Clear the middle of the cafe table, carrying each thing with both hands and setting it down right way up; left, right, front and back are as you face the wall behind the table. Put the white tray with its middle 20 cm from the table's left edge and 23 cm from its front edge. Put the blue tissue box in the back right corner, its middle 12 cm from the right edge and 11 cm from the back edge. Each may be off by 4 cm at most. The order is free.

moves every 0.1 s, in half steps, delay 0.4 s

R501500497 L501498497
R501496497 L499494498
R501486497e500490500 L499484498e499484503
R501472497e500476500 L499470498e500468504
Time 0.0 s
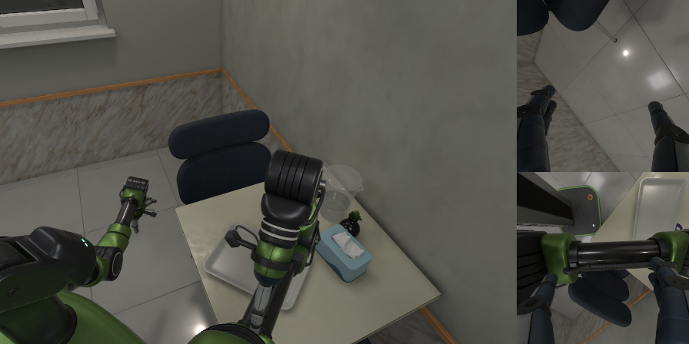C543 R512640325500600500532500595126t500425646i512574647m488574647e531662374 L388787484499588548467545417126t500575645i512426647m488426647e393724386

R501456497e500460500 L501454497e500454504
R500444496e500448500 L501444497e501448502
R501438497e498444501 L501438497e501446502
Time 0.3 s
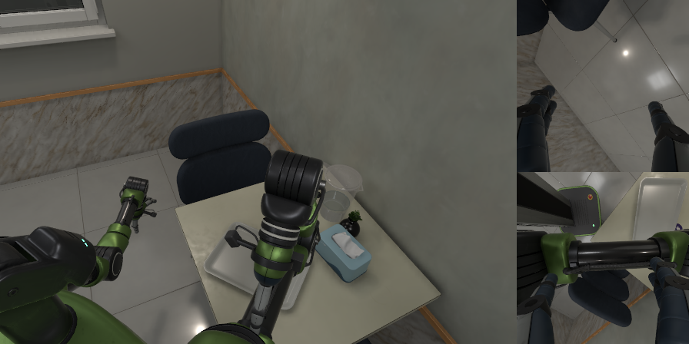C543 R512640325500600500532500595126t500425646i512574647m488574647e531662374 L388786484499588548467545417126t500575645i512426647m488426647e393724386

R499440498e498444501 L501438497e499446503
R499446498e498450501 L499442498e500446504
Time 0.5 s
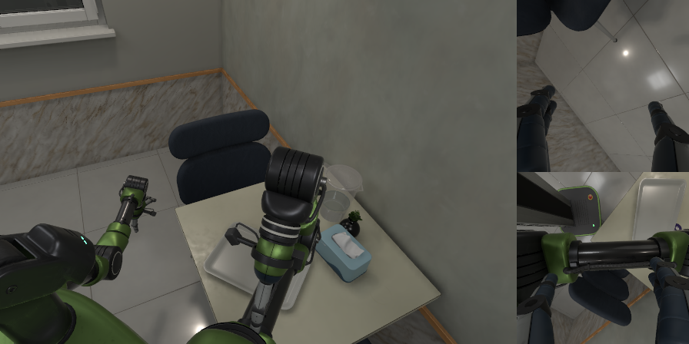C543 R513637325500600500532500595126t500425646i512574647m488574647e531658374 L388783484499588548467545417126t500575645i512426647m488426647e393720386

R501448497e500452500 L500446500e500446504
R501452497e500456500 L500452500e500446504
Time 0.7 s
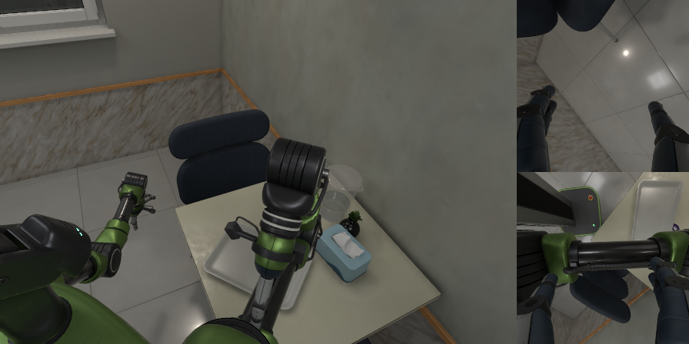C543 R513630325500600500532500595126t500425646i512574647m488574647e531653374 L388777484499588548467545417126t500575645i512426647m488426647e393716386

R501452497e500456500 L501452497e500448504
R501454497e500458500 L501450497e501448502
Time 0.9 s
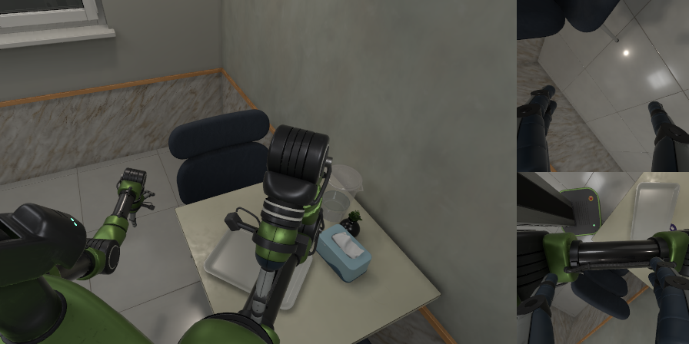C543 R512625325500600500532500595126t500425646i512574647m488574647e531648374 L388772484499588548467545417126t500575645i512426647m488426647e393711386

R501450497e500454500 L501448497e501448502
R500450496e500454500 L501448497e500446504
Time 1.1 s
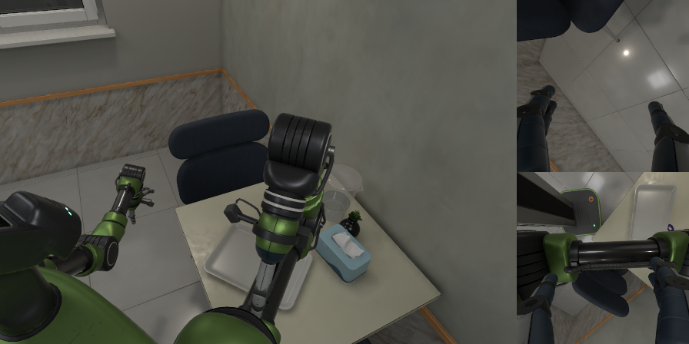C543 R512622325500600500532500595126t500425646i512574647m488574647e531643374 L388768484499588548467545417126t500575645i512426647m488426647e393707386

R500448496e500454500 L501448497e500446504
R501450497e500454500 L499448498e500446504
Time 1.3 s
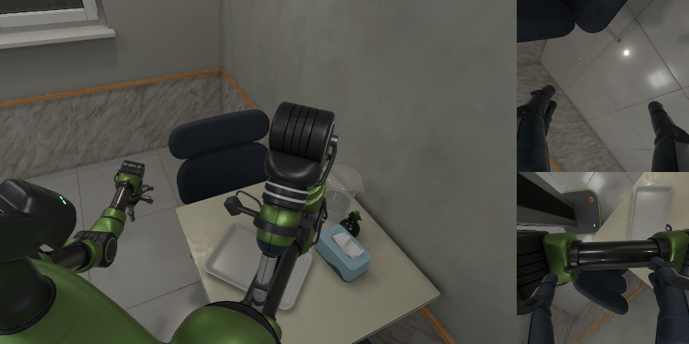C543 R512618326500600500532500595126t500425646i512574647m488574647e531639374 L388764484499588548467545417126t500575645i512426647m488426647e393703386

R501454497e500460500 L499452498e500446504
R501464497e499470498 L499462498e500448504
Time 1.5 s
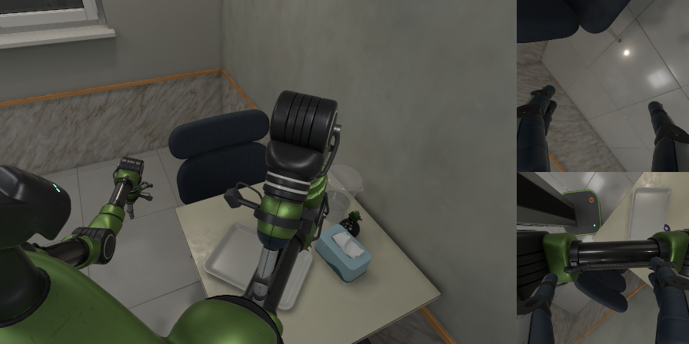C543 R513613326500600500532500595126t500425646i512574647m488574647e531634374 L388760484499588548467545417126t500575645i512426647m488426647e393698386

Le500464504
L501490497
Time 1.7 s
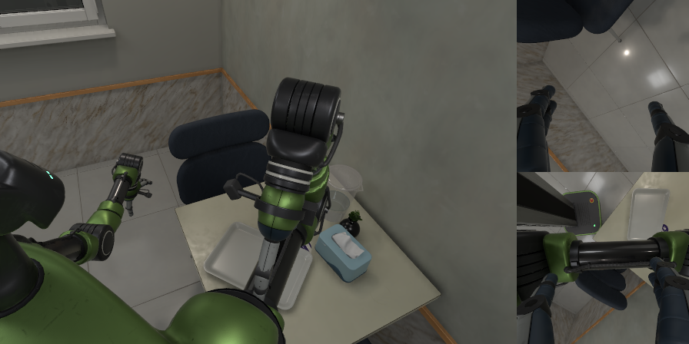C543 R512608325500600500532500595126t500425646i512574647m488574647e531630374 L388754484499588548467545417126t500575645i512426647m488426647e393694386

hold
hold
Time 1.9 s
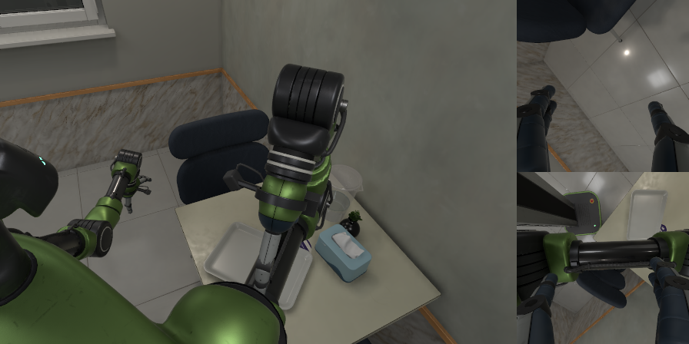C543 R513605325500600500532500595126t500425646i512574647m488574647e531626374 L388751484499588548467545417126t500575645i512426647m488426647e393689386

hold
hold
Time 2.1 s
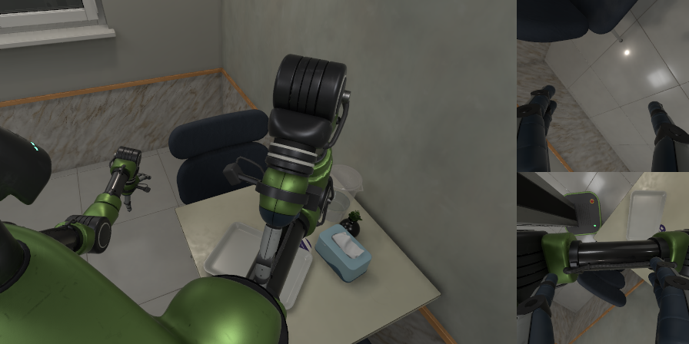C543 R512603325500600500532500595126t500425646i512574647m488574647e531626374 L388750484499588548467545417126t500575645i512426647m488426647e393687386

R503488505491500504500t500506500i500494500m500494500 L504494495500504500500t500493500i500507500m500507500
R506478513479500511500t500512500i500488500m500488500 L510490494501510502500t500488500i500512500m500512500
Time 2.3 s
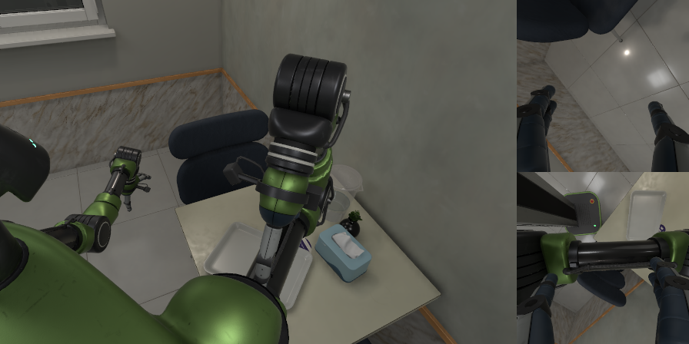C543 R513603325500600500532500595126t500425646i512574647m488574647e531626374 L388750484499588548467545417126t500575645i512426647m488426647e393687386

R510474527462502519500t500511500i500489500m500489500 L517488489501516502500t500488500i500511500m500511500
R513480535452502526500t500511499i500490499m500490499 L520486487501520502500t500489500i500511500m500511500
R514490544439504534500t500511499i500489499m500489499 L522484483501524502500t500489500i500511500m500511500
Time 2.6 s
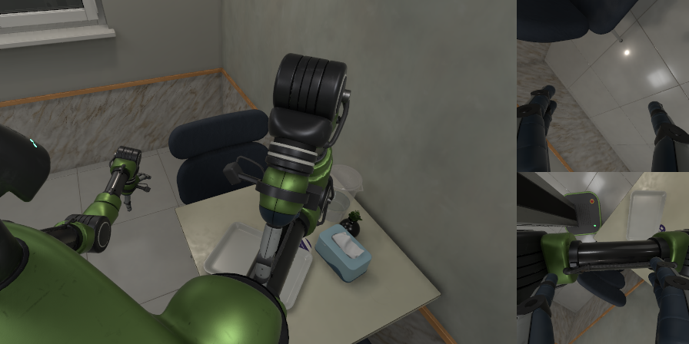C543 R513602326499600497532504595124t500429646i512570647m488570647e531626374 L389749484500588548466545417124t500571646i512430647m488430647e393687386

R513504546430506543500t500511500i500489500m500489500 L523484480501526502500t500489500i500511500m500511500
R511518547427510549500t500512500i500488500m500488500 L524486478501526502500t500489500i500511500m500511500
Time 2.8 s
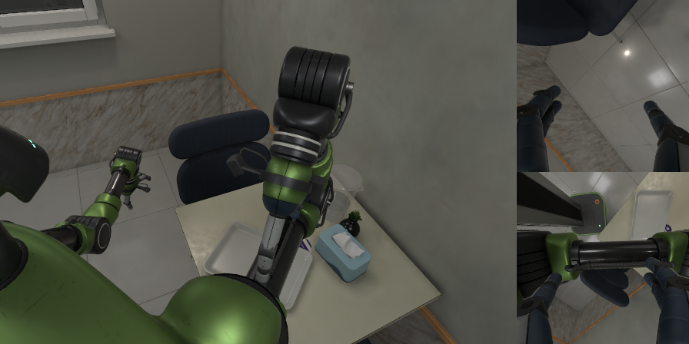C543 R513600328492598484532517593108t500437646i512562647m488562647e532629373 L390748483502588548462545419108t500563646i512438647m488438647e393688384

R510528546426512552500t500513500i500487500m500487500 L522486479501524502500t500489500i500511500m500511500
R509536544428516554500t500512500i500488500m500488500 L521488477499522503500t500489500i500511500m500511500
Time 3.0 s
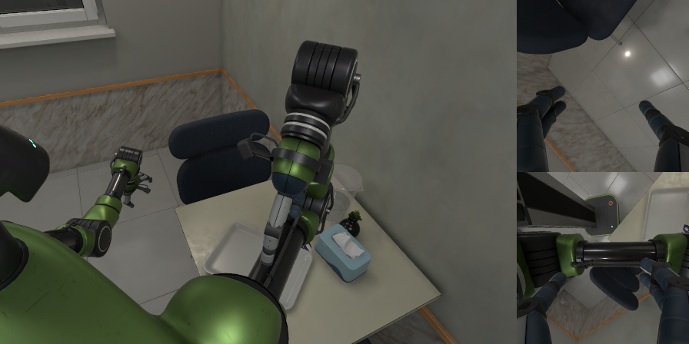C543 R514599332482592466530538587094t500444645i512555646m488555646e532637372 L392747482505588548456545422094t500556646i512445647m488445647e394690383

R506540543429518555500t500512500i500488500m500488500 L519488478499522503500t500489500i500511500m500511500
R506544543431520556500t500512500i500488500m500488500 L521490477499522503500t500489500i500512500m500512500
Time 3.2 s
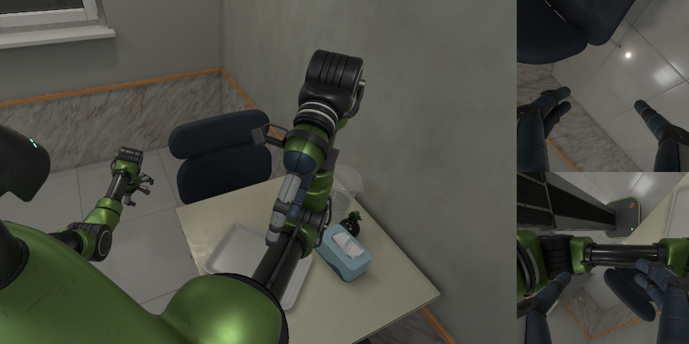C543 R515600336467578447525562575080t500451646i512548647m488548647e532649368 L394746480508588548449545426081t500550646i512451647m488451647e394692380

R506548543431524556500t500512500i500488500m500488500 L522488479501522502500t500488500i500512500m500512500
R506550543433526555500t500512500i500488500m500488500 L522488479501522502500t500488500i500512500m500512500
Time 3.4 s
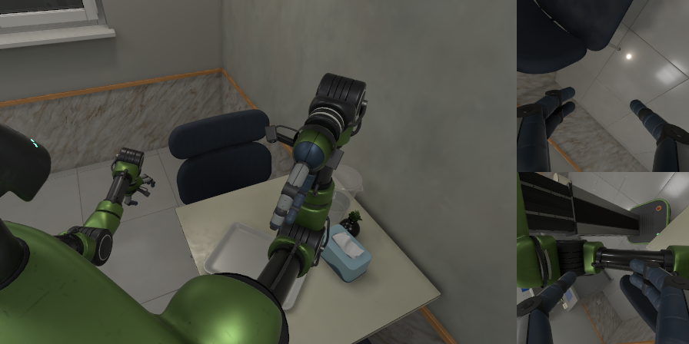C543 R515602339456563436519576562068t500457645i512542646m488542646e532662362 L396745479510588547445545429071t500545646i512456647m488456647e395693378

R509552544433530555500i500492500m500492500 L524490478500522500500t500487500i500513500m500513500
R509552547435532554500t500507498i500495499m500495499 L525490479500522500500t500495499i500504499m500504499
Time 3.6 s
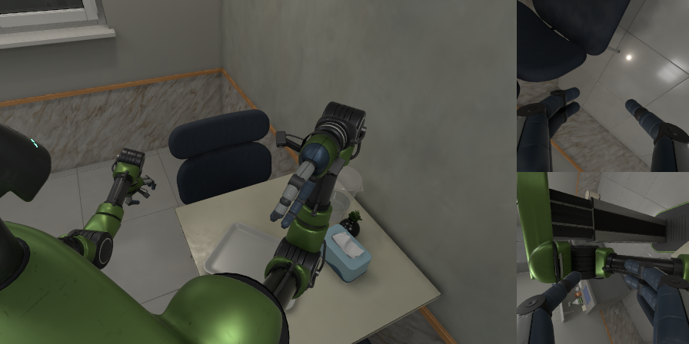C543 R516607344440533427504592538051t500466646i512534647m488534647e530675353 L398744476513588546439544434054t500536646i512465647m488465647e395695377

R511554547435534554500t500503500i500497500m500497500 L525490477501522502500t500487496i500510497m500510497
R512558552434536552500t500505499i500496499m500496499 L528490477501522502500t500496499i500503499m500503499
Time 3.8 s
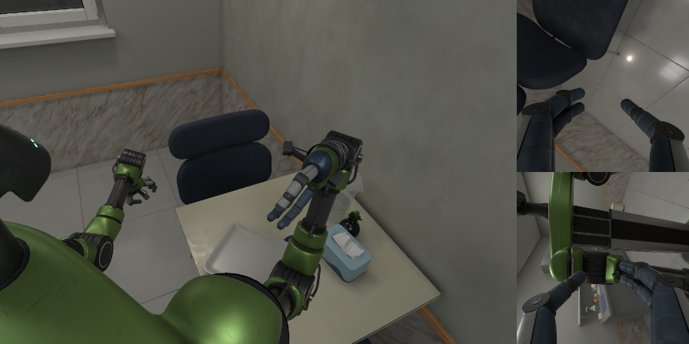C543 R516610347433512427494597522040t500471646i512528647m488528647e526686343 L400744475515588545435544437044t500531646i512470647m488470647e396696375

R516562554433540550500t500514495i500489497m500489497 L530488476499522503500t500489497i500509498m500509498
R520566556433542548500t500502500i500498500m500498500 L532488475499522503500t500503502i500500502m500500502
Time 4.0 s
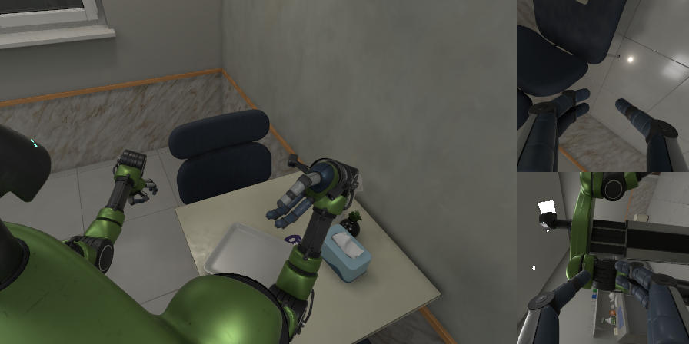C543 R517615353425480437474597499031t500476645i512524646m488524646e522696333 L403743473519588544430544443031t500524645i512476646m488476646e396697373

R523570559432542546500t500508498i500493499m500493499 L532488475499524503500t500497500i500502500m500502500
R527578561430544543500t500493503i500503502m500503502 L534488476501524502500t500506502i500497501m500497501
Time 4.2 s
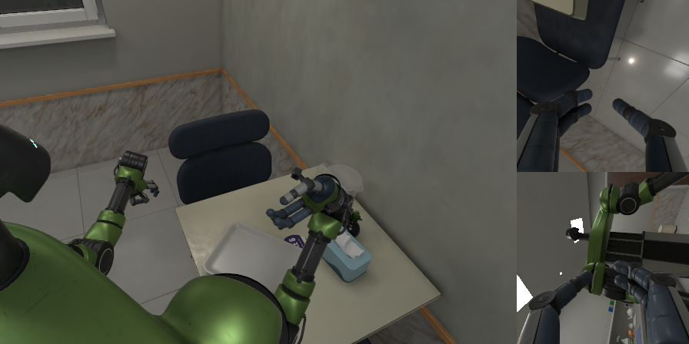C543 R518618357424461447462592487028t500478645i512523646m488523646e516703321 L405742471521588543427543447021t500519644i512480645m488480645e397698371

R530584562428544539500 L538488473501524502500t500504501
R536592563428544536500 L541488471501526502500i500498501m500498501
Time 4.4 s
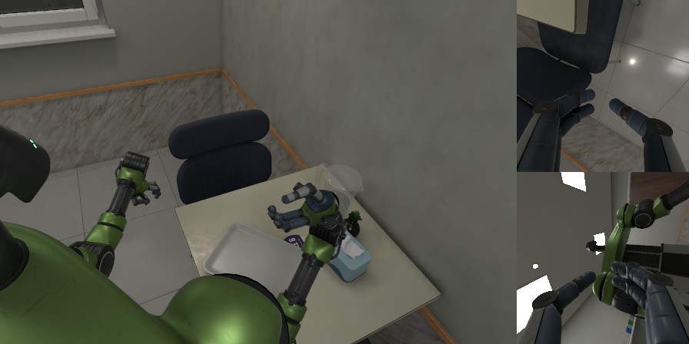C543 R520625364427437473443577473017t500484643i512518645m488518645e510708310 L408741469523588541422542453018t500517644i512482646m488482646e397699370

R539600561426544533500 L544486472499526503500
R541610560424544530500 L547486473499528503500
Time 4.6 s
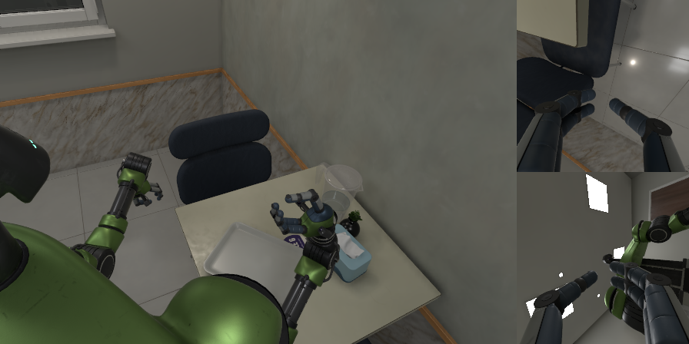C543 R522630369433427491433566467015t500485643i512517645m488517645e504710299 L411740467525588540420542458019t500517645i512482646m488482646e398700368

R543616556423542528500 L549486469500528504500
R545622552421540525500 L552486467502528503500
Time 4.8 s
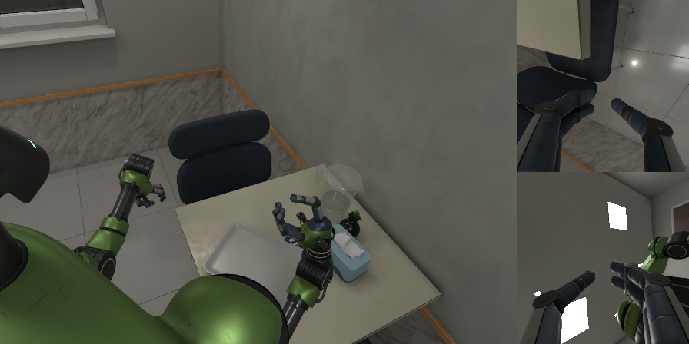C543 R525637375442420517421550464023t500479645i512519646m488519646e498712289 L414739465528588538416542464024t500521645i512480646m488480646e399701366

R545626545420538523500 L556482464501528502500
R545632537418534520500 L558482465501530502500
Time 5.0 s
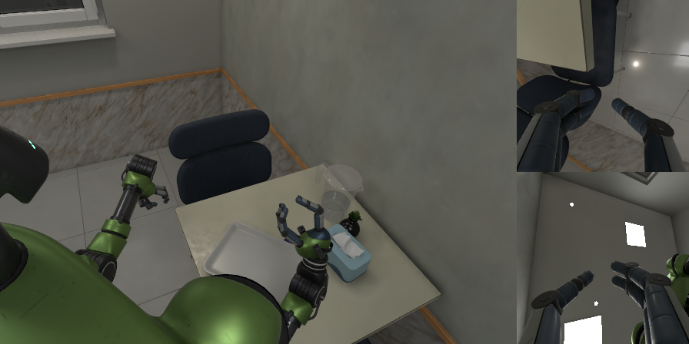C543 R529647381454422542412534466024t500478645i512520647m488520647e492711281 L418738462530589535413541471025t500521645i512480647m488480647e400701365

R546632530419532519500 L559482462499530503500
R541616519429526515500 L554484465501526502500
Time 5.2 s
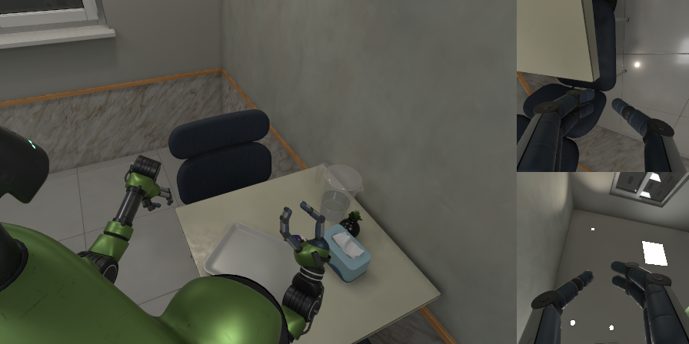C543 R535661388469435570405515472025t500478645i512520647m488520647e488710275 L424737459532589532410539481025t500522645i512480647m488480647e401702363

R533598510439520513500 L547486470501522502500
R525584505445514511500 L542488473501520502500
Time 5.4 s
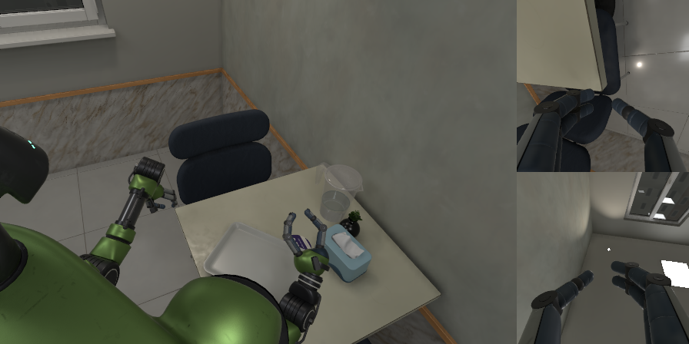C543 R539674392480454587402503480025t500478645i512520647m488520647e484709270 L430735455535589529408539490025t500522645i512480647m488480647e403702362

R524588504441512512500 L546486468501522502500
R529604501429514512500 L560484459501528502500
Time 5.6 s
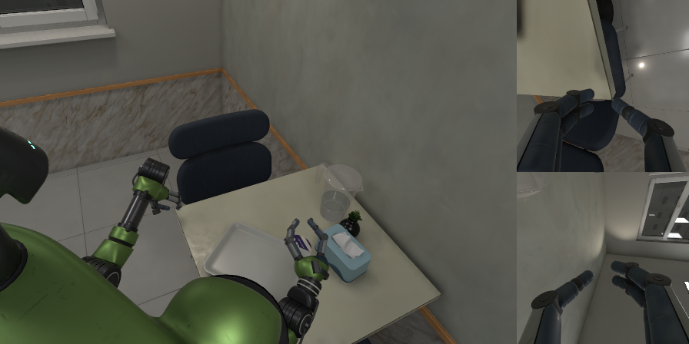C543 R543684394490473596401495488025t500478645i512520647m488520647e483709268 L434734452536589527408538497025t500522645i512480647m488480647e404703360

R532614494417512515500 L572482449501532502500
R530616488411510517500 L580480444502536503500
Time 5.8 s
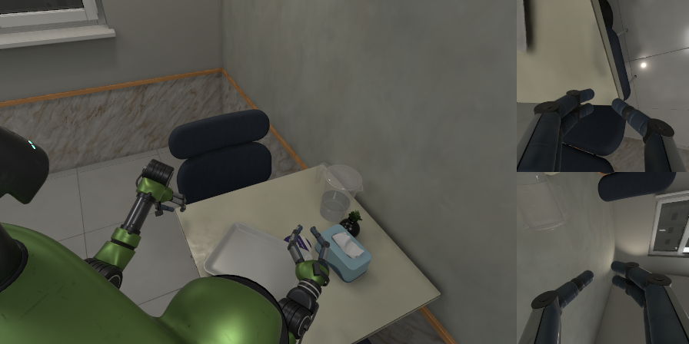C543 R545693395495489599401490493025t500478645i512520647m488520647e483709267 L438733450537590525407538503025t500522645i512480647m488480647e405703359

R526604481409508521500 L584480439502536503500
R519588474408506523500 L587482435502538503500
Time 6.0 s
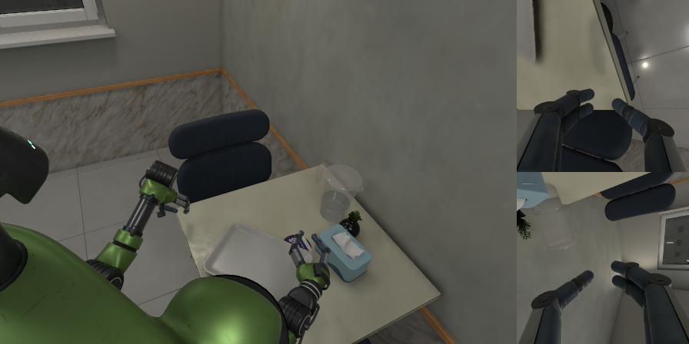C543 R548703395499510599401486500025t500478645i512520647m488520647e483709268 L444732446538590522408537511025t500522645i512480647m488480647e406704358

R516568469409502528500 L586486430501538502500
R511548465411500531500 L586490426501536502500
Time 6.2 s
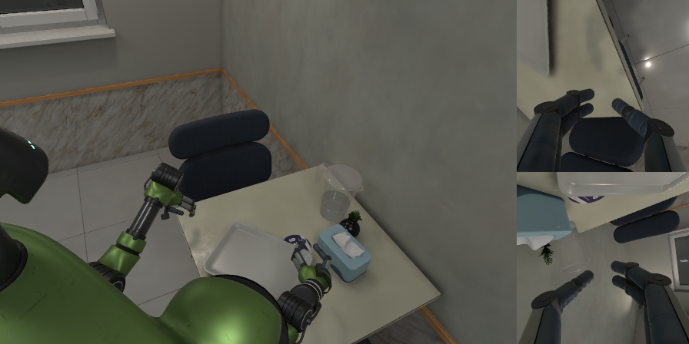C543 R550711394500530595402483506025t500478645i512520647m488520647e486710272 L449730442539590519409536519025t500522645i512480647m488480647e408704356

R507530467417500534500 L581498427499534503500
R507516470426500533500 L572508430499530503500
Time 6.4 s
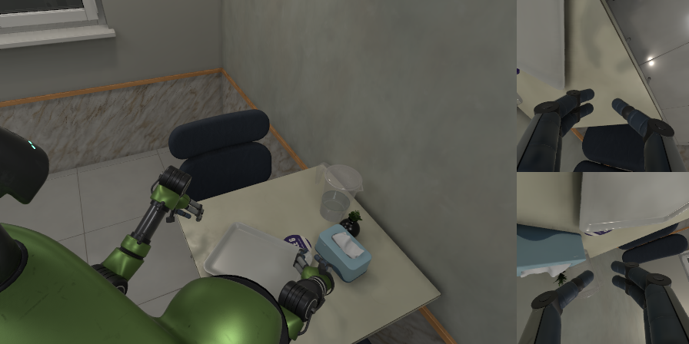C543 R553722391498561579404478515025t500478645i512520647m488520647e491711279 L459728435540590514412534532025t500522645i512480647m488480647e410704354

R503516475441502531500 L554520444498522501500
R503524479459502521500 L536530460498514501500
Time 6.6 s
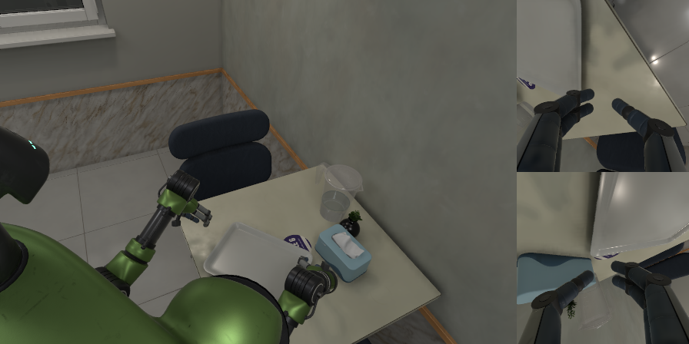C543 R553726389493575566405474520025t500478645i512520647m488520647e497712288 L465728430541591511415534540025t500522645i512480647m488480647e412705352

R501526487475502513500 L520528475497508499500
R500516493 L509518487
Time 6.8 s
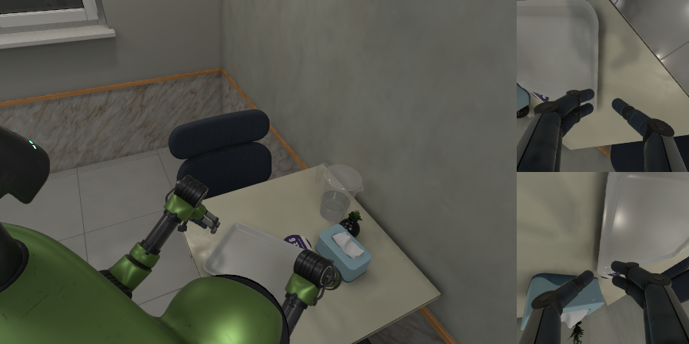C543 R554729386485587547408470526025t500478645i512520647m488520647e503711298 L472728424541591507418533548025t500522645i512480647m488480647e413705350

hold
hold
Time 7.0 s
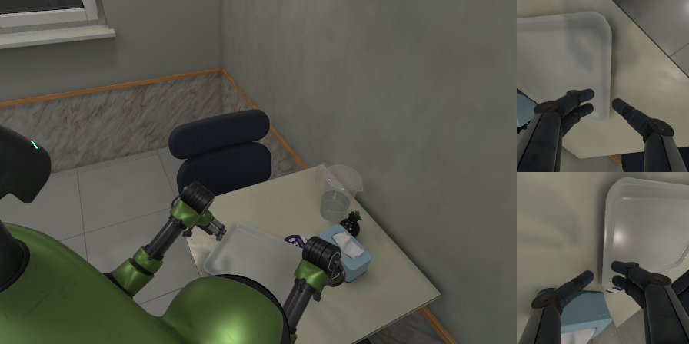C543 R554732383477592532411467532025t500478645i512520647m488520647e507709304 L476732420540591504421532552025t500522645i512480647m488480647e414705348

hold
hold
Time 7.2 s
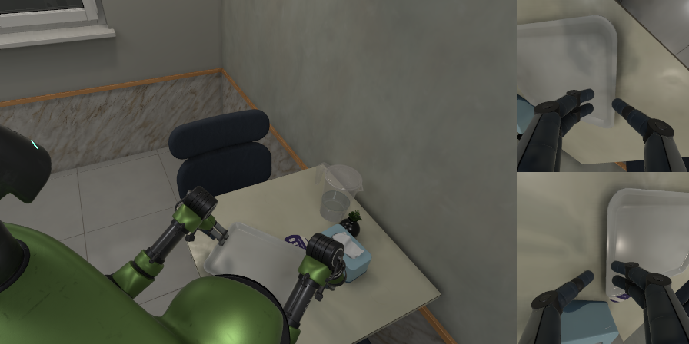C543 R554733383476592530412466533025t500478645i512520647m488520647e508709305 L477733419540591503422533553025t500522645i512480647m488480647e414706347

hold
L497498499
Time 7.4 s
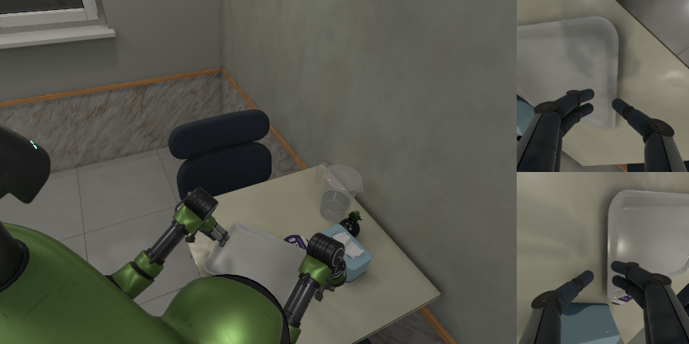C543 R554733383476593529412466534025t500478645i512520647m488520647e508709305 L477733419541591503422533553025t500522645i512480647m488480647e414706347

R499496498 L496496498
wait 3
R492498510 L493498512
R486498519500498500500 L488498522498500501500
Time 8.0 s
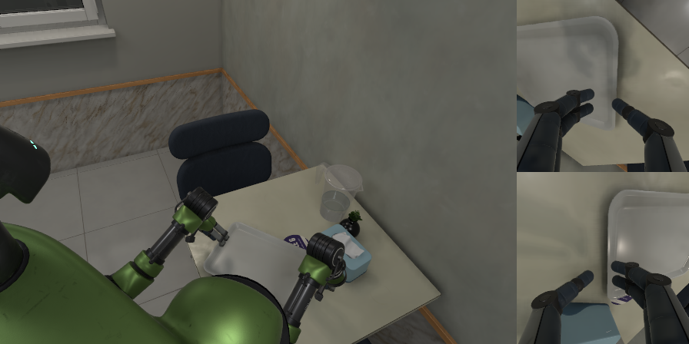C543 R554733383476593529412466533025t500478645i512520647m488520647e508709306 L477733418541591503422533553025t500522645i512480647m488480647e414706347

R484498522 L486498526
R486498519 L487498520498500501500
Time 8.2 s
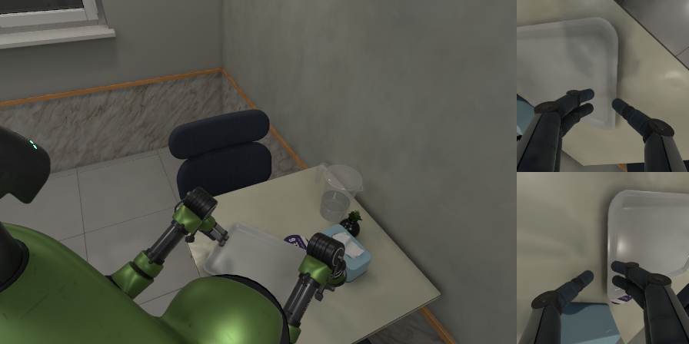C543 R554733382476593529412466534025t500478645i512520647m488520647e508709306 L477733418541591503422533553025t500522645i512480647m488480647e414706347

L490498511
hold
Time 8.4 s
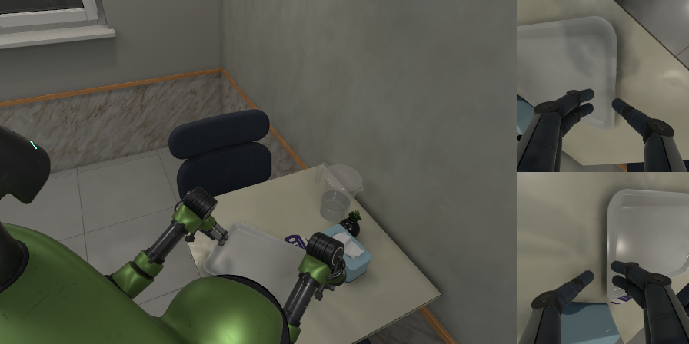C543 R553733385476593529412467533025t500478645i512520647m488520647e508709306 L476733421540591502422533553025t500522645i512480647m488480647e414705348

R497498499 L497498499
hold
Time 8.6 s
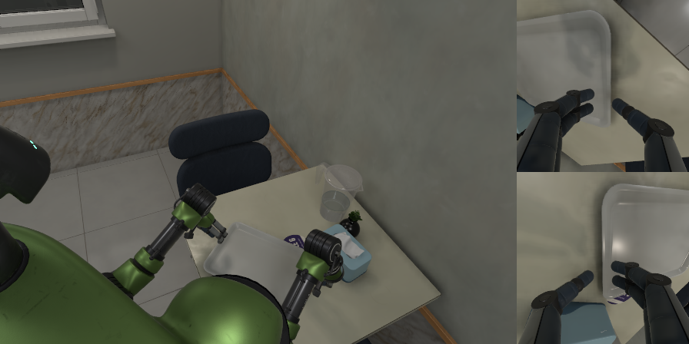C543 R552733386476593529412467533025t500478645i512520647m488520647e508708307 L475733422540592502422533552025t500522645i512480647m488480647e414705349

hold
R497500499 L502500499
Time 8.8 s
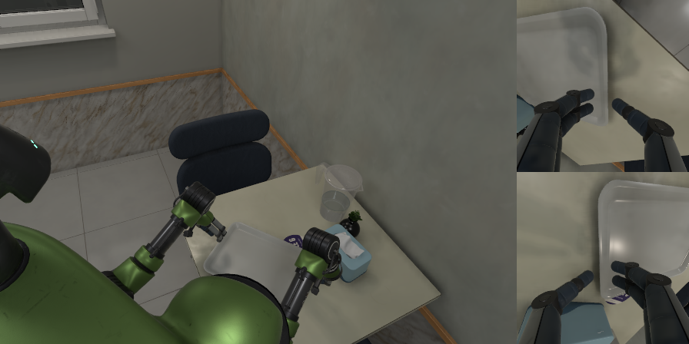C543 R552733387476593529412467533025t500478645i512520647m488520647e508708308 L475733423540592502422533552025t500522645i512480647m488480647e414705350

R494502502 L503504498
R491506501 L506506494
R489508502 L506508494
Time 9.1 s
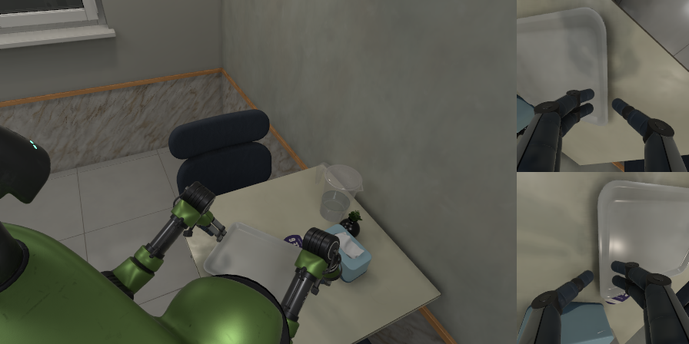C543 R552733387476593529412466533025t500478645i512520647m488520647e508708308 L475733423540592502422533552025t500522645i512480647m488480647e414705350

R489510502 L506510494
R492510503 L504510495
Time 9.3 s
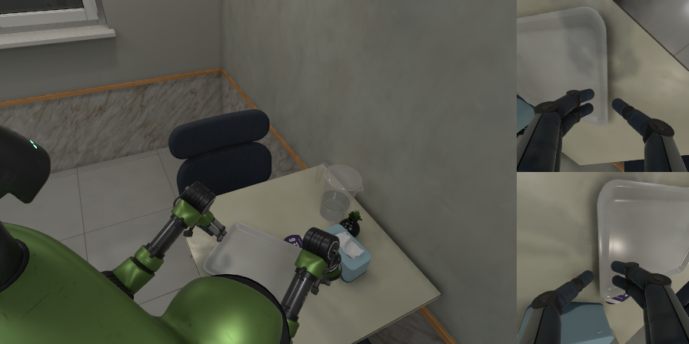C543 R551733387476593529412466533025t500478645i512520647m488520647e508708308 L475733423540592502422533552025t500522645i512480647m488480647e414705350

R494510502 L502512496
R494512502 L502512499
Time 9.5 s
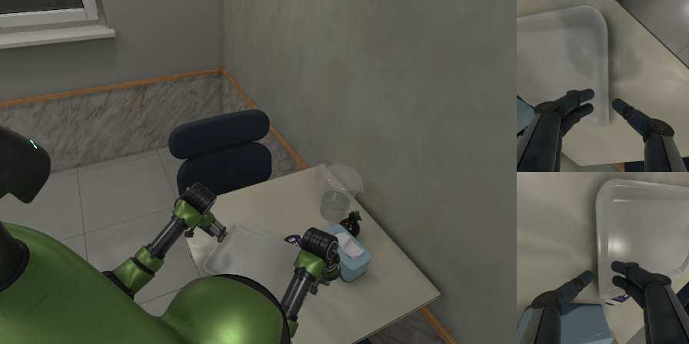C543 R550734387476593529412466533025t500478645i512520647m488520647e508709307 L476734422540592502422533552025t500522645i512480647m488480647e414705350

R496512500 L502512499
R497512499 L501512497
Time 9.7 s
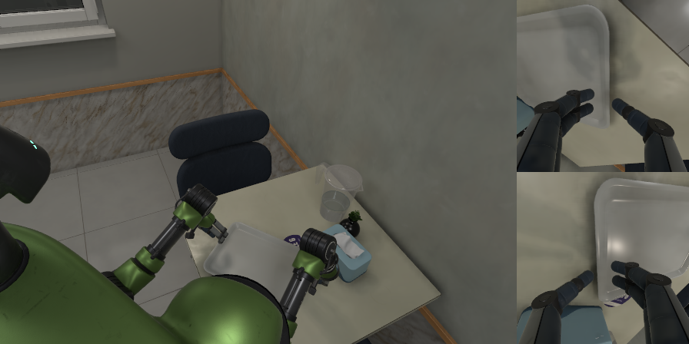C543 R550735387476593529412466533025t500478645i512520647m488520647e508709307 L476735422540592502421533552025t500522645i512480647m488480647e414705349

R497512499 L499512498
R497512499 L499512498
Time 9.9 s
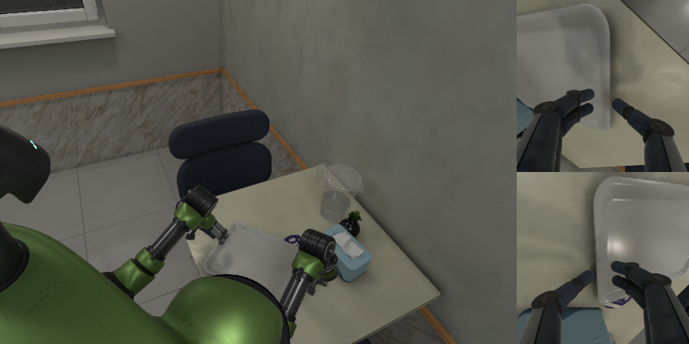C543 R549736388476593529412466533025t500478645i512520647m488520647e507709307 L477737422540592502422533552025t500522645i512480647m488480647e414705349

R497512499 L499512498
R499512498 L499512498
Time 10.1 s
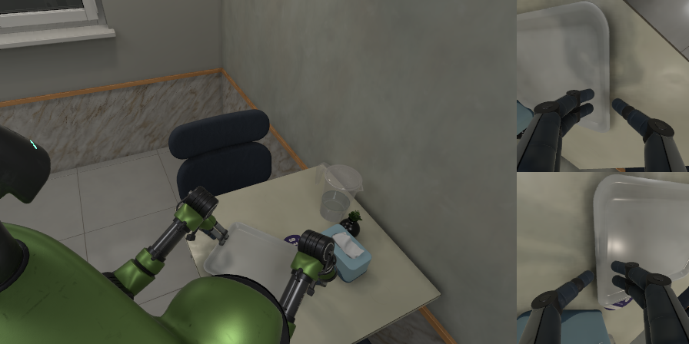C543 R549737388476593529412466533025t500478645i512520647m488520647e507709307 L477737422540592502422533552025t500522645i512480647m488480647e414705349

R499512498 L499512498
R499512498 L499512498
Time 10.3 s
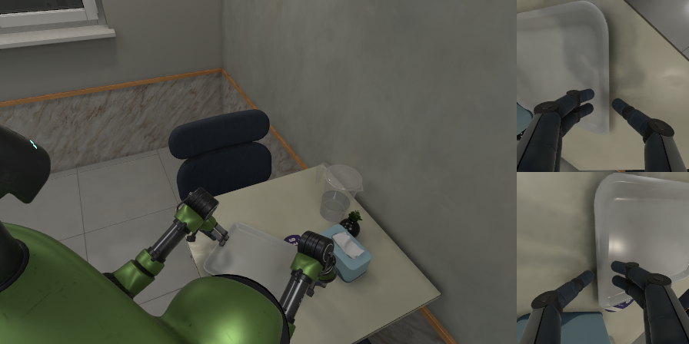C543 R549738388476593529412466533025t500478645i512520647m488520647e507709306 L477739422540592502422533552025t500522645i512480647m488480647e414705349

R499512498 L497512499
R499512498 L497512499
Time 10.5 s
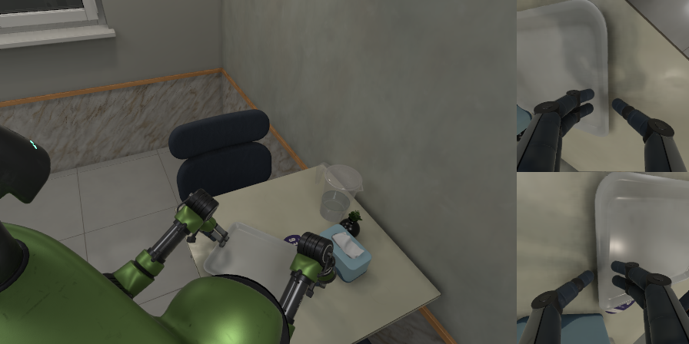C543 R549740388476593529412466533025t500478645i512520647m488520647e507709306 L477740422540592502422533552025t500522645i512480647m488480647e414705348

R499512498 L497512499
R499498498 L499498498
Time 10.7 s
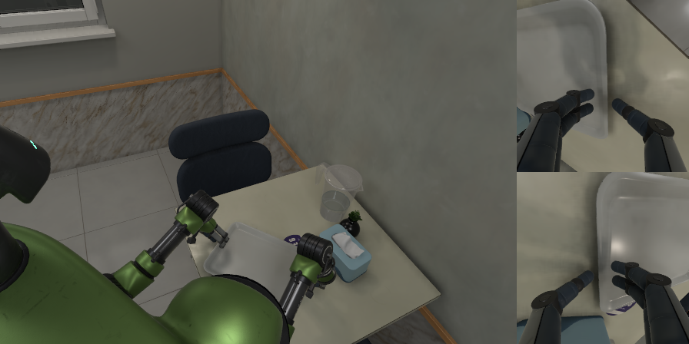C543 R549741388476593529412466533025t500478645i512520647m488520647e506709306 L477741422540592502422533552025t500522645i512480647m488480647e414705348

R497496499
Rt500499501
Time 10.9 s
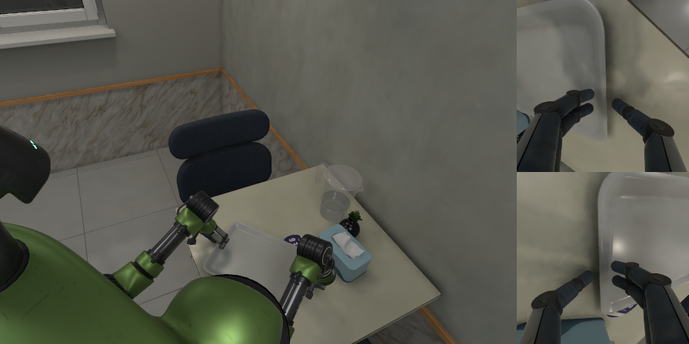C543 R549742388476592529412466533024t500479645i512520647m488520647e506709305 L477742422540592502422533552024t500521645i512480647m488480647e413705348

hold
Lt500502501
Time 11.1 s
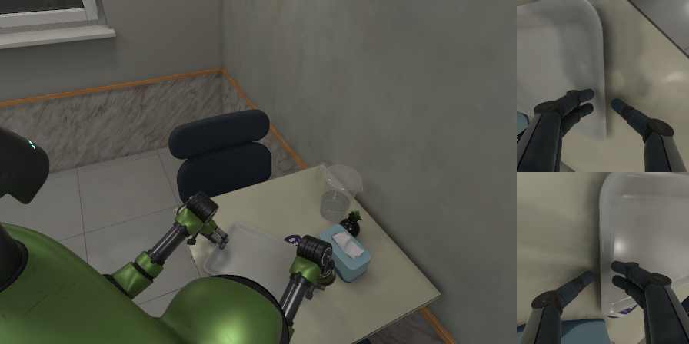C543 R549742388476593529412467533024t500479645i512520647m488520647e506709305 L477742422540592502422533552024t500520645i512480647m488480647e413705348

hold
hold
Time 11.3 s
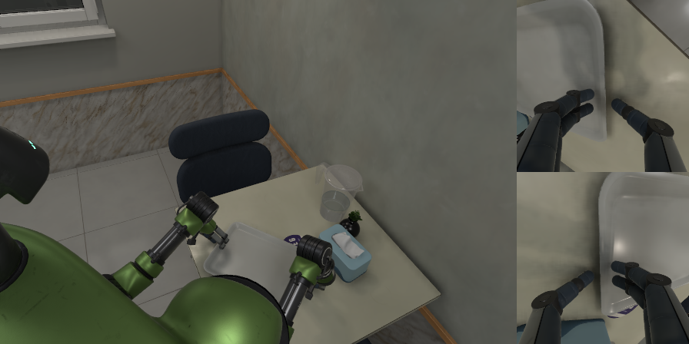C543 R549742388476593529412466533024t500479646i512520647m488520647e506709305 L477742422540592502421533552024t500521645i512480647m488480647e413705348

R494498502 L502500496t500501500
R491498504 L508500495
R489498502
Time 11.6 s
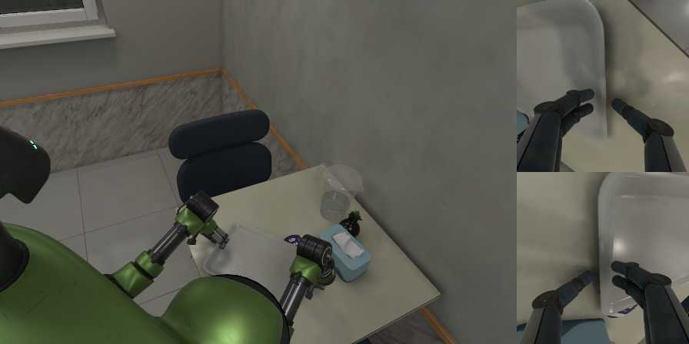C543 R549742388476593529412466533025t500478646i512520647m488520647e506709305 L477742422540592502422533552025t500522646i512480647m488480647e413705348

hold
hold
hold
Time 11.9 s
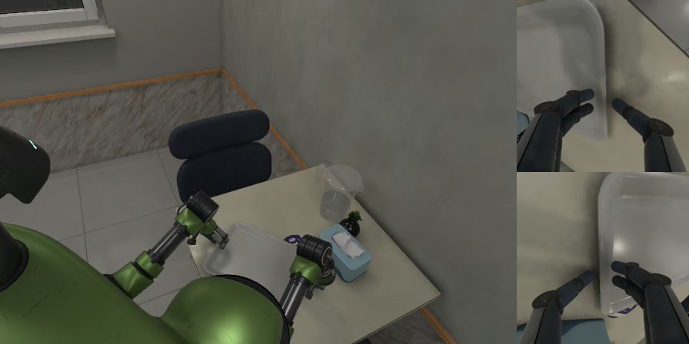C543 R549742388476593529412466533025t500478646i512520647m488520647e506709305 L477742422540592502421533552025t500522646i512480647m488480647e414705348

R500498500506500513500t500504500i500497500m500497500
R503496498512500526500t500506500i500495500m500495500
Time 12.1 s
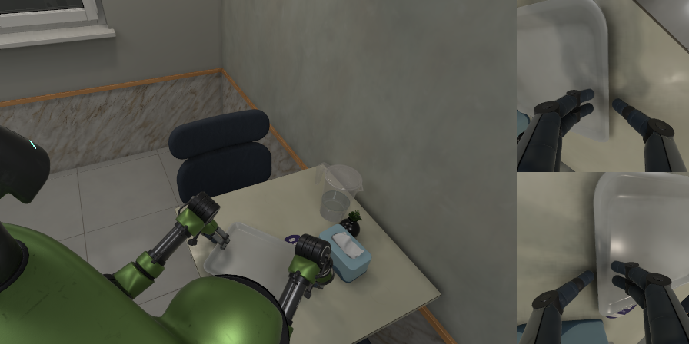C543 R548742388476593529412466533025t500478646i512520647m488520647e506709305 L478742421540592502421533552025t500522646i512480647m488480647e414705348

R505496497518500536500t500506500i500495500m500495500
R505494497519500538500t500501500i500495500m500495500
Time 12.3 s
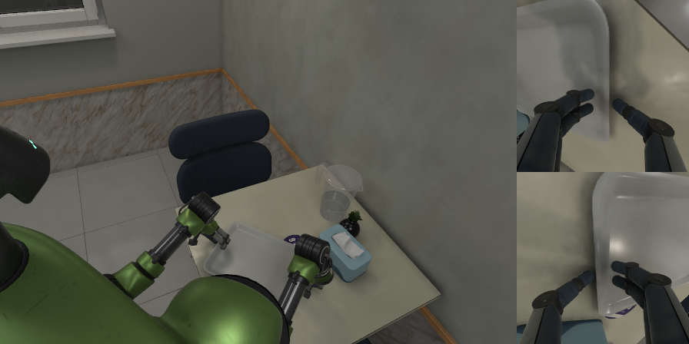C543 R548742388476593529412466533025t500478646i512520647m488520647e506709305 L478742421540592502421533552025t500522646i512480647m488480647e414705348

R507494496519500538500i500495500m500495500
R507494496518500539500i500495500m500495500 L499500498t500499500
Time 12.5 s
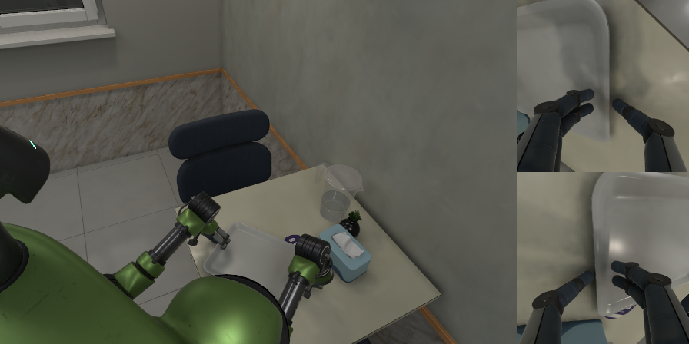C543 R548742388472591531413462532022t500480646i512519647m488519647e507709305 L478742421540592502421533552025t500522645i512480647m488480647e414705348

R507496493518500539500i500495500m500495500
R508496495518500536500i500495500m500495500
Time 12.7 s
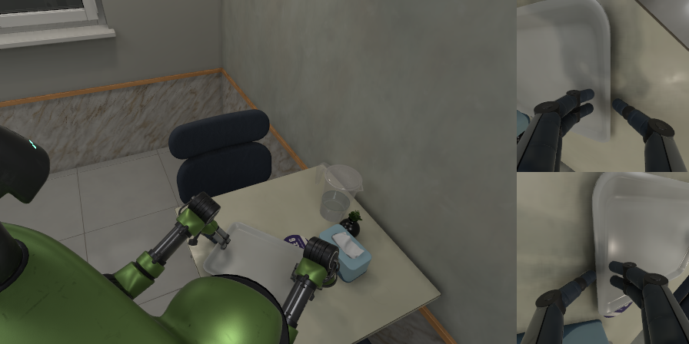C543 R548742388462585536418451530016t500483646i512516647m488516647e509709305 L478742421540592502421533552025t500522645i512480647m488480647e414705348

R507498493513500525500i500495500m500495500 L501500497
R504500495i500495500m500495500 L502502496
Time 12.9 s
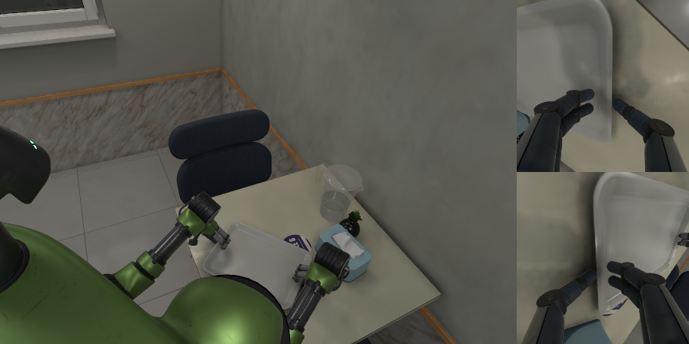C543 R548741388452578540424440527014t500482646i512513647m488513647e511709305 L478742421540592502421533552025t500522645i512480647m488480647e414705348

R501502497t500506498i500497499m500497499 L508502495
Rt500505500i500497500m500497500 L510502494499500498500
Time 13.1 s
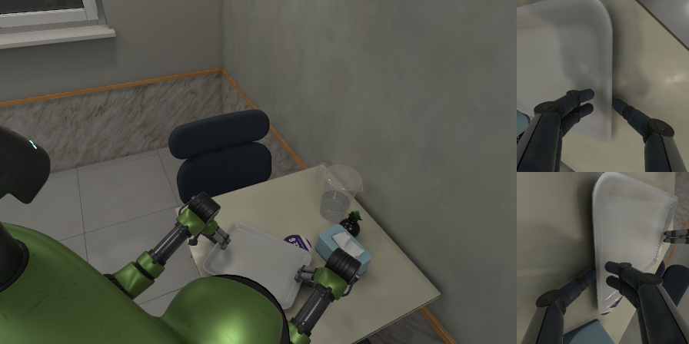C543 R549741388443570544432430523011t500482646i512510647m488510647e513708305 L478742421540592502421533552025t500521645i512480647m488480647e414705348

Rt500505500 L508500495493500485500
Rt500504498i500496498m500496498 L504500495487500473500t500500501
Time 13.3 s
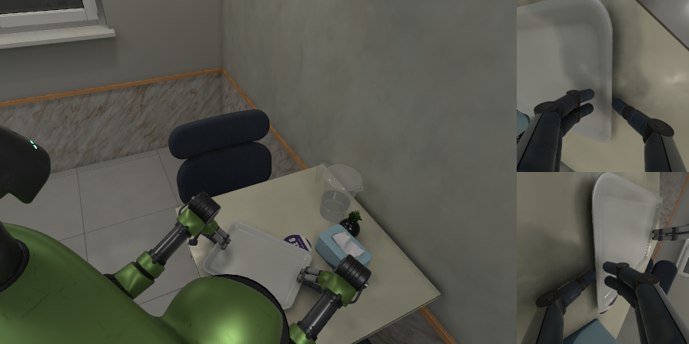C543 R550740387438563547438424520008t500482646i512507647m488507647e513708305 L478742421540592502421533552025t500521645i512480647m488480647e414705348

L499500498482500464500t500499500
R496500500 L497500499481502462500
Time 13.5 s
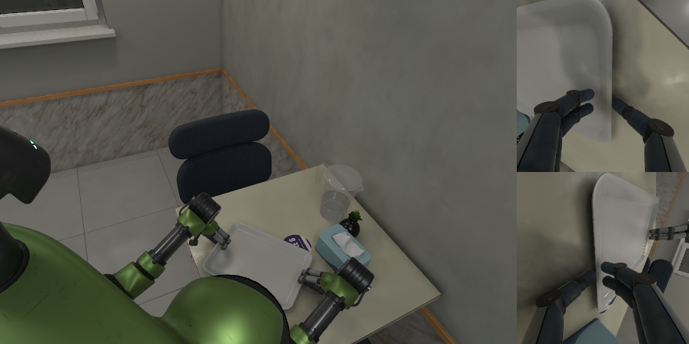C543 R550741387438563547438424520004t500484645i512505646m488505646e514708304 L479742421540592502421533552025t500521645i512480647m488480647e414705348

L496500500481502460500t500498500
Rt500504499 L494500499481500460500t500498500
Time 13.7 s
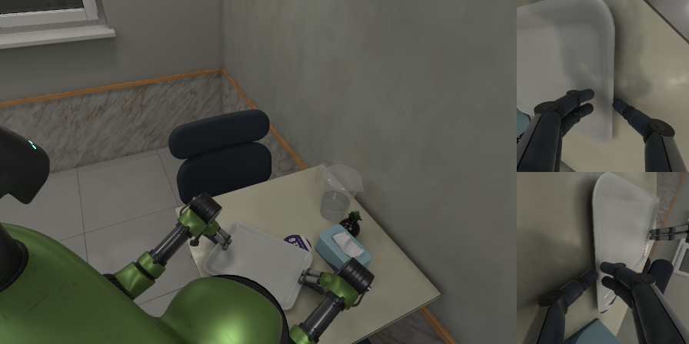C543 R550741387438563547438424520002t500485646i512504647m488504647e514708304 L479742421544590500423537551026t500523646i512480647m488480647e413705348

L494498499480500458500t500498500
L494498499482500461500t500498500
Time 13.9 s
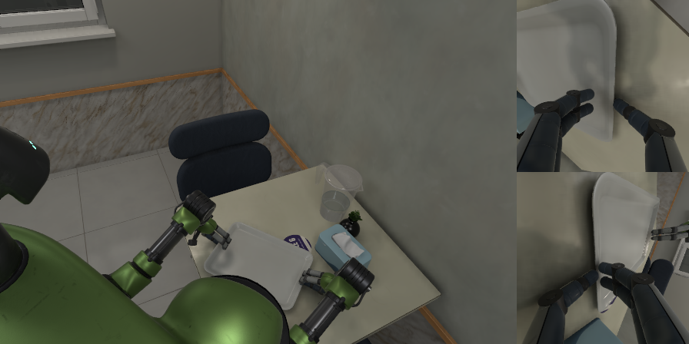C543 R550741387438563547438424520000t500485645i512501645m488501645e514708304 L479741421555583495429550549026t500523646i512480647m488480647e411706348

L497498499487500473500
Lt500497500
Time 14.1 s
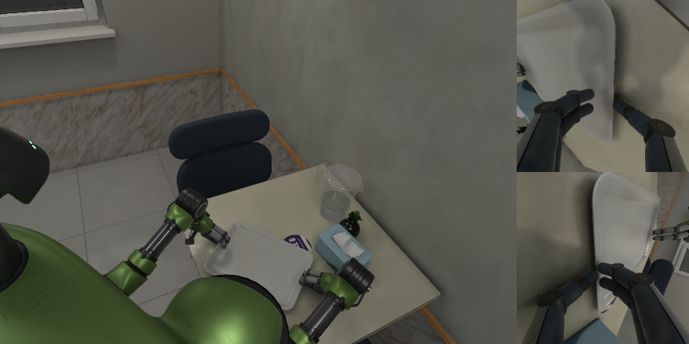C543 R550741387438563547438424520000t500485644i512501645m488501645e514708304 L479741421565576490435561546026t500523645i512480647m488480647e408707348

hold
R499498498
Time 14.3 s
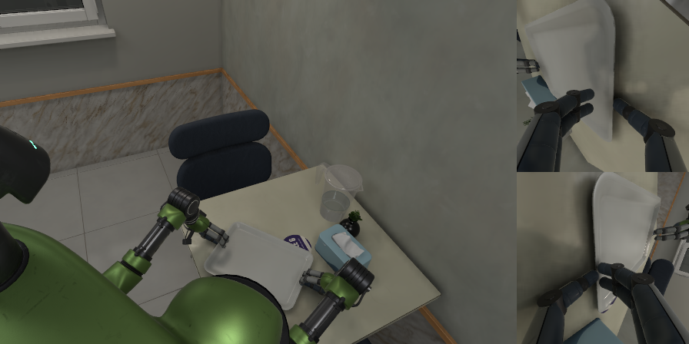C543 R550741387438563547438424520000t500486645i512501645m488501645e514708304 L479741421571569487441569543026t500523646i512480647m488480647e406707348

hold
R499498498499500498500t500502499i500499500m500499500 L499498498501500502500
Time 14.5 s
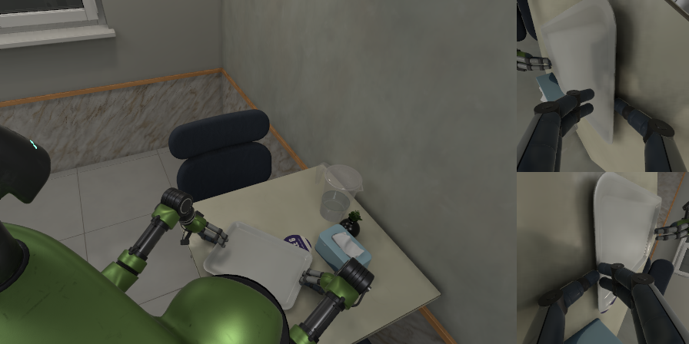C543 R550741387438563547438424520000t500487644i512501645m488501645e513708304 L479741421576563484447575540025t500522646i512480647m488480647e405707348

R496496500495500489500t500499500i500504501m500504501 L499498498508500512500
R494496502490500478500t500494501i500513502m500513502 L501500497513500525500
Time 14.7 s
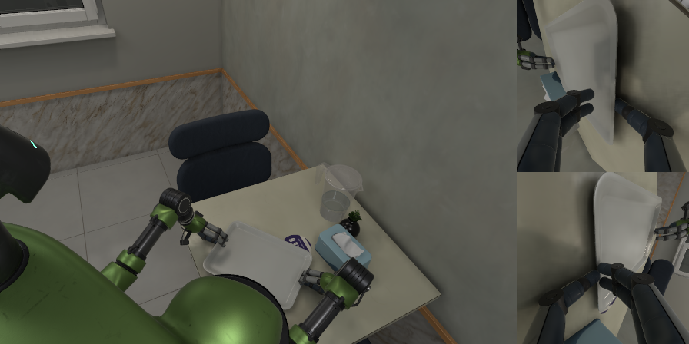C543 R550741387438563547438424520000t500488644i512501645m488501645e513708304 L479741421577562484447575540025t500522646i512480647m488480647e405707348

R492496503485500469500t500490502i500518502m500518502 L501500497517500534500
R489498502482500464500t500491501i500515501m500515501 L502500496517500537500t500499499
R488500503481500460500t500495501 L501500497518500539500
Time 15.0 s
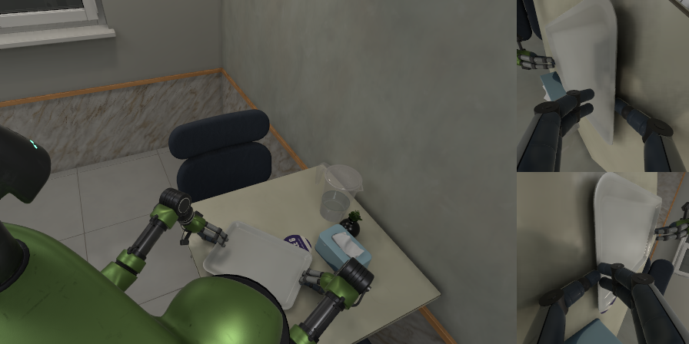C543 R550741387439563547438425520000t500489644i512501645m488501645e513708304 L479741421576563484447575540025t500521646i512480647m488480647e405707348

R486502504481500460500 L501500497518500539500
R485500507481500460500i500502500m500502500 L503500498519500538500
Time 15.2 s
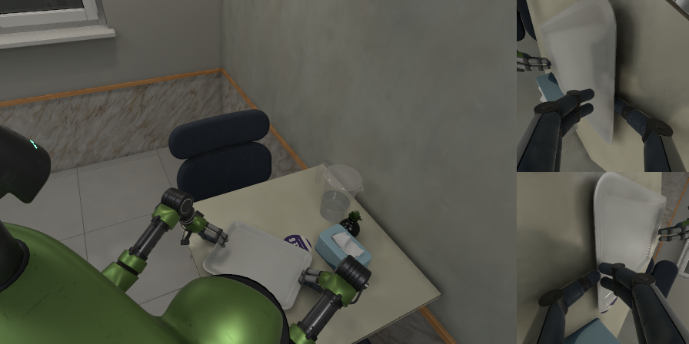C543 R550741388445571544430432524011t500483645i512511646m488511646e512709305 L479741421569572488439566544024t500520646i512480647m488480647e407707348

R483500506482500461500 L505500497518500536500t500501500
R483500506487500473500 L507500496513500525500
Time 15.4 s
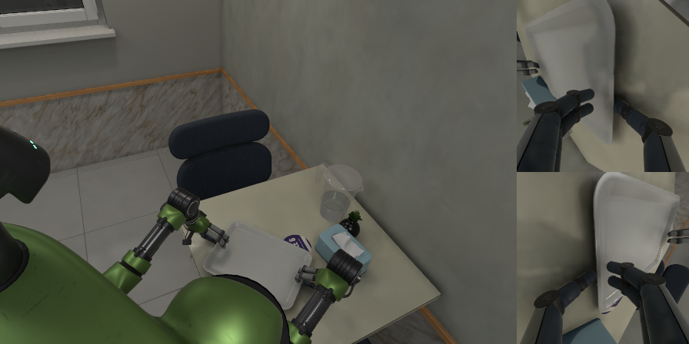C543 R549741388454580539423443527022t500479645i512518646m488518646e510709305 L479741421560580492432556547023t500520645i512480647m488480647e409706348

R484500505 L507500493506500513500
hold
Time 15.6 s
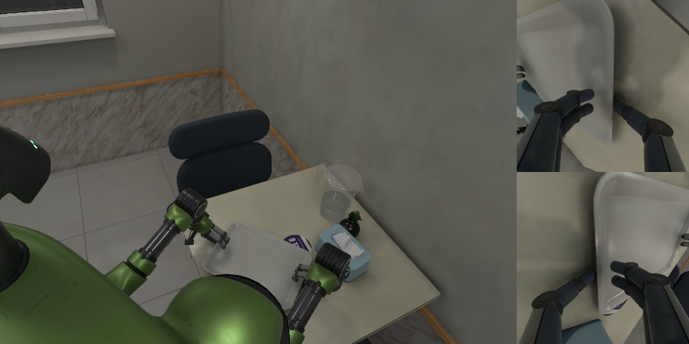C543 R548741388462585536418451530024t500479645i512520646m488520646e508709305 L479742421553585496427548549024t500520645i512480647m488480647e412706348

hold
hold
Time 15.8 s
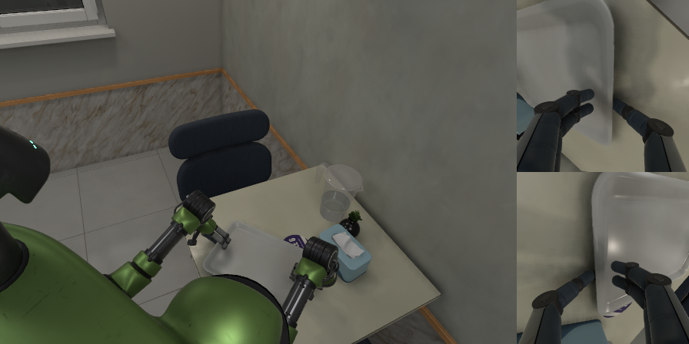C543 R547742389474592530412465532025t500478646i512520646m488520646e506709305 L479742421542591501422535552025t500521645i512480647m488480647e414705348

R497500499507500515500i500496500m500496500
R501498497513500527500t500502499i500495500m500495500 Lt500497500
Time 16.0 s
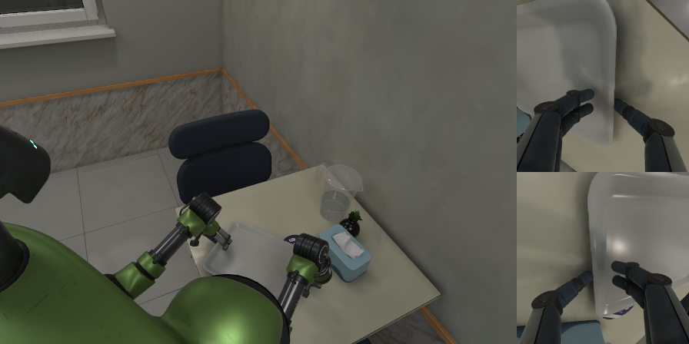C543 R546742389476593529412467533027t500476646i512520647m488520647e506709305 L480742421540592502421533552026t500523645i512480647m488480647e415705348

R502498496517500537500
R502498496519500540500t500502499i500495500m500495500
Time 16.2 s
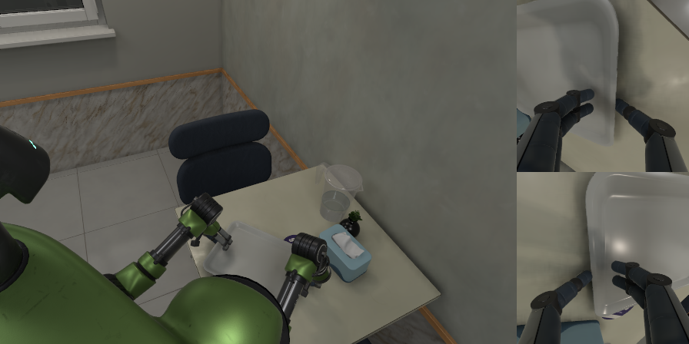C543 R546742389476593529412467533027t500476646i512520647m488520647e506709305 L480742421540592502421533552026t500523645i512480647m488480647e415705348

R503498498519498540500t500501500i500495500m500495500
R503498498520498539500t500500501i500495500m500495500 Lt500496500
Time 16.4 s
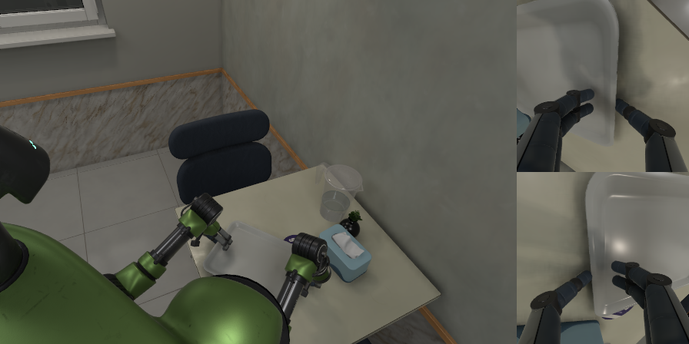C543 R546741389473591531413463532026t500476646i512519647m488519647e506709305 L480742421540592502421533552026t500523645i512480647m488480647e415705348

R505498497520500539500t500499500i500495500m500495500 Lt500496499
R504498495519500538500i500495500m500495500
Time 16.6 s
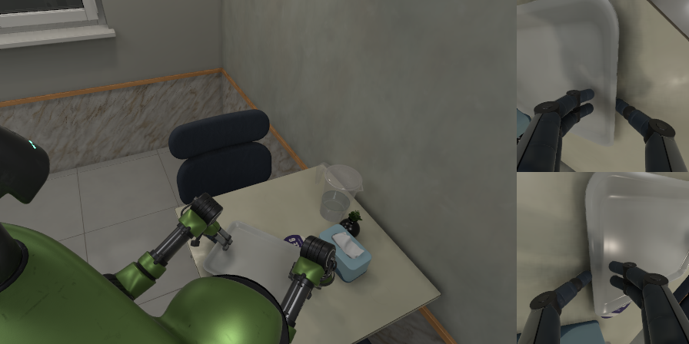C543 R546741389463586535418452530023t500476645i512516647m488516647e508709305 L480742421540592502421533552026t500523646i512480647m488480647e415705348

R504500495513500527500i500495500m500495500 L503502498t500496499
R502500496i500495500m500495500 L507502496
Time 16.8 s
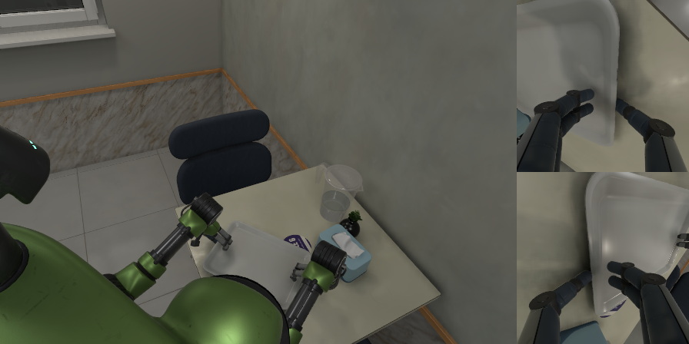C543 R547741389451577541426438526019t500476645i512512647m488512647e510709305 L480742421540592502421533552026t500523646i512480647m488480647e415705348

R499502498t500502500i500499499m500499499 L510502494
R499504498t500507498i500496497m500496497 L512502492498500497500
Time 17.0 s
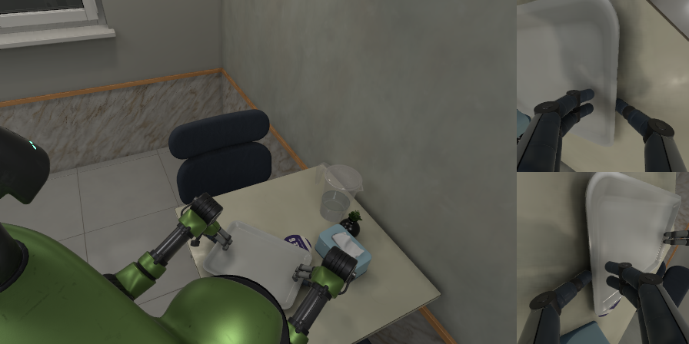C543 R547740389444570544431431523018t500476645i512510647m488510647e512709305 L480742421540592502421533552026t500522646i512480647m488480647e415705348

R497504499501500502500t500512496i500493496m500493496 L509502492493500485500
Rt500515495i500491496m500491496 L504500495487500473500
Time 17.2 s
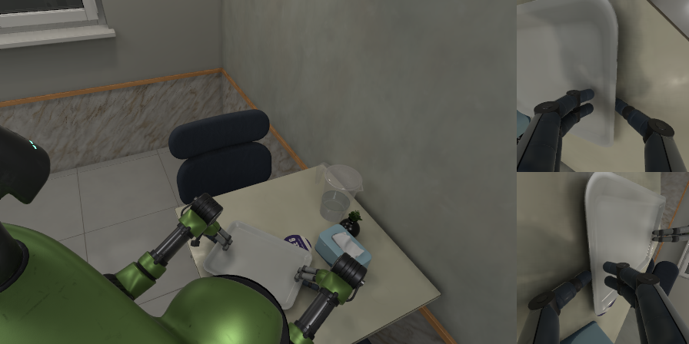C543 R548740388439564546437425521015t500476645i512507647m488507647e513708305 L480742421540592502421533552025t500522645i512480647m488480647e415705348

Rt500512496i500494497m500494497 L498498497485502465500
Rt500510497i500492497m500495498 L494498499482502461500
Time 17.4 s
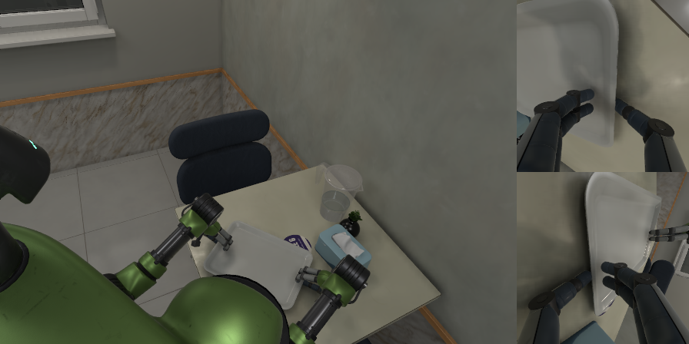C543 R548740388439564547437425520012t500476645i512506646m488506646e513708305 L481742420540592502421533552025t500522645i512480647m488480647e415705348

Rt500510497 L493496500481500460500
L494496502480500461500
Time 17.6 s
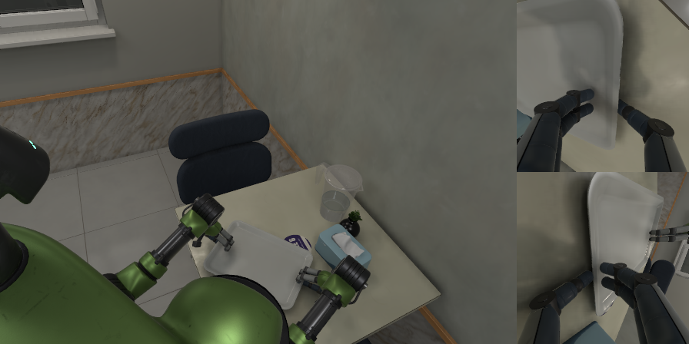C543 R548741388438563547438424520002t500482643i512502644m488501643e513708304 L482742420546589499424540551024t500521645i512480647m488480647e414705348

Ri500491496 L494496502481500460500t500499500
Rt500511496 L494496502482500461500t500499500
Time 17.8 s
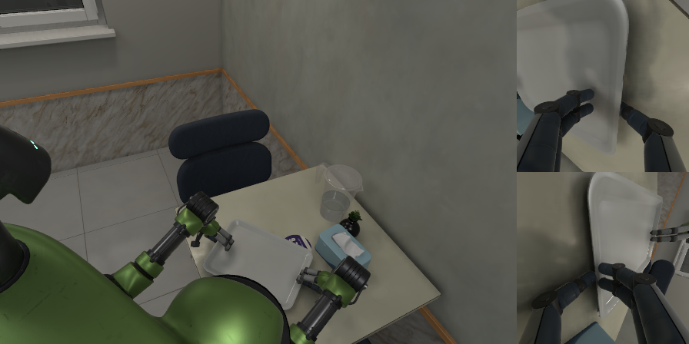C543 R548741388438563547438424520001t500483643i512502644m488500643e513708304 L482742420553585496427548550024t500520645i512480647m488480647e411706348

R497496499m500496499 L493496500487500473500
hold
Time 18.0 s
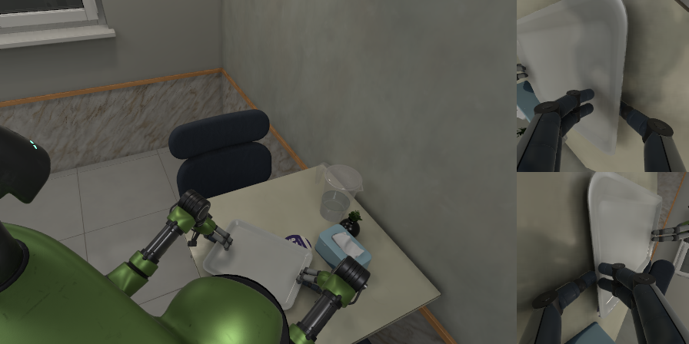C543 R548741388438563547438424520001t500483643i512502644m488499643e513708304 L481741420565575490436561545024t500520645i512480647m488480647e409707348

hold
hold
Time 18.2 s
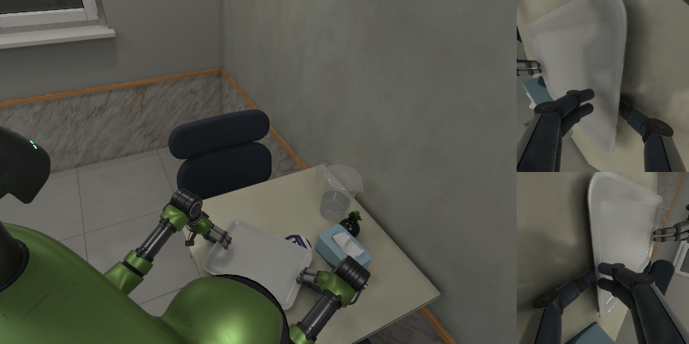C543 R548741388438563547438424520001t500482643i512502644m488499643e513708304 L481741420571569487442569543024t500521646i512480647m488480647e406707347

hold
L502496499t500499500i500505500m500505500
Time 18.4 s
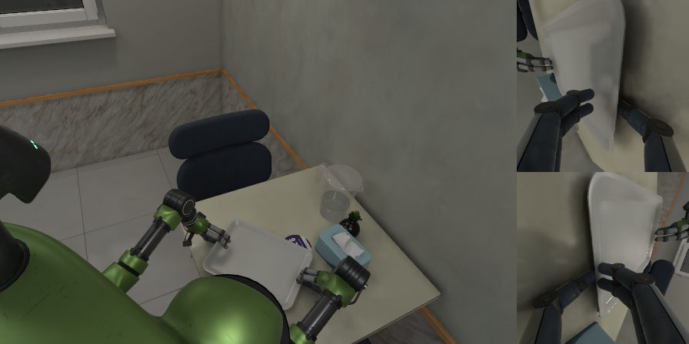C543 R548741388438563547438424520001t500483643i512502644m488499643e513708304 L481741420577562484447575540025t500522646i512480647m488480647e405707347

R497496499 L502492499
R497492499 L499490498i500505500m500505500
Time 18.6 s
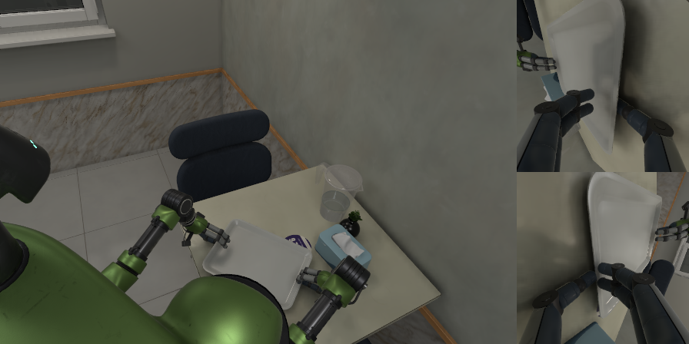C543 R548741388438563547438424520001t500483643i512502644m488499643e513708304 L481741420577562484448576540025t500522646i512480647m488480647e405707347

R497490499 L499490498i500506500m500506500
R497488499 L499492498i500505500m500505500
R497486499 L498492501i500506500m500506500
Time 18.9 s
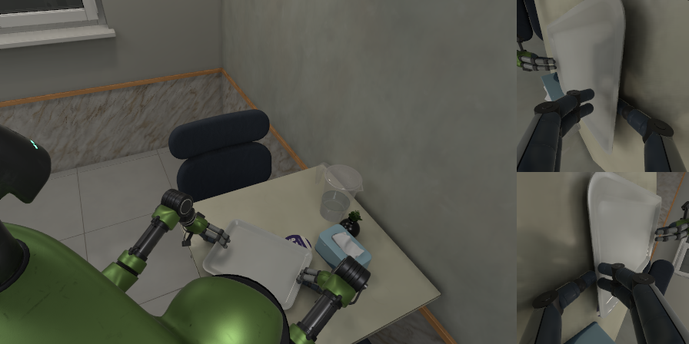C543 R548741388438563547438424520001t500483643i512502644m488499643e513708304 L481740420577562484448576540024t500522646i512482647m488482647e405707348

R492482510 L495488510i500506500m500506500
R486478523i500490495 L490482525i500506500m500506500
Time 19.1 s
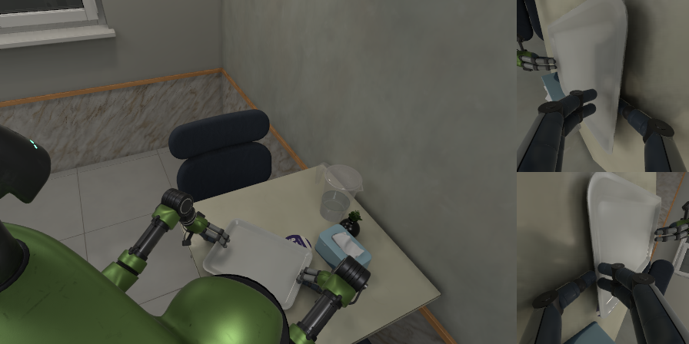C543 R548740388438563547438424520001t500483643i512502644m488499643e513708305 L481739420577562484448576540021t500523646i512485647m488485647e405707348

R480478546500502500500 L482480550500502500500i500506499m500506499
R474480567 L478482573t500493498i500502498m500502498
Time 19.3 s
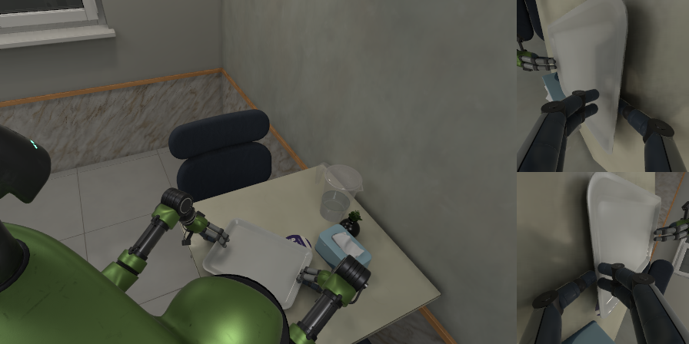C543 R548739388438563547438424520001t500483643i512502644m488499643e513708305 L481739420577562484448576540017t500523646i512489647m488489647e405707348

R471484580500504500500 L476486589500504500500t500488496i500505497m500505497
R471488585 L477490593t500482493i500508495m500508495
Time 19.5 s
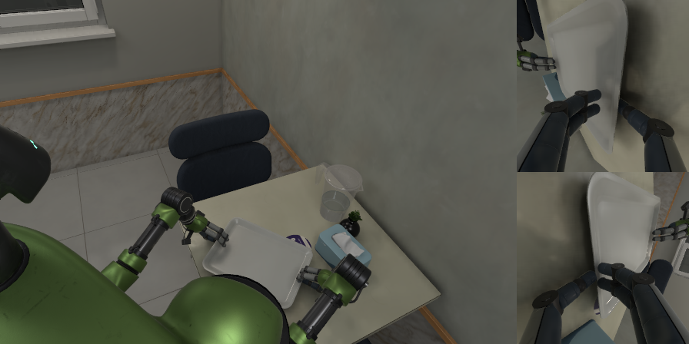C543 R547738389438563547438424520001t500483643i512502644m488499643e513708306 L480738421577562484448575540015t500523646i512491647m488491647e406707349

R471494585502504499500 L477492593502504499500t500484494i500508496m500508496
R472496587 L478496592i500508496m500506497
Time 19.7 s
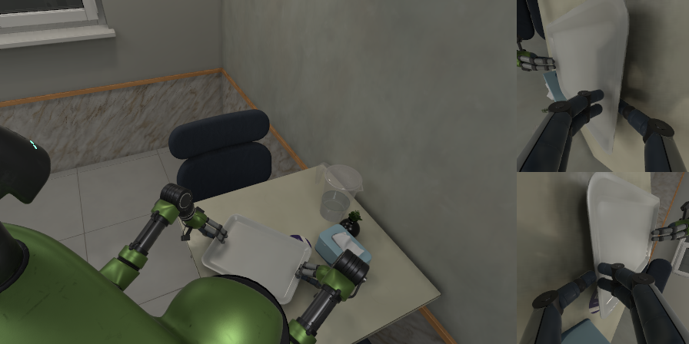C543 R546736394438563547438424521000t500483643i512501644m488499643e514707309 L479736426577562483448576540011t500523646i512494647m488494647e407705354

R472502587500504500500t500512496i500493497 L478500592500504500500
R473506584500504500500 L481508588
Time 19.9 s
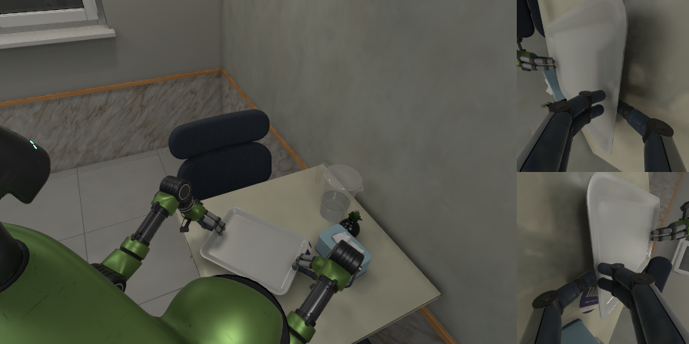C543 R543735401439563548439424521000t500482643i512501644m488499643e515706313 L477735434577562482449576540004t500518645i512497645m488497645e408702361

R477518567 L484518572501502502500
R483528547 L488528548
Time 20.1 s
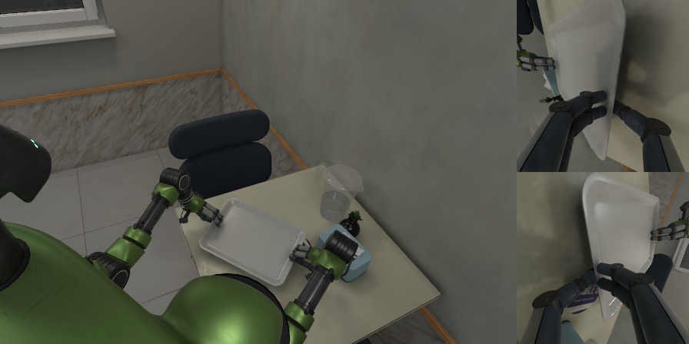C543 R541735411440563549439424522000t500482644i512500644m488499643e516704317 L474735445577561481450576541000t500515644i512497644m488500643e409698368

R491528523 L495528522
R494524506 L500524507
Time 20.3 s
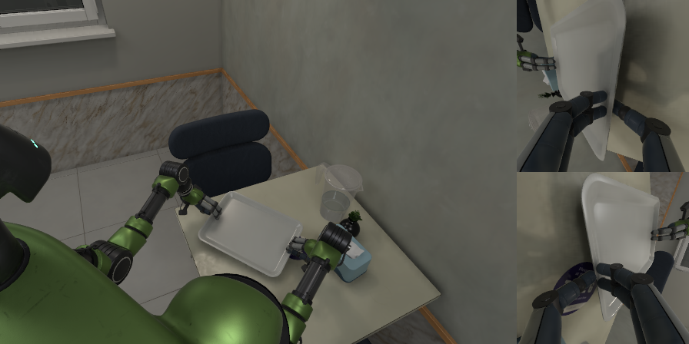C543 R539735417440563549439424523000t500482644i512499644m488499643e517702322 L473735451577561480450576541000t500515644i512497644m488500643e410693375

R497518499 L502518499
R497516499 L502514499
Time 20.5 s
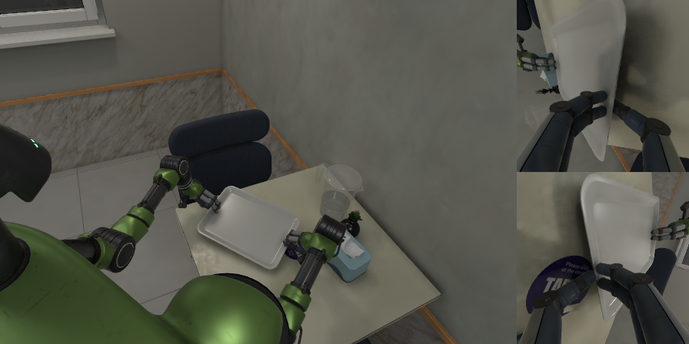C543 R537737423440563549439424523000t500482644i512499644m488499643e518701325 L471737458576561480450576542000t500515644i512497644m488500643e410690380

hold
L502504496t500487495m500502500
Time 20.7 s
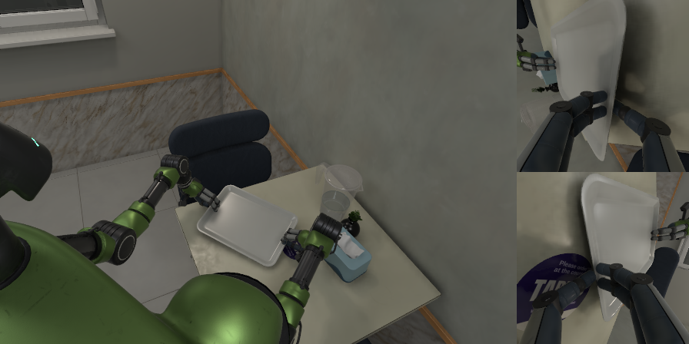C543 R537740425440563549439424523000t500482644i512499644m488498643e518700326 L471740460576561480450576542000t500516644i512497644m488500643e410689381

hold
Ri500492496m500499500
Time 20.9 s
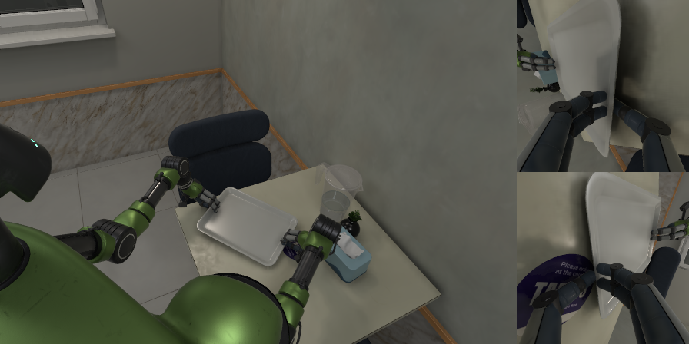C543 R537741425440563550439424523000t500482644i512500644m488498643e517701326 L471742460576562480450576542000t500516644i512497644m488501642e410688382

hold
Rt500509497i500494497 L502502496503500501500t500490496i500507497m500501499
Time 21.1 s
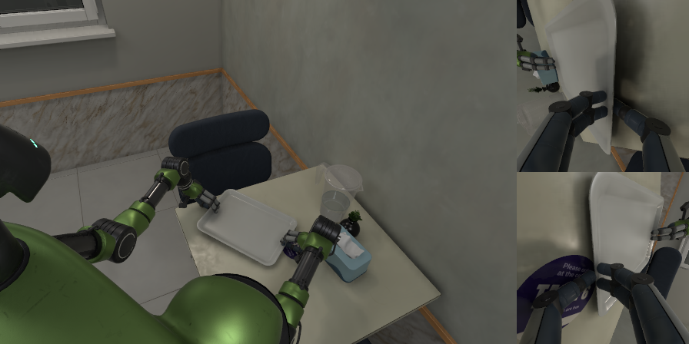C543 R537742425440563550439424523000t500482644i512501644m488497643e518700326 L471742460576562480450576542000t500516644i512497644m488501643e410688382

R496496498497500492500t500503499i500498499m500499499 L502496496504500507500t500497499i500502499
R497490499493500485500t500499500i500501500m500501500 L502492496509500513500t500501500i500499500m500499500
R499488498489500479500t500498500i500502500m500502500 L501488497514500522500t500502500i500498500m500498500
R502488496487500473500t500497500i500503500m500504500 L496488498516500525500t500503500i500496501m500496501
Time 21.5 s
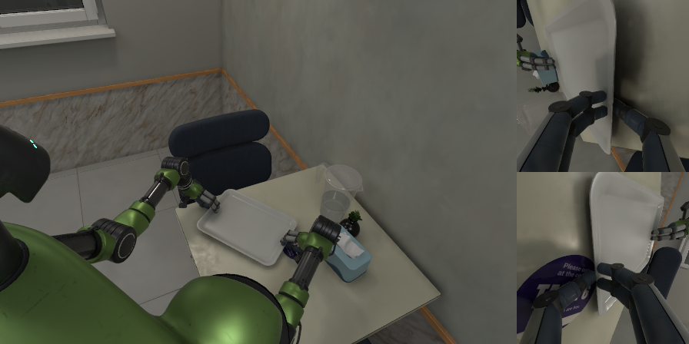C543 R537742425440563550439424523000t500482644i512501644m488498643e518700326 L471742460576562480450576542000t500516644i512496644m488501643e410688382

R505488492487500473500t500497500i500504500m500505500 L493488500516500528500t500503500i500495501m500495501
R507490493487500475500t500487501i500521502m500521502 L490490499515500526500t500513500i500482501m500479502
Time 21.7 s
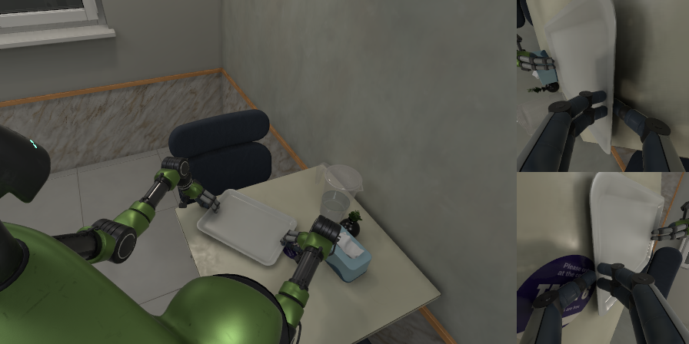C543 R537741425442565549438426524001t500481644i512501644m488498643e517701326 L471742460575563481448574543001t500517644i512496644m488501643e411689381

R511488491490500480500t500479501i500529502m500528503 L488486503511500521500t500523500i500474502m500472503
R513480491492500484500t500473501i500534502m500534503 L484480505509500513500t500534498i500473502m500466502
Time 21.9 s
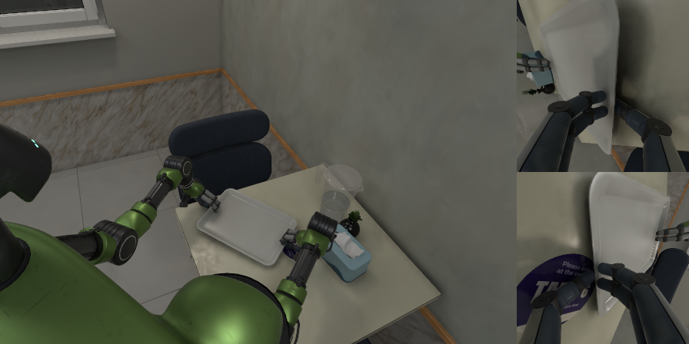C543 R537741425448572546431433527004t500479644i512503644m488499643e516700327 L471741460569571485442567547005t500520645i512495644m488499643e412690379

R512464490t500472500i500531501m500535502 L484464505t500540496i500469501m500469502
R512446490t500475499i500524500m500527500 L488448503t500538494i500476500m500474500
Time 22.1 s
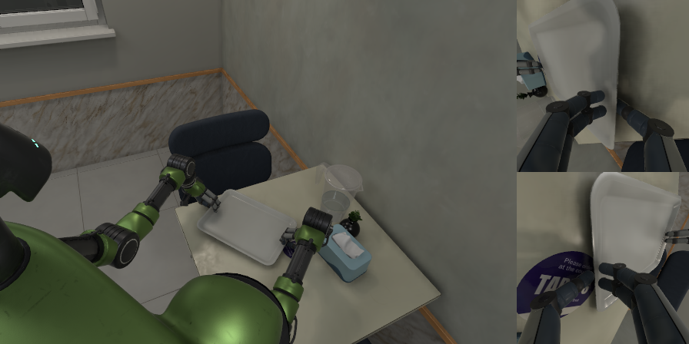C543 R537740424453577543427438529009t500477644i512505644m488502643e515700328 L470740460564576487438561549011t500522645i512492645m488497644e414690378

R512426485502500503500t500487499 L507432500500502496500t500528494
R516414480507498507500t500498500 L536420496501504490500t500499501
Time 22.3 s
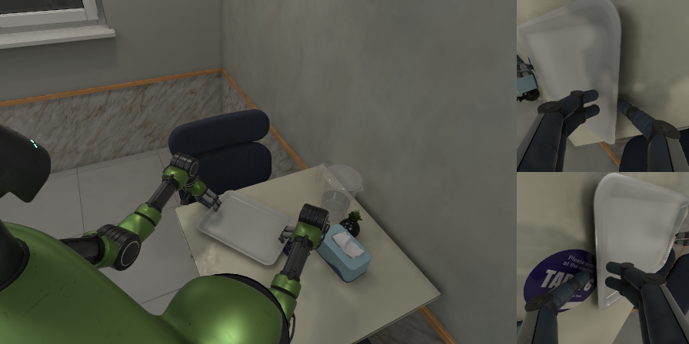C543 R539739424457581541424444531041t500464645i512524646m488520646e514700328 L469739461559580490434556551041t500535645i512476646m488478646e414690378

R520414473513496513500t500505501m500503500 L577420486500508481500t500483505i500497500
R529420467520494516500t500507500m500502500 L610428479499510472500t500479505m500498500
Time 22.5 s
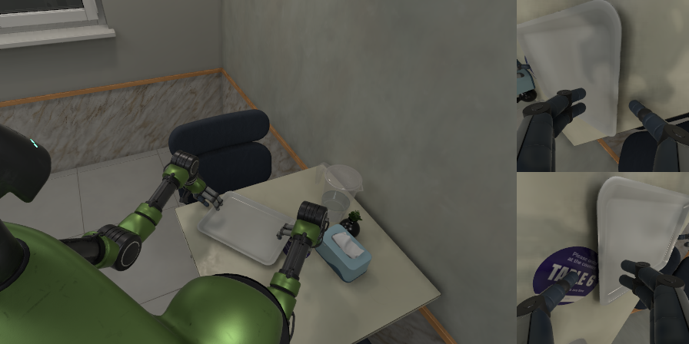C543 R540736423459582540422446532078t500447646i512543647m488541647e515700329 L468736461558581491433554551084t500560644i512459647m488459647e414690378

R536428463524492518500 L630436473498510468500t500486503
R541434464525492520500t500503500 L640440470497510466500t500493501
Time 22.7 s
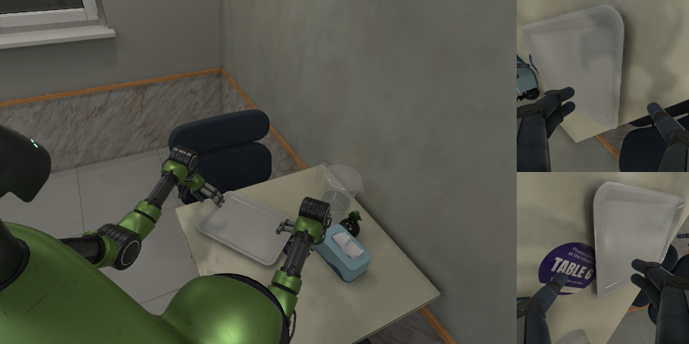C543 R541729422459582541423445532095t500438645i512551647m488550647e516699329 L468730462559580491434555552110t500577640i512449647m488450647e415689379

R548438464525494517500 L640438467499510465500
R556438462525496517500 L637438462498510463500
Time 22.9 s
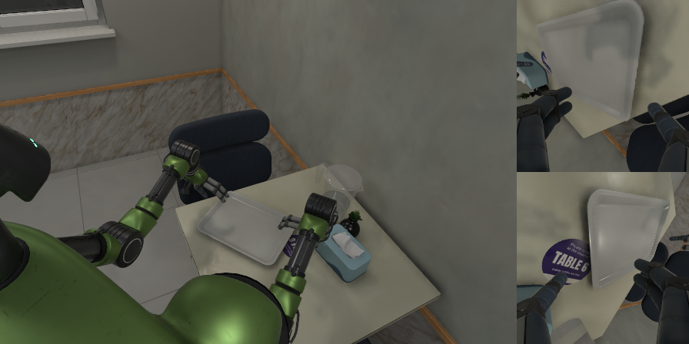C543 R543721419455578544424441528094t500442646i512552646m488552646e518699328 L476723461563577489439558553099t500564644i512448647m488448647e418687380

R564436459527498516500 L633434460498508463500
R571434455527498516500 L629430457496508464500
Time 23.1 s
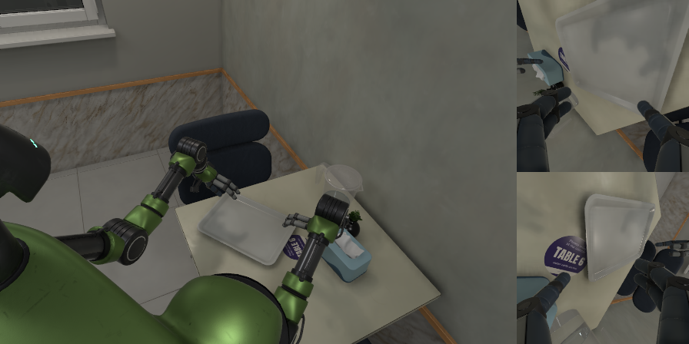C543 R546715416450572548427435522090t500445645i512552646m488553646e521699326 L488717458570570487447564555092t500556645i512447647m488447647e421685381

R580432451529500515500 L627424457496506464500
R588430448529502512500 L624420456496506464500
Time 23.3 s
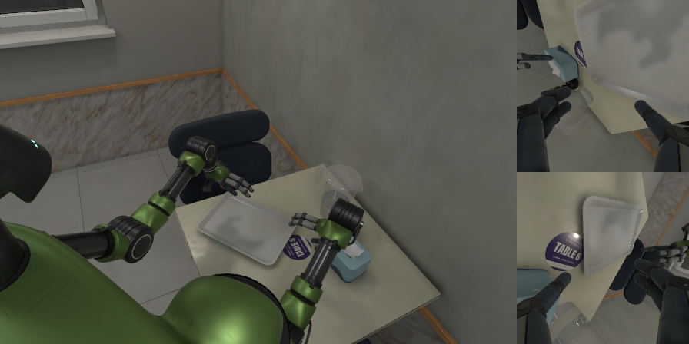C543 R551710414445565553431430515090t500446646i512552646m488553646e524699324 L501712455577562484455570556090t500555646i512447647m488447647e425683381

R594426442529502512500 L620414454499506465500
R598422437531504511500 L617412453499506465500
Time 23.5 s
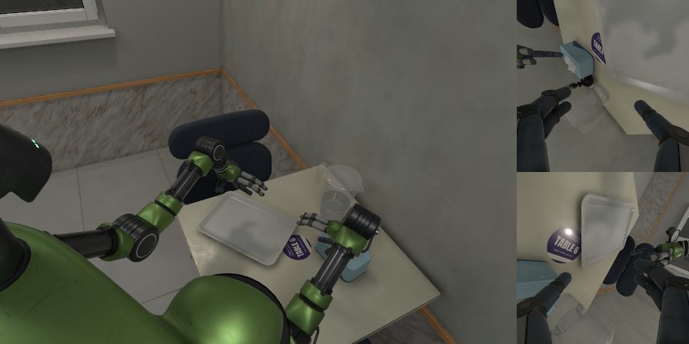C543 R556704410442558557434425509090t500446646i512552646m488553646e528699322 L513706452583553481465575556090t500554646i512447647m488447647e429681381

R601420431531504511500 L616410452499506465500
R599420429531506508500 L613414451499506465500
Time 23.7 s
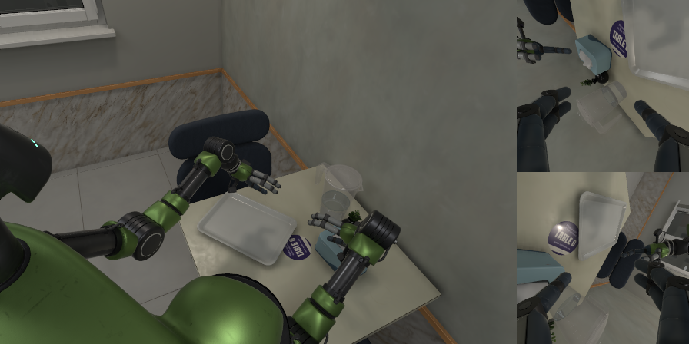C543 R566696405439548563438421501090t500446646i512552646m488553646e533698319 L528697447588541478477579556090t500554646i512447647m488447647e433679381

R588424434530506507500 L605420452499506469500
R573432444527504504500 L590434459499504472500
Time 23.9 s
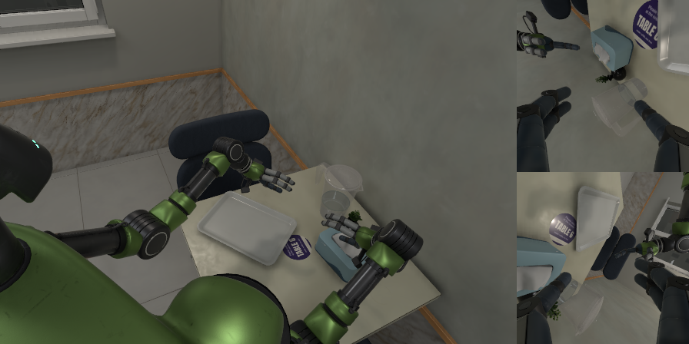C543 R573691401438542567441420496090t500446646i512552646m488553646e538696317 L536691444591534477484581556090t500554646i512447647m488447647e437676380

R553448457522504505500 L571450466499502479500
R536460467517502504500 L550466475497500485500
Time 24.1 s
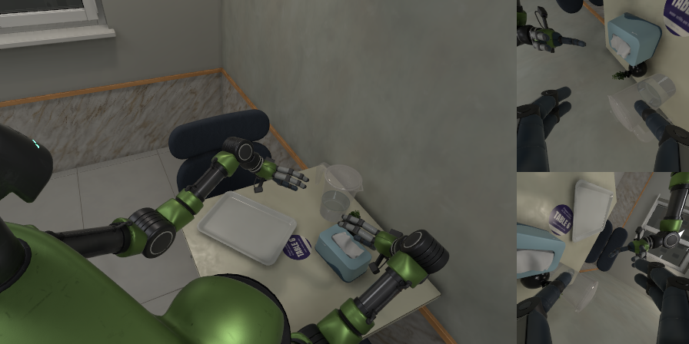C543 R584682394438531572444418487090t500446646i512552646m488553646e544694314 L550681439594522474496583556090t500554646i512447647m488447647e442673380

R519476481 L528480484499500491500
hold
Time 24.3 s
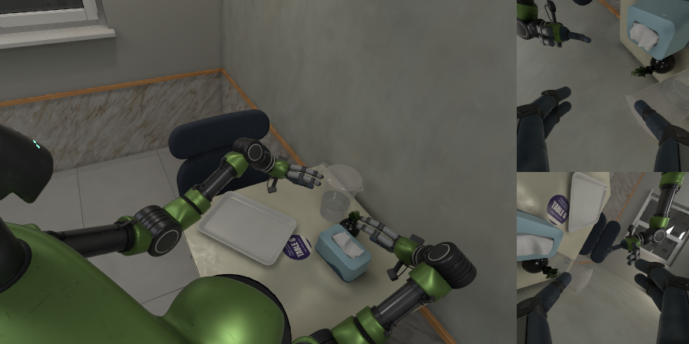C543 R592676388439524576445419481090t500446646i512552646m488553646e548692311 L559675435595514473504583556090t500554646i512447647m488447647e446670379

L500496496
hold
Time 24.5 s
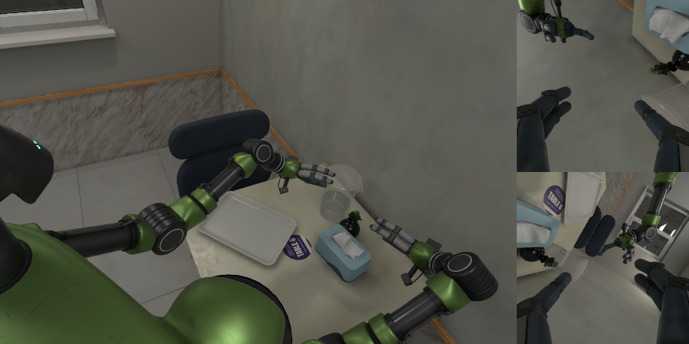C543 R595673386439519577446419477090t500446646i512552646m488553646e551691309 L563672433596510472508583555090t500554646i512447647m488447647e448668378

hold
hold
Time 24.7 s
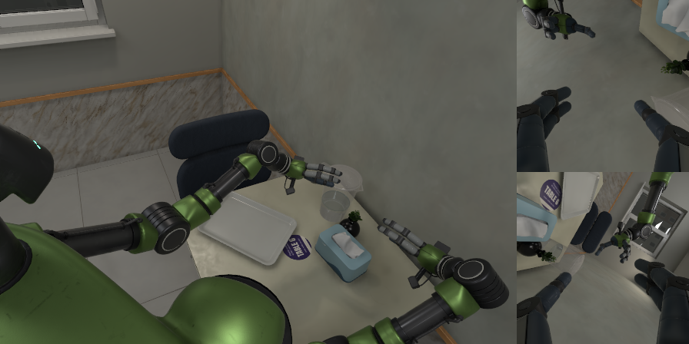C543 R597671384439517577446419475090t500446646i512552646m488553646e552690309 L566671432596507472510583555090t500554646i512447647m488447647e449667378

hold
R496498498
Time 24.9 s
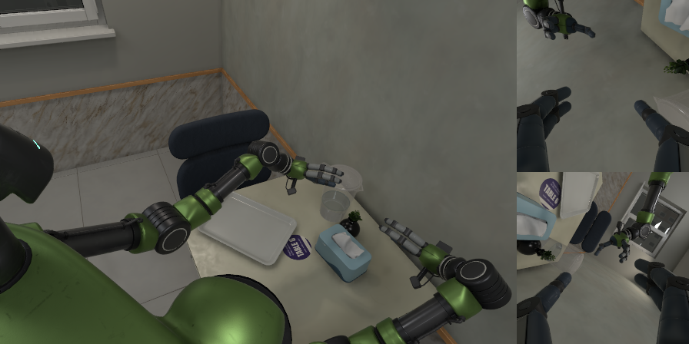C543 R597670384439517578446420475090t500446646i512552646m488553646e552690309 L566670432596507472510583555090t500554646i512447647m488447647e449667378

hold
hold
L496496498
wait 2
L496498498
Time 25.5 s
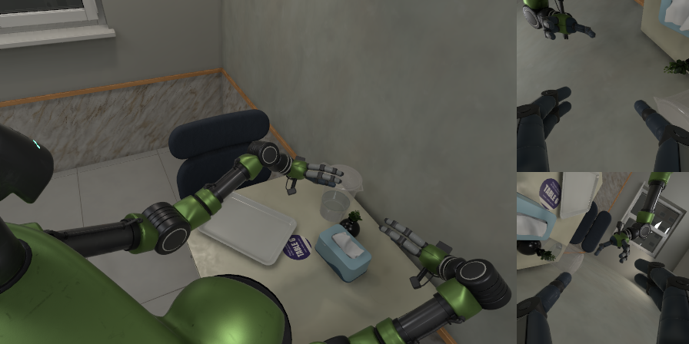C543 R597671384439517577446419475090t500446646i512552646m488553646e552690309 L566670431596507472510583555090t500554646i512447647m488447647e449667378

R497500499 L496502498
R497510499e500512500 L496510498e501508502
R496524498e500526500 L496524498e502520503
R496538498e500542500 L496538498e502536503
R497550499e497550499 L497550499e501544502
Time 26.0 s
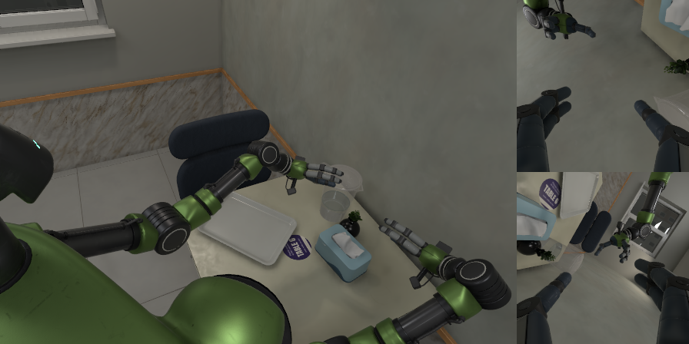C543 R597671384439517578446420475090t500446646i512552646m488553646e552690309 L566670431596507472510583555090t500554646i512447647m488447647e449667378

R497560499e497554499 L497560499e501548502
R497556499e497554499 L497556499e501548502
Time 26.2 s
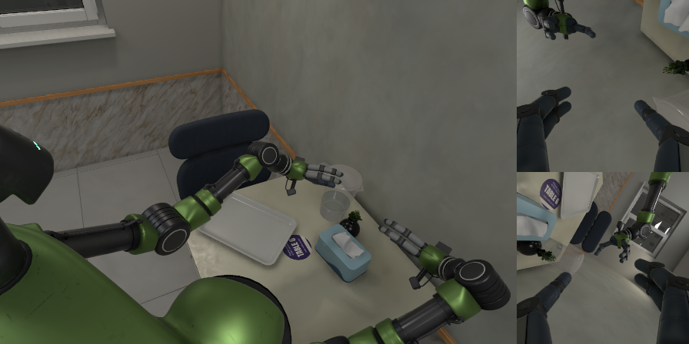C543 R597673384439517578446420475090t500446646i512552646m488553646e551692309 L566672431596507472510583555090t500554646i512447647m488447647e449669378

R497554499e498552501 L496554498e501548502
R497546499e500550500 L496546498e502546503
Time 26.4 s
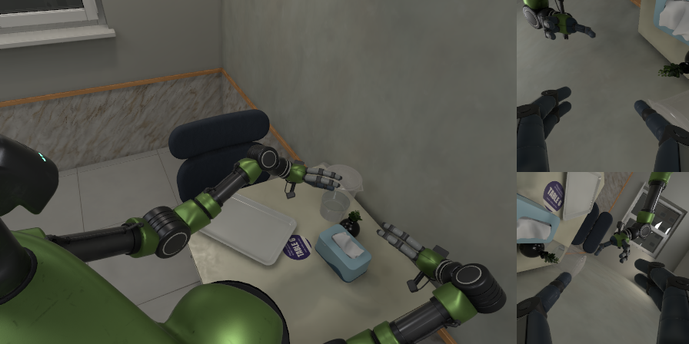C543 R597679384439517578446420475090t500446646i512552646m488553646e551696309 L566678431596507472510583555090t500554646i512447647m488447647e449673378

R497546499e500550500 L496546498e502544503
R498546497e500550500 L499546498e502544503
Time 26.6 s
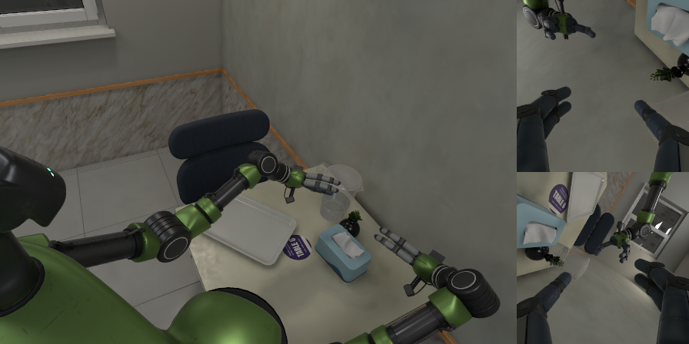C543 R597683384439517578446420475090t500446646i512552646m488553646e551701309 L566683432596507472510583555090t500554646i512447647m488447647e449678378

R498548497e500550500 L499546498e502544503
R499548498e500550500 L498546497e502546503
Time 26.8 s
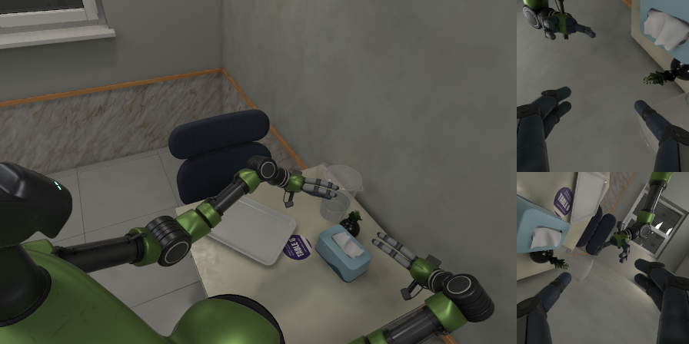C543 R597688384439517578446420475090t500446646i512552646m488553646e551706309 L566688431596507472510583555090t500554646i512447647m488447647e449683378

R497548499e500550500 L496548498e501546502
R497546499e500550500 L496548498e501546502
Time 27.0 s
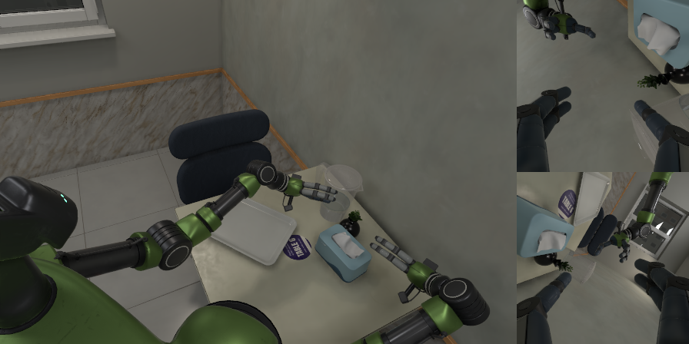C543 R597692384439517578446420475090t500446646i512552646m488553646e551710309 L566692431596507472510583555090t500554646i512447647m488447647e449687378

R497546499e500550500 L497548499e502544503
R497546499e500550500 L497546499e502544503
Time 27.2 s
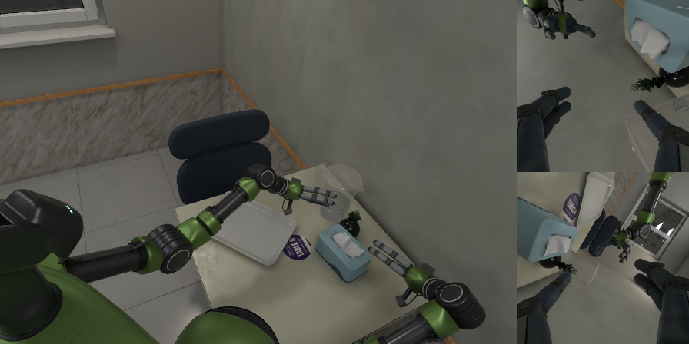C543 R597697384439517578446420475090t500446646i512552646m488553646e551715309 L566697431596507472510583555090t500554646i512447647m488447647e449692378

R497542499e501548502 L497542499e502544503
R497532499e504544502 L496532498e502540503
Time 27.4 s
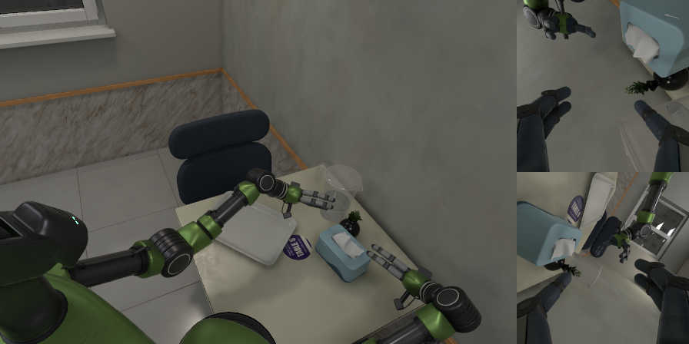C543 R597701384439517578446420475090t500446646i512552646m488553646e551719309 L566701431596507472510583555090t500554646i512447647m488447647e449696378

Re506528501 Le502524503
R499504498
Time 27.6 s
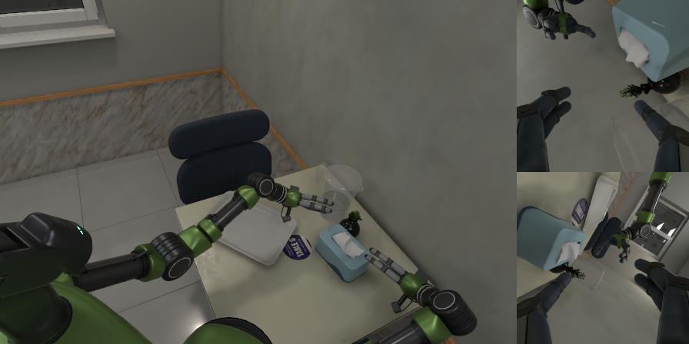C543 R597705384439517578446420475090t500446646i512552646m488553646e551724309 L566705431596507472510583555090t500554646i512447647m488447647e449701378

hold
hold
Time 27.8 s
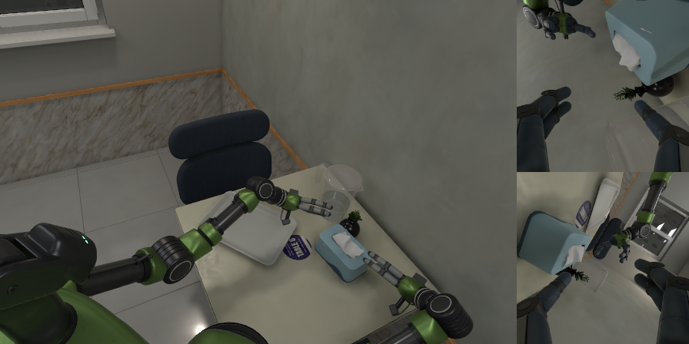C543 R597709384439517578446419475090t500446646i512552646m488553646e551728309 L566709431596507472510583555090t500554646i512447647m488447647e449705378

hold
R494512499502500499500 L497512499497500499500
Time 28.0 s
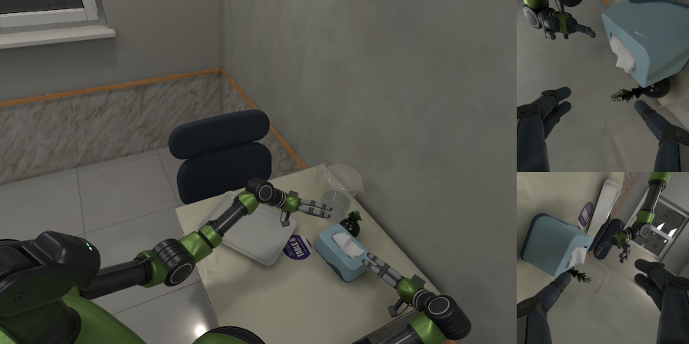C543 R597709384439517578446420475090t500446646i512552646m488553646e552729309 L566709431596507472510583555090t500554646i512447647m488447647e449707378

R493524500 L497524499493498500500
R491538501503498498500 L497536499490498499500
R491546504503496498500 L497542499487498499500
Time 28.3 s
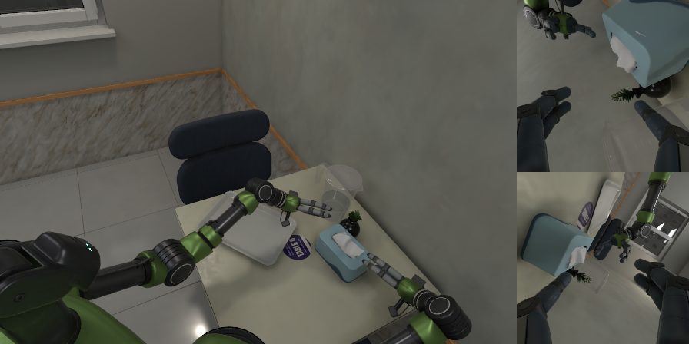C543 R597709384439517578446420475090t500446646i512552646m488553646e552729309 L566709431596507472510583555090t500554646i512447647m488447647e449706378

R487550509503496498500 L501546494487498499500
R485546514 L504544488490498499500
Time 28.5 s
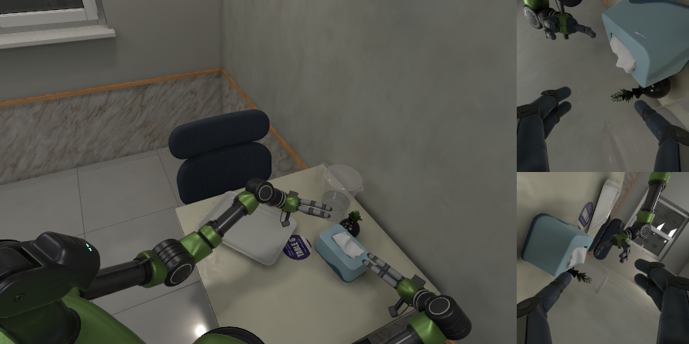C543 R596711384439517578446420475090t500446646i512552646m488553646e551730309 L566710431596507472510583554090t500554646i512447647m488447647e449707378

R483532518 L510532482494498499500
R481516519 L510516479
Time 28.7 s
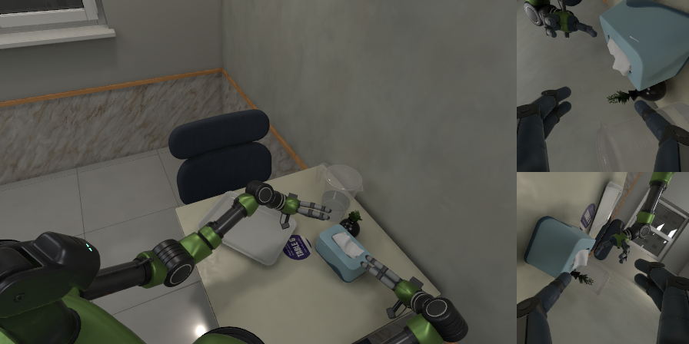C543 R596714384439517577446420474090t500446646i512552646m488553646e549731308 L566714431596506473510585552090t500554646i512447647m488447647e448707378

R485504517 L510504479
R488500515 L509500480
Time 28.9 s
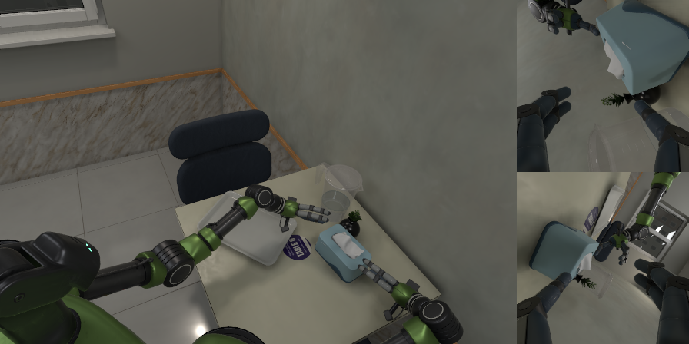C543 R595720386438516577445421472090t500446646i512552646m488553646e547733308 L566719431596504473510587548090t500554646i512447647m488447647e448708377

R489500512 L508498483
R489498512 L506498487
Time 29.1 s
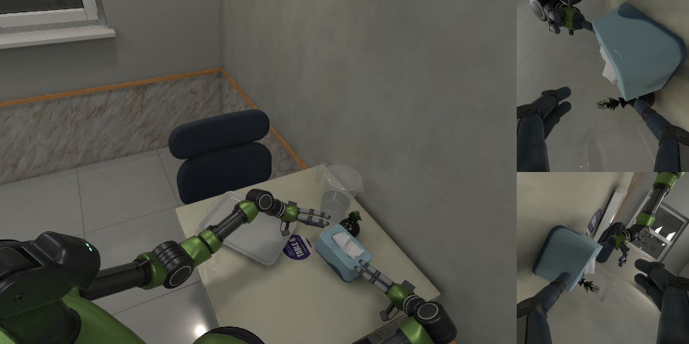C543 R594722387438516577446421472090t500446646i512552646m488553646e546734308 L567721430596504473510588547090t500554646i512447647m488447647e449708376

L502498489
R492496505 L501498490
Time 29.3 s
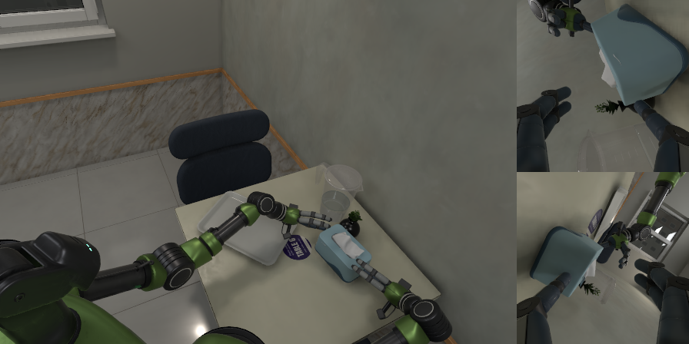C543 R592722389438516577445421472090t500446646i512552646m488553646e545734309 L569721428596503474510588547090t500554646i512447647m488447647e449709376

R493490504 L502492492
R493484504 L502484492t500497501
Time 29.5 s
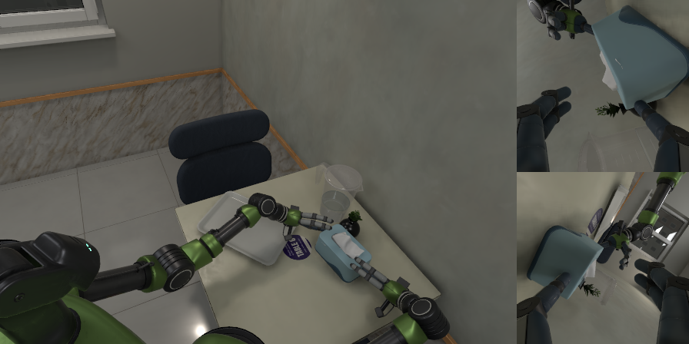C543 R592722390438516577445421472090t500446646i512552646m488553646e545734309 L569721427596504474509588547091t500555645i512447647m488447647e449709375

R493474504t500502500 L502474492
R492468503t500504500 L500468493t500495501
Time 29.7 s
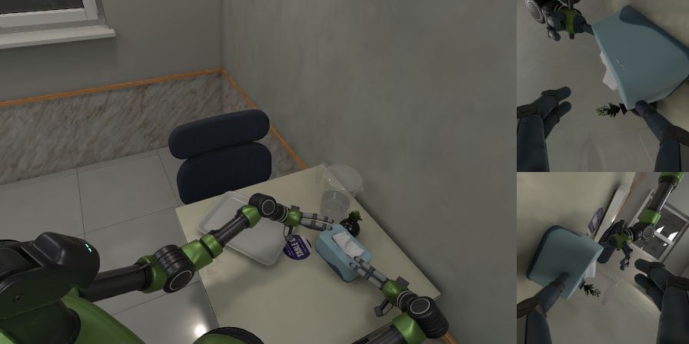C543 R592722390439517577445421473091t500445645i512552646m488553646e545734309 L569721427597504474509587548092t500556645i512447647m488447647e449710375

R494474502t500505501 L500474493t500493501
R494484502 Lt500492501
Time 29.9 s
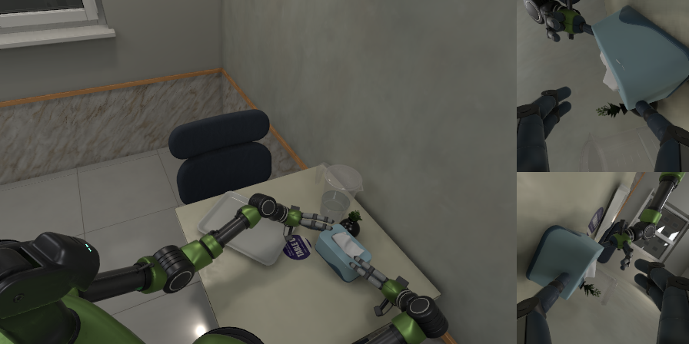C543 R592721390439517577445421474092t500443645i512552646m488553646e545734309 L569721427597504474509588548093t500558645i512447647m488447647e449710375

Rt500506501 L501492494t500491501
Rt500506501
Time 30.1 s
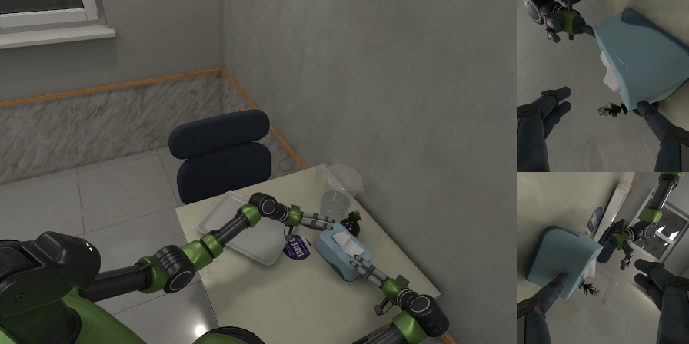C543 R592720390439517577445421474093t500443645i512552646m488553646e545733310 L569719427597505474508588547094t500558645i512447647m488447647e449709375

Rt500506501 Lt500491501
R494494502t500506501 L502494492
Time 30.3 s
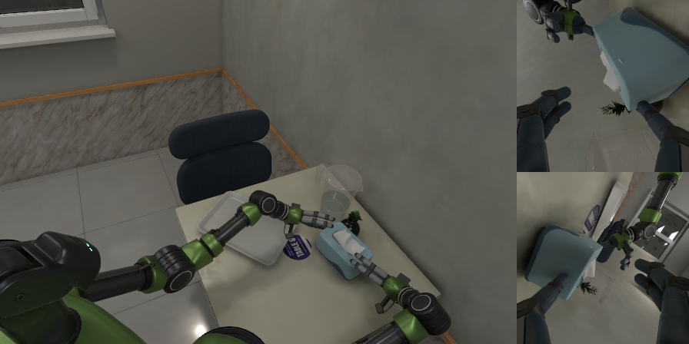C543 R592718390439517577445421474092t500443645i512552646m488553646e546733310 L569717426597505474508588548093t500558645i512447647m488447647e449709375

R506490498502498499500 L511490484498500497500t500491501
R522486493501498497500 L522486472497496495500
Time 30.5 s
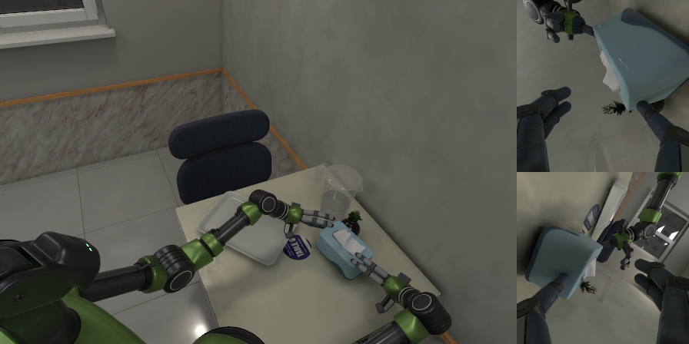C543 R592718390439517577445421474092t500444645i512552646m488553646e546733310 L569717427597505474508588548092t500557645i512447647m488447647e450709375

R550484485498498494500t500505501 L542484454497492492500
R572484480496500491500 L560484438499490491500t500492501
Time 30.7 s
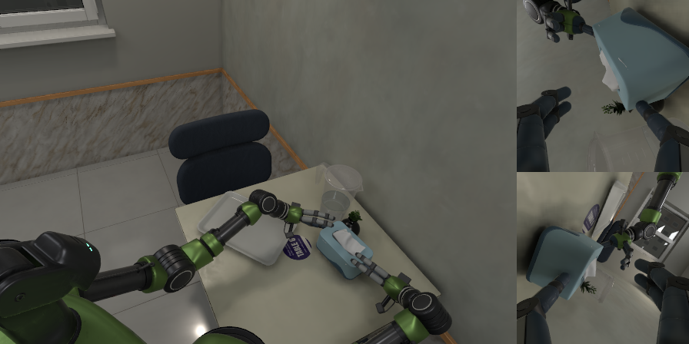C543 R592718390439517577445421474091t500445645i512552646m488553646e546733310 L569717427597505474508587548092t500556645i512447647m488447647e450709375

R589486476494502487500t500505501 L573486429498488489500t500492500
R596490479493502485500 L579490428498486489500
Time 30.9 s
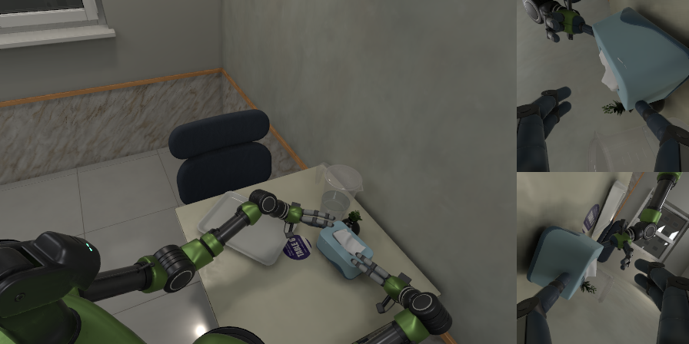C543 R594717389439518577444421474090t500446645i512552646m488553646e548732310 L570716426597504476508588548090t500555645i512447647m488447647e450710374

R596494483491502487500 L581494429497486488500
R597496488493504485500t500506501 L583496433499486487500t500494501
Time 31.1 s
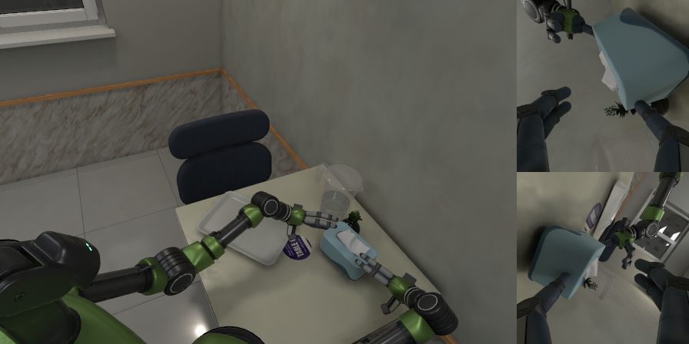C543 R598716388440520577442422475090t500445645i512552646m488553646e552729310 L573715423598503478508587548090t500555645i512447647m488447647e452711371

R596502491493504485500 L585500436500484488500
R594508494494504487500 L584506439500484488500t500495501
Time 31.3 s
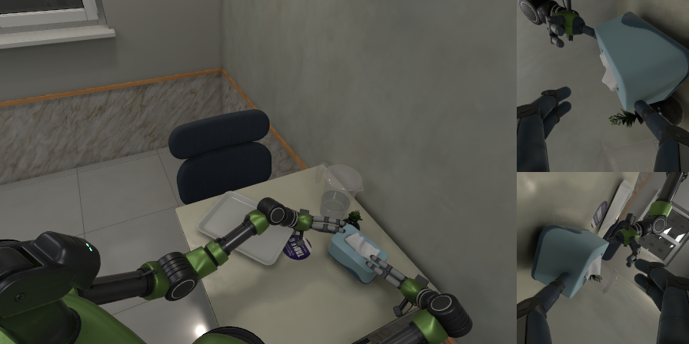C543 R607715386442525577439424478090t500445645i512552646m488553646e557724310 L580715417598501483508587549089t500553645i512447647m488447647e455711367

R575518499495502489500 L569516449501488490500
R550528501496502493500 L552524462499494491500t500495501
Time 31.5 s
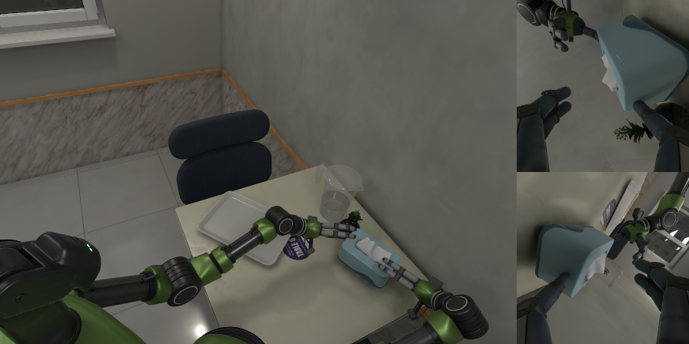C543 R619715384445531577434427482090t500445645i512552646m488553646e563719311 L589715411599497489508587549088t500552645i512447647m488447647e458709363

R524530504 L530524476498498494500
R505524504499500498500t500507501 L514516484
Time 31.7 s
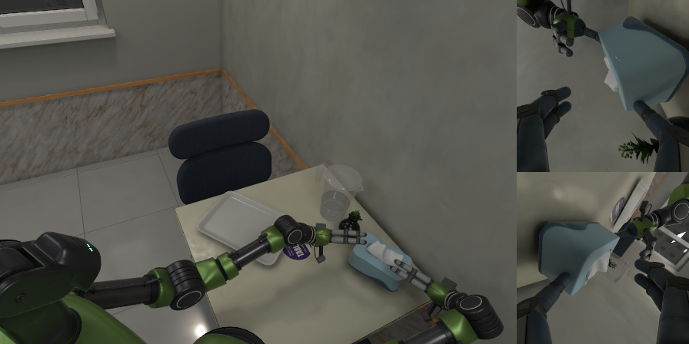C543 R628716383447535577431430485090t500445646i512552646m488553646e567713311 L596716406600495494507586550089t500553645i512447647m488447647e462706360

R495516503 L504510488
R492512503t500508501 L500506488
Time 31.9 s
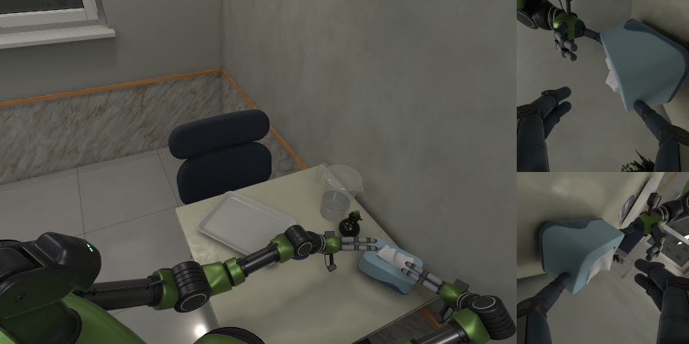C543 R634719383449538577428431486091t500445645i512552646m488553646e570709311 L601718403600493497507586550089t500553645i512447647m488447647e466702358

R491508504 L498502489
Rt500508501 Lt500495501
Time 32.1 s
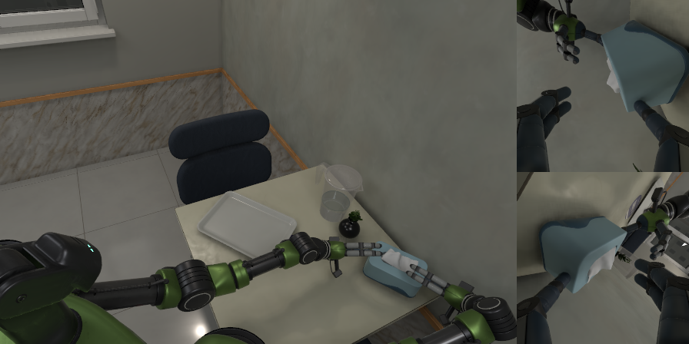C543 R636721383450539577428432487091t500444645i512552646m488553646e571708311 L603721403600493498507586550090t500554645i512447647m488447647e468699358

L501498490
L501498490
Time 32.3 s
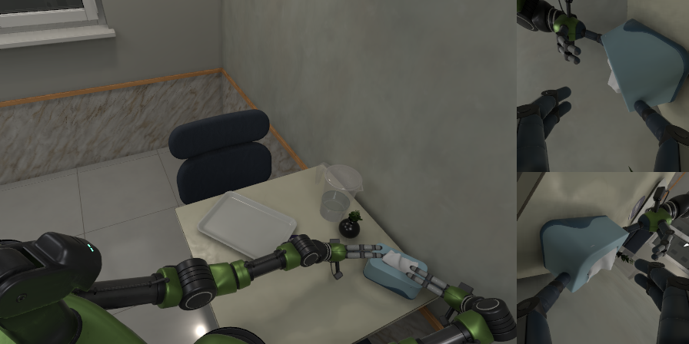C543 R636722383450540577427432488091t500445645i512552646m488553646e570709311 L603722403600493498507586550089t500554646i512447647m488447647e468698358

R491502504 Lt500497501
Rt500504501i500503500m500503500 Lt500501501i500497500m500497500
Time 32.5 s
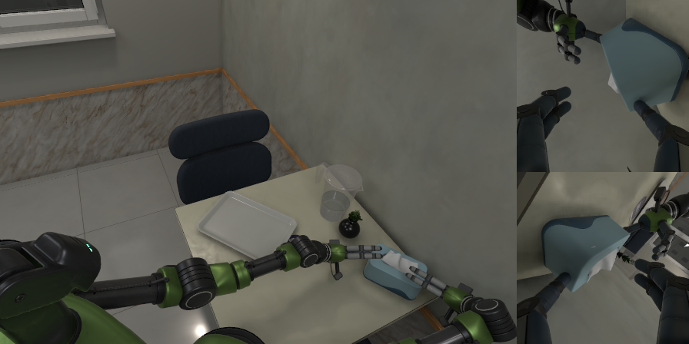C543 R636723383451540577427433488090t500446646i512552646m488553646e570709311 L603722403600492498507586551088t500553646i512447647m488447647e468698358

R494498499t500494502i500512500m500512500 L493490493t500512501i500488500m500489500
R500492493t500483501i500520500m500519500 L485486495t500523500i500481500m500481500
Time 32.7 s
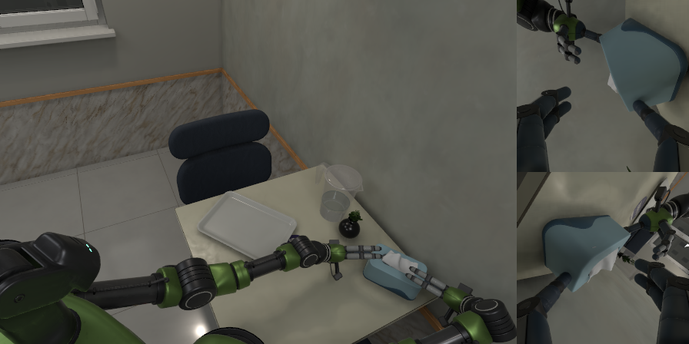C543 R636723383451540577427433488089t500446646i512552646m488553646e570709311 L603722403600493498507586551087t500552646i512447647m488447647e468698358

R507488488t500480500i500513501m500513501 L475484502t500525498i500487501m500487501
R514480484t500484499i500510500m500510500 L469476508t500515497i500490499m500490499
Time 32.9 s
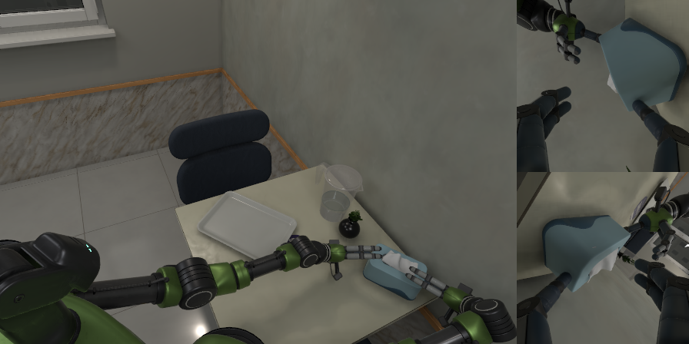C543 R636723383451540577427433488089t500446646i512553646m488553646e570709311 L603722403600493499507586551087t500551646i512447647m488447647e468698358

R514468484t500493499 L469468508t500503499
R512456485t500499499 L474456505t500498500
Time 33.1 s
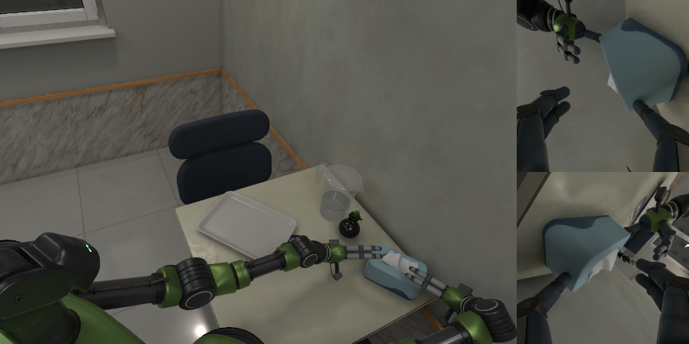C543 R636723382450539577427432487108t500439647i512564647m488564647e571709311 L602722402600492498508586550110t500563647i512436647m488436647e467700358

R507444488 L481442503m500498500
R502432492 L484432501i500499500
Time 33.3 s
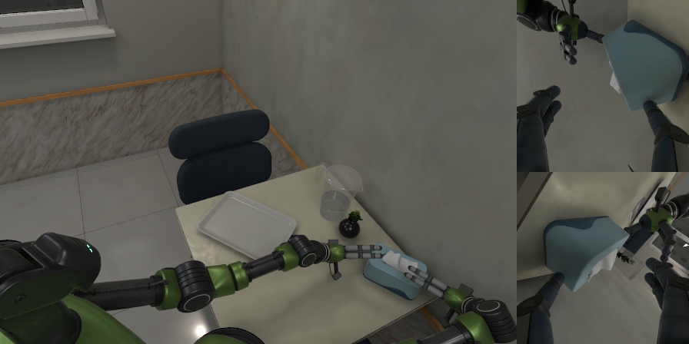C543 R637722382449539577428432487125t500428647i512571647m488570647e572707310 L601721403600492498508586550126t500576646i512430647m488430647e464704358

R492426495500496496500 L482428497502500496500
R483424499498490489500 L478434495504500495500
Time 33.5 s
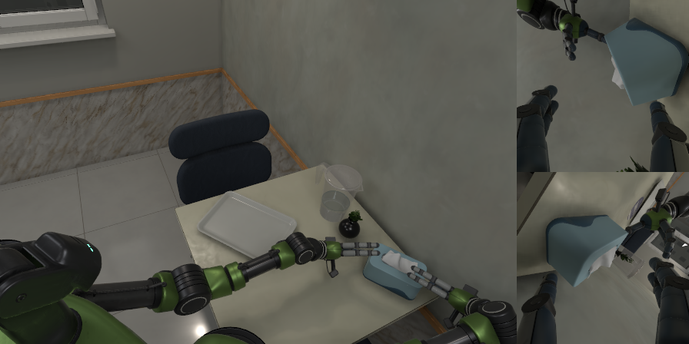C543 R639718380449539577428432487126t500424646i512574647m488574647e573705310 L598717404600492497509586550126t500576645i512427647m488427646e463707358

R470436505495482482500 L470450491505500492500
R460450509495476474500 L464468488504500488500
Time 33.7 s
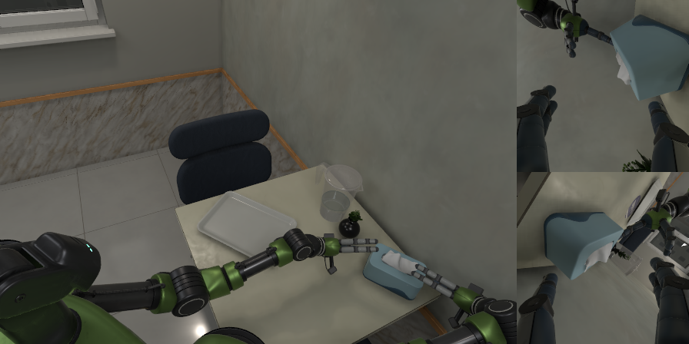C543 R639713379449539577428432487126t500425646i512574647m488574647e575703310 L596711404600492497509586550126t500575645i512426646m488426646e462708358

R453464509495472470500 L457486485505500485500
R451476505495470470500 L453496483506500484500
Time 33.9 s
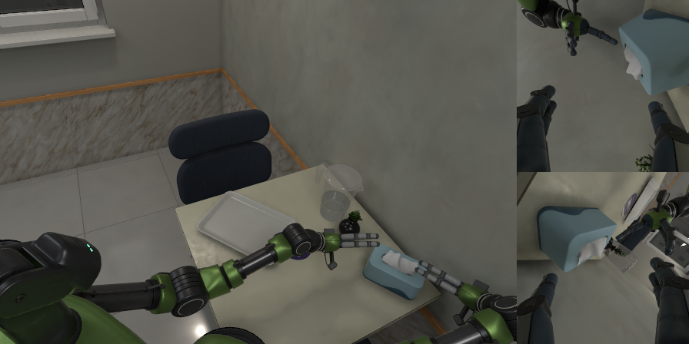C543 R638706379449540576427434485126t500425645i512574647m488574647e576701311 L595705404600490497510586551126t500575645i512426646m488426647e461710358

R448486497495468470500 L448498479507500481500
R445492485498468471500 L442496476508500478500
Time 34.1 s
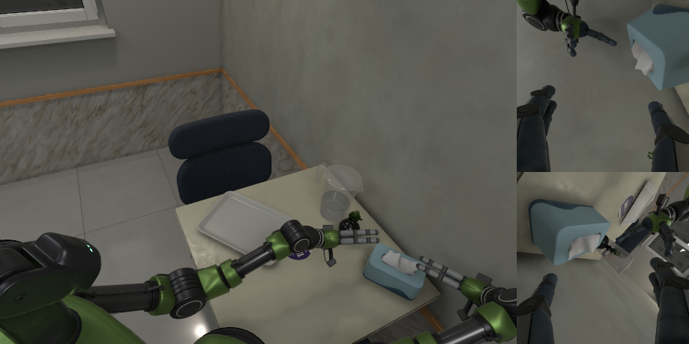C543 R636703380447544573424437483126t500425645i512574647m488574647e576700312 L593702403599489497511585551126t500575645i512426646m488426647e459713357

R437496462503470475500 L431486471508502476500
R432494439508474478500 L421474465508502476500
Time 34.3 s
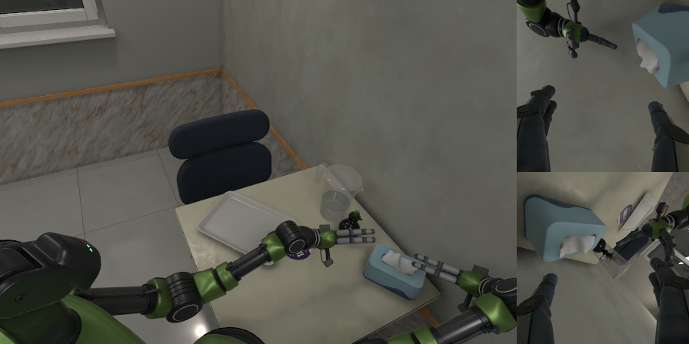C543 R632700380446550567420444477126t500425645i512574647m488574647e575701314 L589701402599484497515584553126t500575645i512426646m488426647e455717355

R434494426507476486500 L422468464508502478500
R439490427507480488500 L430472469504502481500
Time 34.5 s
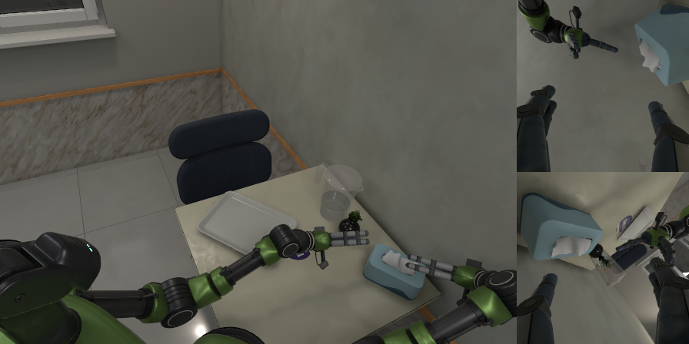C543 R628699380444556561418451470126t500425645i512574647m488574647e573703315 L585701400598479497519582554126t500575645i512426646m488426647e451723353

R452492443505484492500 L445482478504502483500
R465494461503486493500 L459492484501500487500
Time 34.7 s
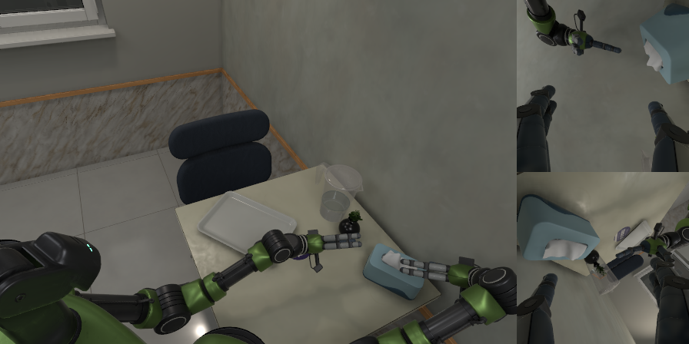C543 R622699376444560557417458462126t500425645i512574647m488574647e571708313 L579700398596472496525579556126t500575645i512426646m488426647e446728351

R480496480501490494500 L475496490502500492500
R489496490
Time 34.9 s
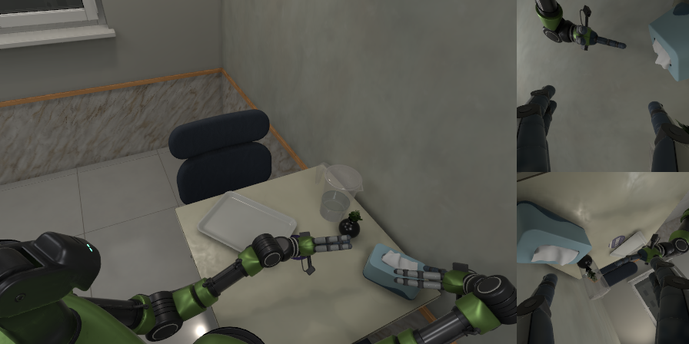C543 R615698368443562554418464454126t500425645i512574647m488574647e569712310 L570696394594465495531575558126t500575645i512426646m488426647e441733349

hold
hold
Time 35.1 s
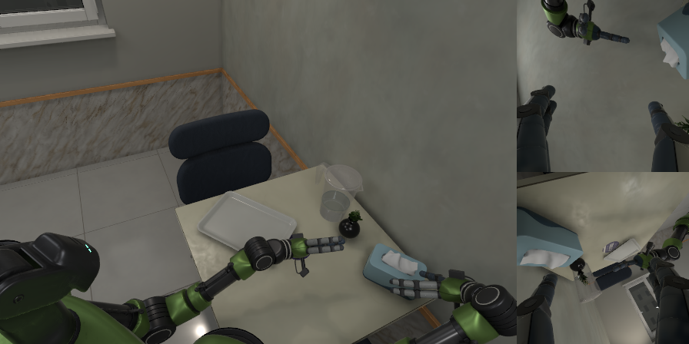C543 R612698364442563552419467451126t500425645i512574647m488574647e568714308 L566696392592462494534574558126t500575645i512426646m488426647e437735347

hold
hold
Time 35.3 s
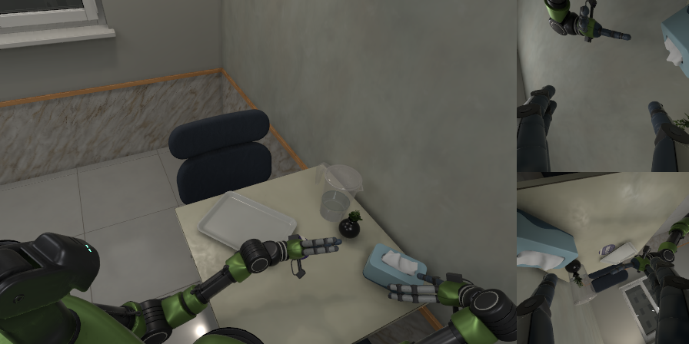C543 R611698363442564551420468449126t500425645i512574647m488574647e567714308 L565696392592460494535573559126t500575645i512426646m488426647e436736347

hold
hold
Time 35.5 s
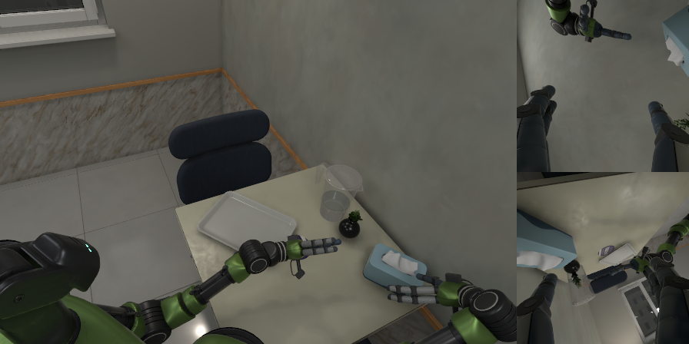C543 R611698363442564551420468449126t500425645i512574647m488574647e567714308 L565696392591460494536573559126t500575645i512426646m488426647e436736347

hold
hold
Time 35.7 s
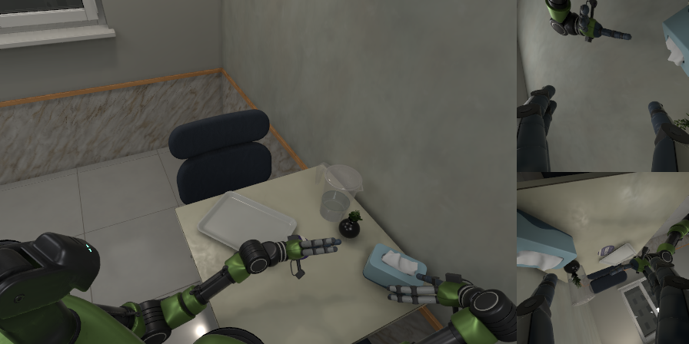C543 R611698363442563551420468449126t500425645i512574647m488574647e567714308 L565696392591460494536573559126t500575645i512426646m488426647e436736347

hold
hold
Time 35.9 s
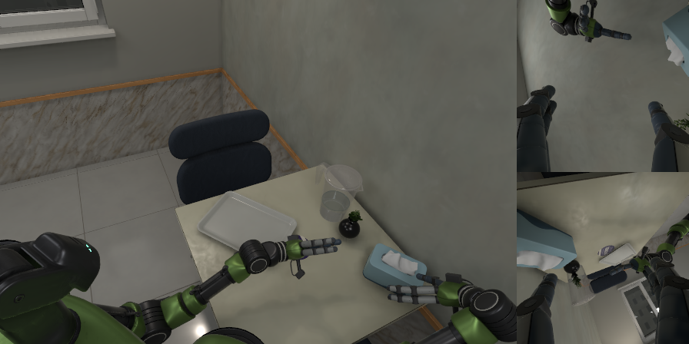C543 R611698363442563551420468449126t500425645i512574647m488574647e567714308 L565696392591460494536573559126t500575645i512426646m488426647e436736347

hold
hold
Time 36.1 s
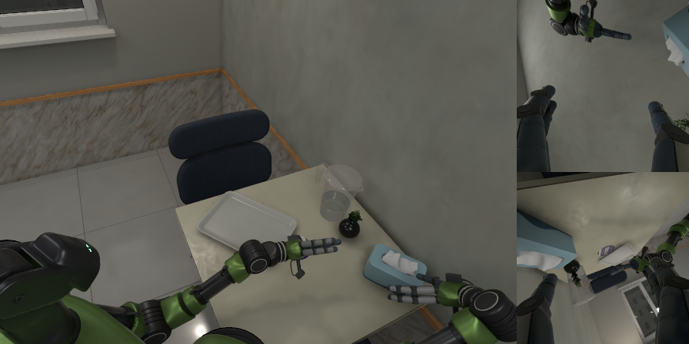C543 R611698363442563551420468449126t500425645i512574647m488574647e567714308 L565696392591460494536573559126t500575645i512426646m488426647e436736347

done
